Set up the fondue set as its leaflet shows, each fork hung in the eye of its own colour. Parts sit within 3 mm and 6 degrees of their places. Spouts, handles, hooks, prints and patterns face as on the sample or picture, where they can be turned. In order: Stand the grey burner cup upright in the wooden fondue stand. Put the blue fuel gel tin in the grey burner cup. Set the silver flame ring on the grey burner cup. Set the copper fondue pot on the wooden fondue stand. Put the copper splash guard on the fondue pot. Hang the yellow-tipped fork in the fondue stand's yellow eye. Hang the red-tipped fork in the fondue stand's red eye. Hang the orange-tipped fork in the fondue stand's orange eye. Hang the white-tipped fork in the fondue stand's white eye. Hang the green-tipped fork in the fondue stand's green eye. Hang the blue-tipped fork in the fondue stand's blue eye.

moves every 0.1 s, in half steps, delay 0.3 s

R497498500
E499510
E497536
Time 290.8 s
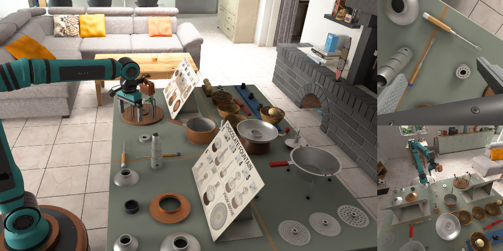C531 R440675558500600500421500562110

E495569
E493596
E493604
E494591
E496560
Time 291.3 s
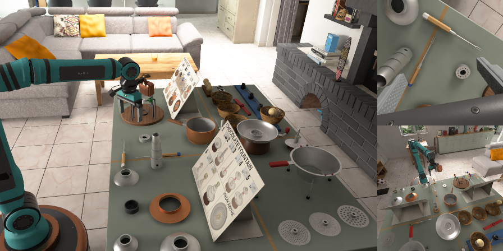C531 R440675558500600500421500562110

hold
hold
hold
hold
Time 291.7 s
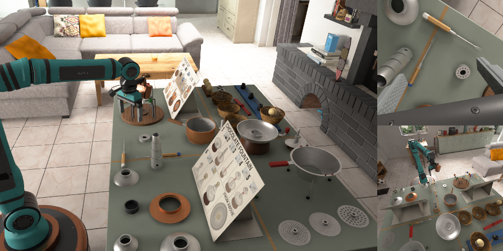C531 R440675558500600500421500562110

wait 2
R499472498
R502444499502502499500
R511412504509508493500
R521396511516514485500
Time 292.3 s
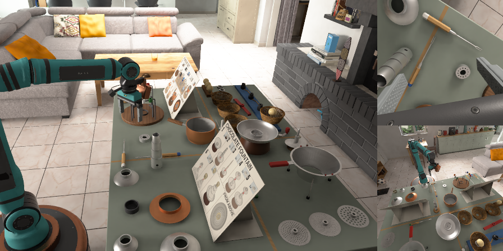C531 R440675558500600500421500562110

R535386518522520480500
R545382522523526478500
R554382527521528478500
R559384529519528479500
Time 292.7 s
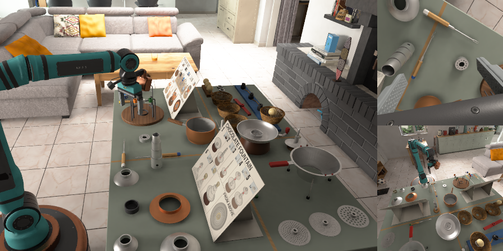C531 R442663559503600504424500565110

R565386530518526478500
R568388532517526478500
R572390532513526480500
R572394533512526484500
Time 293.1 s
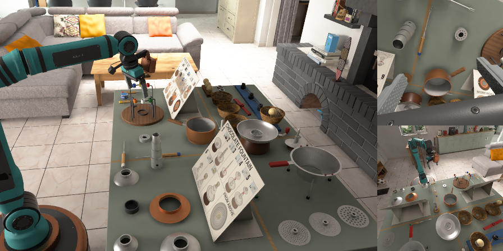C531 R451643563517597515435500576110

R576398534508524488500
R577400536504524493500
R578402538500526496500
R581406539499526497500
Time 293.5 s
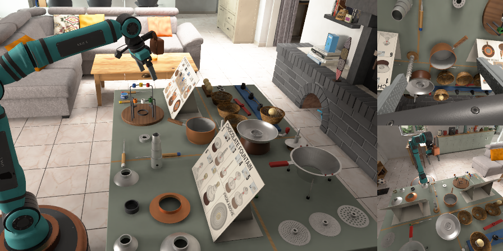C531 R463624569531593519447500585110

R585410541501528498500
R585416541501528498500
R583426541501526498500
R578434539499524497500
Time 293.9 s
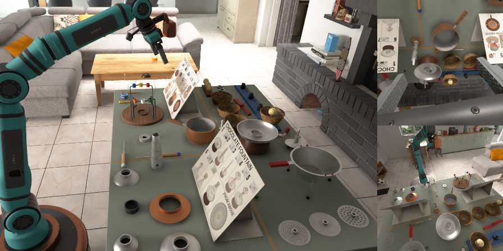C531 R477607575536592516460500592110

R570446533499520498500
R562458531500516498500
R545474520
R524486511500504500500
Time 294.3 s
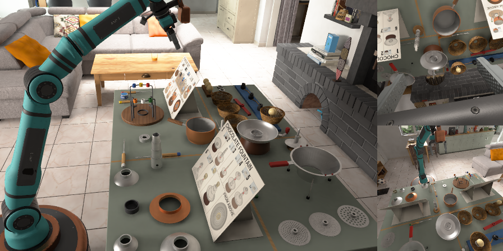C531 R491594582539592510475500597110

hold
hold
hold
hold
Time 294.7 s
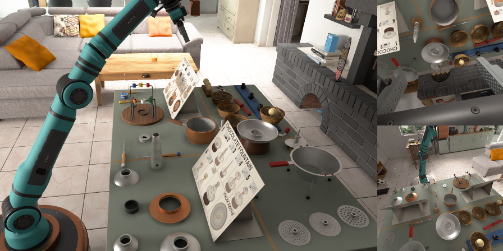C531 R501589586540591508482499598110

hold
hold
R494498499
hold
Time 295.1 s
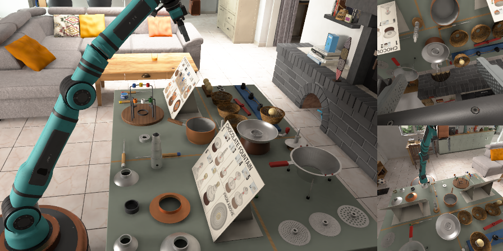C531 R501588586540591508482500598110

hold
hold
hold
R492508486500502500500
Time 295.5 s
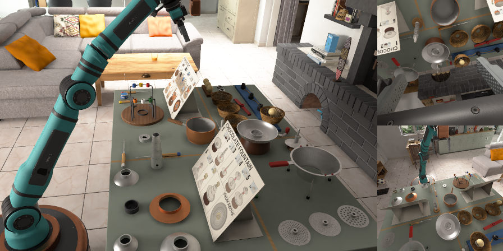C531 R500588586540591507482500598110

R487524473
R477544449500504498500
R471560436501506496500
R466576423501508496500
R465588415501508496500
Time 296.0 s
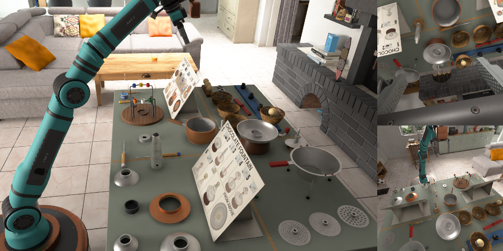C531 R500591584540591507483500599110

R463594408501508496500
R460596406501508496500
R461596407500508496500
R462596407500508496470
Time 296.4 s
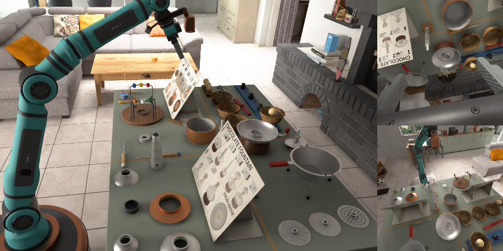C531 R495605571542591505487500599110

R463594406500508496500
R462594406500508498500
R461594407498508498500
R462596409498508498500
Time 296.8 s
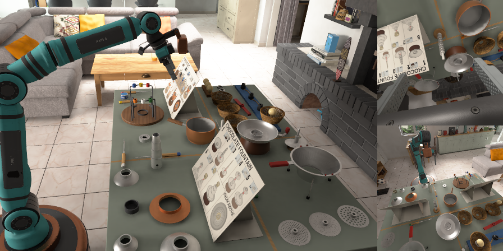C531 R489622555544590504492500600092

R461596408498508496500
R462594408500508498500
R461594407500510498500
R462596407500510498500
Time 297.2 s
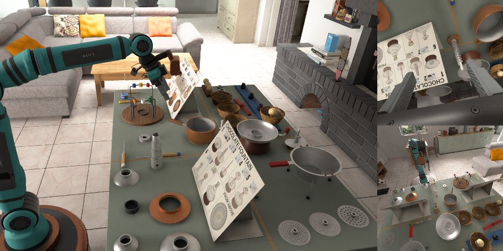C531 R484637541545589502496500600080

R460596408500510498500
R461596408500508500500
R460596409498510500500
R460596407498510502500
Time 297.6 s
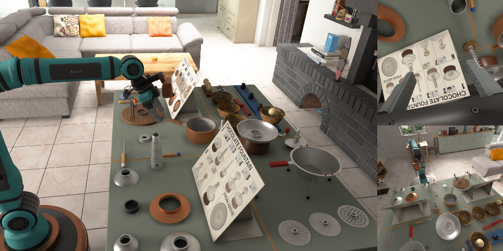C531 R477656523547588499502500600080

R457596408498512504500
R456596409500512506500
R454598409501510510500
R453598410501508514500
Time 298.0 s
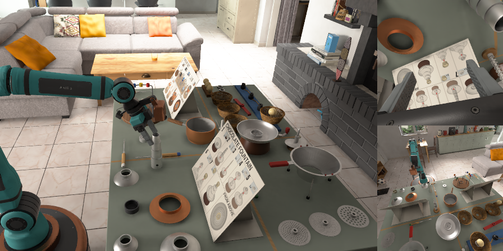C531 R471673507547588497507500600080

R452598413502506518500
R451600414501504520500
R452600416500502518500
R454598416500500514500
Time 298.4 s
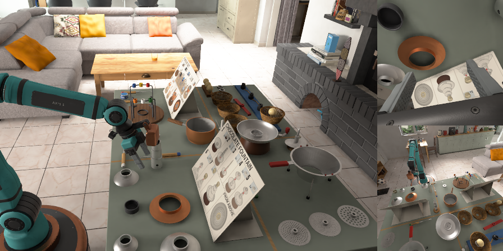C531 R463690492541591495513499599080

R461586427
R469570438
R480546460
R489522477
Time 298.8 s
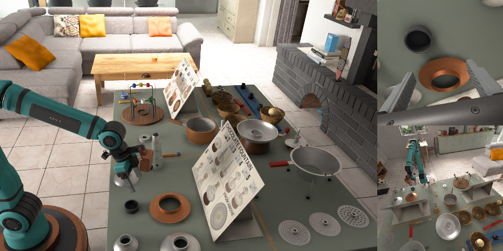C531 R456708477531595496514500599080

hold
hold
hold
hold
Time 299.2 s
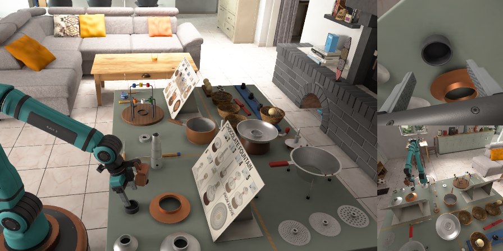C531 R452716471531595496514500599080

hold
R500496500
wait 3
R498518498
R497538496502500500500
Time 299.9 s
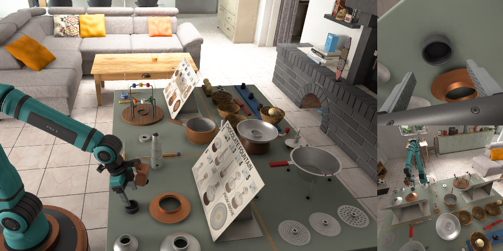C531 R453715471531595495514500599080

R497554496
R498556498
R496548501
R496536501
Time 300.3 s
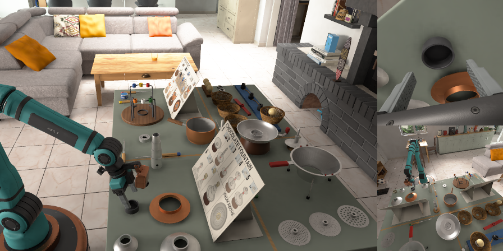C531 R453719470531595496514500599080

hold
R498508500
hold
R498498500500500500460
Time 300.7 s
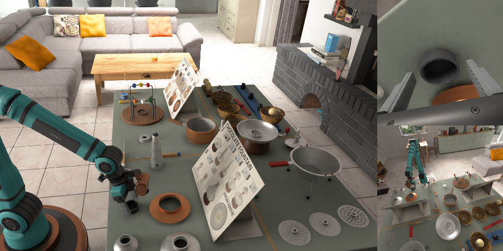C531 R452728470531595496514500599080

R498498498500500500460
R498496498500500500460
R498498500500500500460
R498498500500500500490
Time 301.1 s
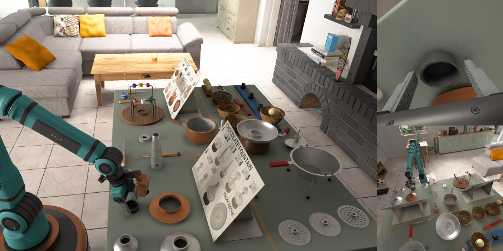C531 R452728470531595496514500599064

R498498500500500500490
R498498500500500500490
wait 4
R498470498
R498440500
R497404508500496500500
R495388523500492500500
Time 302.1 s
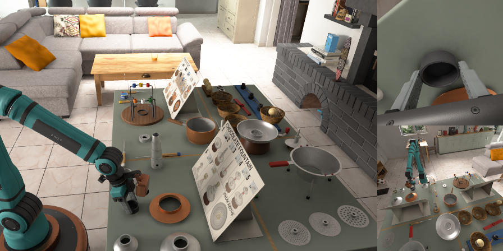C531 R452728470531595496514500599057

R495386549500482500500
R493394573500474500500
R491410597500468500500
R490422611500468500500
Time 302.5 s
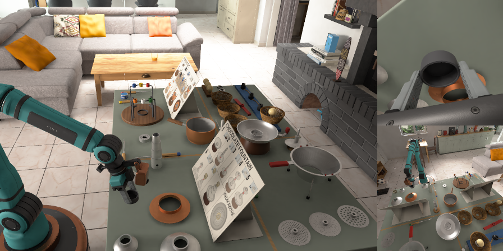C531 R452713472530595497511500599057

R491428618502468500500
R491432622502470498500
R491434624502472498500
R492436624502476500500
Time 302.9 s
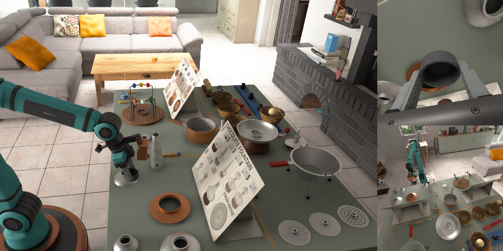C531 R451698489530595501494501600057

R491436624502478500500
R492436623502478500500
R491436623502480500500
R492436625502480501500
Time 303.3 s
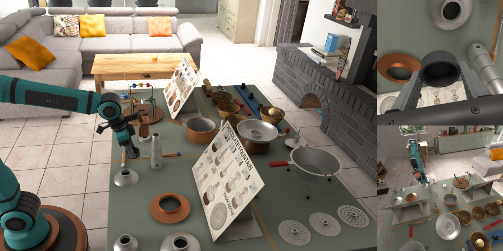C531 R450687510530595506478501598057

R492438625502482501500
R491438626503480499500
R492440625501482498500
R490440626500482500500
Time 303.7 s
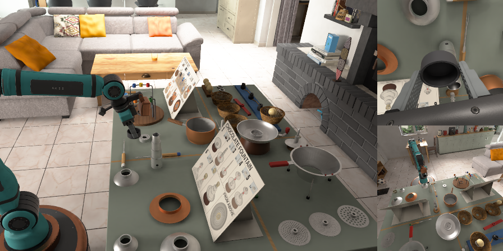C531 R449676531529595510466500594057

R493444626500482500500
R491446628502482501500
R491450630503484499500
R491452631502484501500
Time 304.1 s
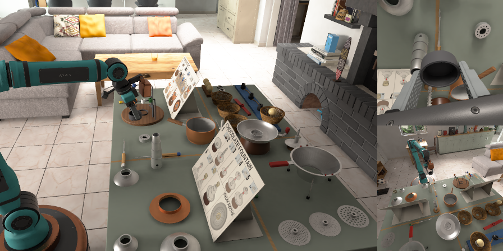C531 R447666552528595513457501590057

R492456633502482501500
R490462634502482501500
R491468634503482499500
R491476636503484499500
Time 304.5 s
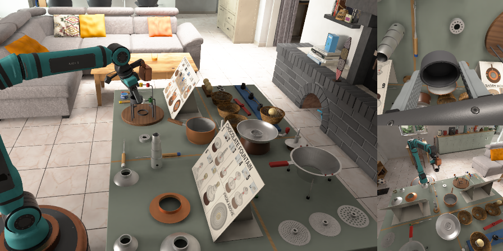C531 R446658574527595516448501585057

R490488638500482500500
R490498637500482500500
R489512637500482500500
R489526634503482500500
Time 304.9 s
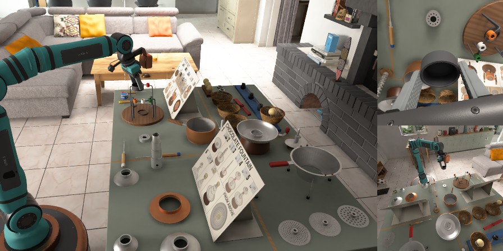C531 R445652597525595519439500579057

R490544630503484500500
R491558622503486500500
R490572610500488500500
R491586602500488500500
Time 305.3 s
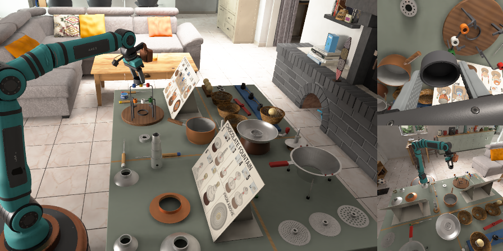C531 R443655621523595521431500572057

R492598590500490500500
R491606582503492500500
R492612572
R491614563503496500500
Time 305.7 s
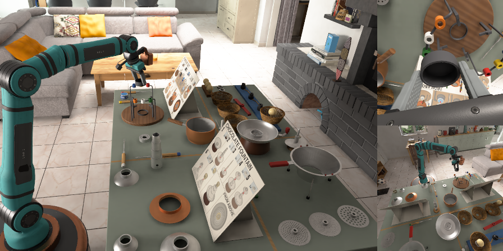C531 R442666638521595522426501568057

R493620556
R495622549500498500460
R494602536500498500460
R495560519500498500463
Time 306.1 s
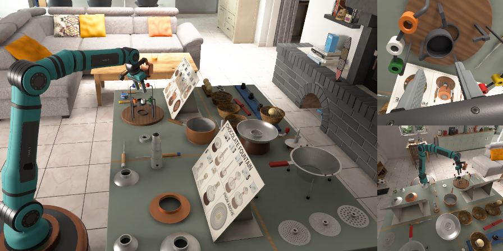C531 R440688653520595524424500565047

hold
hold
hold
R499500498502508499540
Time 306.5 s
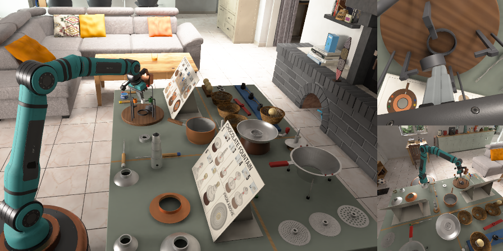C531 R440704659520595524423500564000

R499500498503516497540
R499500498503522495540
R499500499505524493540
R500502497504526493522
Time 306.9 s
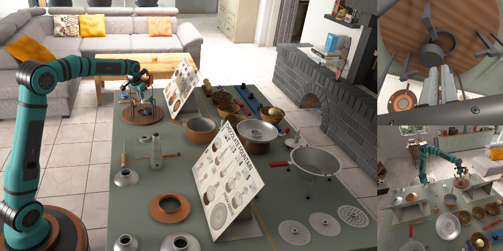C531 R440704659520595524424500564006

R500502497506526494500
R500502497505526494500
R498502499504526495500
R498500499504526495500
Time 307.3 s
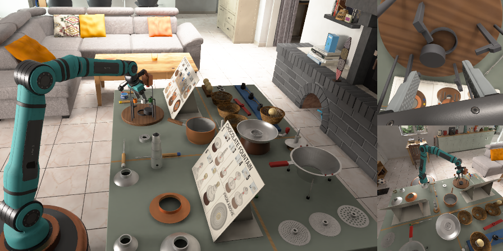C531 R440705659527594523435501576068

R500500497505528493500
R499500497506528494500
R499500497506526494500
R499502497505526496500
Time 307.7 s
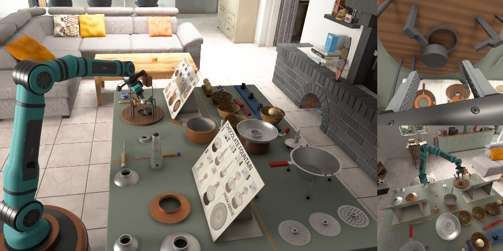C531 R439705659532592520446500584068

R499502497504526495500
R500502496505526493500
R500502496505526493500
R499502496504526493500
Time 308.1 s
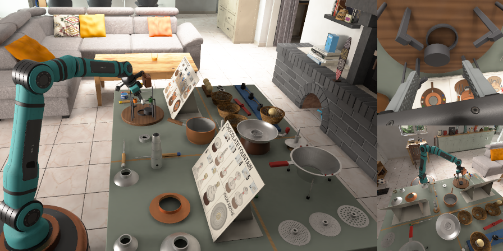C531 R439706659539590517462499592068

R499504498504526495500
R504512499503524495500
R512520501503522495500
R520530502
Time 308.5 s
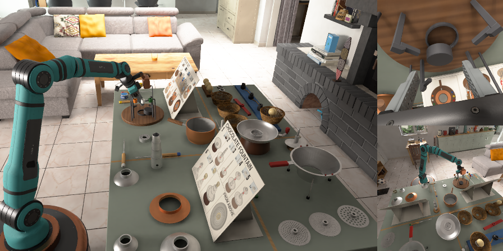C531 R440707658545588513477497597068

R522534503502508498500
R516526502
hold
hold
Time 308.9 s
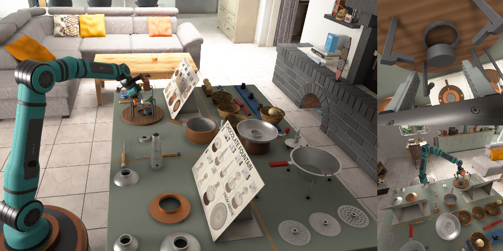C531 R442711659548587509488496599068

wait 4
R502496498
hold
hold
hold
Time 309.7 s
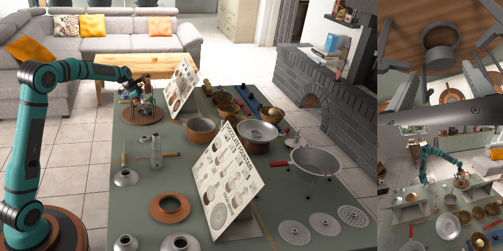C531 R443714659548587509489496599068

hold
R504508498502496500500
R510518501506492501500
R516526502508490501500
R518528502508490501500
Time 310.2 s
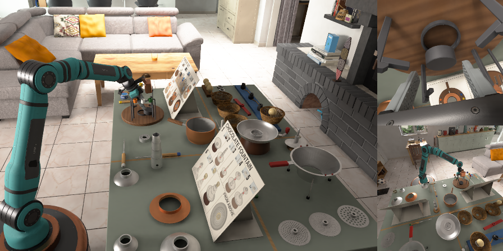C531 R443714659548587509489496599068

R518528503
R516526503
R516522503
R514520502
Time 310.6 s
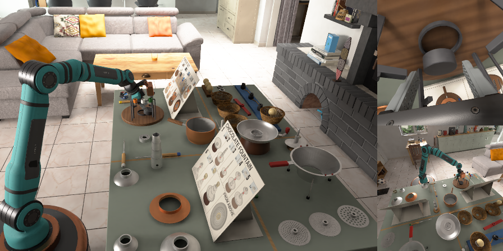C531 R446718660547587515483492598068

hold
R504504501
hold
R500498498500500500460
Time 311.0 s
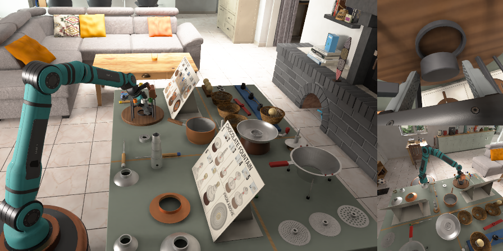C531 R449723661547587516483491598068

R498498498500500500460
R498498498500500500460
R498498498500500500490
R500498498500500500490
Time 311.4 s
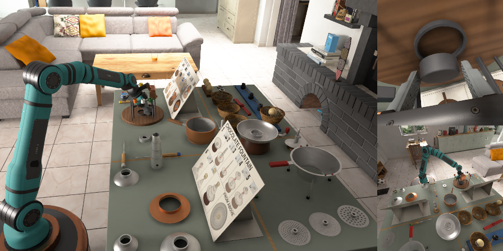C531 R449723661547587516483491598058

R500498498500500500490
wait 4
R487476496
R473454491
R464438488
R464436488
R473442491
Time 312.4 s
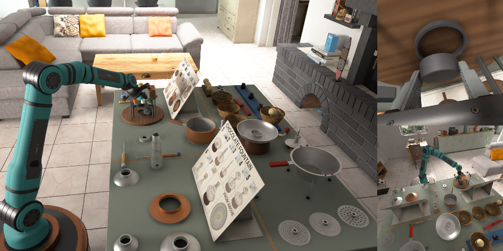C531 R449723661547587516483491598057

R483440495
R485424495499498508500
R483404491497498516500
R481392482493498527500
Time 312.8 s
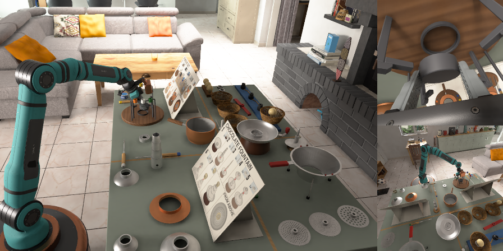C531 R443713659547587516483491598057

R478396474489498537500
R477410468488496543500
R476418461488496547500
R476428453488496547500
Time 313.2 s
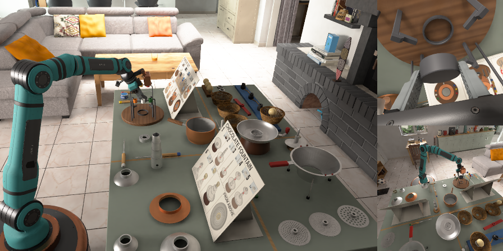C531 R440698658540590515483492598057

R477436445486496546500
R477448437486496546500
R476456431485498546500
R476470422487498546500
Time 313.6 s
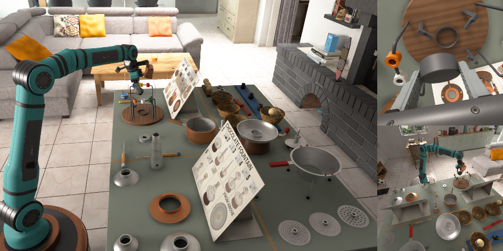C531 R436684652516598509482494598057

R477482416485498546500
R478496412485498546500
R478510412487500546500
R479526410489500547500
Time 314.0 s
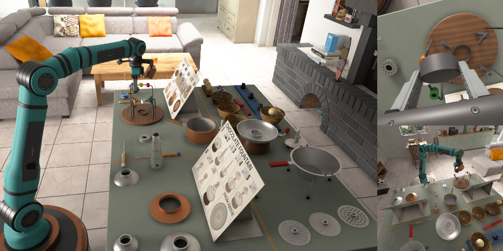C531 R432676641489599501482497598057

R480540413489500549500
R479556417489500549500
R482570423489498547500
R482588432489498545500
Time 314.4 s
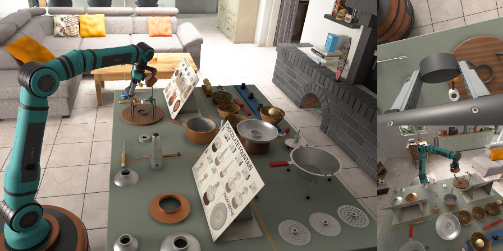C531 R428677626463593494481499598057

R482602444490500543500
R485616462491500535500
R485618481495500527500
R490606498497500516500
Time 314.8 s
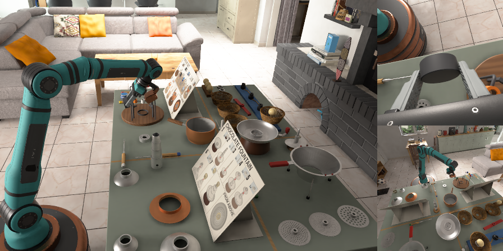C531 R425688613439578488481499598057

R492584509498500508500
R494550509
hold
hold
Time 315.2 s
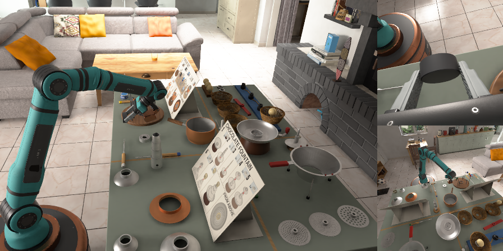C531 R423708609426565486481500598057

hold
E500501
E500513
E500529
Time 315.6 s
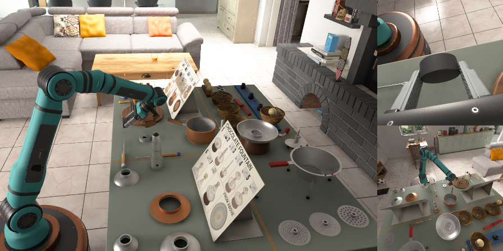C531 R422715610425564485481500598057

E500537
hold
hold
hold
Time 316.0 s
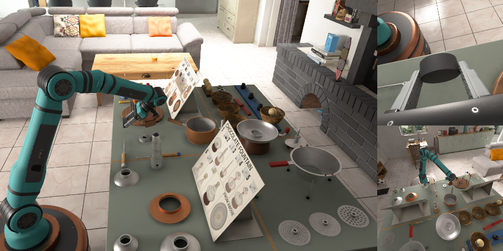C531 R422715610425564485481500598057

hold
hold
hold
hold
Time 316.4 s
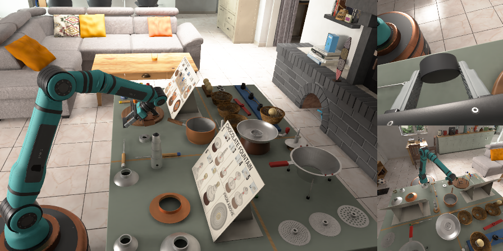C531 R422715610425565486481500598057

R498516502
R498532502500502498500
R500546502501502496500
R500542502
R498534500
R498524500
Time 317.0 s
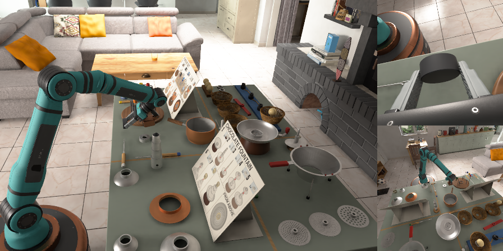C531 R422717610425565486481500598057

R498512500
hold
hold
hold
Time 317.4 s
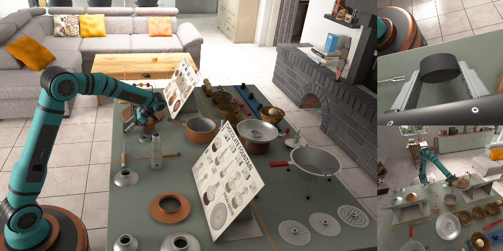C531 R422724610426566486482500598057

hold
hold
R498498500
hold
hold
R498498500500500500519
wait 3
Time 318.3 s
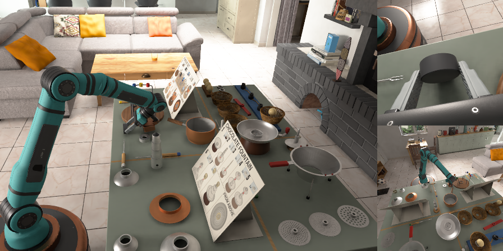C531 R422725610426566486482500598057

hold
hold
hold
hold
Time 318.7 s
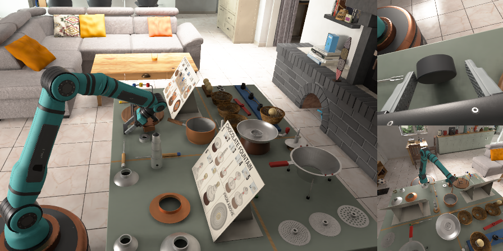C531 R422725610426566486482500598076

hold
R498496498502500488512
R498496498505500474500
R496492497507500463500
R496492497508500457500
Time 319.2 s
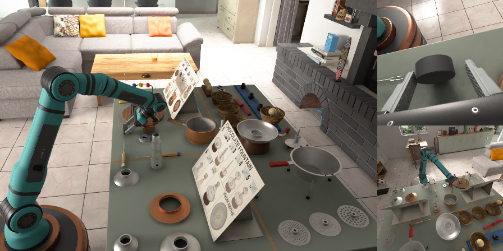C531 R422725610426566486482500598076

R498494500509500453500
R500494500511500451500
R498494498511500451500
R498494498511500453500
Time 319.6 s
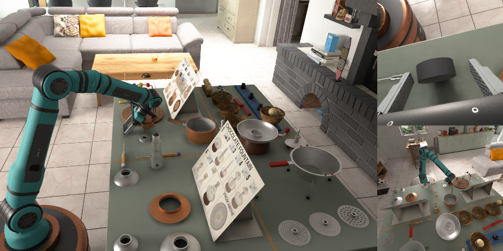C531 R422725610439578489482500598088

R498496498509500453500
R500496498509500453500
R498494498509500451500
R498494498509500451500
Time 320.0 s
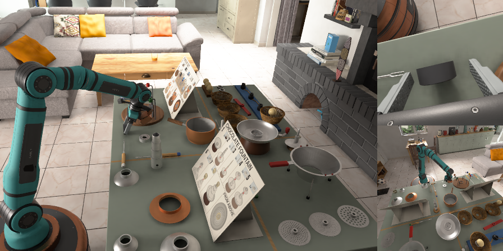C531 R422724610463593494482499598088

R498494498509498451500
R500496498509498453500
R498498498511500453500
R498498498511500453500
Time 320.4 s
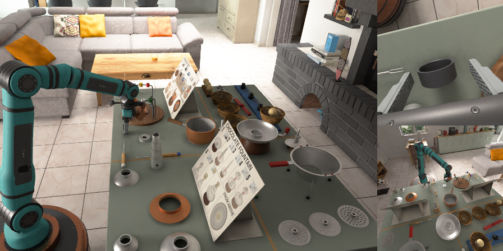C531 R422724610490600499482500598088

R498496498511500451500
R498496498509500451500
R500496498509500451500
R498498498509500453500
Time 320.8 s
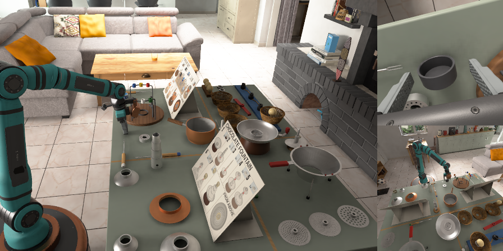C531 R422724610518598504481499598088

R498498498509500453500
R498498498509500453500
R500498498509498453500
R500498498509498453500
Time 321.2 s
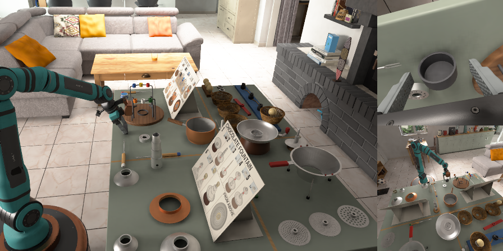C531 R422723609546588509481500598088

R500498498509498453500
R498498498510500451500
R500498498510500451500
R500498498510500451500
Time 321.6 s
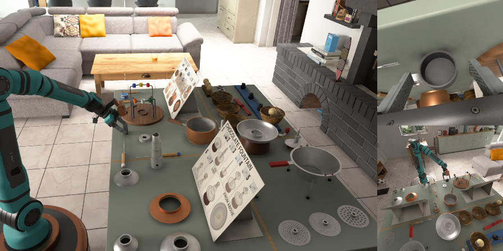C531 R422724609568572513481500598088

R500498498509500453500
R500500498509500453500
R498500498508498459500
R498500500507498465500
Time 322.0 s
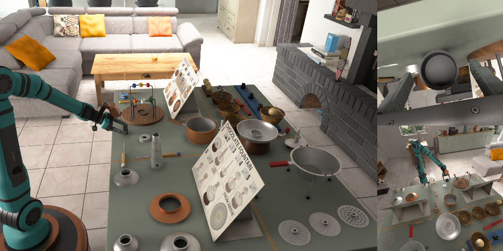C531 R422724609585549517481500598088

R500498498505500476500
R500498498
R500498498501500496500
hold
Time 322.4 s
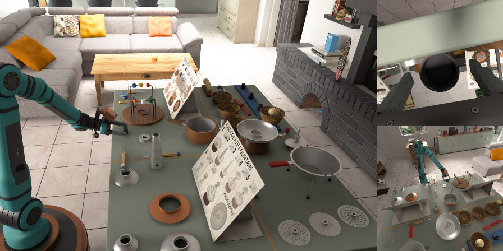C531 R422724609595526519480500598088

hold
R503498496
R505498497502500502460
R505498497502500502460
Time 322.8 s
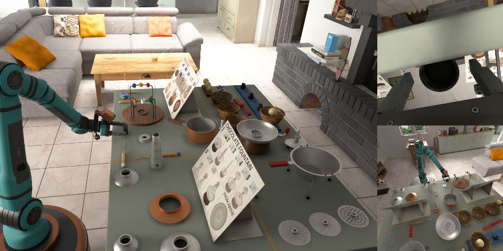C531 R422724609596520520480501598088

R502498498502500500460
R500498498500500500460
R500498498500500500490
R500498498500498500490
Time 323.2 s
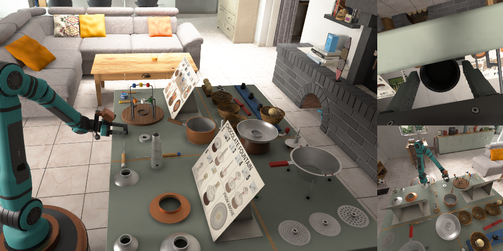C531 R422724609596521520480500598068

R500498498500500500490
R500498498500500500500
hold
hold
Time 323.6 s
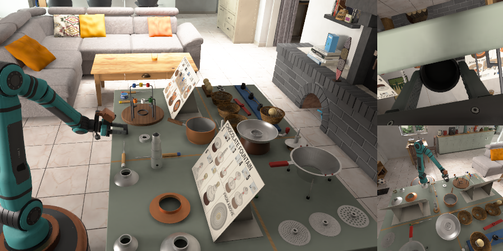C531 R423724609596521520479500598057

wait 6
E500494
E500479
E500466
E500467
hold
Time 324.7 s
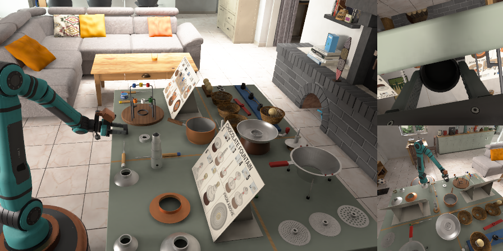C531 R423724609596521520480500598057

hold
hold
hold
hold
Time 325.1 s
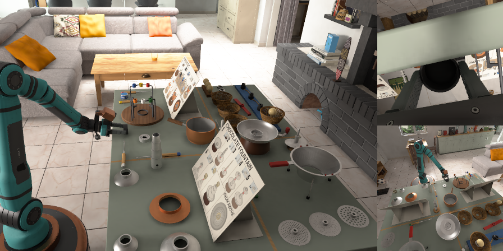C531 R423724609596521520480500598057

hold
R500494498
R500472498
R500442500500500502500
R495410505500500512500
R491390512495500523500
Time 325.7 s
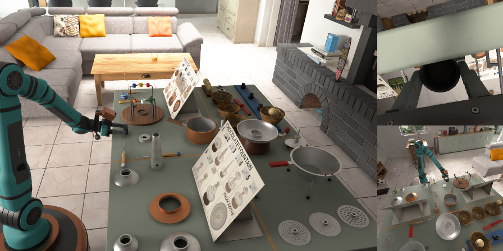C531 R423724609596521520480500598057

R488386526492500539500
R487392536490500551500
R488402549491500557500
R491408557490500561500
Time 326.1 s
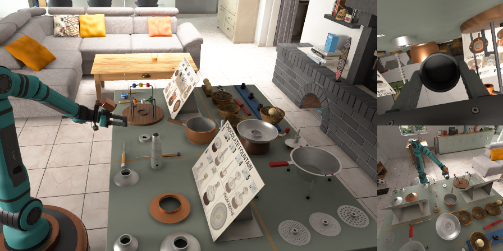C531 R422710610594529519480500598057

R499414569490500563500
R505420578487500565500
R513428590487500567500
R522436598487500567500
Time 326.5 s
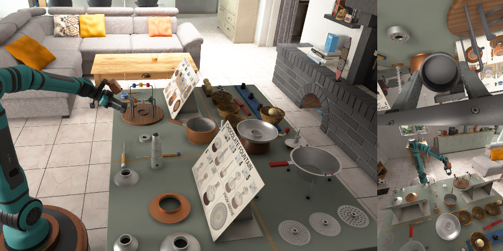C531 R420695617581556516481500598057

R531452604487500569500
R540470603487500569500
R546498602489500569500
R551522595489502567500
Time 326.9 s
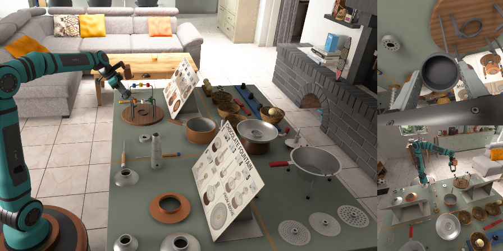C531 R423682632553584510482500598057

R551552585490502563500
R546578570489502557500
R539602552492500545500
R532616536494500533500
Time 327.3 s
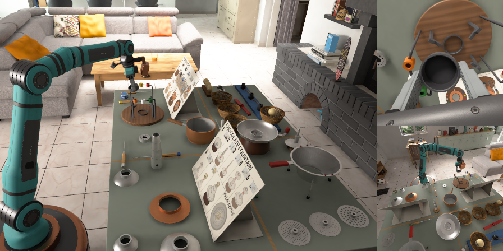C531 R431681652511599502482500598057

R520622522496500522500
R514622511498502514500
R508606501499502508500
R505582497
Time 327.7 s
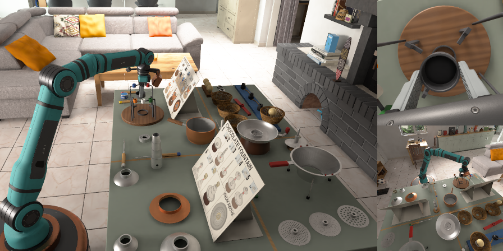C531 R438699661484599497482500598057

R503548496
R500520498
hold
R498498498
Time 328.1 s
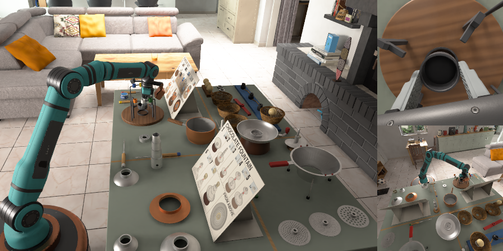C531 R439717662479598497483500599057

hold
hold
R498508500
R498518500
R498524500
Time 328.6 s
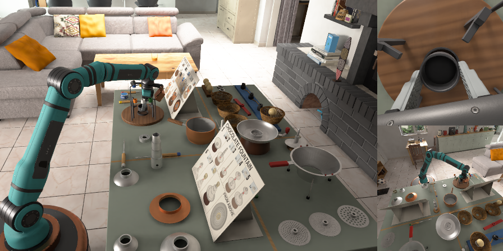C531 R440719662480598497483500599057

R498520500
R498516498
R498514498
R498510498
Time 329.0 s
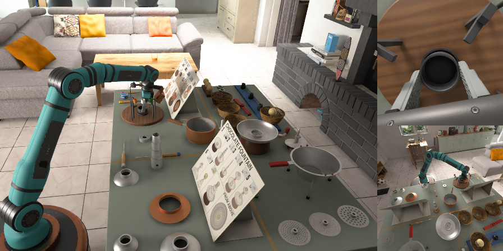C531 R439722662480598497483500599057

hold
hold
hold
R500498498500500500511
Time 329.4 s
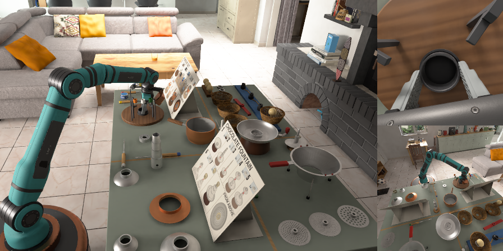C531 R439725662480598497483500599057

hold
hold
hold
hold
hold
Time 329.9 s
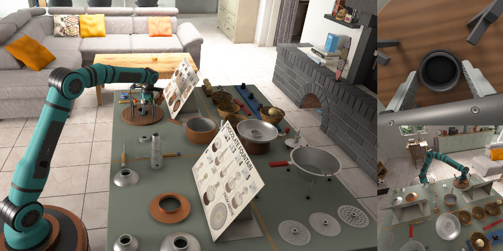C531 R439725662480598497483500599068

R498470500
R498440500
R498404500
R498384500500498500500
R497372506501494496500
R493372515502490490500
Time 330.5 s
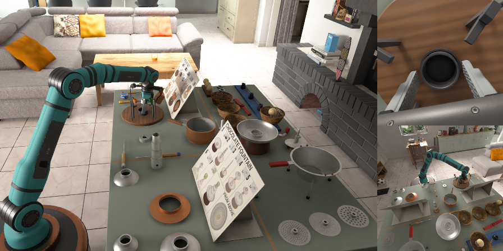C531 R439721662480598497483500599068

R487384528503482482500
R482400539507474477500
R479420547508470473500
R478434552510468472506
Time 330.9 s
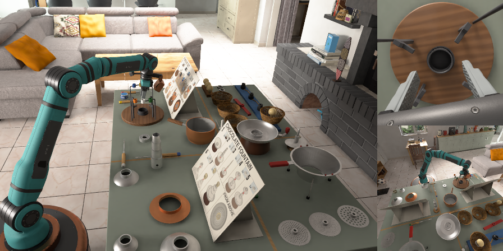C531 R439701663482598496480500598068

R476446553512468470500
R472456558513466471500
R469464561516466472500
R468474564517466475500
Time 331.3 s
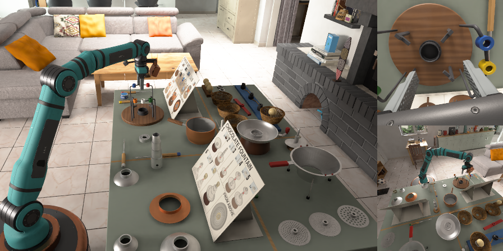C531 R436686671497600499465500594074

R466484568517466478500
R463492569517466477500
R459502572518464478500
R457512571518464481500
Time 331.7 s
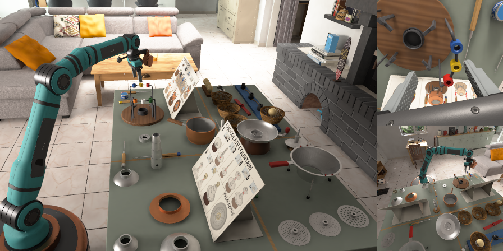C531 R431680681513599508446500584074

R453526571519462485500
R451538570518462487500
R450550567519460488500
R449560564520460489500
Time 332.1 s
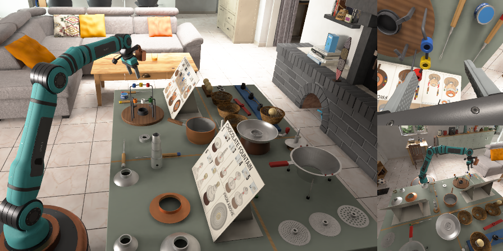C531 R424680694522595521430501571074

R449574559517460490500
R446584557518462491500
R444594551515468494500
R445598543512474497500
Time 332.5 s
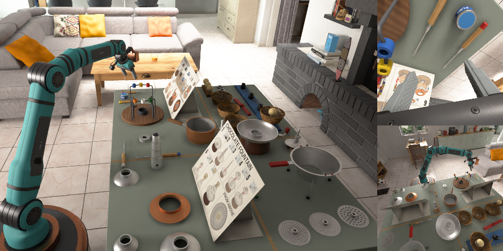C531 R415688706523590536415500553074

R455588532508484499500
R463572522
R479540512503496501500
R491516503
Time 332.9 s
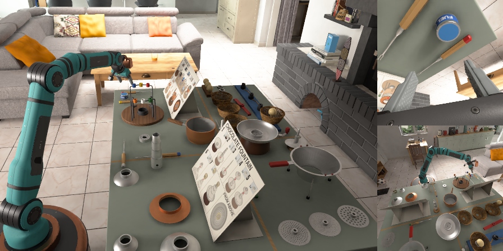C531 R406704716518586548406501535074

hold
R501498496500500500500
hold
hold
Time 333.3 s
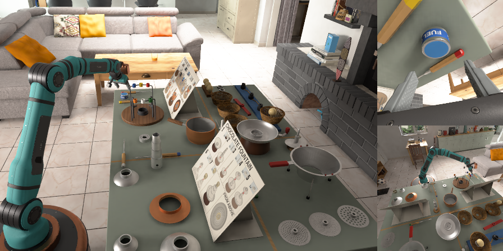C531 R401714719516585550405500531074

R501514497
R501532497
R501546497
R499548498
R499538498
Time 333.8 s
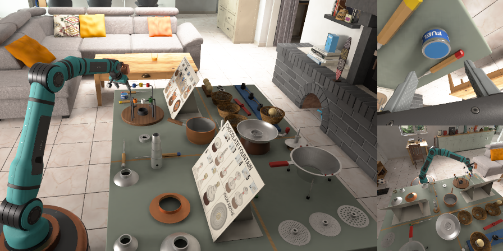C531 R401714719516585550405500531074

R499530496
R501516496
hold
hold
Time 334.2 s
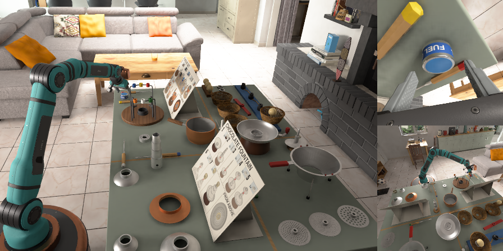C531 R401722719516585550405500531074

R499496498500500500460
R500496500500500500460
R500496500500500500460
R501496497500500500460
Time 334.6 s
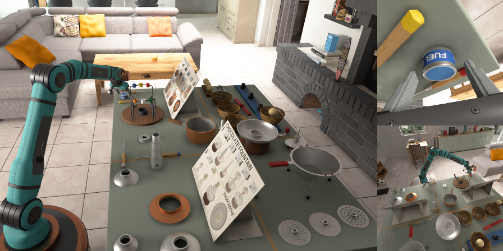C531 R401725719516585550405500531074

R501496497500500500490
R501496497502500499490
R499496498502500499490
hold
hold
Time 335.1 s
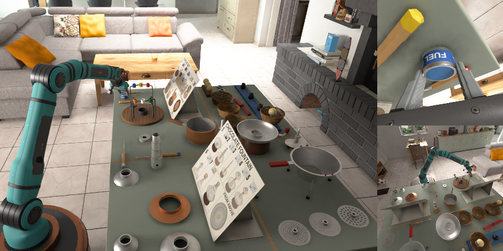C531 R401725719516585550405500531048

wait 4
R501494497
hold
hold
R499468498
R501438496500502500500
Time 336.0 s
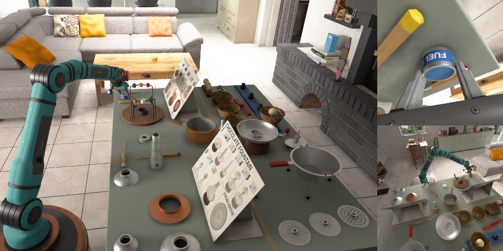C531 R401725719517585551405500531048

R505400490500504500500
R511380482500508500500
R520370472500516500500
R529368460500522500500
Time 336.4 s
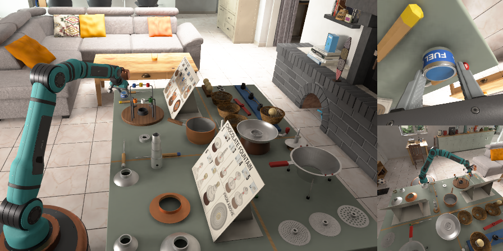C531 R401721719517585551405500531048

R540374447500528500500
R549382436500530500500
R559392424500532500500
R566406416500532500500
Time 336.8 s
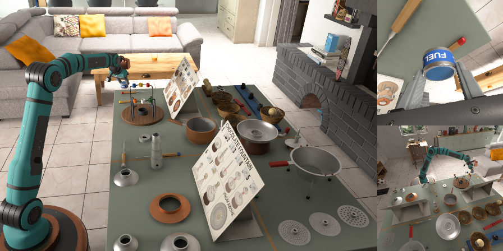C531 R404700715520585549408500538048

R575424406500534500500
R579442398499536498500
R582470391499536498500
R584496388499538498500
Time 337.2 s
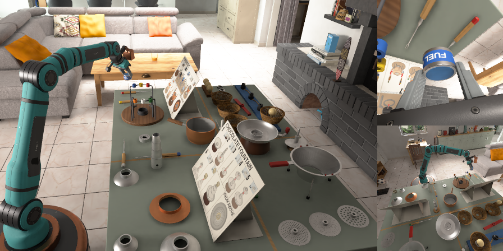C531 R414682703529585545416500555048

R579532391500536500500
R570558398500536500500
R555586410500530500500
R541604423498526499500
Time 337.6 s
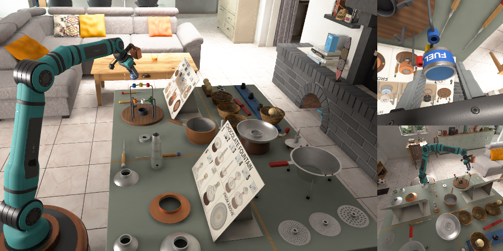C531 R427675686538585538430500571048

R526618437498518499500
R515620450498512499500
R505606463500508500500
R499584474
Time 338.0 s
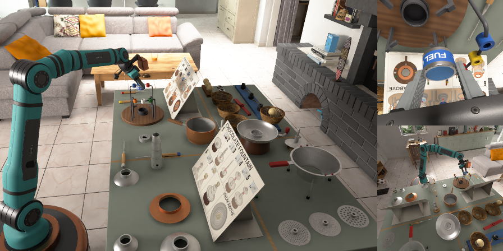C531 R438688670544585530444499583048

R498550485
hold
hold
hold
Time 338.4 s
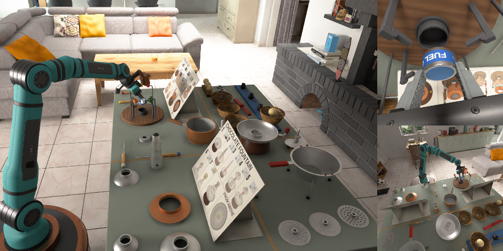C531 R440707663546585527450500586048

hold
R500510500
R500524500
R500532500
R500528500
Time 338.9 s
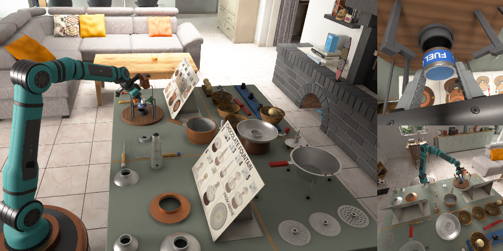C531 R440710662546585527450500586048

R498522499
R498520499
R499522497
R499522497
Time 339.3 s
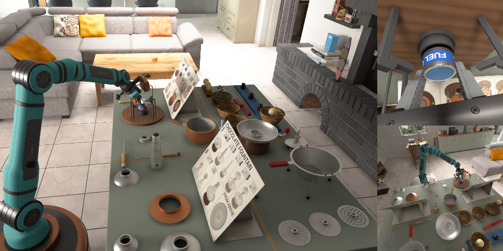C531 R440715662546585527450500586048

hold
hold
hold
hold
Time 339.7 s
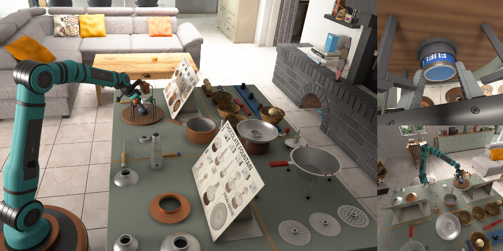C531 R440719662546585527450500586048

R501498498500500500512
hold
hold
hold
hold
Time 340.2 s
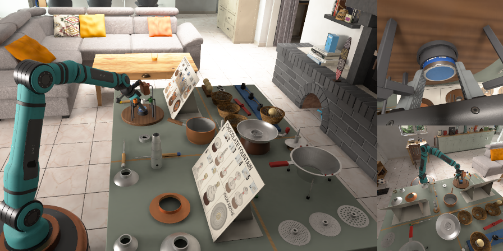C531 R440720662546585527450500586049

hold
R498470499
R498440499
R499408497
R500392496
R501380487
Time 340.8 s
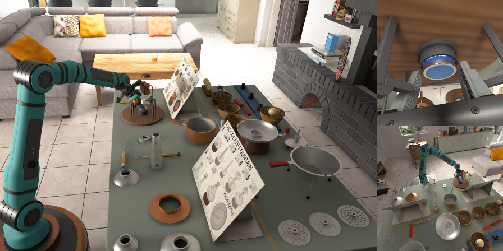C531 R440718662546585527450500586060

R503374471
R503376446
R507386425500500500520
R508410403499502502500
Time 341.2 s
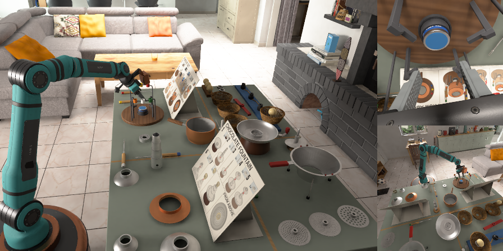C531 R440703662546585527450500586060

R508432387498502503500
R512462373497504505500
R512484366496508507500
R512514366495510509500
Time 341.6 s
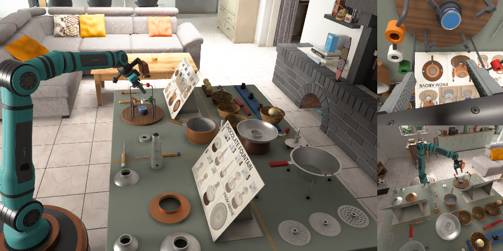C531 R441682649546585526450500587080

R513536370494510510500
R513560378492510514500
R515578388492510516500
R517594403491510518500
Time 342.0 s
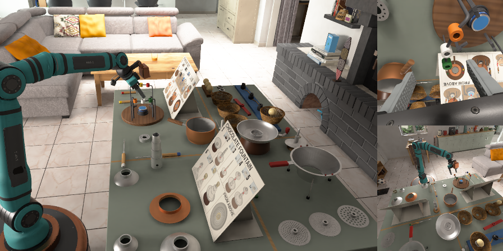C531 R443681626543587523454499589080

R518604416490510517500
R520610428491508516500
R520610436492508512500
R518594449496504509500
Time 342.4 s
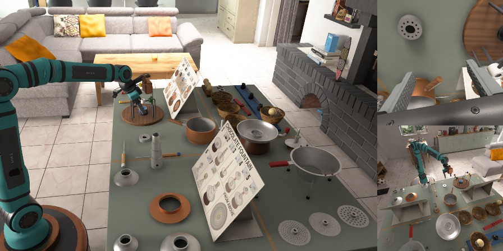C531 R446694608535592517459499591080

R514574460
R510544476
R505520489
hold
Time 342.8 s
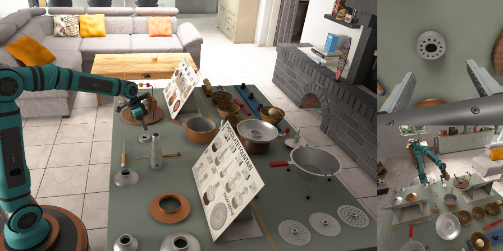C531 R450713597529595512462500593080

hold
hold
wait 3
R497498501
hold
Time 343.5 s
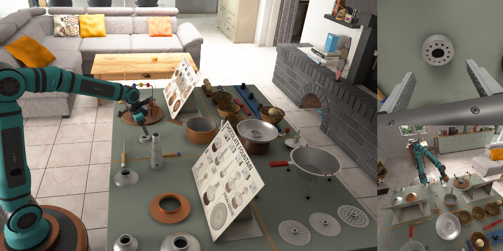C531 R451717595529595512462500593080

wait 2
R497518497500502500500
R497536497
R497554497
R498554499
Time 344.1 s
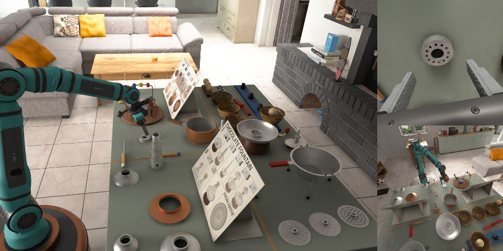C531 R451717596529595512462500593080

R499546497
R499534497
R499518497
R498506499
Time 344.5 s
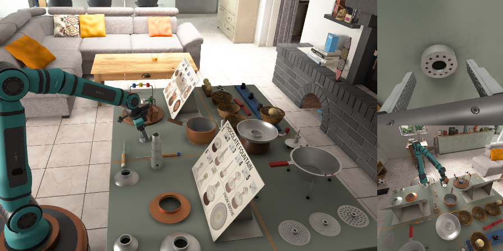C531 R450726595529595512463500593080

hold
hold
R498498499500500500460
R498498499500500500460
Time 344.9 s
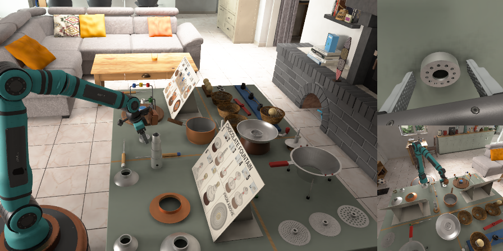C531 R450730595529595512463500593080

R498498499500500500460
R498498499500500500460
R500498500500500500490
R500498500500500500490
R498498499500500500490
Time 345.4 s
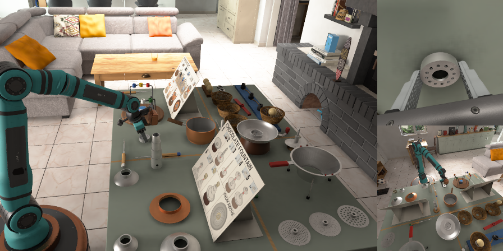C531 R450730595529595512463500593057

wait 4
R500470500
R499438502
R494400509
R491380518500502500500
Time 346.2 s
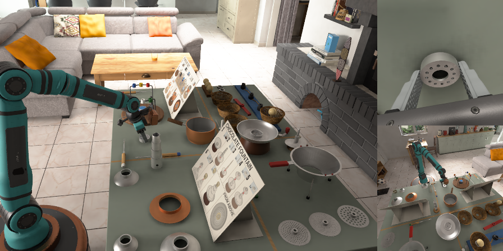C531 R450730595528595512463500593057

R485372533
R481372548500504500500
R477380564500506500500
R475388576500506500500
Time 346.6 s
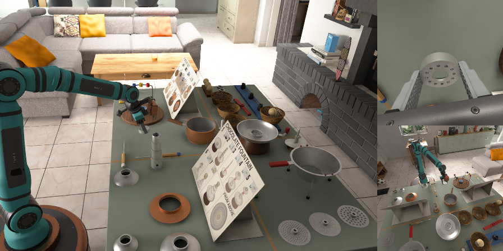C531 R450714597529595511464500593057

R474398588500506500500
R471408598
R470422608500506500500
R470436617
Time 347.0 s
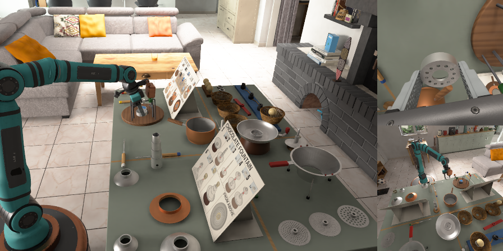C531 R446693608529595510466500594057

R473460624502506501500
R475482629502506501500
R480512628
R484540623501504498500
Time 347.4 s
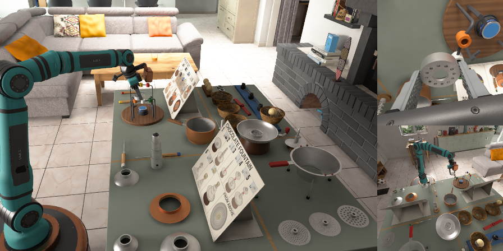C531 R441681627529595509469501595057

R492572606
R498594587
R505610564502502501500
R508614546
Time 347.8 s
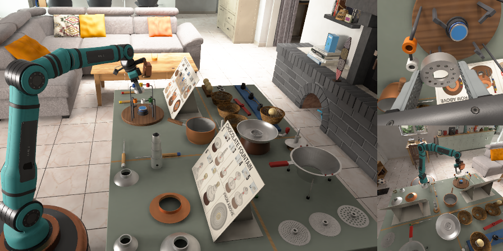C531 R438684649530595508472500596057

R508602529
R508584515
R505550505
hold
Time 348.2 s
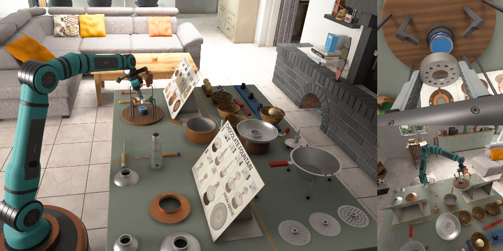C531 R439703661530595508473500596057

hold
hold
hold
hold
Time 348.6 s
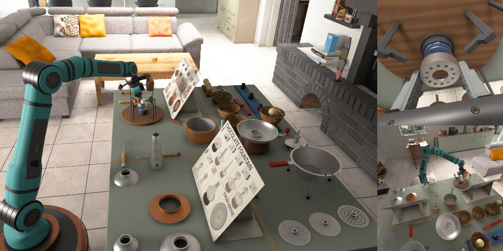C531 R439712662530595508473500596057

R501496498
R501496496
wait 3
R498508499
R498518499
R498524499
R500522500
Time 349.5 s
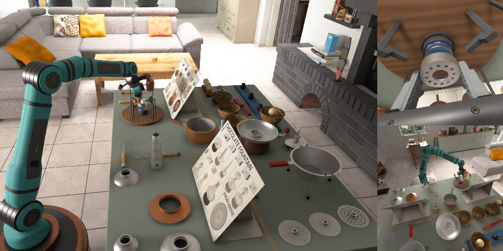C531 R440712662530595508473500596057

R499518498
R499518498
R499516498
R501516498
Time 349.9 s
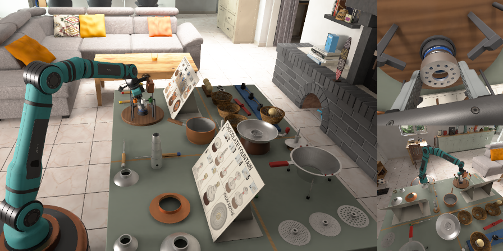C531 R440715662530595508473500596057

hold
hold
hold
hold
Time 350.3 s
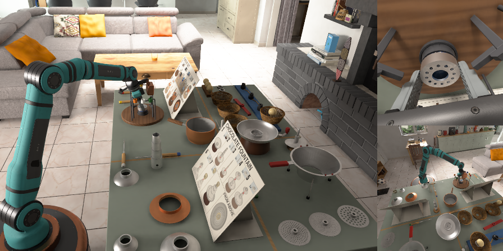C531 R439719662530595508473500596057

R499498498500500500511
hold
hold
hold
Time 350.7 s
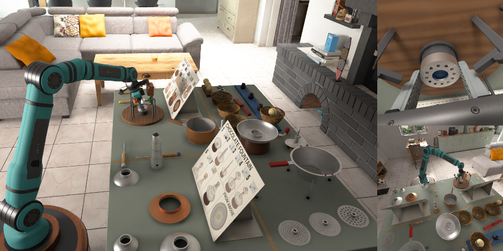C531 R440720662530595508473500596059

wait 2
R500470500
R500440500
R502408499501498498500
R507392498501496496500
R526382497503490488500
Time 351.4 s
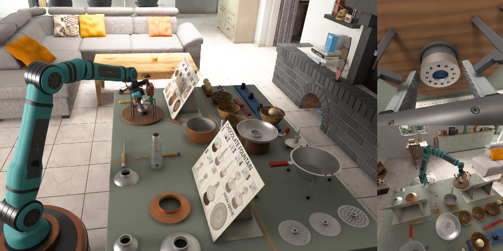C531 R439719662530595508473500596068

R548382493507482481466
R576396483509476476500
R597414474511474474500
R615438462511474476500
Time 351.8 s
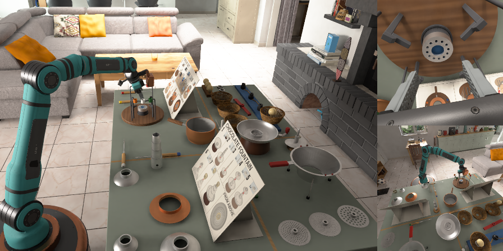C531 R441702662532594510471500596068

R620462453509476480500
R621484445508480484500
R619500440506486488500
R616514436506490490500
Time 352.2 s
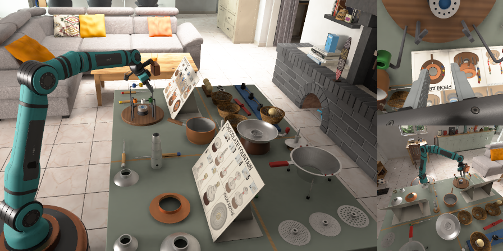C531 R456687659542588520457500590034

R614524432505494491500
R611532432
R610536429503500495500
R607542430503500495500
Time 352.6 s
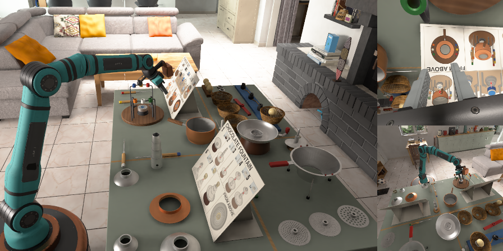C531 R477686649547584528448500586034

R604544428
R600544430
R595544432
R581540442
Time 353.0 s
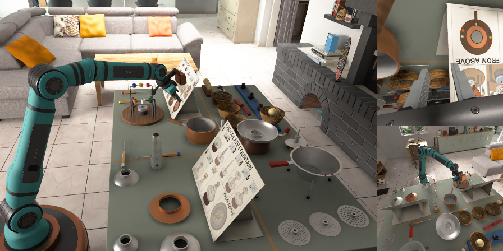C531 R496693638549582531447500585034

R563530452
R537518471
hold
R502498497
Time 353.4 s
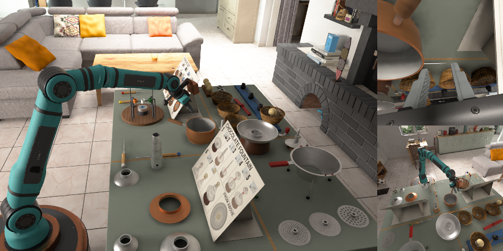C531 R513701626549581531447500585034

hold
hold
hold
hold
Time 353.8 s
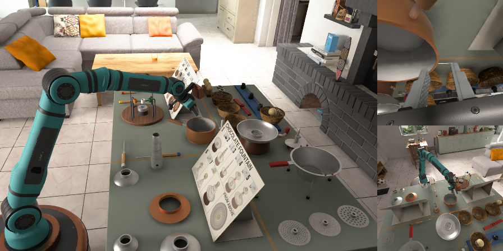C531 R518703623549581531447500585034

R496496502501500498500
R494496501
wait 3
R497522501
R498546499
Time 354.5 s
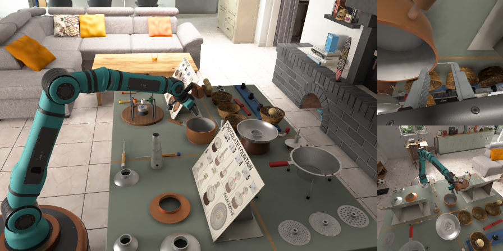C531 R517703623550581531447500585034

R498568499
R498570499
R498560499
R497546501
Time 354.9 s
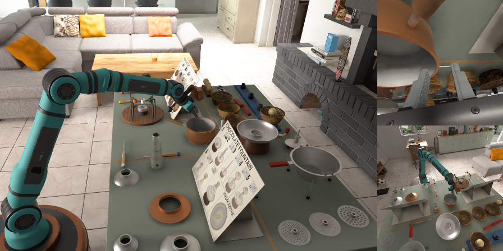C531 R517708623550581531447500585034

R497526501
hold
hold
hold
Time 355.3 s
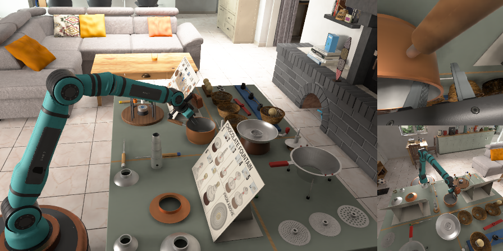C531 R518719623550581531447500585034

R498496499499500502466
hold
hold
hold
hold
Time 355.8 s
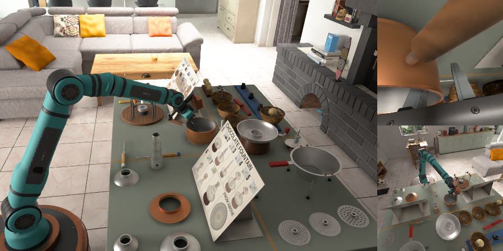C531 R517719623550581531447500585033

R497496501501500498500
hold
hold
hold
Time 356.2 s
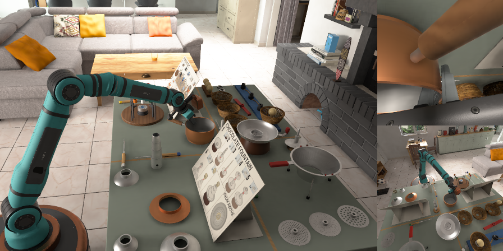C531 R518719623549582530447500585007

R497478501
R497460501
R493448500
R487444501
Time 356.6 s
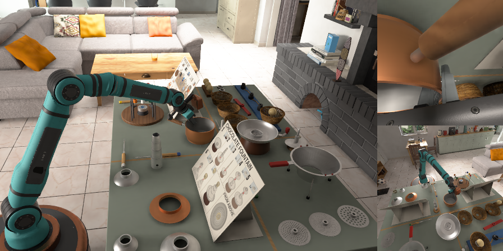C531 R518719623549582530447501585007

R474424507497494498500
R460406515497490498500
R444386524497484498500
R431382531497480498500
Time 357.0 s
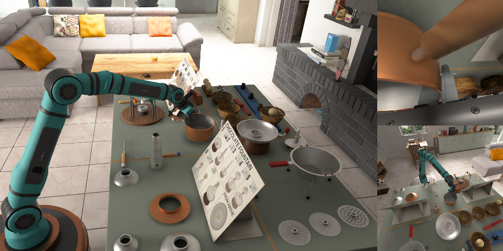C531 R517712623549581532447499585006

R420384542497478498500
R414388546497478498500
R408396552498480499500
R404402555498482499500
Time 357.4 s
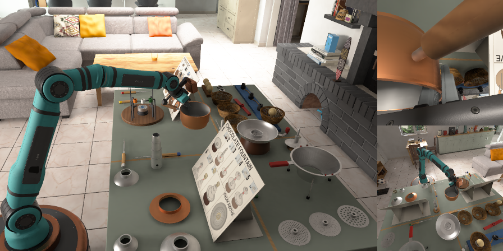C531 R507695628546581536439500579006

R400410558499482499500
R394416563499482499500
R390426566499482499500
R388434568499482499500
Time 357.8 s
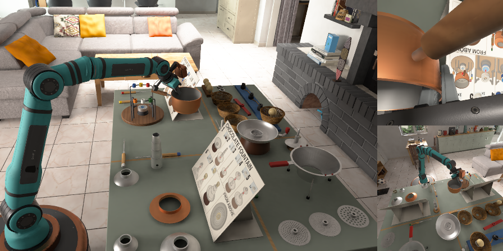C531 R492678637542581541431500572006

R384446568499482499500
R381454571499482498500
R378468572499482498500
R377480573498482497500
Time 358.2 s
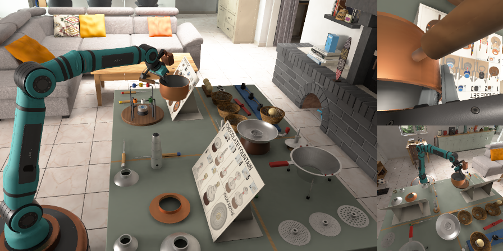C531 R474666648537581545423499564006

R376498571498482497500
R377514568499482498500
R381538564499482498500
R390560554499484498500
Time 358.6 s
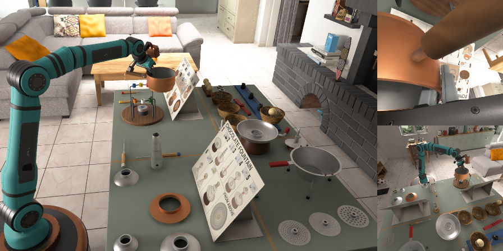C531 R453662661533581549417500556006

R405584539499486498500
R422598525497490499500
R447596510497494499500
R469580500
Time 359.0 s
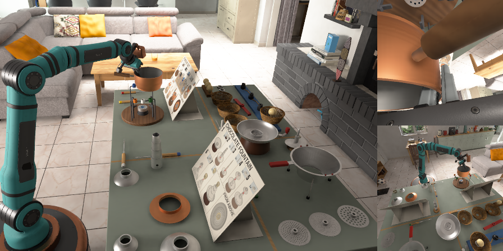C531 R433669672528581552412500547006

R486550494
hold
hold
hold
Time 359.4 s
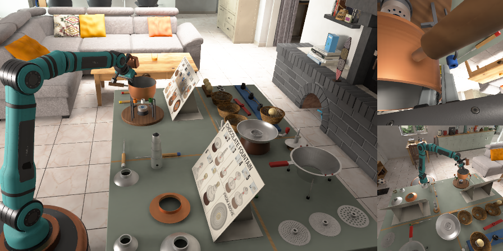C531 R424686674525581553410499544006

hold
hold
hold
R502494495
R502494495498500496500
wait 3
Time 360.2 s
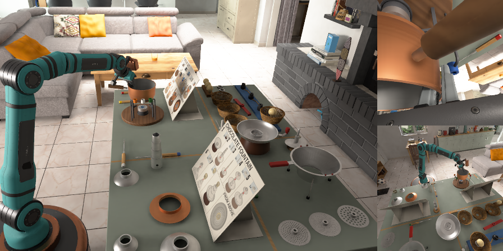C531 R424688674525581553410499544006

R499506498497498495500
R497516499496498491500
R498524501
R497522499495500494500
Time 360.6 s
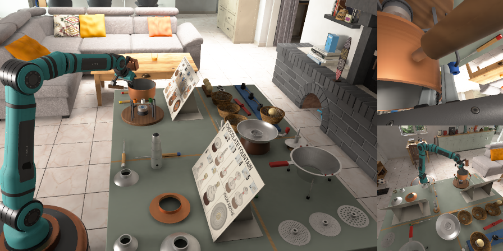C531 R424688674526581553410500544006

R499518498
R500516496
R500514496
R500512496
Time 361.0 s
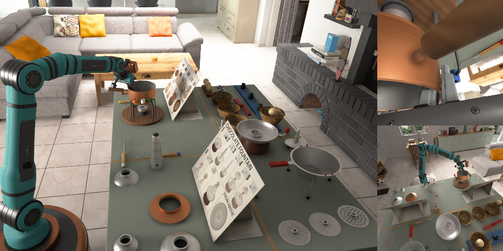C531 R424692674528581551410504543006

R500506496
hold
hold
hold
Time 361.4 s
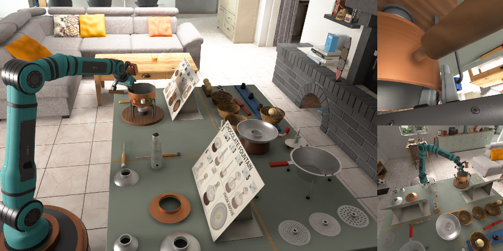C531 R424696674528581551410504543006

R501498497500500500512
hold
hold
hold
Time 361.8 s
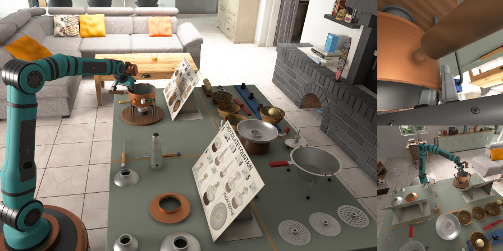C531 R424696674528581551410504543006

hold
hold
R499474498
R499450498
R500426496
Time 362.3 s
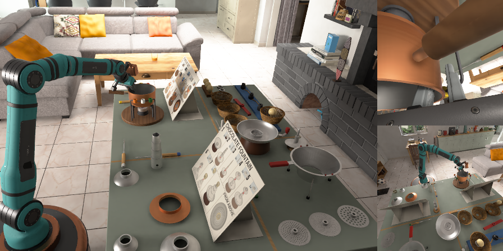C531 R424696674528581551410504543018

R501416488
R503410470
R504408445502504499500
R509416413502508499500
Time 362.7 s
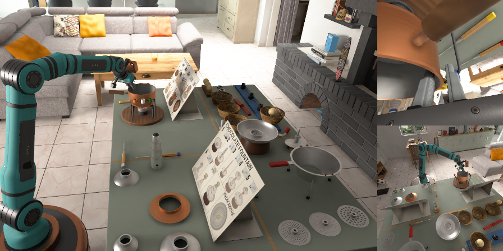C531 R424690674528581551410504543018

R512430387502512499500
R515450369500516500500
R518466362500520500500
R519480359500522500500
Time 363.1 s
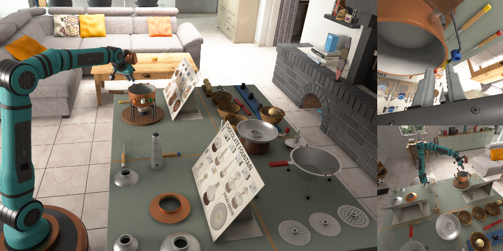C531 R425675666529581551411504545018

R521490357500524500540
R521496356500524500540
R522500356500526500540
R522506356500526500540
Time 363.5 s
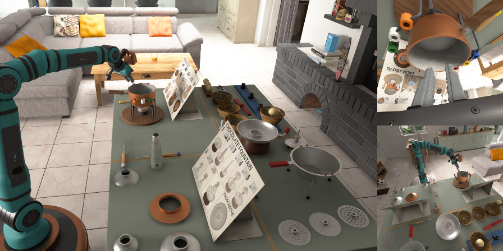C531 R428668644534581548416504554018

R523510357500524500540
R524514357500524500525
R525518358499524501500
R526520357499524501500
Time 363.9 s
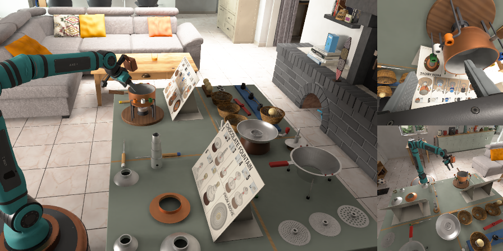C531 R432669619541581543425503566085

R528522357500524500500
R529524359500524500500
R530526360500524500500
R533530362500524500500
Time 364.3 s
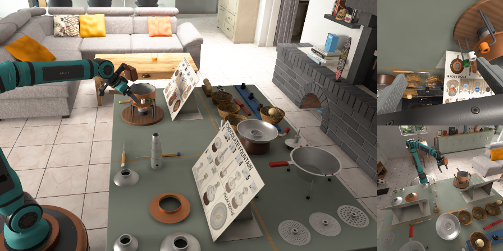C531 R435671598545581538433502575110

R536530361500524500500
R537534362500524500500
R538534362500524500500
R541536363500526500500
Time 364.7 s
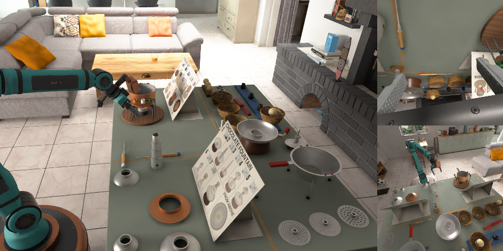C531 R441676571550581531446501584110

R544538365500526500500
R546538367500528500500
R549540367500528500500
R553542368500530500500
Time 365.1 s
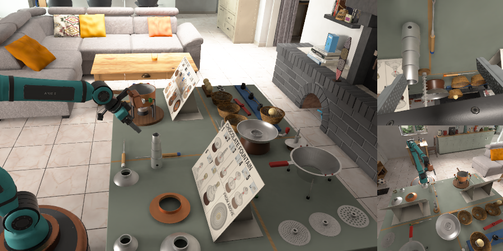C531 R448682548554580525458500591110

R555544369498530499500
R560544373498532499500
R564546375498532500500
R569548379498534500500
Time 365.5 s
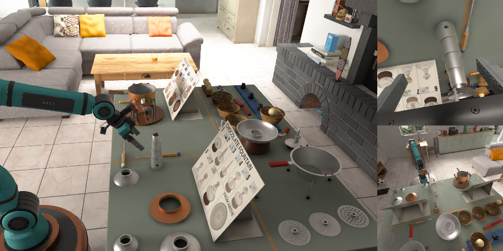C531 R456689525557581517473499596110

R573548381498534500500
R578548384498534500500
R582548387498530500500
R584548393498524500500
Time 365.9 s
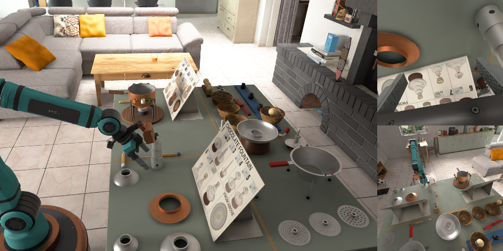C531 R467697504559581506491499600110

R584546399498518500500
R572540415498512500500
R559530433
R537516459
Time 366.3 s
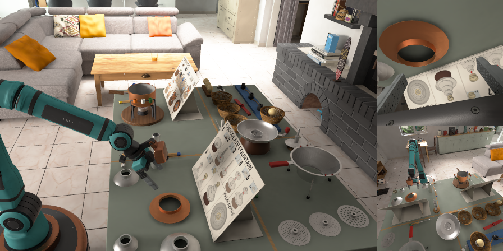C531 R478705487559581496508499600110

R517506479500502498500
hold
hold
hold
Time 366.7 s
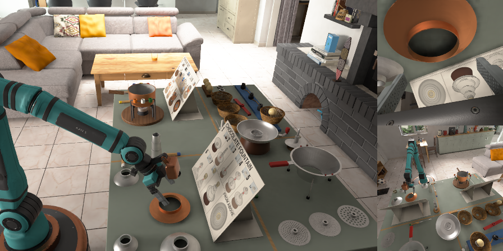C531 R490712473558581492514500599110

hold
hold
hold
R496498503
hold
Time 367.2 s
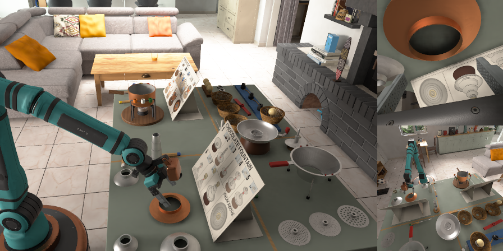C531 R492712472558581491515500599110

hold
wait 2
R496516499
R496536499500498500500
R496552499
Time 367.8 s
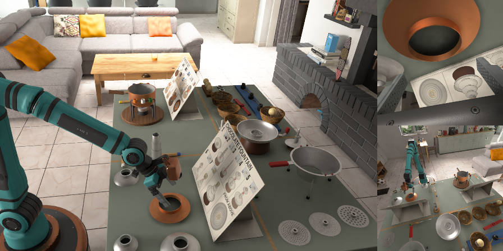C531 R492712472558581491515500599110

R498552498
R496544501
R498532500
R496518501
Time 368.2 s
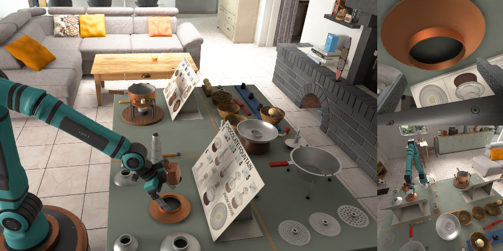C531 R491719472558581492514500599110

hold
hold
hold
R500498500500500500460
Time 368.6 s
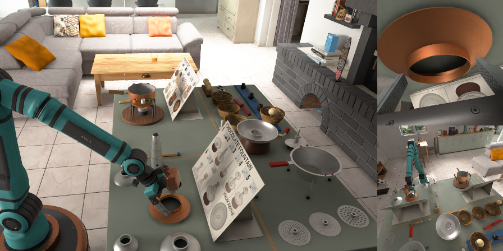C531 R491725472558581492514500599110

R500498500500500500460
R498498500500500500460
R498498498500500500490
R498498498500500500490
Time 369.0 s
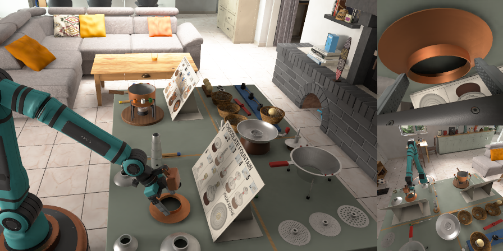C531 R491725472558581492514500599095

R498498498500500500490
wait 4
R498470500
R498438502
R494400513500496500500
R489378524500494500500
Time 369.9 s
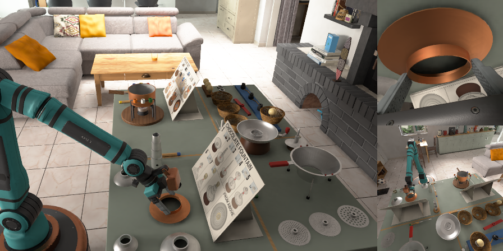C531 R491725472558581492514500599095

R486370542500488498500
R481372557500482498500
R478380573500476498500
R475386584500472500500
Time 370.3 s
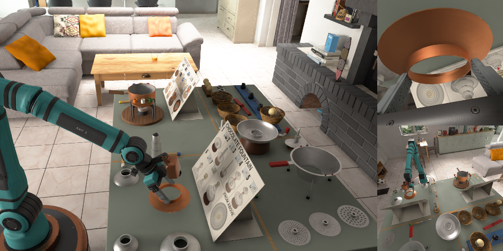C531 R491712474558581493513500599095

R472396595500470500500
R470404604502468500500
R467414611502470500500
R466422615502470500500
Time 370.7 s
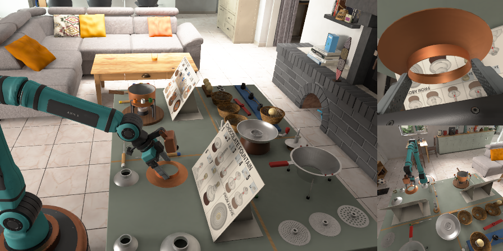C531 R487689487558581500498501600095

R466430620500472498500
R466436624502472498500
R466442628502472498500
R463448631502474501500
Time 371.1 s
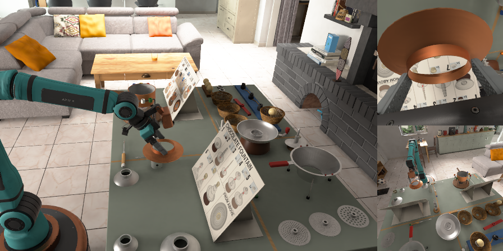C531 R482675506557581511480501598095

R463454633500474500500
R464462634500476500500
R463466634502476501500
R463472636502476501500
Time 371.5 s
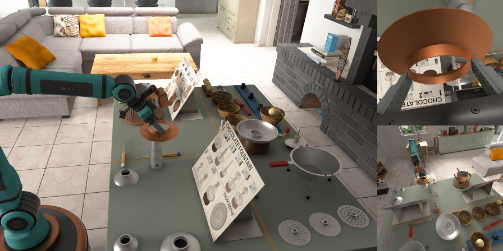C531 R477666525556581519467500594095

R464476638503476499500
R462482638503476499500
R463488640503476499500
R462492639502476501500
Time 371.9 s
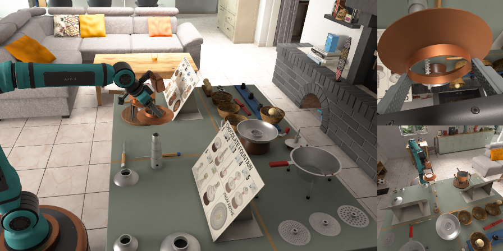C531 R470660551552581527452501588095

R464496639502476501500
R463500638502478501500
R463504638502478501500
R463506637501478498500
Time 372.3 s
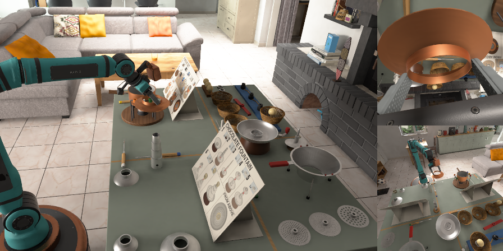C531 R464658575547581535441500580095

R463510637501478498500
R463514637501478499500
R464520639501476501500
R464522636501476501500
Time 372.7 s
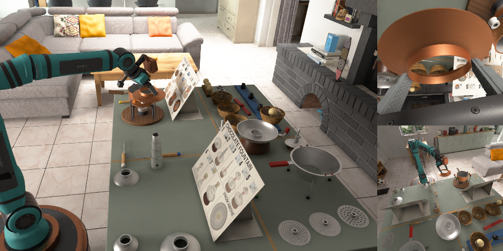C531 R458658598542581540431500572095

R463526637501478502500
R462530634502480499500
R461534633502482499500
R462538631502484499500
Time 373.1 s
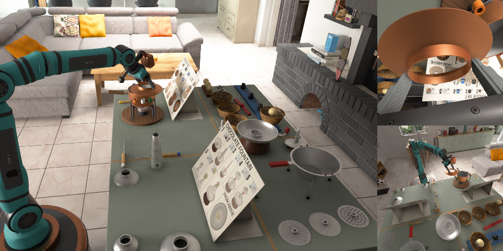C531 R452662622536581546422500562095

R463542627501486502500
R464544621501488502500
R470540603
R474534581502496499500
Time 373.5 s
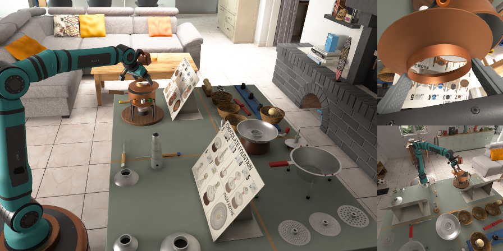C531 R445668644532581549416501554095

R483520547
hold
R498500504
hold
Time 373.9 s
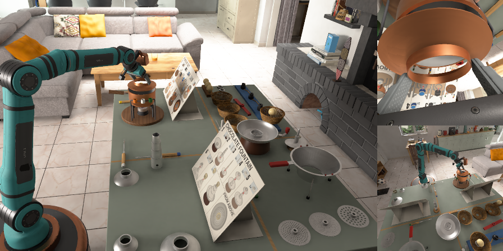C531 R440675662529581551413500550095

hold
hold
hold
R500496496
hold
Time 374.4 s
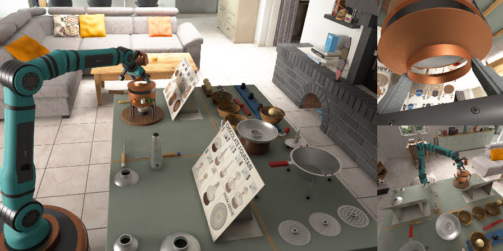C531 R440675663529581551413500550095

hold
R501496497
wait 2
R499508498
R496518498
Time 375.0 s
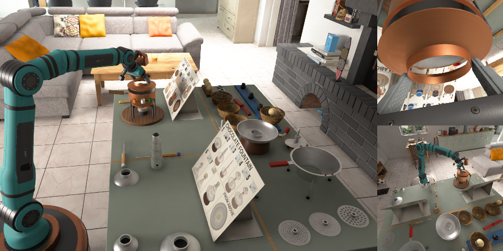C531 R440675663529581551413500550095

R496524498
R499520498
R499516498
R499516498
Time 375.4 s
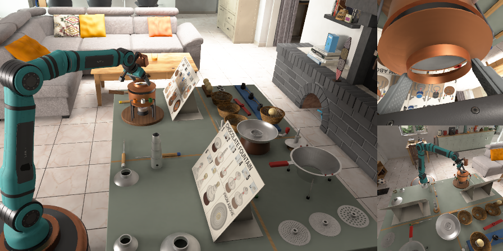C531 R440678663529581551413500550095

hold
hold
hold
hold
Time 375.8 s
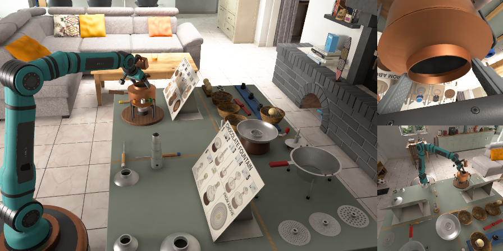C531 R440681663529581551413500550095

R499498498500500500512
hold
hold
hold
hold
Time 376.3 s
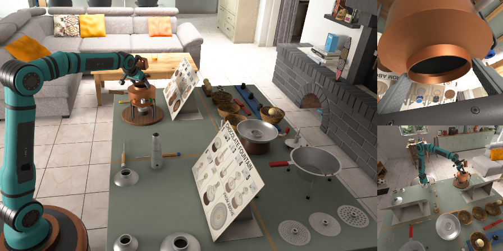C531 R440682663529581551413500550107

hold
R499470498500502500500
R497444499500506500500
R487420505498518501500
R477420511498532501460
R464432525498540501460
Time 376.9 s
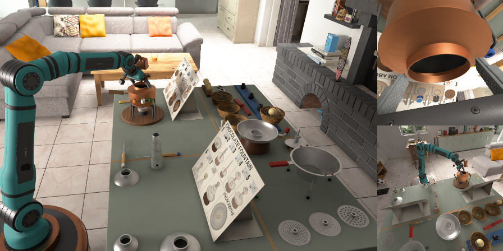C531 R440680663530581551414500550107

R454448532502544499460
R441474545503546498460
R431498555503546494477
R424526563505544491500
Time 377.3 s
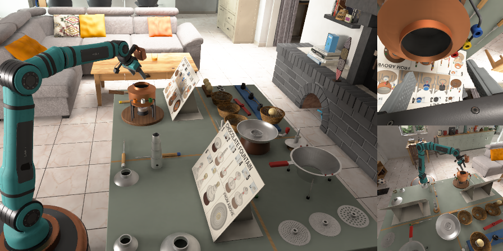C531 R436667666537582544424500565069

R423550568506540489500
R426570568508536489500
R432582566508534488500
R441592561506532490500
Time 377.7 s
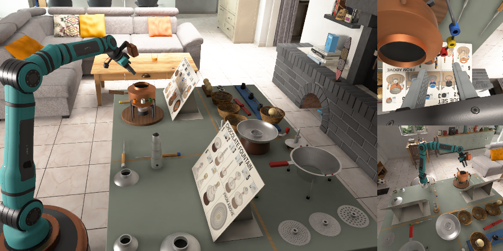C531 R424668675551579534444500583038

R446598558505530489500
R454602554505526489500
R459608551504524491500
R469612548503518492500
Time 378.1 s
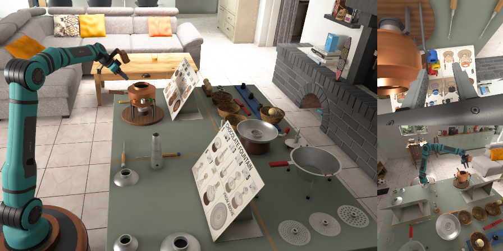C531 R413683687562574525462500592038

R476610543502514494500
R486596536
R494576525500504498500
R499546512
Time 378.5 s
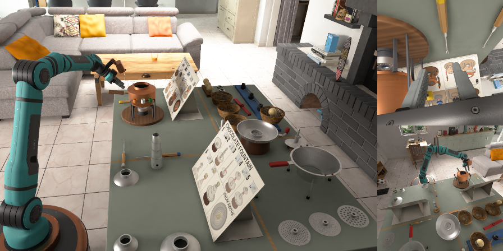C531 R406702696569570518475500597038

hold
hold
hold
hold
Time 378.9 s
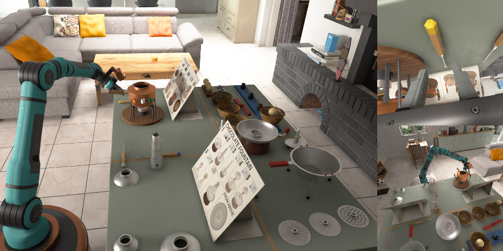C531 R405715701570569516477500597038

hold
R500520498
R500542500501502502500
R500562500
R500564500
R500554498
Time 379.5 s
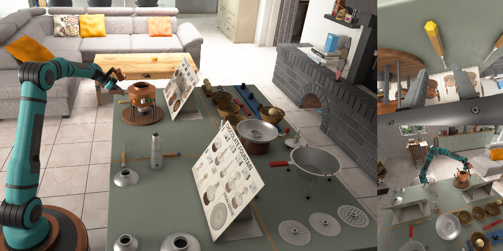C531 R404715701570569516477500597038

R500542498
R500522498
hold
hold
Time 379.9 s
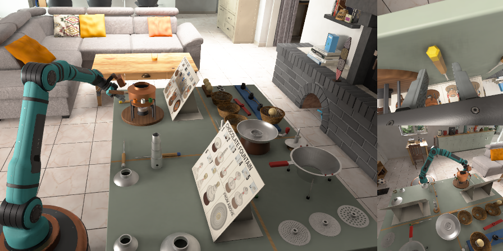C531 R404726701570570516478500598038

R500496498500500500462
hold
hold
hold
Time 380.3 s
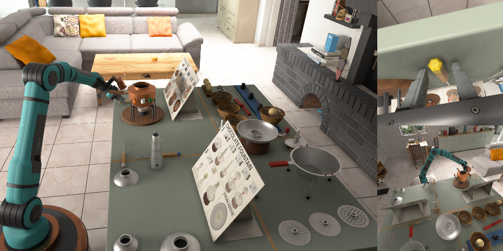C531 R404730701570570516478500598038

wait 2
R500470498
R498442498500502502500
R496408501499512514500
R493394505496524526500
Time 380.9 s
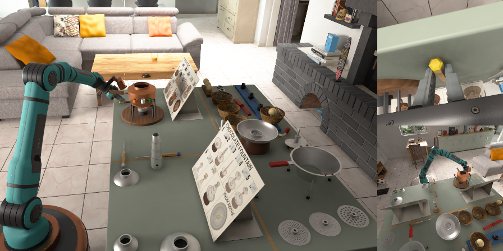C531 R405730701570570516478500598017

R492394511496534540500
R490402513496540546500
R489408513499542550500
R485410513502544552500
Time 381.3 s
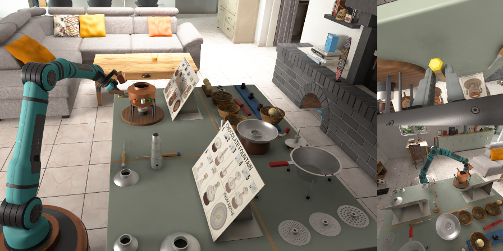C531 R404717702566574511484499599017

R486412514505544552500
R487408513508544551500
R490406514512544551500
R492402512515546550500
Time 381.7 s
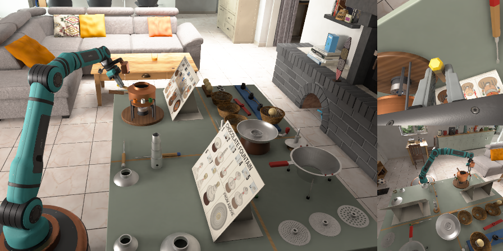C531 R402701704543590497508499600017

R495398512518548547500
R499396509521548546500
R503396507525548541500
R509394504528550539500
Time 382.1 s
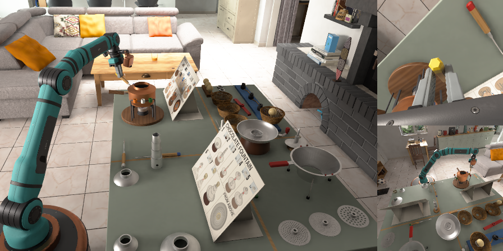C531 R400686707513599496534499594017

R514394500530552536500
R522394493531552534500
R531398486533552532500
R539402480536552529500
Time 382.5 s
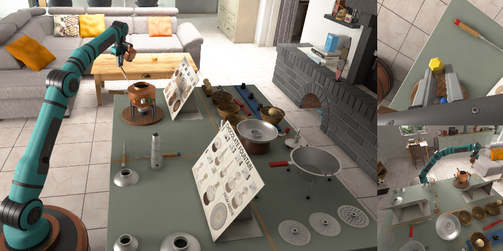C531 R400669709489599509560499580017

R550410474538552523500
R559418468538552519500
R575428456537552515500
R587438445536548513500
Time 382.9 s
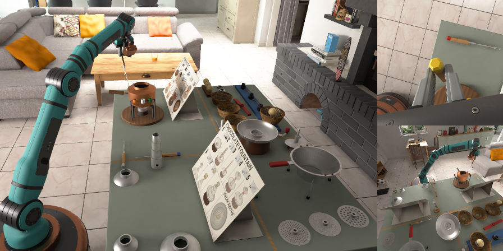C531 R405651708477591533582500558017

R600454435529538508500
R602472430522528505500
R590488439512518501500
R570496452
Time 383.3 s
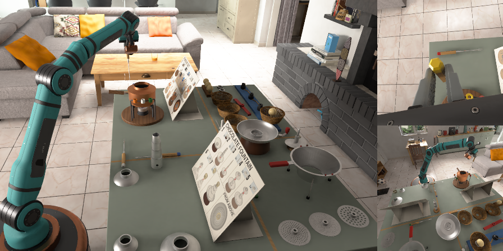C531 R416639702481579558595500531017

R543500470
hold
hold
hold
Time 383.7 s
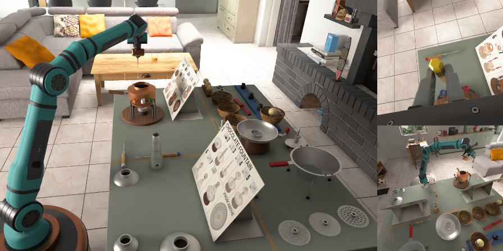C531 R432635691487572568598500518017

R496506497502500500500
R496518497
R496528497
R496532497
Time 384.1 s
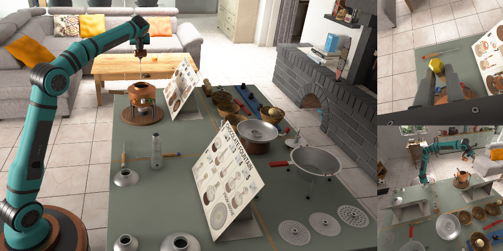C531 R435636690488572568598500518017

R498534498
R498540498
R498556498
R500574498
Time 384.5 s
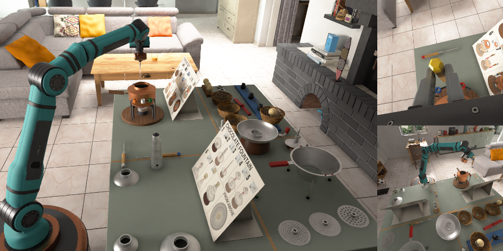C531 R434641690488572569598500518017

R498590498
R500596498
R498586498
R498572498
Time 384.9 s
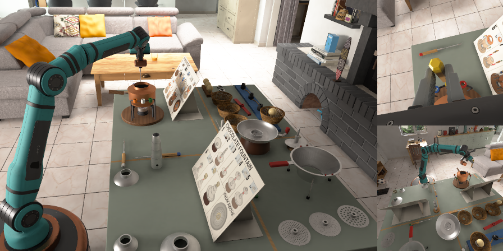C531 R434651690488572569598500518017

R499556496
R501546496
R500540498
R500536498
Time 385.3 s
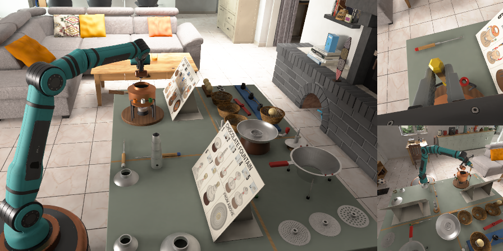C531 R434666690488572569598500518017

R498524498
hold
hold
hold
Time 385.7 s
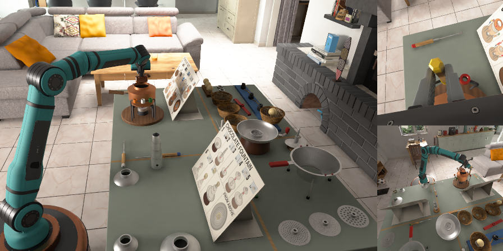C531 R434674690488572569598500518017

R498496498500500500512
hold
hold
hold
R500498500
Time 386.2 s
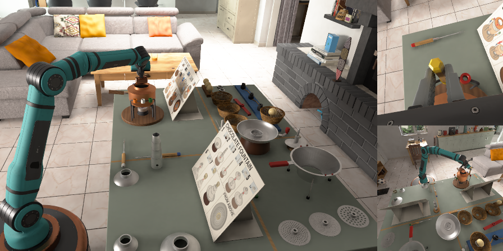C531 R434675689488572569598500518022

hold
hold
hold
R500474490
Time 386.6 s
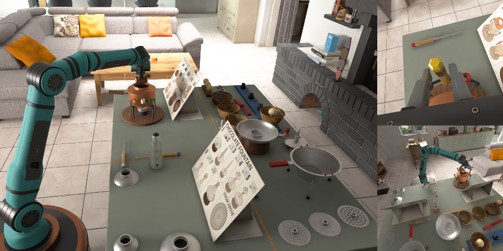C531 R434675689488572569598500518029

R501452482
R499426471494494499500
R495420469486486498500
R488430475473472493500
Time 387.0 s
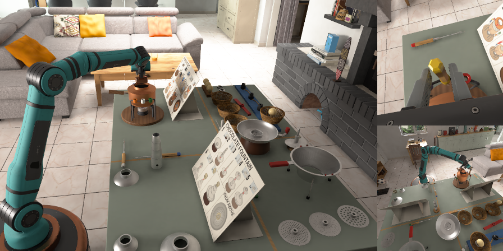C531 R434674690488572569598500518029

R481446482464462488500
R476464490457454483500
R472478495456452480509
R468494505455452478500
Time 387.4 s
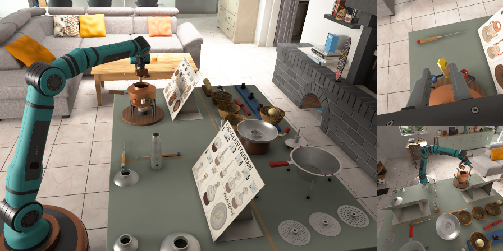C531 R434662685484576562597500525029

R467506513457452475500
R465518521459452472500
R464528529461450469500
R460538538463450466500
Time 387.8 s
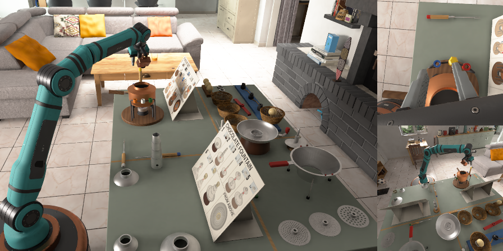C531 R430657684480591536587499550038

R460550547466452463500
R459560555470452459500
R458570562473452457500
R461578569476452456500
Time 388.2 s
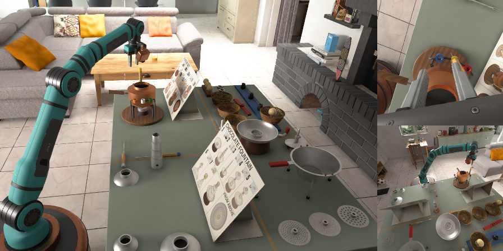C531 R424662689491599509568499573038

R461582575479454457500
R462588577483454457500
R463588578486454456500
R466590579491454455500
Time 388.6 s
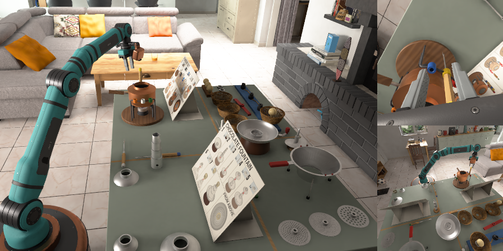C531 R417673699516598493545500589038

R467588579494456454500
R467590582497454454500
R468590583500454454500
R470586578504456456500
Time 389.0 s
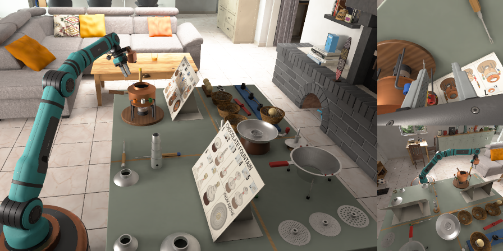C531 R410689713543590491519500598038

R473578570507462462500
R478560554506472472500
R485542536504482482500
R493522519504490491500
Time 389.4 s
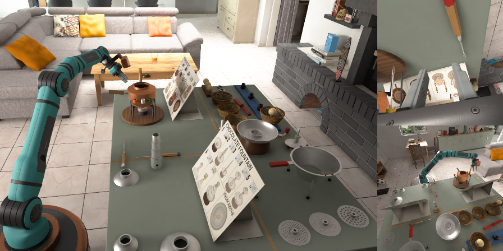C531 R405705728567575505492501600038

hold
hold
hold
hold
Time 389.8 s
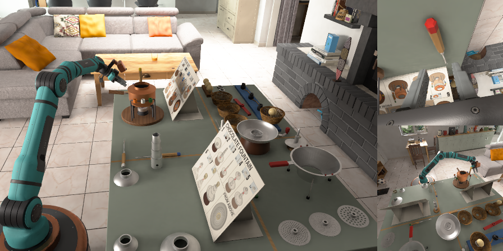C531 R402714736575565516479501598038

hold
hold
R502494498
hold
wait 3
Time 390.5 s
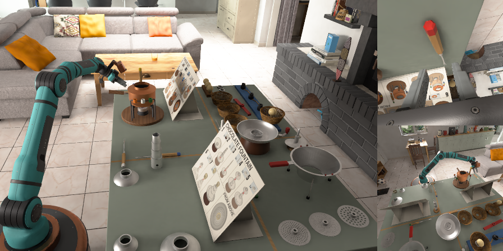C531 R402715736575564517478500598038

R499520496
R499544496
R498564498
R500566498
R500554498
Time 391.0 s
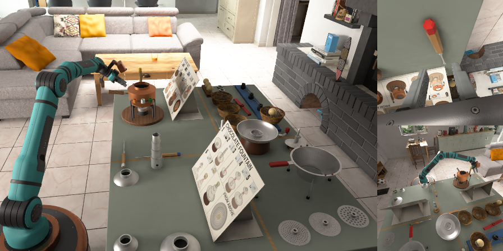C531 R402715736575564517478500598038

R498540498
R499522496
hold
hold
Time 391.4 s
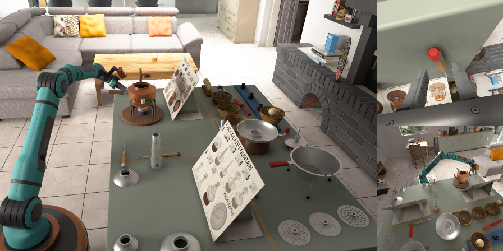C531 R402726736575564517478500598038

hold
R500496498500500500462
hold
hold
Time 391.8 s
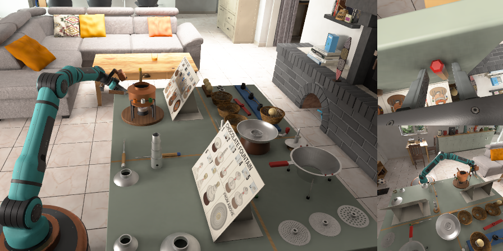C531 R402729736575564517478500598038

hold
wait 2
R500468498
R501438496500502502500
R503402486500508510500
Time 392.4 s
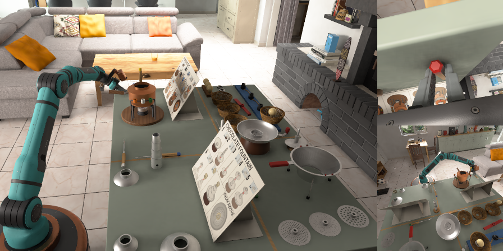C531 R402729736575564517478500598017

R506384473498516520500
R512380462497528534500
R515388452496536546500
R517400450497542552500
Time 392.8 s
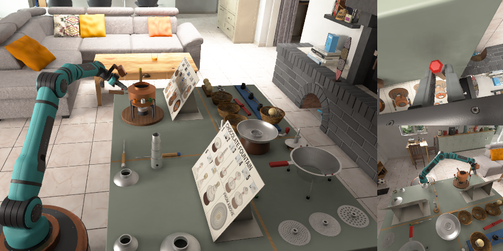C531 R402719735573567515481500598017

R520406447500546554500
R521408450503548554500
R526408451507548552500
R529408454510548551500
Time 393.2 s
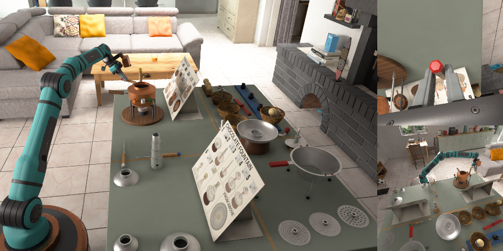C531 R404701728555584500502499600017

R533406459514548552500
R536406463520548551500
R540408469522548550500
R540406472525546548500
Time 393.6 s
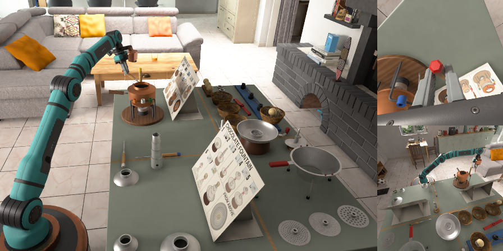C531 R409685720526596493530499595017

R543410478530546548500
R542410481534544547500
R544412483539546544500
R545412486540544540500
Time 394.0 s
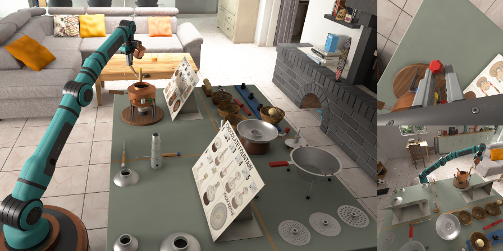C531 R415669716496600503555499583017

R550412486543546537500
R556410484542550531500
R565412478541554526500
R574412462532558518500
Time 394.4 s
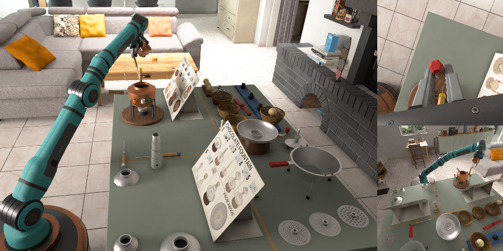C531 R422655713476593528575500566017

R580422443523560509500
R574444420513552504500
R565466403508540501500
R548486401504524499500
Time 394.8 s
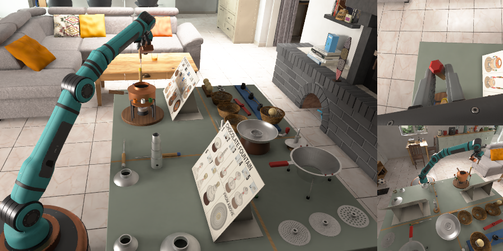C531 R433640709476580555592500540017

R532498415
R516504448
R507504475
hold
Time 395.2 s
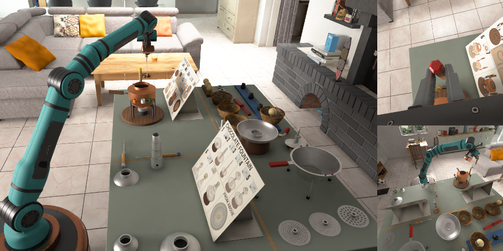C531 R444634694488576563598500519017

hold
hold
hold
hold
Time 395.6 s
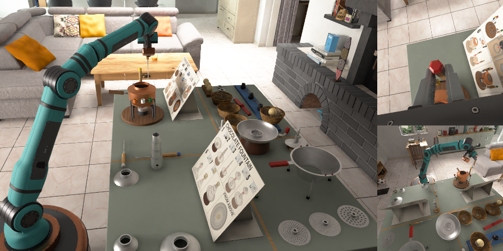C531 R446635690489577563598500518017

R496498497
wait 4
R496508497500502502500
R497518495
R497528495
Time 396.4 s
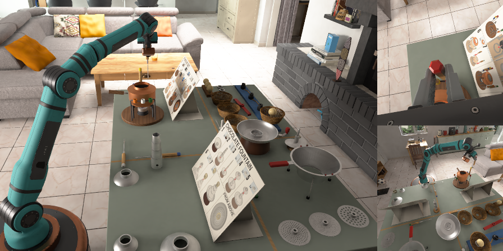C531 R445635689489577563598500518017

R497528495
R498532498
R498538498
R498556498
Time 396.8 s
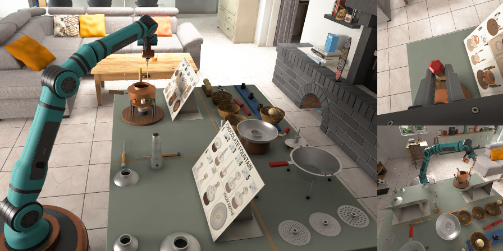C531 R445639689488577563599501517017

R500574498
R500590500
R500598500
R498588500
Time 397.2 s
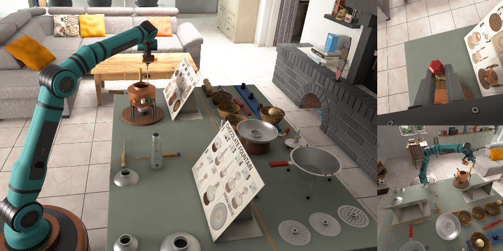C531 R445647689488577563599501517017

R498572498
R498556498
R498546498
R498542498
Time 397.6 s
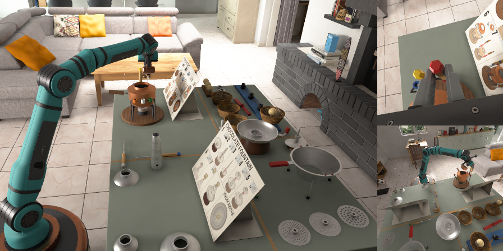C531 R445663690488577563599501517017

R498536498
R498524498
hold
hold
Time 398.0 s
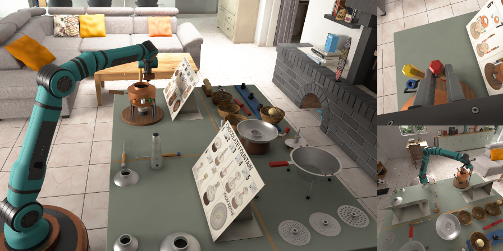C531 R445672690488577563599501517017

hold
hold
R500498498500500502512
hold
hold
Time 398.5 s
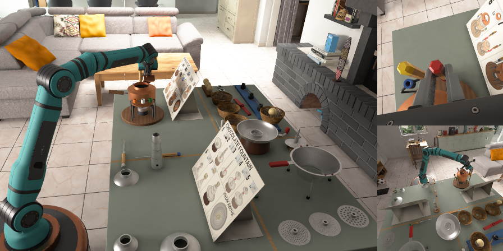C531 R445674689489577563599501517017

hold
hold
hold
R499474492
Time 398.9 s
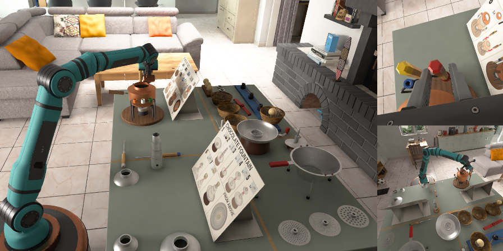C531 R445675689488577563599502517029

R501450484
R505424468498494498500
R509418457492484497500
R518424444485468495500
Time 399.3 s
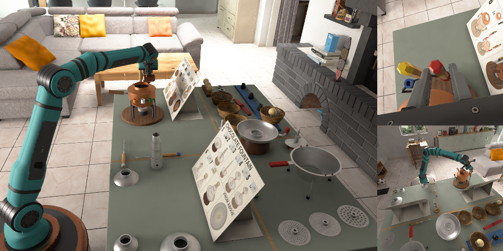C531 R445673689488577563599502517029

R524438435477452493500
R528456431472442489500
R532468431473438487500
R534480432474436484500
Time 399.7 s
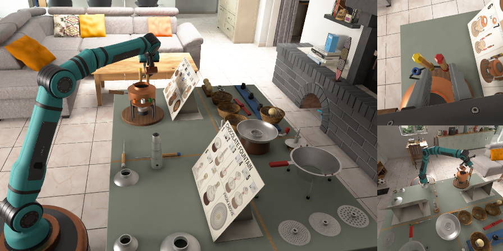C531 R447660682483580557596501528029

R539486434476434485496
R543492433479434481500
R551498433481434479500
R556504431483434477500
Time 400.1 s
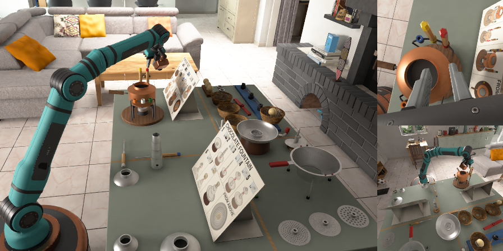C531 R453655670473590535580500560028

R560510434484434477500
R567516434485434477500
R571520433486434473500
R577524434487434473500
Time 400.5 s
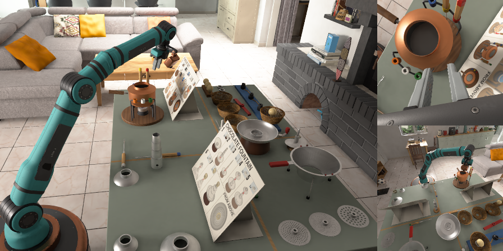C531 R462654659475596515551500586025

R579530437489436472500
R584536441492436471500
R587540443495436470500
R590542445498434470500
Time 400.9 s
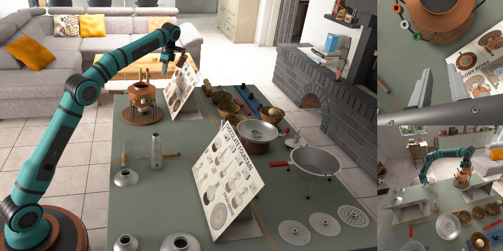C531 R474658648487599500515502599025

R591546448501434470500
R594550452503434470500
R594554454507436469500
R596554458510436469500
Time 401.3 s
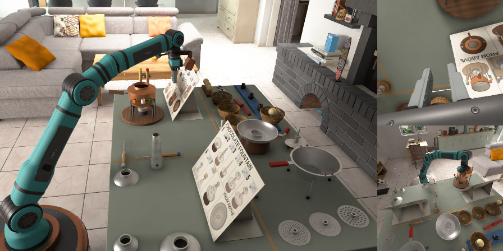C531 R489665638505600495477505597025

R594558460513436471500
R593560464514434473500
R593562467515434476500
R594566469516434480500
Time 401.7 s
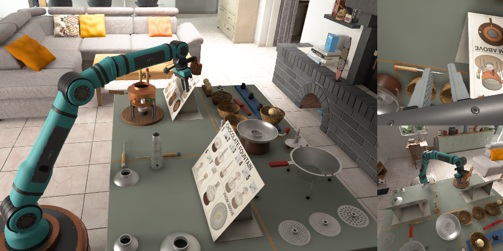C531 R506675631522598504444509582025

R592568471514432482500
R590570471512432486500
R589570473510430489500
R587572473507430492500
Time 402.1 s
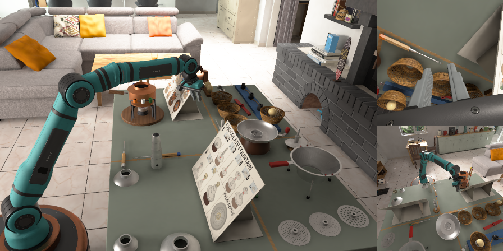C531 R522686625528593523417512555025

R588576473505432496500
R588578473501436498500
R585578475502442500500
R573568477502456500500
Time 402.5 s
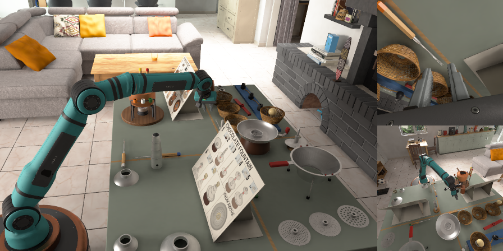C531 R538698620521590538403515518025

R557552481502470500500
R534530488
hold
hold
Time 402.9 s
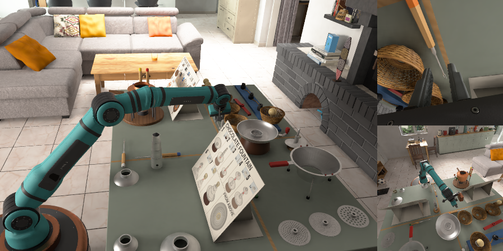C531 R552712616508590544402515486025

hold
hold
hold
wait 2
R498496502
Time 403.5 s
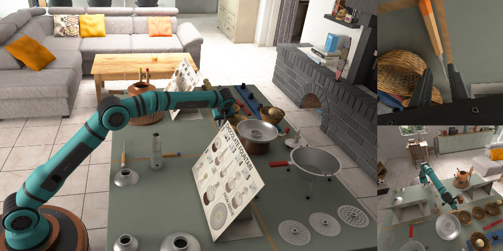C531 R555715615506589544403515482025

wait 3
R500518500
R502540502498500498500
R506562503
R508564503
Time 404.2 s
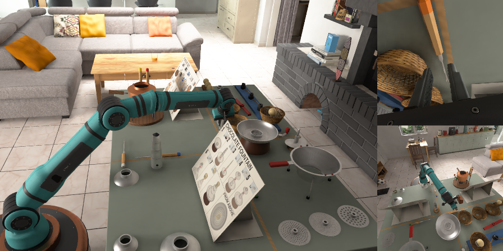C531 R555715615506589544403515482025

R506554501
R504538501
R502520500
hold
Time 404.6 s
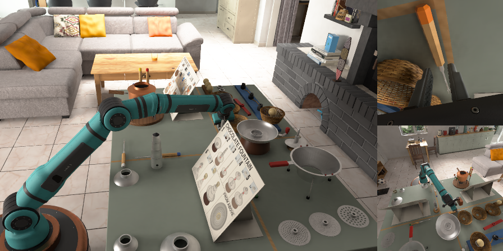C531 R557724616507590544403516482025

hold
hold
R496496499500500500475
hold
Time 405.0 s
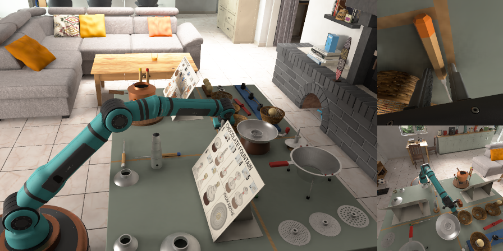C531 R558729616507590544403516482025

hold
R498496500
hold
hold
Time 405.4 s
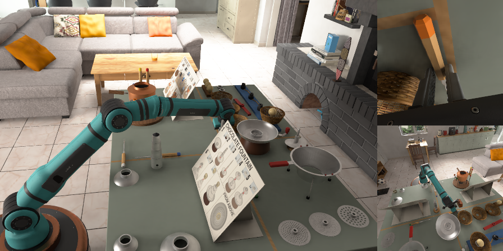C531 R557729616507590544403516482016

R494470499
R488442498
R479412494498504500500
R469400492496512499500
R449398489490530498500
R434404483482546497500
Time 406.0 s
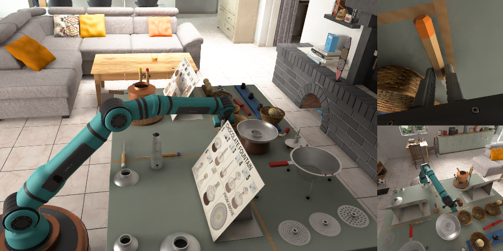C531 R557724616507590544403516482016

R424414481476558499500
R423428479474564503500
R423440479474566507500
R421444480475566509500
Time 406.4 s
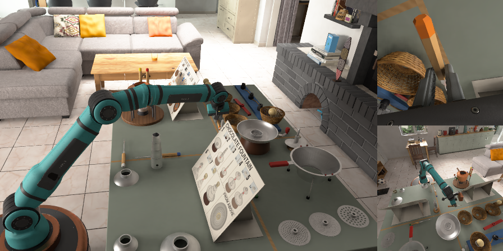C531 R548708614515592536401516500016

R416444480476566514500
R410444483478566516500
R405444482478566520500
R403446485480566522500
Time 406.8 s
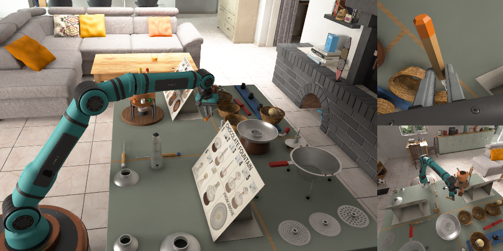C531 R535698610520597514407514535016

R399446487482566524500
R397446489485564526500
R395446492486564528500
R394446496490564531500
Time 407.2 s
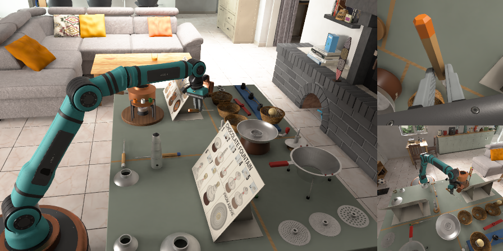C531 R520689607511599496426511567016

R396448499492564533500
R396448502495564534500
R397448505497562536500
R398450508501562536500
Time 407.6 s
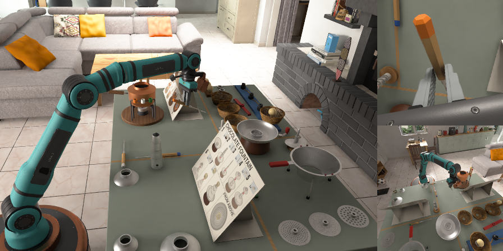C531 R502680606492599488456507589016

R399450511504562536500
R403452516507562537500
R405452519508562536500
R411454522512562538500
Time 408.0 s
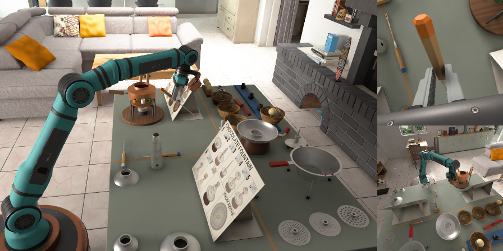C531 R485672607469595494490504599016

R415454526515562536500
R418454527516562535500
R422456532519560534500
R426458534521560532500
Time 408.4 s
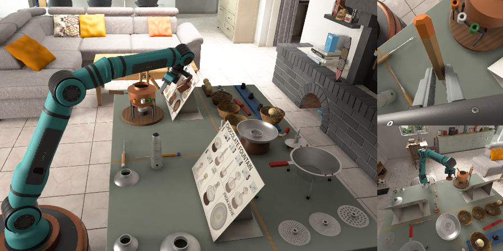C531 R469665610451586513527501596016

R431460537526560531500
R436460538527562530500
R438460541531562526500
R438462545531562523500
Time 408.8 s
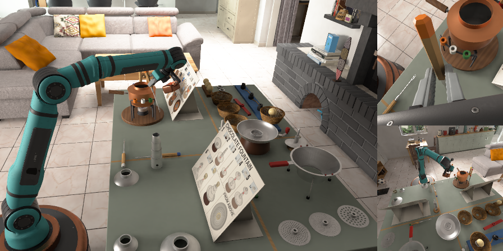C531 R456658615445573540559501581016

R433462556533560520500
R429462564530556517500
R432468564524542510500
R441476556517528506500
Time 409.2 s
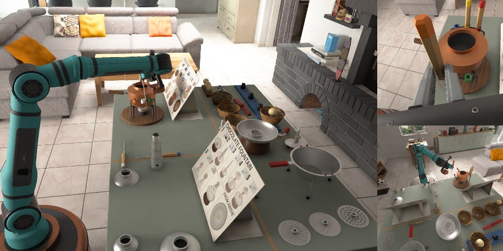C531 R446652623454556569584500555016

R463488537
hold
hold
hold
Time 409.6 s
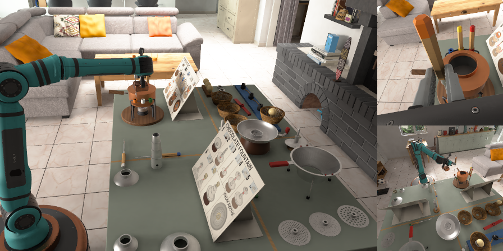C531 R435647633469543585594500534016

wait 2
E500497
E500482
E500456
E500433
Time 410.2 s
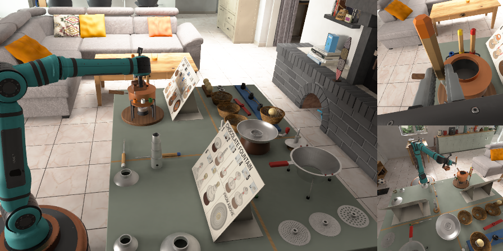C531 R434647634470542585594500533016

E500428
E500445
hold
hold
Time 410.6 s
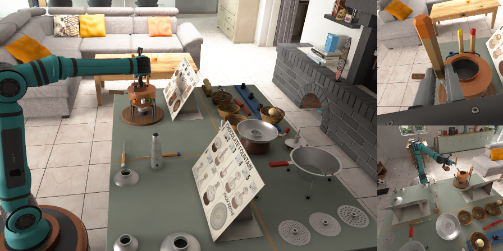C531 R434647634470542585594500533016

hold
hold
hold
hold
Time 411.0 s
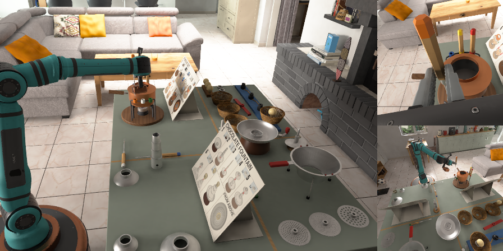C531 R434647634470542585594500533016

E500501
E500514
E500538
E500563
E500573
E500560
hold
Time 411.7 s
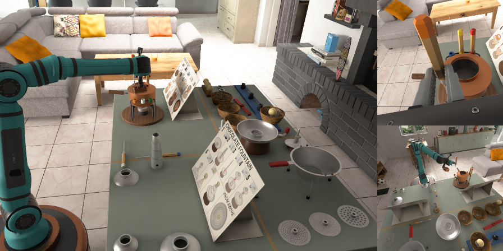C531 R434647634470542585594500533016

hold
hold
hold
hold
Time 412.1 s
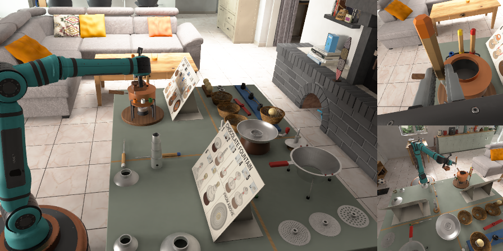C531 R434647634470542585594500533016

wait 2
R497506497
R497516497503502499500
R497524497
R497526497
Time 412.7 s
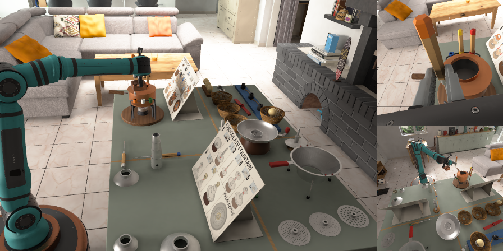C531 R434647634470542585594500533016

R499524497500500500500
R498522499
R498514499
hold
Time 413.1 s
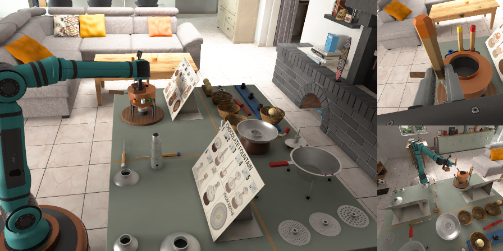C531 R433651634471542586595500532016

hold
hold
hold
hold
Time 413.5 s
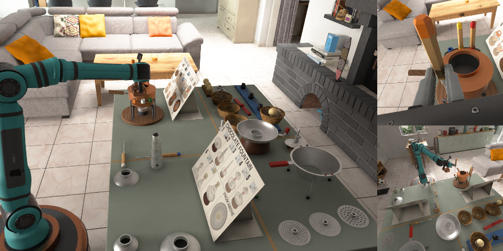C531 R434654634471542586595500532016

R499498497
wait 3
R498520499
R498544499
R498572499
R498584499
R498590499
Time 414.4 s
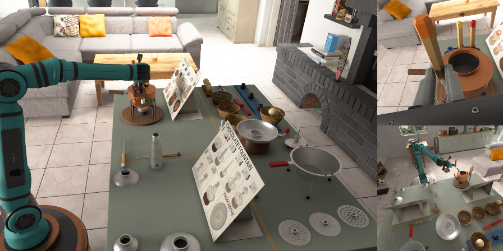C531 R434656634471542586595500532016

R498588499
R498574499
R496558499
R497546497
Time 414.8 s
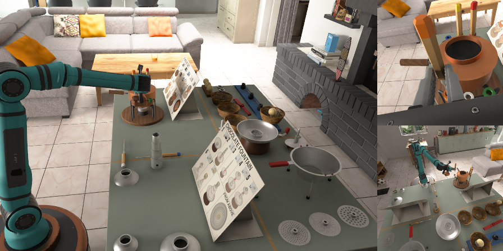C531 R434670634471541586595500532016

R498540499
R498536499
R498534499
hold
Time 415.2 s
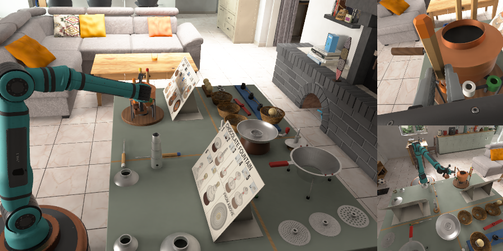C531 R433681634471542586595500532016

R499510497
hold
hold
R498498499500500500512
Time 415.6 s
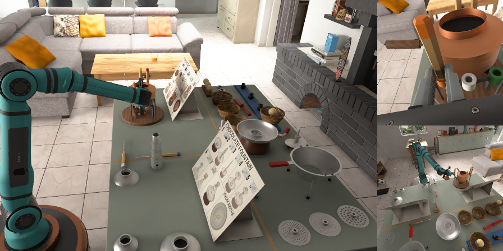C531 R434687634471542586595500532016

hold
hold
hold
hold
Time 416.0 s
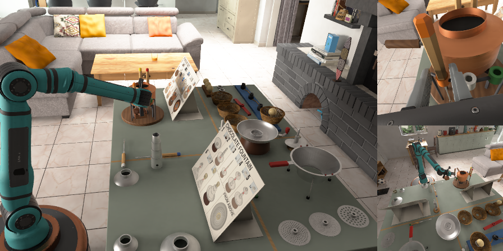C531 R434687634471541586595500532028

hold
R502478488
R505460479
R506454477498498499500
R503464480496494499500
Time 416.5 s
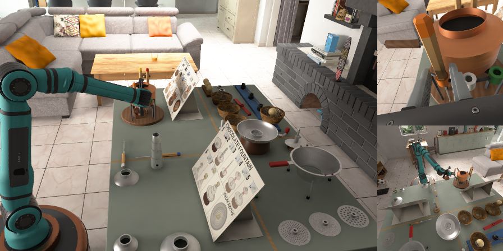C531 R434687634471541586595500532028

R500474481492486497500
R498478476487474493500
R497478467481462489500
R500480459476450485500
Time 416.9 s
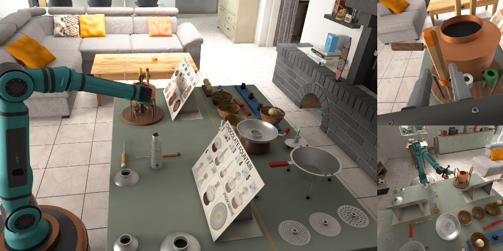C531 R435681631470542585594500533028

R500480451473444482500
R500482449473440479500
R499482446475440477500
R501484443477438475510
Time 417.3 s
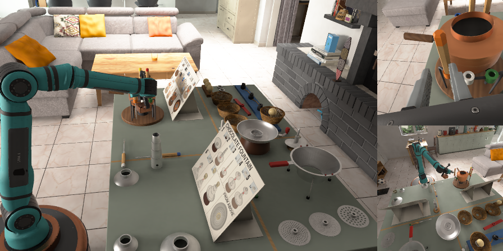C531 R435677626457552574586499551028

R502486439478438471500
R502490436480438470500
R503490433483438468500
R504494432486438467500
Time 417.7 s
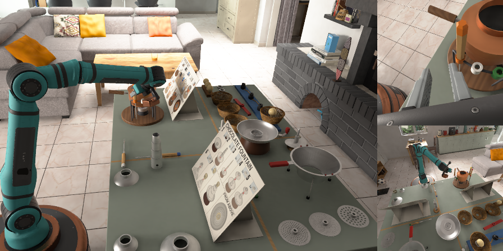C531 R435675617444568547563499577034

R505496432489438465500
R506502430492438465500
R506504429496438464500
R506508426499440464500
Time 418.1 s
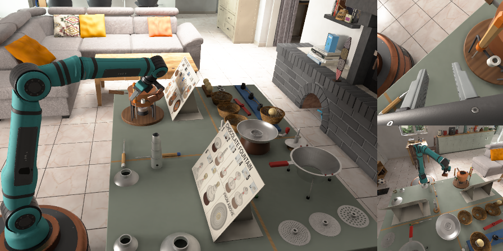C531 R436674607445581522536499593038

R505512428502440464500
R505516428506440464500
R504522430509440465500
R504524431512440464500
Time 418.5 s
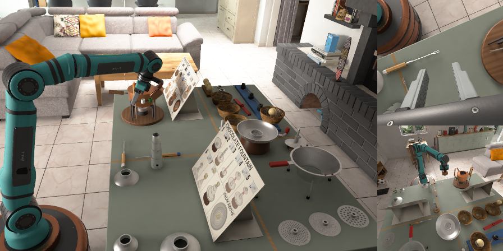C531 R438675594461592499495499600038

R504528432516440465500
R501530433519442467500
R499534436522442469500
R497536436523442470500
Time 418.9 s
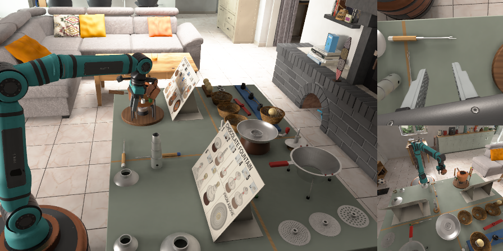C531 R439678583480598494464499593038

R496540438527442473500
R493544441529442475500
R491546444531442478500
R488546447533442481500
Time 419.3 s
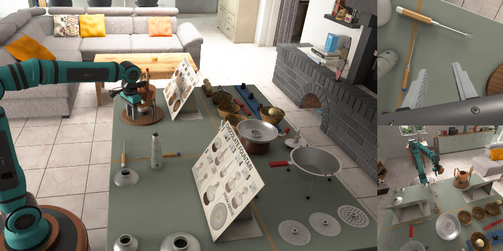C531 R439684570502600504431499572038

R487546447535442484500
R484546450533444486500
R483548451534446489500
R482552451533446492500
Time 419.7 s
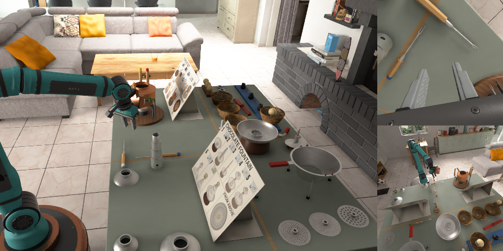C531 R438692562510597521412499548038

R479560445534446497500
R475566441532448500500
R476564443526460501500
R478556453518472501500
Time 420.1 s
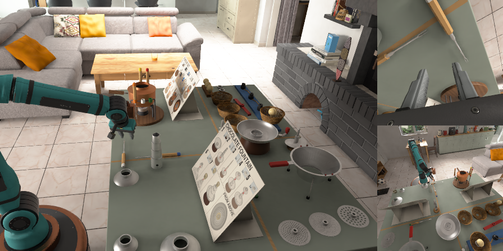C531 R435701552505589546401500512038

R485536470
hold
R497504495500498500500
hold
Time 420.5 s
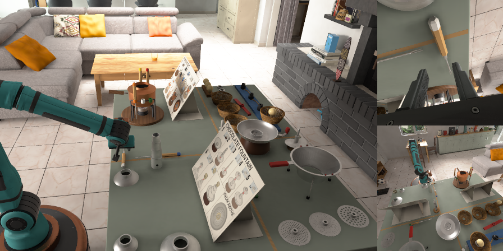C531 R432712543492580560401500487038

hold
R498520500
R498544500
R498564500
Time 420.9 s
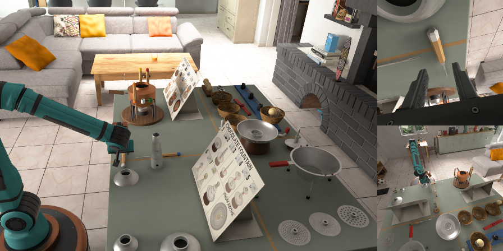C531 R431715541490579561401500484038

R500566500
R498556500
R498542498
R498524498
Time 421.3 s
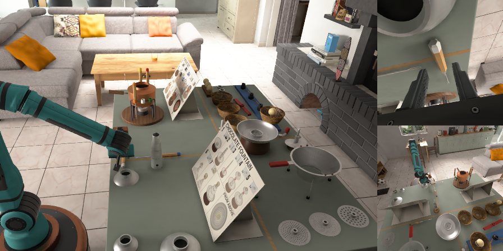C531 R431722541490579561401500484038

hold
hold
hold
R498496500500500500462
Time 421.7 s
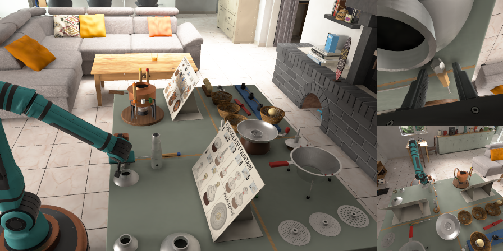C531 R431730541490579561401500484038

hold
hold
hold
hold
hold
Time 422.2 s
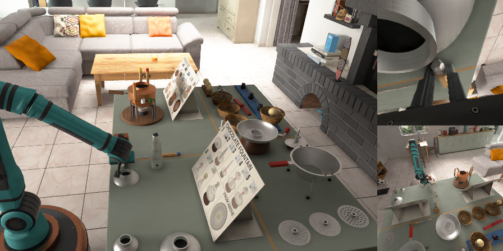C531 R431730541490579561401500484017

R498480500
R498460500498502500500
R500446500494510499500
R504442501490520498500
R510432503482536499500
R513422506476548499500
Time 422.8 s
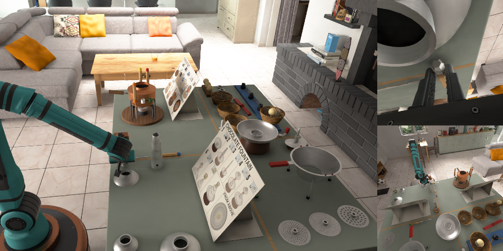C531 R431727541490579561401500484017

R514416507472556500500
R512416508472558503500
R511418509472560505500
R512418512473560507500
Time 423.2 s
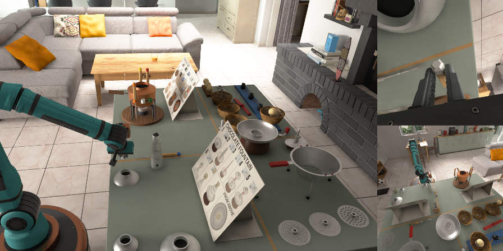C531 R432718541498583555400499498017

R511414516472562512500
R509412518473562515500
R509410522473562518500
R508408528475562520500
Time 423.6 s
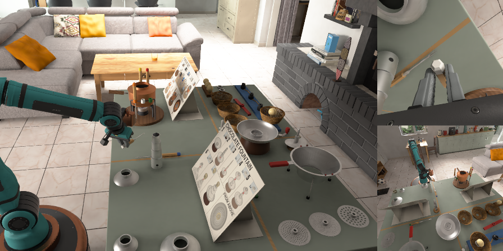C531 R435703543513592536407500536017

R508408534477564522500
R507408540479564524500
R505408545481564526500
R503410550484564528500
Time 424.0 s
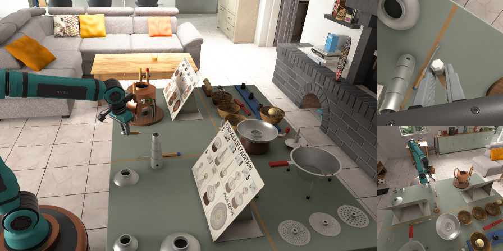C531 R437688547513598515426500567017

R504414556489564530500
R503418559492562531500
R503420567495562532500
R502424571496562532500
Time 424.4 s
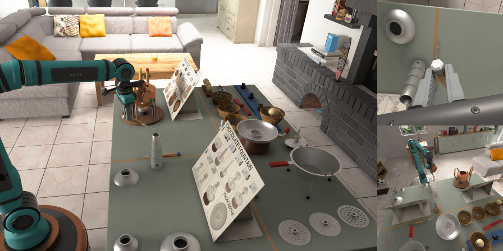C531 R438672554501600501457500590017

R503428578499564532500
R502432580502564532500
R502438586507564532500
R503442588510562533500
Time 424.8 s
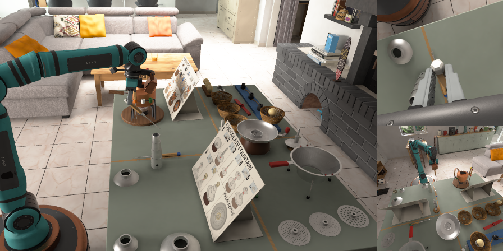C531 R439658565483599499493500600017

R504446591513562532500
R505450595516564531500
R506454597518564527500
R505458597521564525500
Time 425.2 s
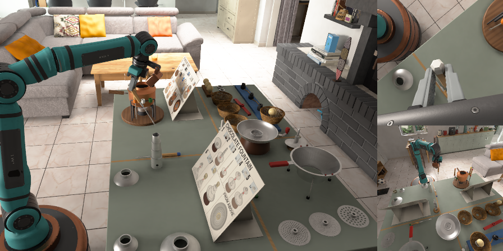C531 R440647580467594511531500595017

R505464598523564523500
R507470597526564523500
R508474599528564520500
R509476601530564517500
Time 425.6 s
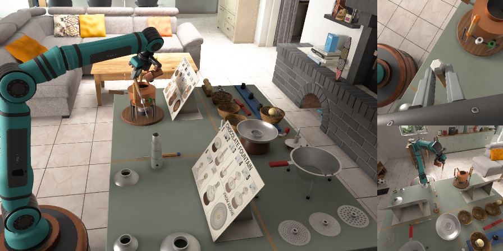C531 R441640596460585533563500577017

R510480609530564513500
R510482613529560509500
R506486604524548506500
R502490585516534501500
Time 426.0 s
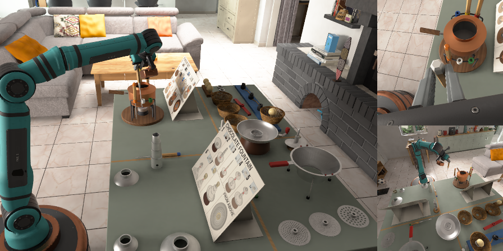C531 R443635613467574559587501549017

R498494553510518501500
hold
hold
hold
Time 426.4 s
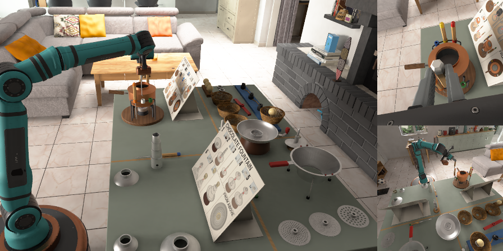C531 R444633631483563576598501521017

E500498
E500483
E500459
E500438
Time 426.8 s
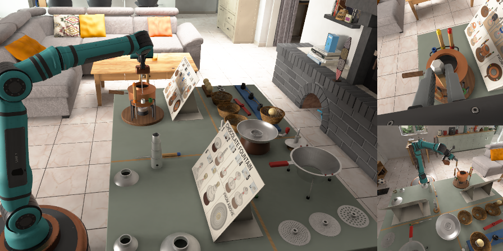C531 R444633634486562578598500518017

E500437
E500455
hold
hold
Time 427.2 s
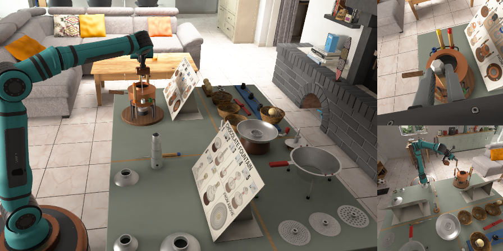C531 R444633634486562578598500518017

hold
hold
hold
hold
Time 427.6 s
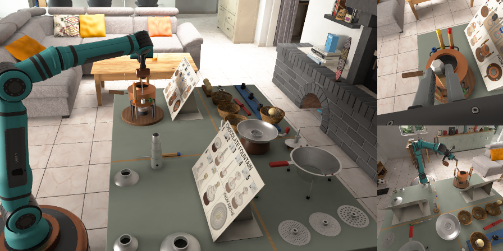C531 R444633634486562577598500518017

E500503
E500520
E500544
E500563
E500562
hold
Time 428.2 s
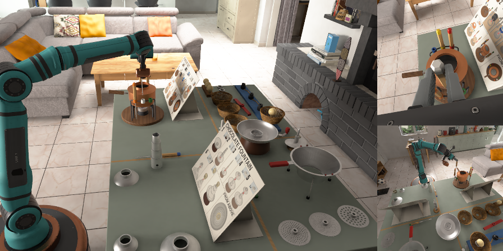C531 R444633634486562577598500518017

hold
hold
hold
hold
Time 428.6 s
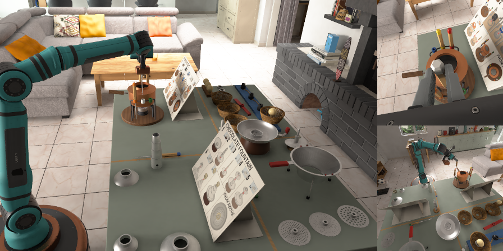C531 R444633634486562577598500518017

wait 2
R498508498500502500500
R499518496500504500500
R499524496500506500500
R498526498
R498524498
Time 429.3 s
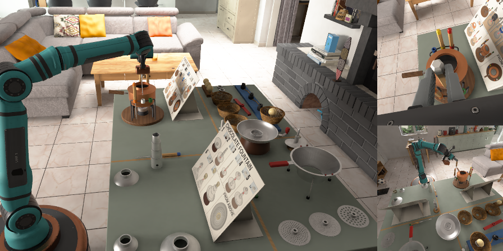C531 R444633634486562578598500518017

R498522500
R500514498
hold
hold
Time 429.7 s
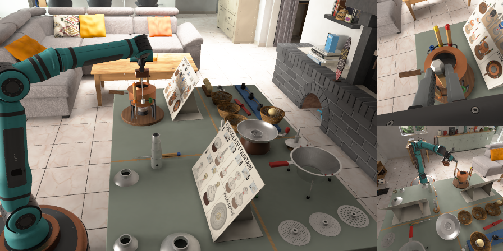C531 R444638634488562578599500515017

hold
R496518499
R496544499
R498570500
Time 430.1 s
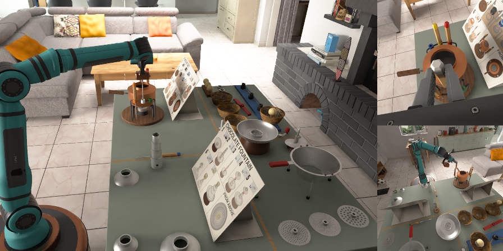C531 R445640634488562578599500515017

R498586500
R498590500
R496588499
R498572500
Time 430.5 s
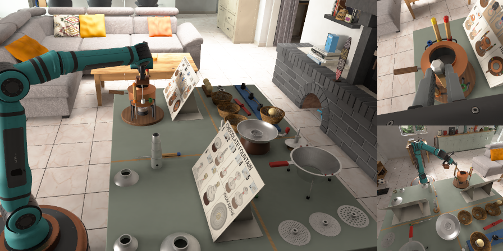C531 R444648634488561578599500515017

R498558500
R498546500
R498540498
R498536498
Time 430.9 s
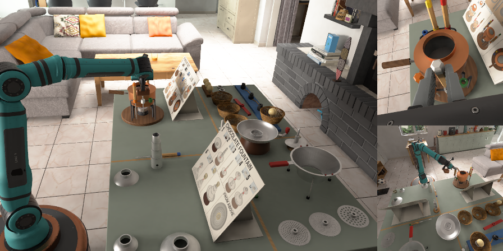C531 R444663634488561578599500515017

R498532498
R498522498
hold
hold
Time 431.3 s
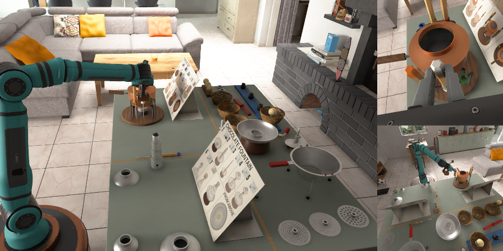C531 R444670634488562578599500515017

R498498500
hold
R498498500500500500511
hold
hold
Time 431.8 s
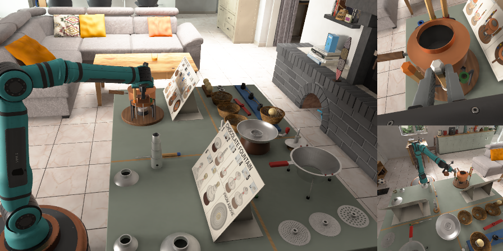C531 R444672634488561578599500515017

hold
hold
hold
R500478490
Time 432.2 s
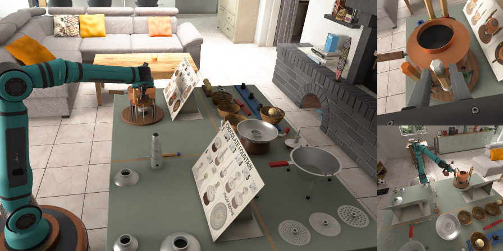C531 R444672634488561578599500515028

R501460482
R501452480
R500460484498496500500
R502468488492488497500
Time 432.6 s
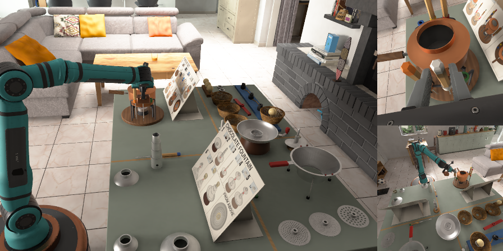C531 R444672634488561578599500515028

R502468486486478496500
R503462482477466494500
R505454477471454492510
R507448473468448487500
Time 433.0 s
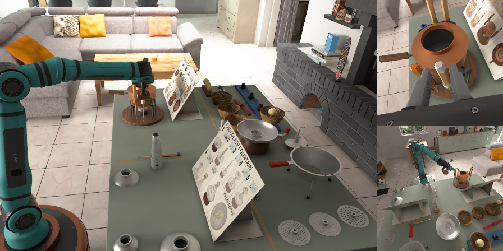C531 R445665631486562577598500518028

R509444469467444484500
R506442467467444481500
R504444468468442478500
R501450469469442475500
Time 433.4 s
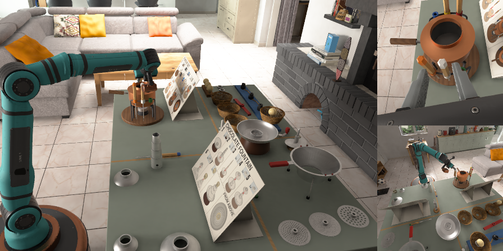C531 R446658628473574562592500540038

R498454473471442472500
R493460475473442470500
R489466475477444469500
R481476479480444467500
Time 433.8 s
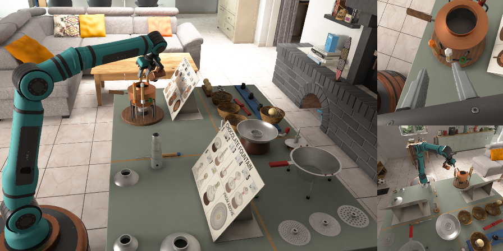C531 R447649622467587536573500568038

R476482480484444463500
R462492484487444462500
R452498483489448463500
R441506487493460473500
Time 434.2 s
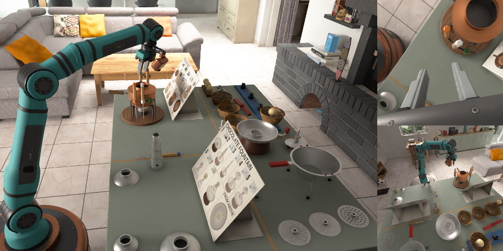C531 R446643618476596513546500589038

R440508490496476482500
R456506493499488492500
R477502495499496496500
R494500497
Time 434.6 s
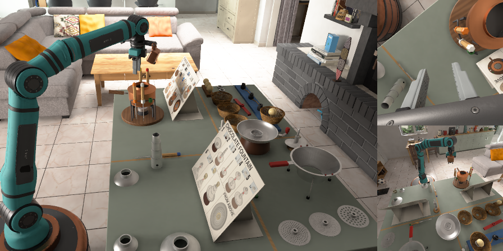C531 R439643616494600501517500599038

hold
hold
hold
B497498501
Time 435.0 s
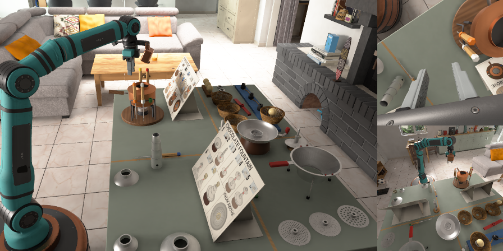C531 R434644615498600500512500599038

B492493503
B486488505
B481483506
B475478508
B470473510
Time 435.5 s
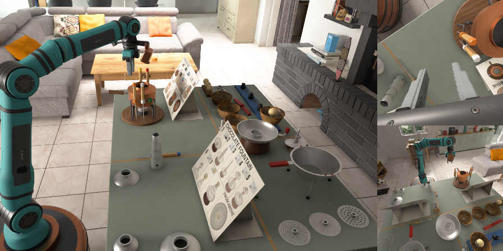C531 R433644614498600500511500599038

B466469512
B462465513
B457461514
B453458515
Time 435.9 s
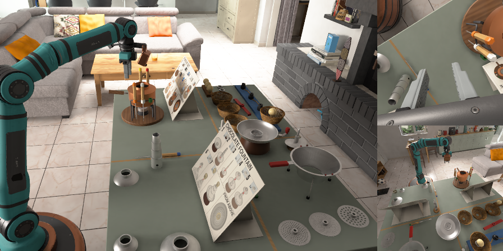C531 R431644603498600500509500600038

B451456517
B449453518
B447451518
B445450518
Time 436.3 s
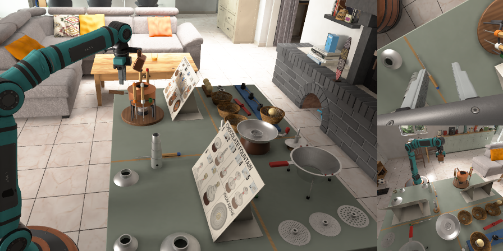C531 R428644584498600500505500600038

B444450519
B444450519
B445450519
B446451518
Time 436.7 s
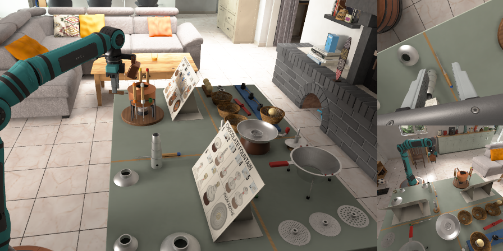C531 R424644560498600500500500600038

B448452518
B450455517
B453457516
B456460515
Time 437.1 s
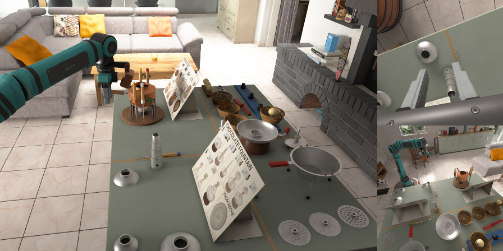C531 R422644535498600500494500600038

B459463514
B463468512
B468472510
B474476509
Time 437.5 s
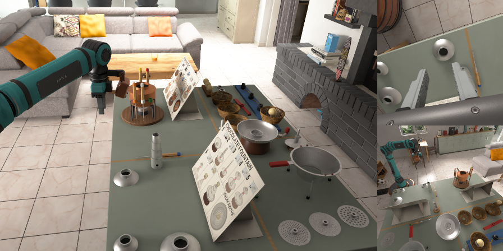C531 R421644515498600500490500600038

R498498500 B479481507
B484486505
B490491503
B495495502
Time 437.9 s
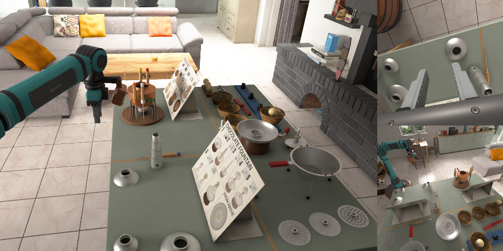C531 R421644499498600500487500599038

B498495502
B496487504
B493476507
B489464510
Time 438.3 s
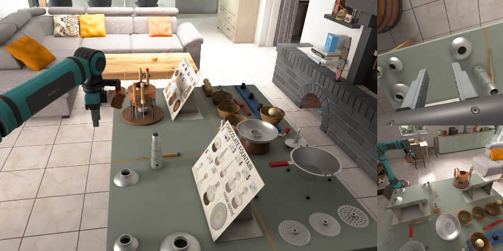C531 R422644492498600500485500599038

B487455512
B485447515
B483441517
B481437518
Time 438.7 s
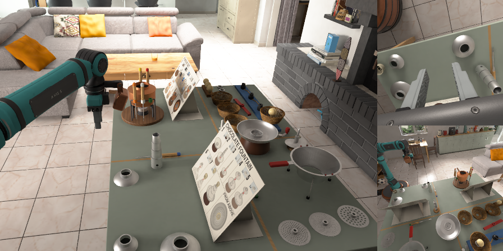C531 R425644488499600500484500599038

B481434518
B481433518
B481434518
B482437518
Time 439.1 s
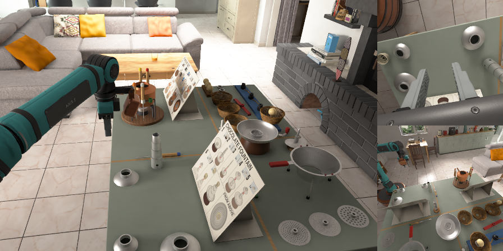C531 R437644476498600500479500598038

B483442516
B485449514
B488458512
B491467510
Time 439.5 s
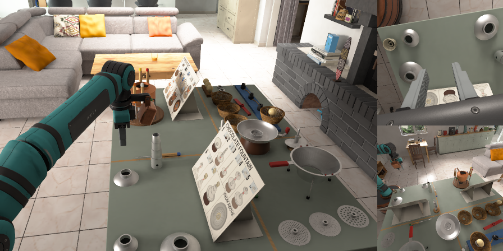C531 R452644462498600500474500597038

B493477506
B496488503
hold
hold
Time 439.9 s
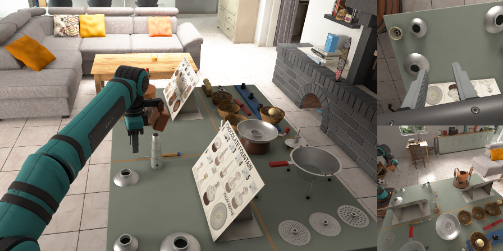C531 R462644454498600500470500596038

hold
hold
hold
B500498501
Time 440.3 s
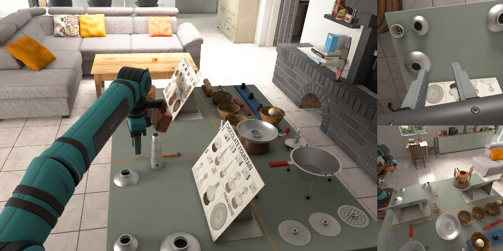C531 R463644453498600500470500595038

B502494502
B503488504
B505481506
B507474508
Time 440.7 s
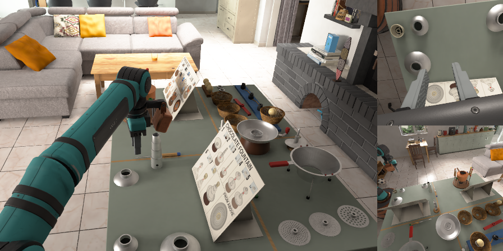C531 R463644453498600500470500595038

B509468509
B510463511
B511458513
B513452515
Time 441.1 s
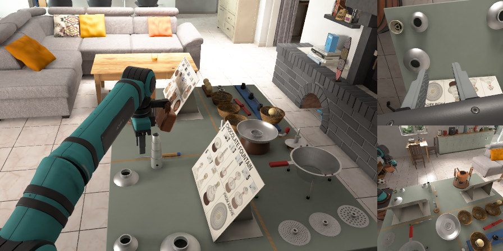C531 R468644454499600500468500595038

B515447516
B516443517
B517440519
B518436520
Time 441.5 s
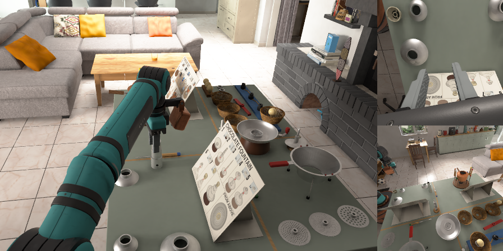C531 R479644456499600499465500594038

B519433521
B519430521
B520429522
B520427522
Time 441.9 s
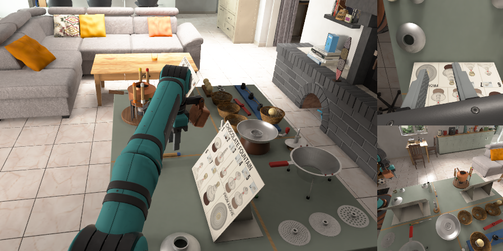C531 R495644460499600499460500592038

B521427523
B521426523
B521427522
B520428522
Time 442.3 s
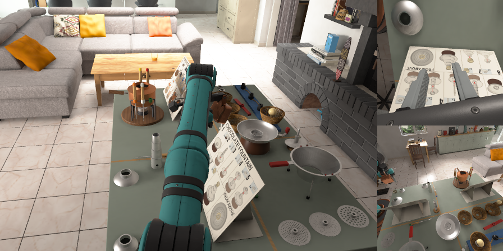C531 R514644467499600499454500589038

B520429522
B519431521
B518434520
B518437520
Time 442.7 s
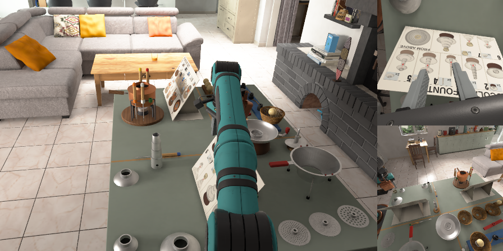C531 R534644474499600499448500586038

B517440519
B516444517
B514449515
B512454514
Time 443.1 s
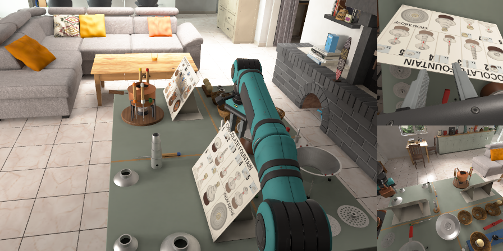C531 R551644482499600499443500582038

B511459513
B510465511
B508471509
B506477507
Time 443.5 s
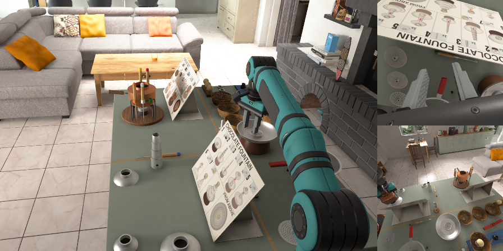C531 R564644489499600499440500580038

B504483505
B503489503
hold
hold
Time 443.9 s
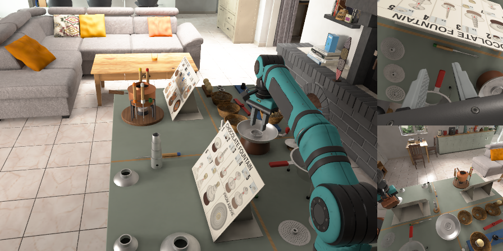C531 R571644494499600499437500578038

hold
hold
hold
R509508495500494500500
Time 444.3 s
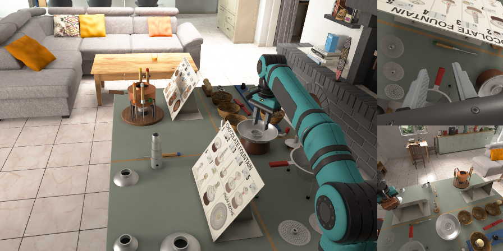C531 R573644495499600499437500578038

R520518491501484498500
R537538484501468498500
R548554478505454497500
R560574475511444491500
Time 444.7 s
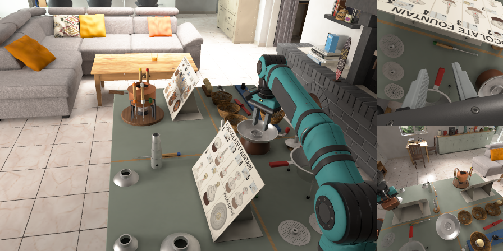C531 R573645494499600499436500577038

R568586474521442487500
R566592475528442484500
R563594477536444482500
R555596481540444486500
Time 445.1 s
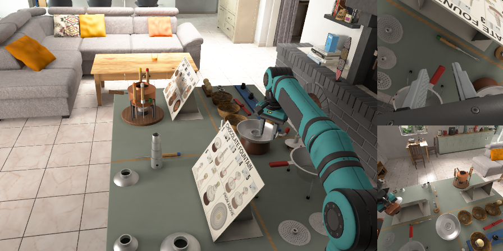C531 R582655491501600503417500556038

R549598482543444489500
R540598486544444493500
R528598488544446495500
R513602494546448498500
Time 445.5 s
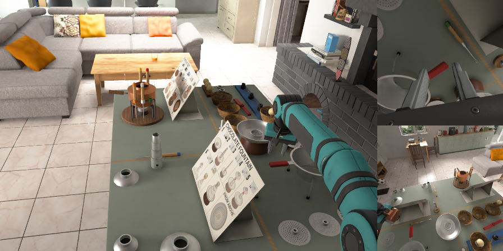C531 R592672488506597524403499525038

R500604500548454502500
R484602511550468506500
R468594521549484507500
R455582531543494507500
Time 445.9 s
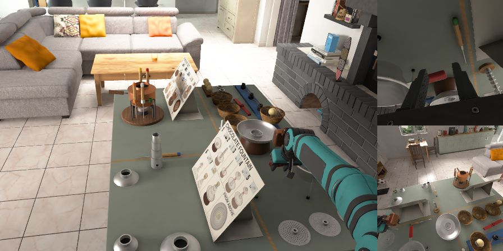C531 R596690486496587548400499493038

R444570539533500506500
R441558544524502504500
R441546544514502503500
R453532534508500501500
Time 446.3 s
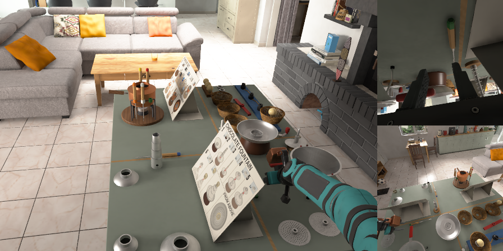C531 R591706490487571569402500481038

R470516521
hold
hold
hold
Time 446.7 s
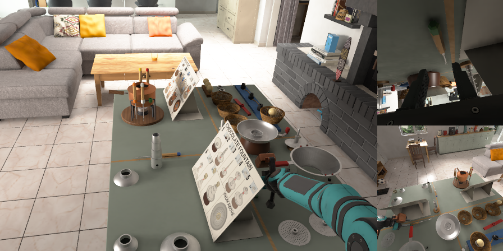C531 R582714497486565575402500482038

hold
R500518500
R500542500
R500560500
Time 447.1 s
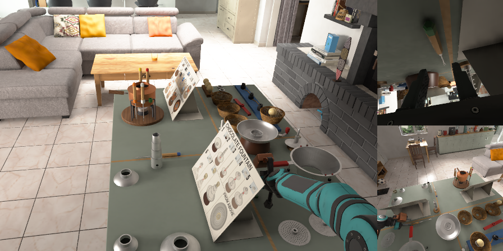C531 R581715498486564575402500482038

R500562500
R500554498500500498500
R500542498
R501524496
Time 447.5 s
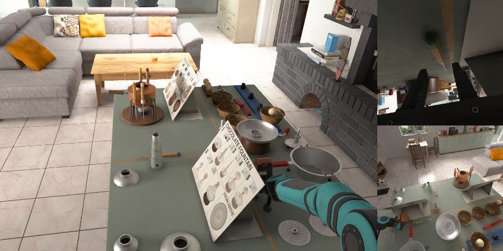C531 R581722498486564575402500482038

R501512496
hold
hold
R500498500
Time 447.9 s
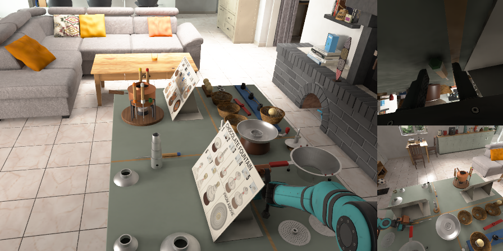C531 R581729498486564575402500482038

R500498500500500500462
hold
hold
hold
hold
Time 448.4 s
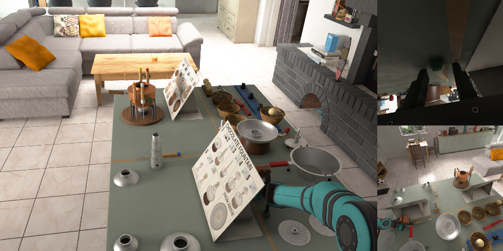C531 R581729498486564575402500482030

hold
R500480498
R500462498
R503448494502498500500
R508444487506496501500
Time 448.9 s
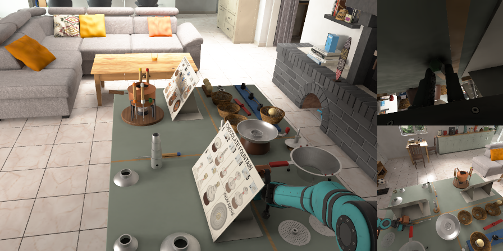C531 R581729498486564575402500482017

R516428479512488502500
R525408468515482505500
R531390462519474506500
R533380457521470507500
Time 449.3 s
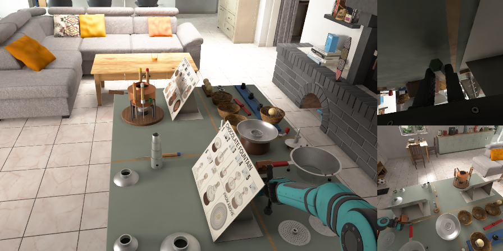C531 R581723498485564576402500481017

R534374456523468509500
R532372454524466510500
R533372455522466511500
R531374455519466511500
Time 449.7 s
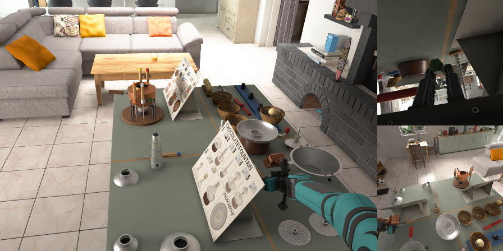C531 R586706492473555579405500468017

R530372455518466509500
R529372454515464511500
R526372457512462508500
R521374458507460508500
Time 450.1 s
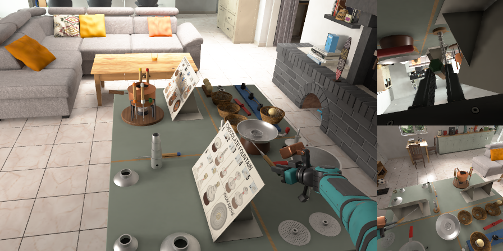C531 R592681483452542577415500448017

R514384465502458501500
R506396470496456496500
R496416482490456490500
R488434489488458486500
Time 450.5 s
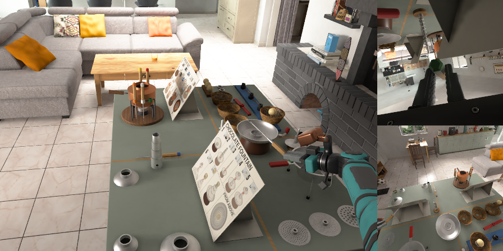C531 R597660476434534567429500430017

R480452497487460482500
R474464500489462479500
R467476507489462476500
R457484512490464476500
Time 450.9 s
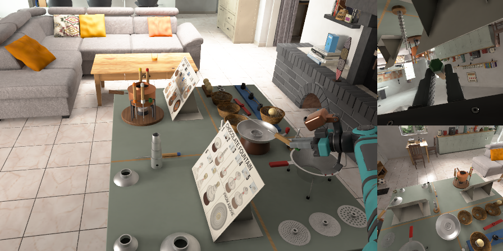C531 R596646473422542547448500414017

R441492521492464475500
R428494526494468477500
R425494527495476483500
R432492523498486490500
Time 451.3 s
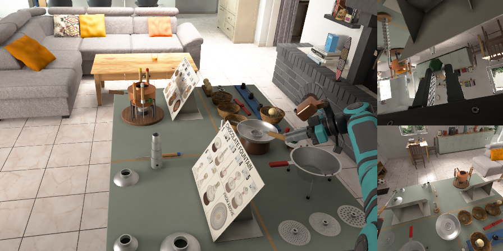C531 R591642474421556526468500405017

R454494514499494496500
R476494504
hold
hold
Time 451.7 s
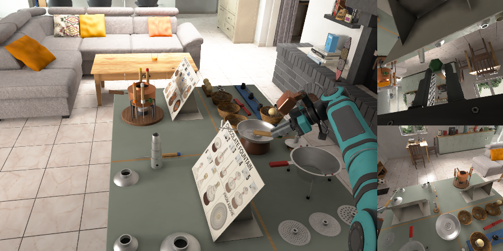C531 R578642479424564514482499402017

hold
B500501499
B498505497
B496512495
B494519492
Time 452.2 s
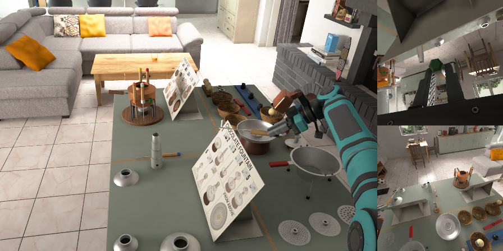C531 R577641480424564514482500402017

B492525489
B490530486
B488536484
B487541481
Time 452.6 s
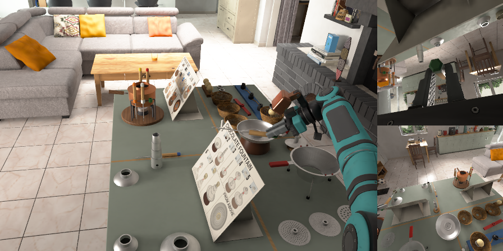C531 R575641477425564515480500402017

B485547479
B484551476
B483556474
B482560473
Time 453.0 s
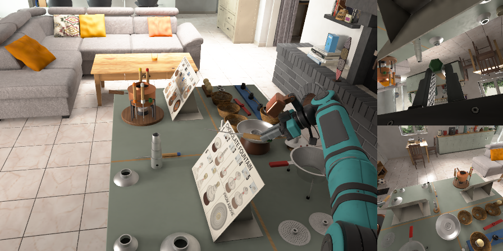C531 R568641471426564519475500403017

B480564472
B479566470
B479568468
B479570468
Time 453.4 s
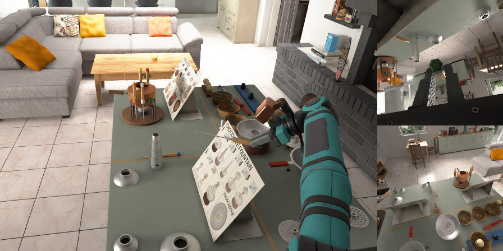C531 R557642462427564524468500405017

B478572467
B478573467
B478574467
B478573467
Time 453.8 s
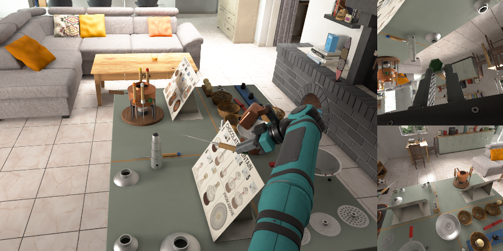C531 R544642453430564531460500409017

B478572467
B478570468
B479568469
B480566470
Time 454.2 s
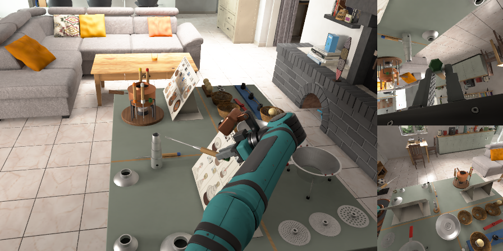C531 R528642444433564538451500413017

B481563471
B482559473
B483555475
B484550477
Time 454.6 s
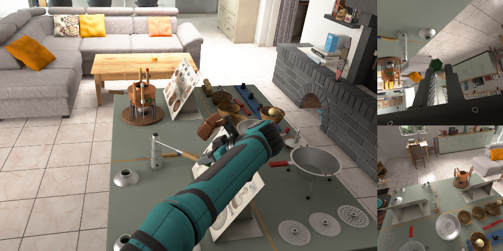C531 R513642437437564543443500418017

B485545479
B487540482
B489535484
B491529487
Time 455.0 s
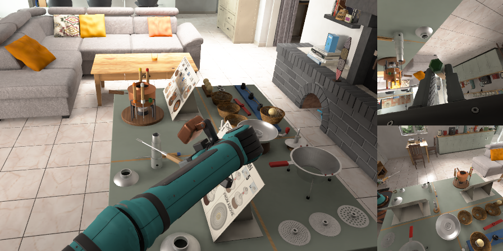C531 R500641433440564548437500422017

B493523489
B494517492
B496511495
hold
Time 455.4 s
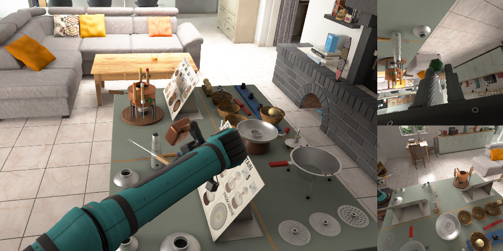C531 R492642431442564550434500425017

B501506498
B502515494
B503527489
B503538484
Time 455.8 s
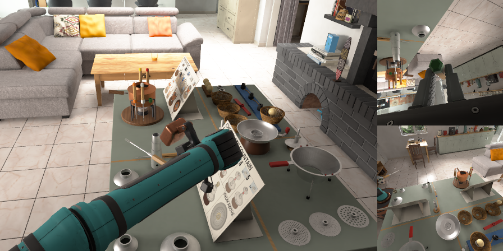C531 R490641430443564551433500426017

B504547480
B505555477
B507561475
B508566472
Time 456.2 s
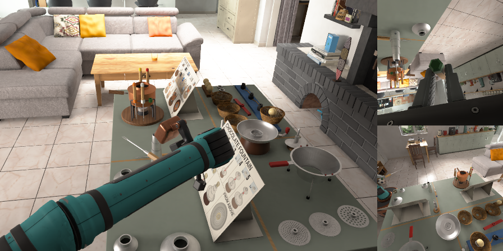C531 R485642434445564553431500428017

B508569471
B507569471
B507568472
B507565473
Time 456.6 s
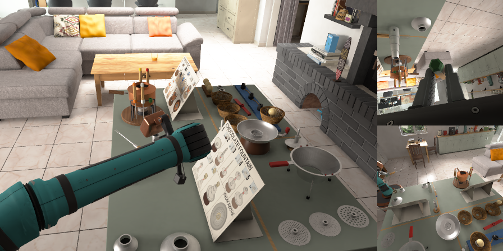C531 R476641440448564557426500433017

B507560475
B506553477
B505545481
B503535485
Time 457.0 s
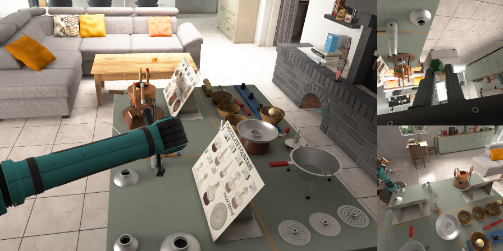C531 R463642451454564561420500440017

B502524490
B501513494
hold
hold
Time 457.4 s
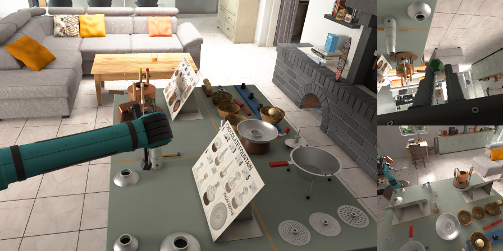C531 R456642457457564563417500444017

hold
hold
hold
hold
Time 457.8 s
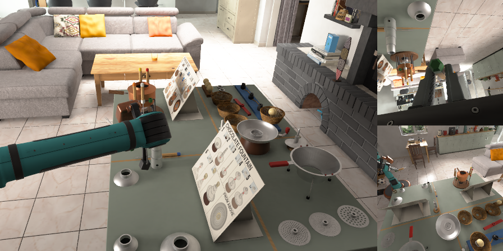C531 R456641457457564564417500445017

B501503499
B502507497
B503511495
B504514494
B505518492
B506521491
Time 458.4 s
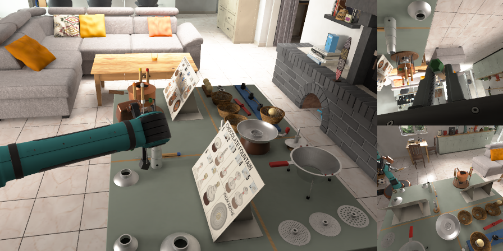C531 R455642458458564564416500445017

B506525489
B507528488
B509531487
B510534485
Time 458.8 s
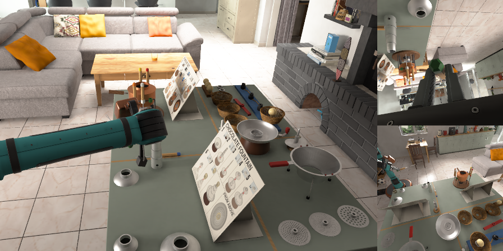C531 R454641462459564565415500447017

B511538483
B512541482
B513544481
B513547480
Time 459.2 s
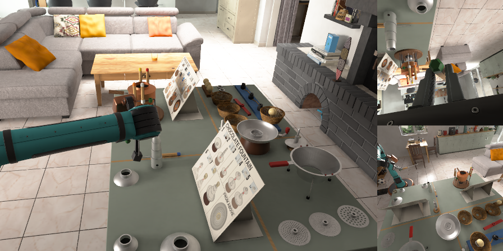C531 R451642469462564567413500451017

B514550479
B515553478
B516555476
B517557475
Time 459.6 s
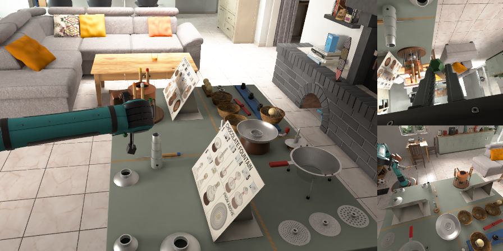C531 R447642479466564569410500456017

B517559474
B518562473
B519564472
B520566471
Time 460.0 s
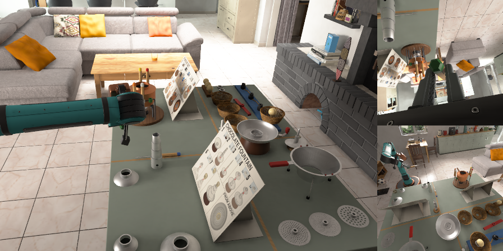C531 R443641491471564571408500462017

B520568471
B520570470
B521571469
B521572469
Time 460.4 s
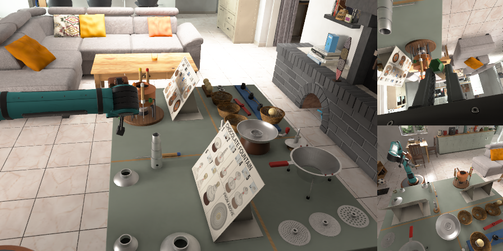C531 R440642506477564573405500470017

B522573468
B522574468
B523575467
B522575467
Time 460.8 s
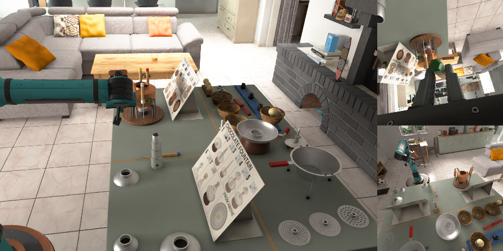C531 R438642523483564575402500478017

B523576467
B523576467
B523577467
B522576467
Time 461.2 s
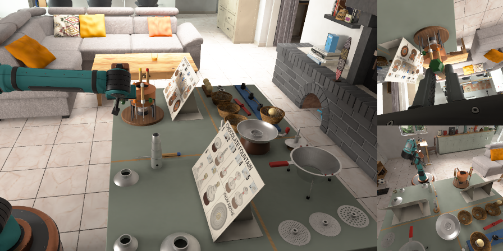C531 R438642540490564576401500488017

B522576467
B523576467
B523576467
B523575468
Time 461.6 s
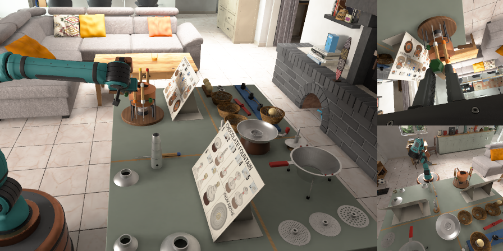C531 R439642556497564577400500496017

B522573468
B521572468
B521571469
B521570470
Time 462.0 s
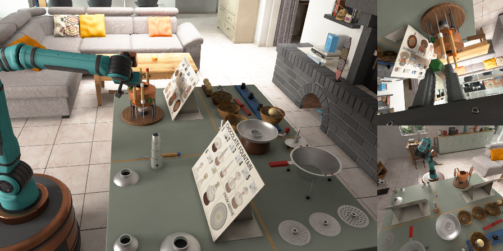C531 R442641576505564577400500507017

B520569470
B519567471
B519565472
B519563473
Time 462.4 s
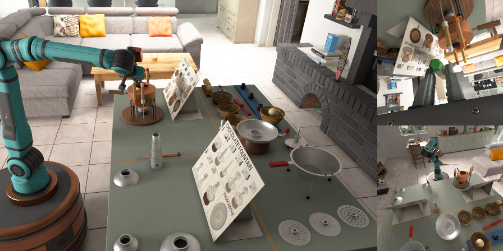C531 R445641590511564576401500515017

B518561473
B517559474
B516556476
B516553477
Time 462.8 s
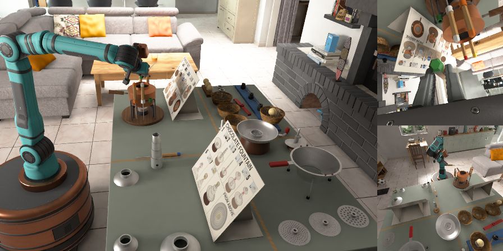C531 R451642606518564575403500524017

B515551478
B514549479
B513546480
B512542481
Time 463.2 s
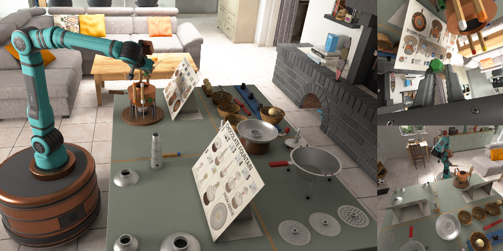C531 R456641618523564573405500531017

B511539483
B510536485
B509533486
B508530487
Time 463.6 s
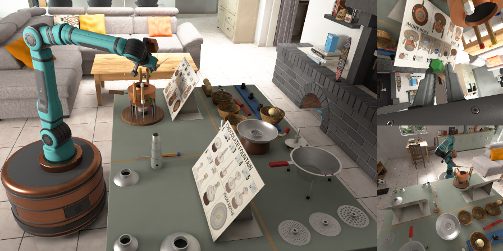C531 R461642627528564572407500536017

B507526488
B507523490
B506519492
B504516493
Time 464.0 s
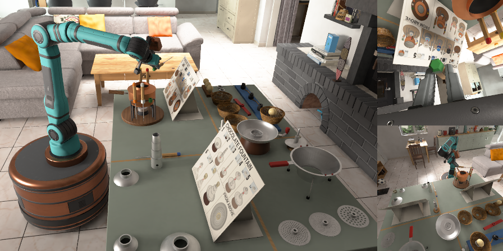C531 R465641634530564570408500540017

B503512495
B502509496
B502505498
hold
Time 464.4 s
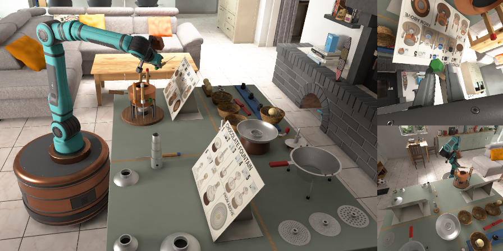C531 R467642637532564570409500542017

hold
hold
hold
R501484502487494506500
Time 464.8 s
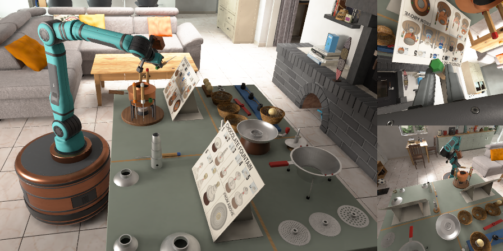C531 R468642638532564570409500542017

R504470503474488510500
R506458504457482517500
R506452504448478520500
R503450503441476519500
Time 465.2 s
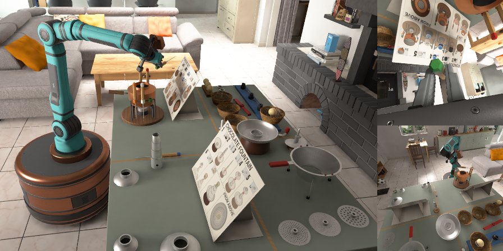C531 R468640638530567568409500541017

R501450502438474518500
R497454503436474516500
R492458502435474514500
R488468503435474511500
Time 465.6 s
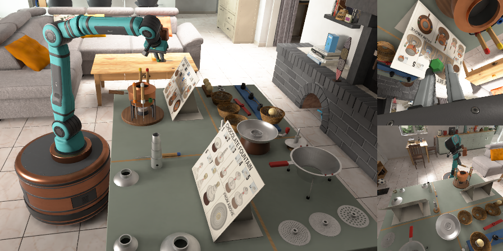C531 R469633638514587547404500529017

R482474499434474509500
R476486500434474506500
R472494499432474504500
R468506498432474501500
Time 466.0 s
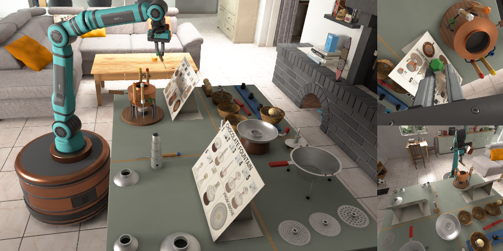C531 R468627638502599511401500513017

R464516499434474498500
R460524498434474496500
R456532500438476493500
R456536502448480494500
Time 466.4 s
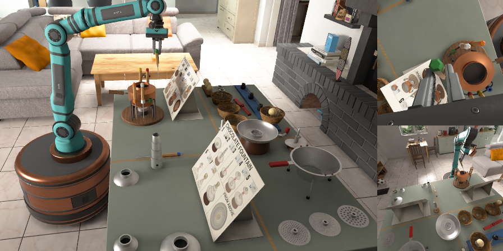C531 R464627638501596472400500498017

R457538505464486494500
R471528504480492497500
R484514501492496499500
hold
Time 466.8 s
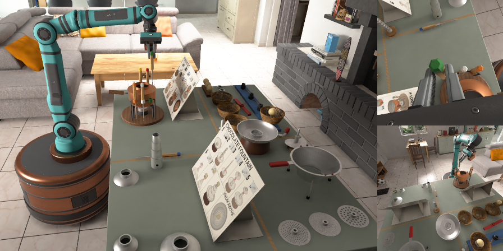C531 R457632638510580441401500484017

hold
hold
hold
R498508500
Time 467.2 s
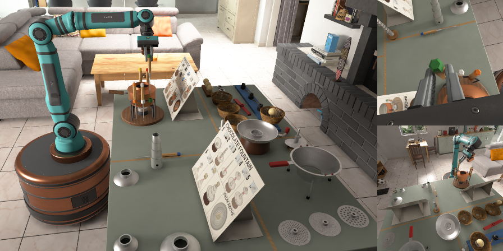C531 R454635639512576437402500481017

R498520500
R498528500
R498530500500500498500
R496534499
R496540499
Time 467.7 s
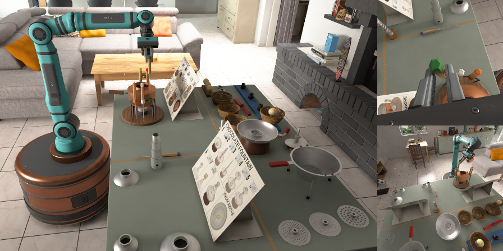C531 R454638639512577437402500481017

R498556500
R498574500
R498592500
R498598502
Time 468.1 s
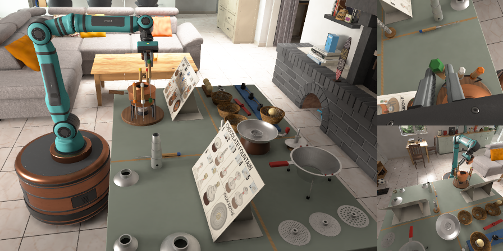C531 R454644639512577437402501481017

R498588502
R498574502
R498558500
R498548500
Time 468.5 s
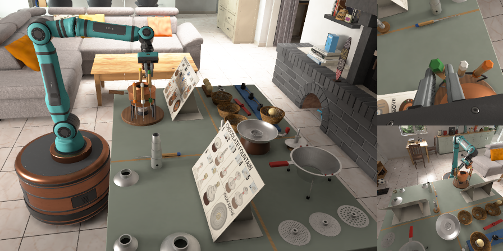C531 R454660639512576437402501481017

R498542500
R498536500
R498524500
hold
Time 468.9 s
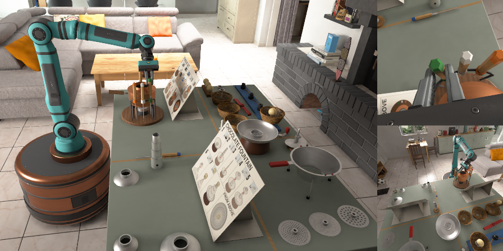C531 R454670639512576437402501481017

hold
hold
R498498502500500500512
hold
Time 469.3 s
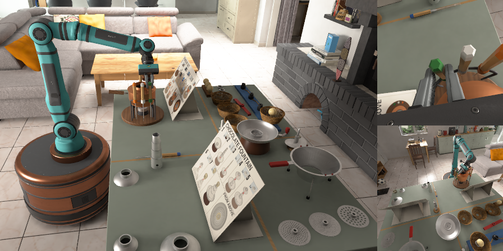C531 R454675639512577437402501481017

hold
hold
hold
hold
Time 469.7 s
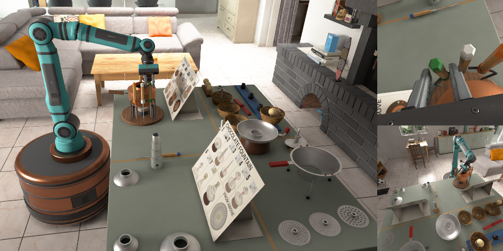C531 R454675639512576437402501481029

R497472507
R493446513500502500500
R490418519500514500500
R488408518500528500500
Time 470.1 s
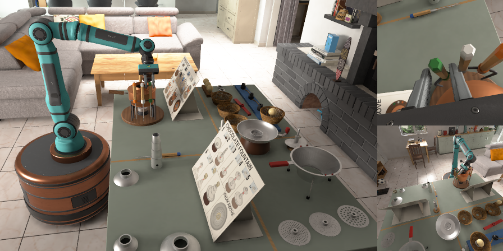C531 R454675639512577437402500481029

R488414512502548500500
R487428505504560500500
R488446497508570500500
R490458494512572497500
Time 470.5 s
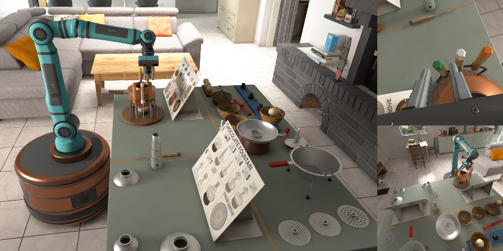C531 R453662642506577436400501491029

R493468493516572496500
R494474493517570493500
R496480491518570491500
R499484489518568486503
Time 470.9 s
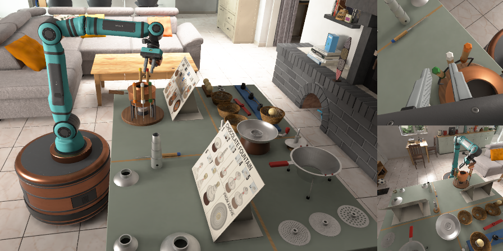C531 R451653642485579441403501526029

R501486487520568483500
R504490486519566479509
R507494484517566477500
R508496481515566476500
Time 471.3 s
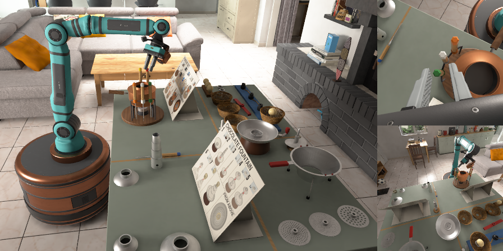C531 R451649640468587463425501566032

R511498476512566475500
R514502474510566473500
R517506470507566473500
R518508468504566472500
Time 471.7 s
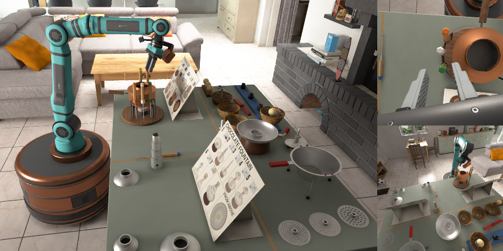C531 R453648638470594485457501590038

R519512463501566472500
R520516460499566470500
R522520456496566470500
R523522453493566473500
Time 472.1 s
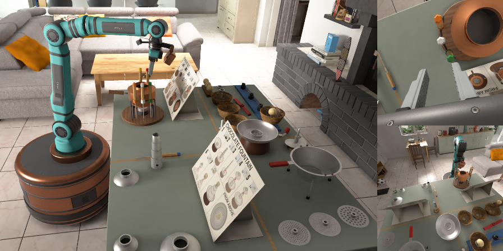C531 R456650632482598499496501600038

R524524450490566473500
R525528448488566475500
R524532444484566474500
R522536442483566478500
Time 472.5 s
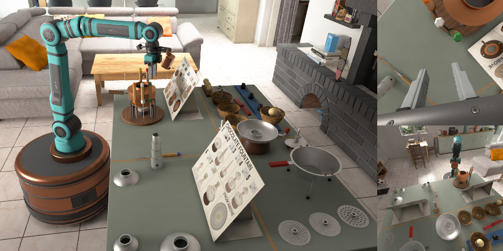C531 R460654624499600500535500594038

R523538439481566479500
R523540438477566483500
R524544434476566485500
R521546433474566488500
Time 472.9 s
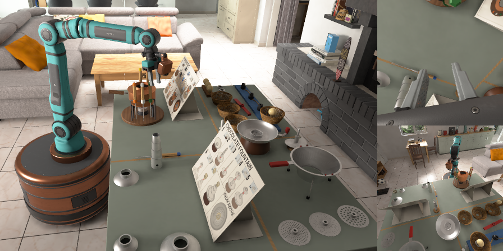C531 R464659615511599490569500572038

R521548433474566489500
R519550434473566491500
R517552432472566494500
R518554432472566497500
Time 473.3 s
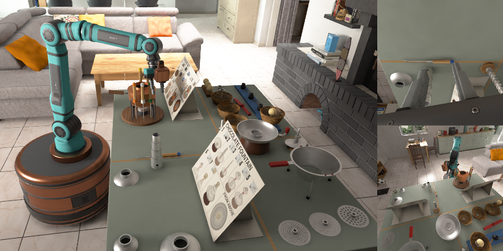C531 R469667603512595472592500540038

R517554434472566500500
R516554437472568502500
R514556437474568505500
R514558439477570507500
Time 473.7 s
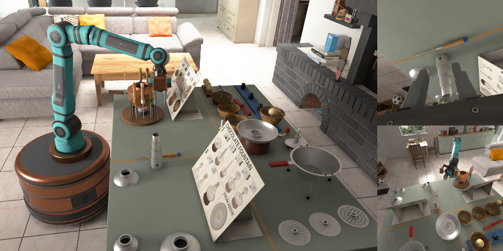C531 R472677591500589455600500501038

R512558441482570509500
R511560443484570510500
R511560446488570508500
R513560449491572508500
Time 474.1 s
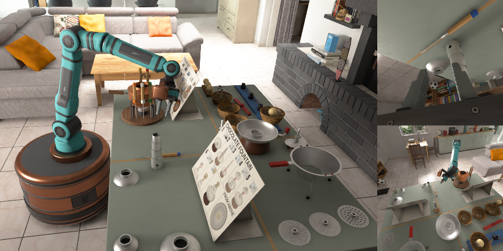C531 R475687581477582447592500461038

R516562452495572504500
R516564451497572503500
R517568451500570500500
R517568452500566500500
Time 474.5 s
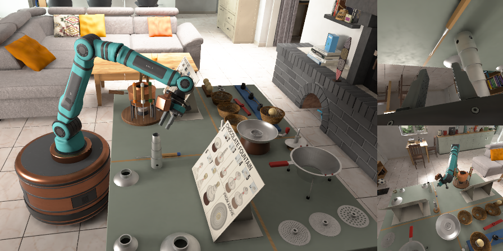C531 R477698571453577457568500426038

R518560460500556500500
R515546467500542500500
R510526482500524500500
hold
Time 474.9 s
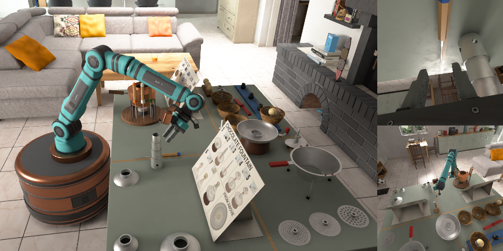C531 R480710563439577479532500405038

hold
R498498502
hold
R498502502
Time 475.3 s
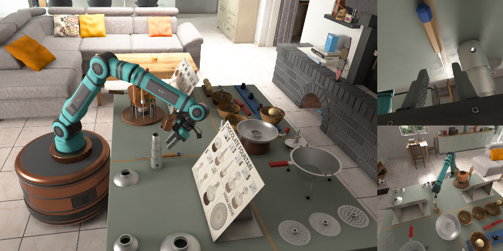C531 R482715559437576488518500402038

R499520504
R499542506500502500500
R499560504
R499564504
R498554502500500498500
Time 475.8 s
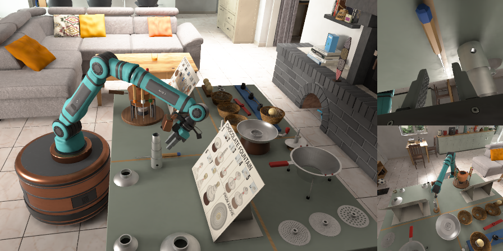C531 R482716559437577488518500402038

R498540502
R498522502
hold
hold
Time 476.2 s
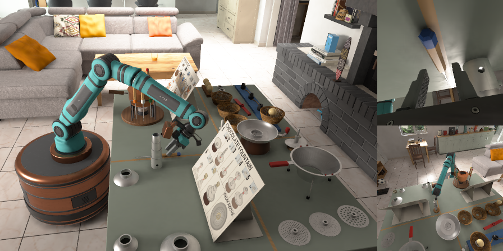C531 R482727560436576489517500402038

hold
R500496502500500500462
hold
hold
hold
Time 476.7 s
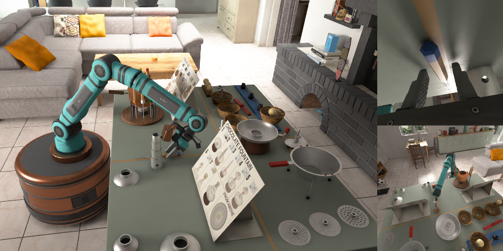C531 R482730560437577489518500402038

hold
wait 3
R498478502
R498460502
R496444511500500498500
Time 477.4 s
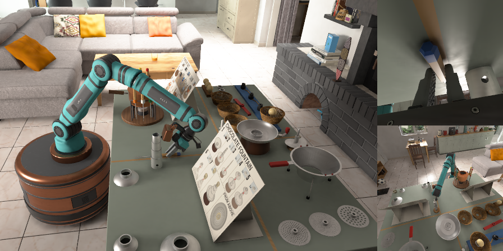C531 R482730560437577489518500402017

R492440523501500496500
R486426542501498492500
R482410558502492488500
R477396569503478484500
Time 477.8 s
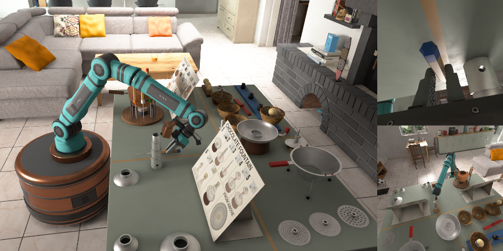C531 R482725560437577489518500402017

R474394572505460483500
R475402566506446483500
R477412562507436483500
R481424553508432486500
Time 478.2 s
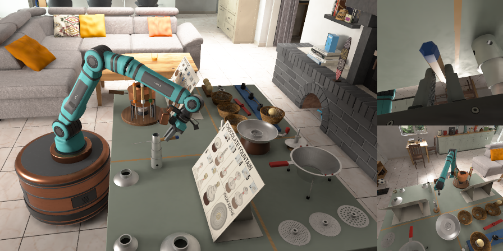C531 R479709570444582486525500403017

R485430551508430488500
R486436548507430490500
R486440548506430492500
R484440549507430493500
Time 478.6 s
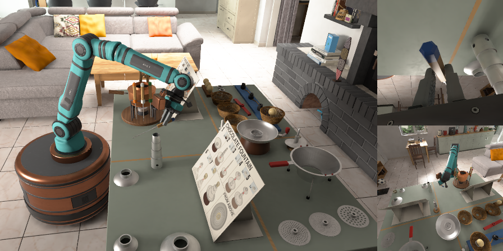C531 R476694580460587471559501419017

R483440549511430494500
R483442551511430495500
R481442552511430495500
R482442554511430496500
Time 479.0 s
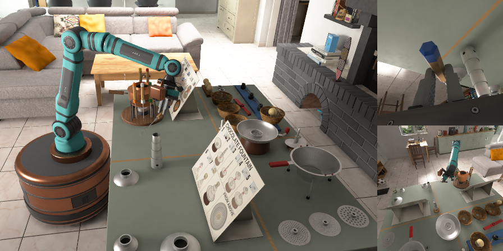C531 R473685588478590462587501450017

R480442557512430497500
R479444560514430500500
R479446559514430501500
R476446559514430503500
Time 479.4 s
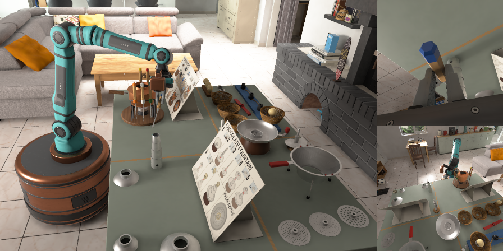C531 R471676596494592462599500485017

R476446561514430502500
R475448561515430506500
R473448562514430508500
R472452562513430509500
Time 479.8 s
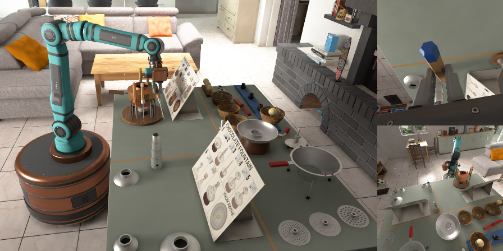C531 R467666607509595472595501532017

R469452561512430511500
R467454561513430513500
R467456560513432516500
R466458560511432517500
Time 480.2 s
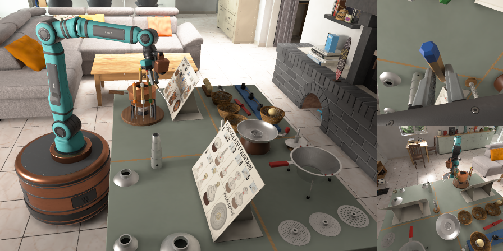C531 R463658618514598484573501568017

R466458559509432518500
R466460557507430519500
R465464556505432519500
R464466553503432520500
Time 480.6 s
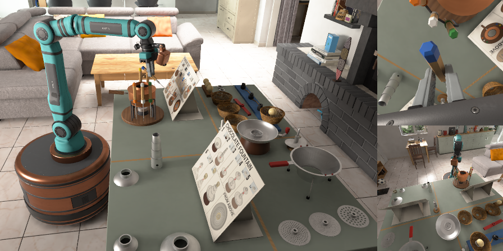C531 R458651627510599494545501589017

R461468552501432522500
R462468550499432522500
R465470550497432522500
R466472549495432521500
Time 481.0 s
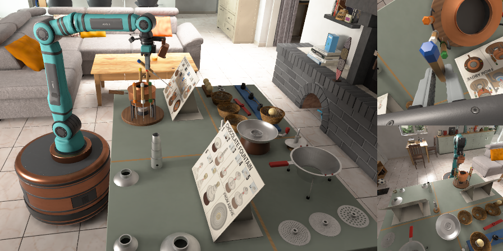C531 R452645636500600499505501600017

R465474546492434523500
R466476545488434521500
R468478542486434520500
R469480542485432516500
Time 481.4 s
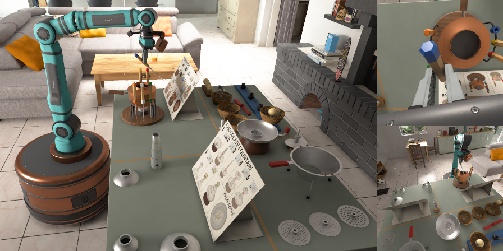C531 R446640646487599494459500591017

R471482541485432516500
R471484539482434516500
R474486537480434514500
R474488537478434510500
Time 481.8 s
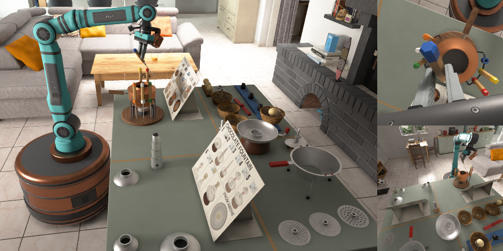C531 R440636653481596479427501568017

R475490538477434508500
R474492541473436507500
R473494548470438505500
R469498557464440503500
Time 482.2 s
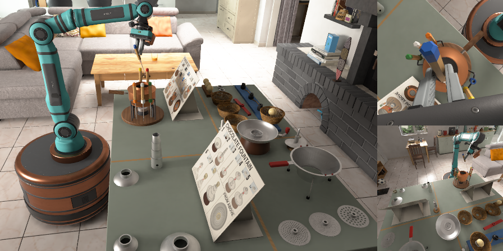C531 R436634660486591461406500534017

R463504566460446500500
R459522581458460497500
R456536587460478495500
R463548580470492496500
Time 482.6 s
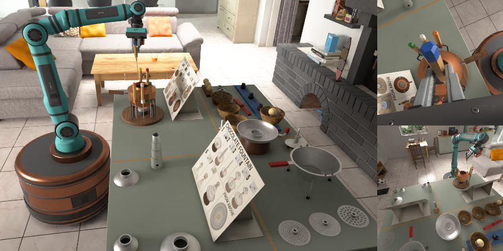C531 R432634668502581441400500497017

R474546563482498497500
R486532536
hold
R495504503
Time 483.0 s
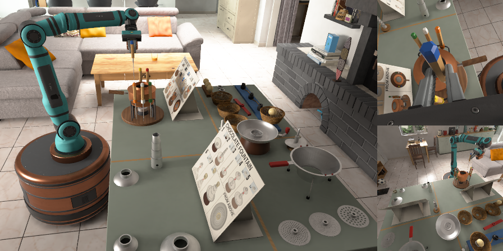C531 R425640683513566426401500483017

hold
hold
hold
hold
hold
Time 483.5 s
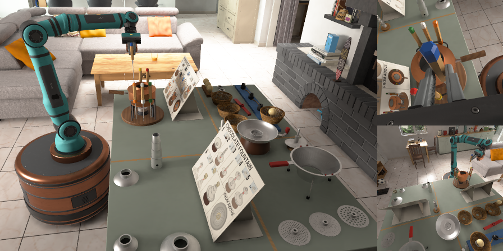C531 R424643686513565425401500483017

R498498498
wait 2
R498508498498502500500
R498520498
R498528498498504500500
R498530500
R498534500
R498540500
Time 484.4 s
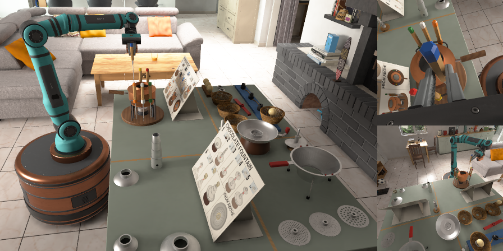C531 R424645686512564424401500484017

R496556499
R498574498
R496592497
R498598498
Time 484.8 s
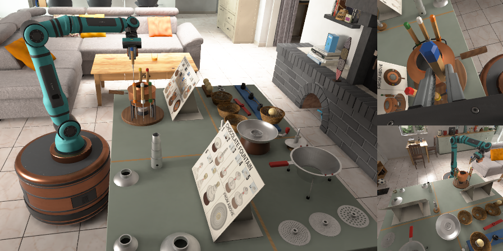C531 R424651686511564424401500485017

R496588499
R498574500
R498558500
R498548498
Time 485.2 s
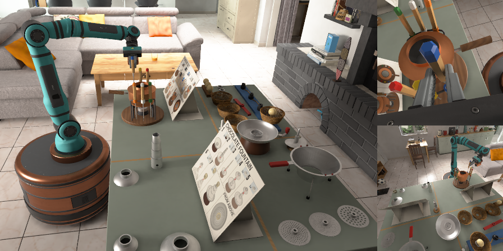C531 R424666685511563423401500485017

R498542500
R498536498
R498524498
hold
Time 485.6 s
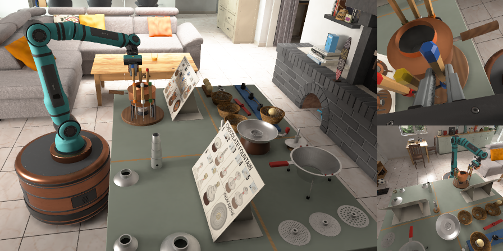C531 R424677685511564424401500485017

hold
hold
R498500498500500500512
hold
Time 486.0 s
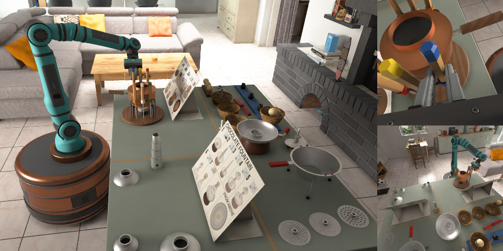C531 R424682686511564424401500485017

hold
hold
hold
hold
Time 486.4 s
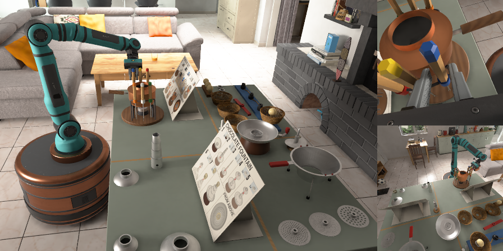C531 R424683685511564424401500485029

R495478507
R494458515
R494436523
R494424525
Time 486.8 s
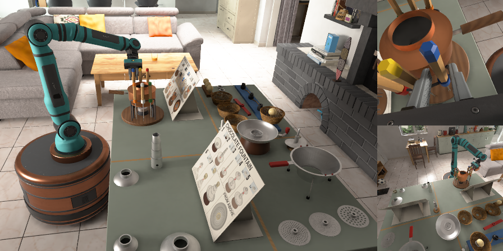C531 R424683685511564424401500485029

R494408525
R494398523500500500533
R494398523
R494404523500500500539
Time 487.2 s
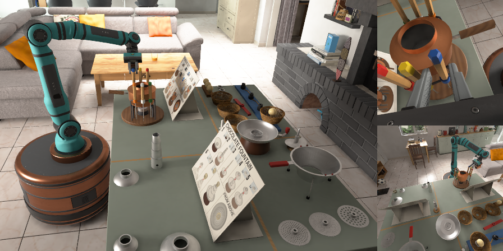C531 R424672689512564424401500485029

R495420521
R496436516
R497462510
hold
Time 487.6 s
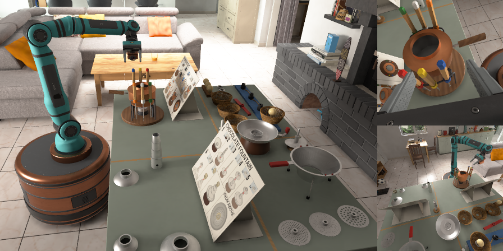C531 R423655694512564424401500485080

hold
hold
hold
hold
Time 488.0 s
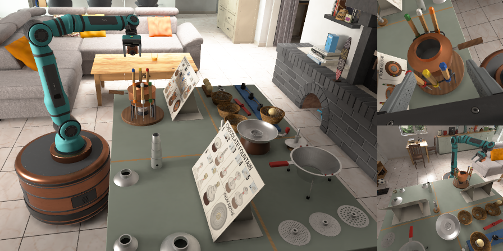C531 R423649696512564424401500485080

hold
hold
hold
hold
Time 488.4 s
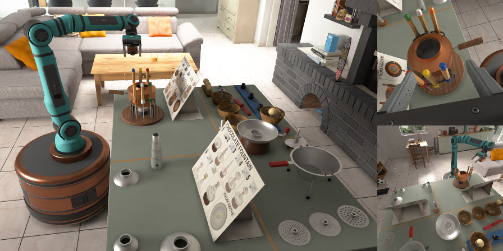C531 R423649696511564424401500485080

hold
hold
hold
hold
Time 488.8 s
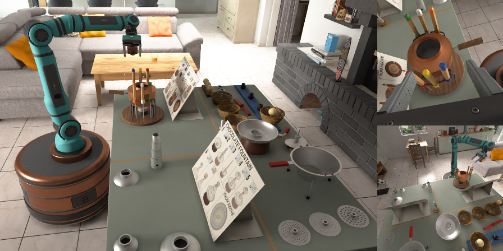C531 R423649696511564424401500485080

done
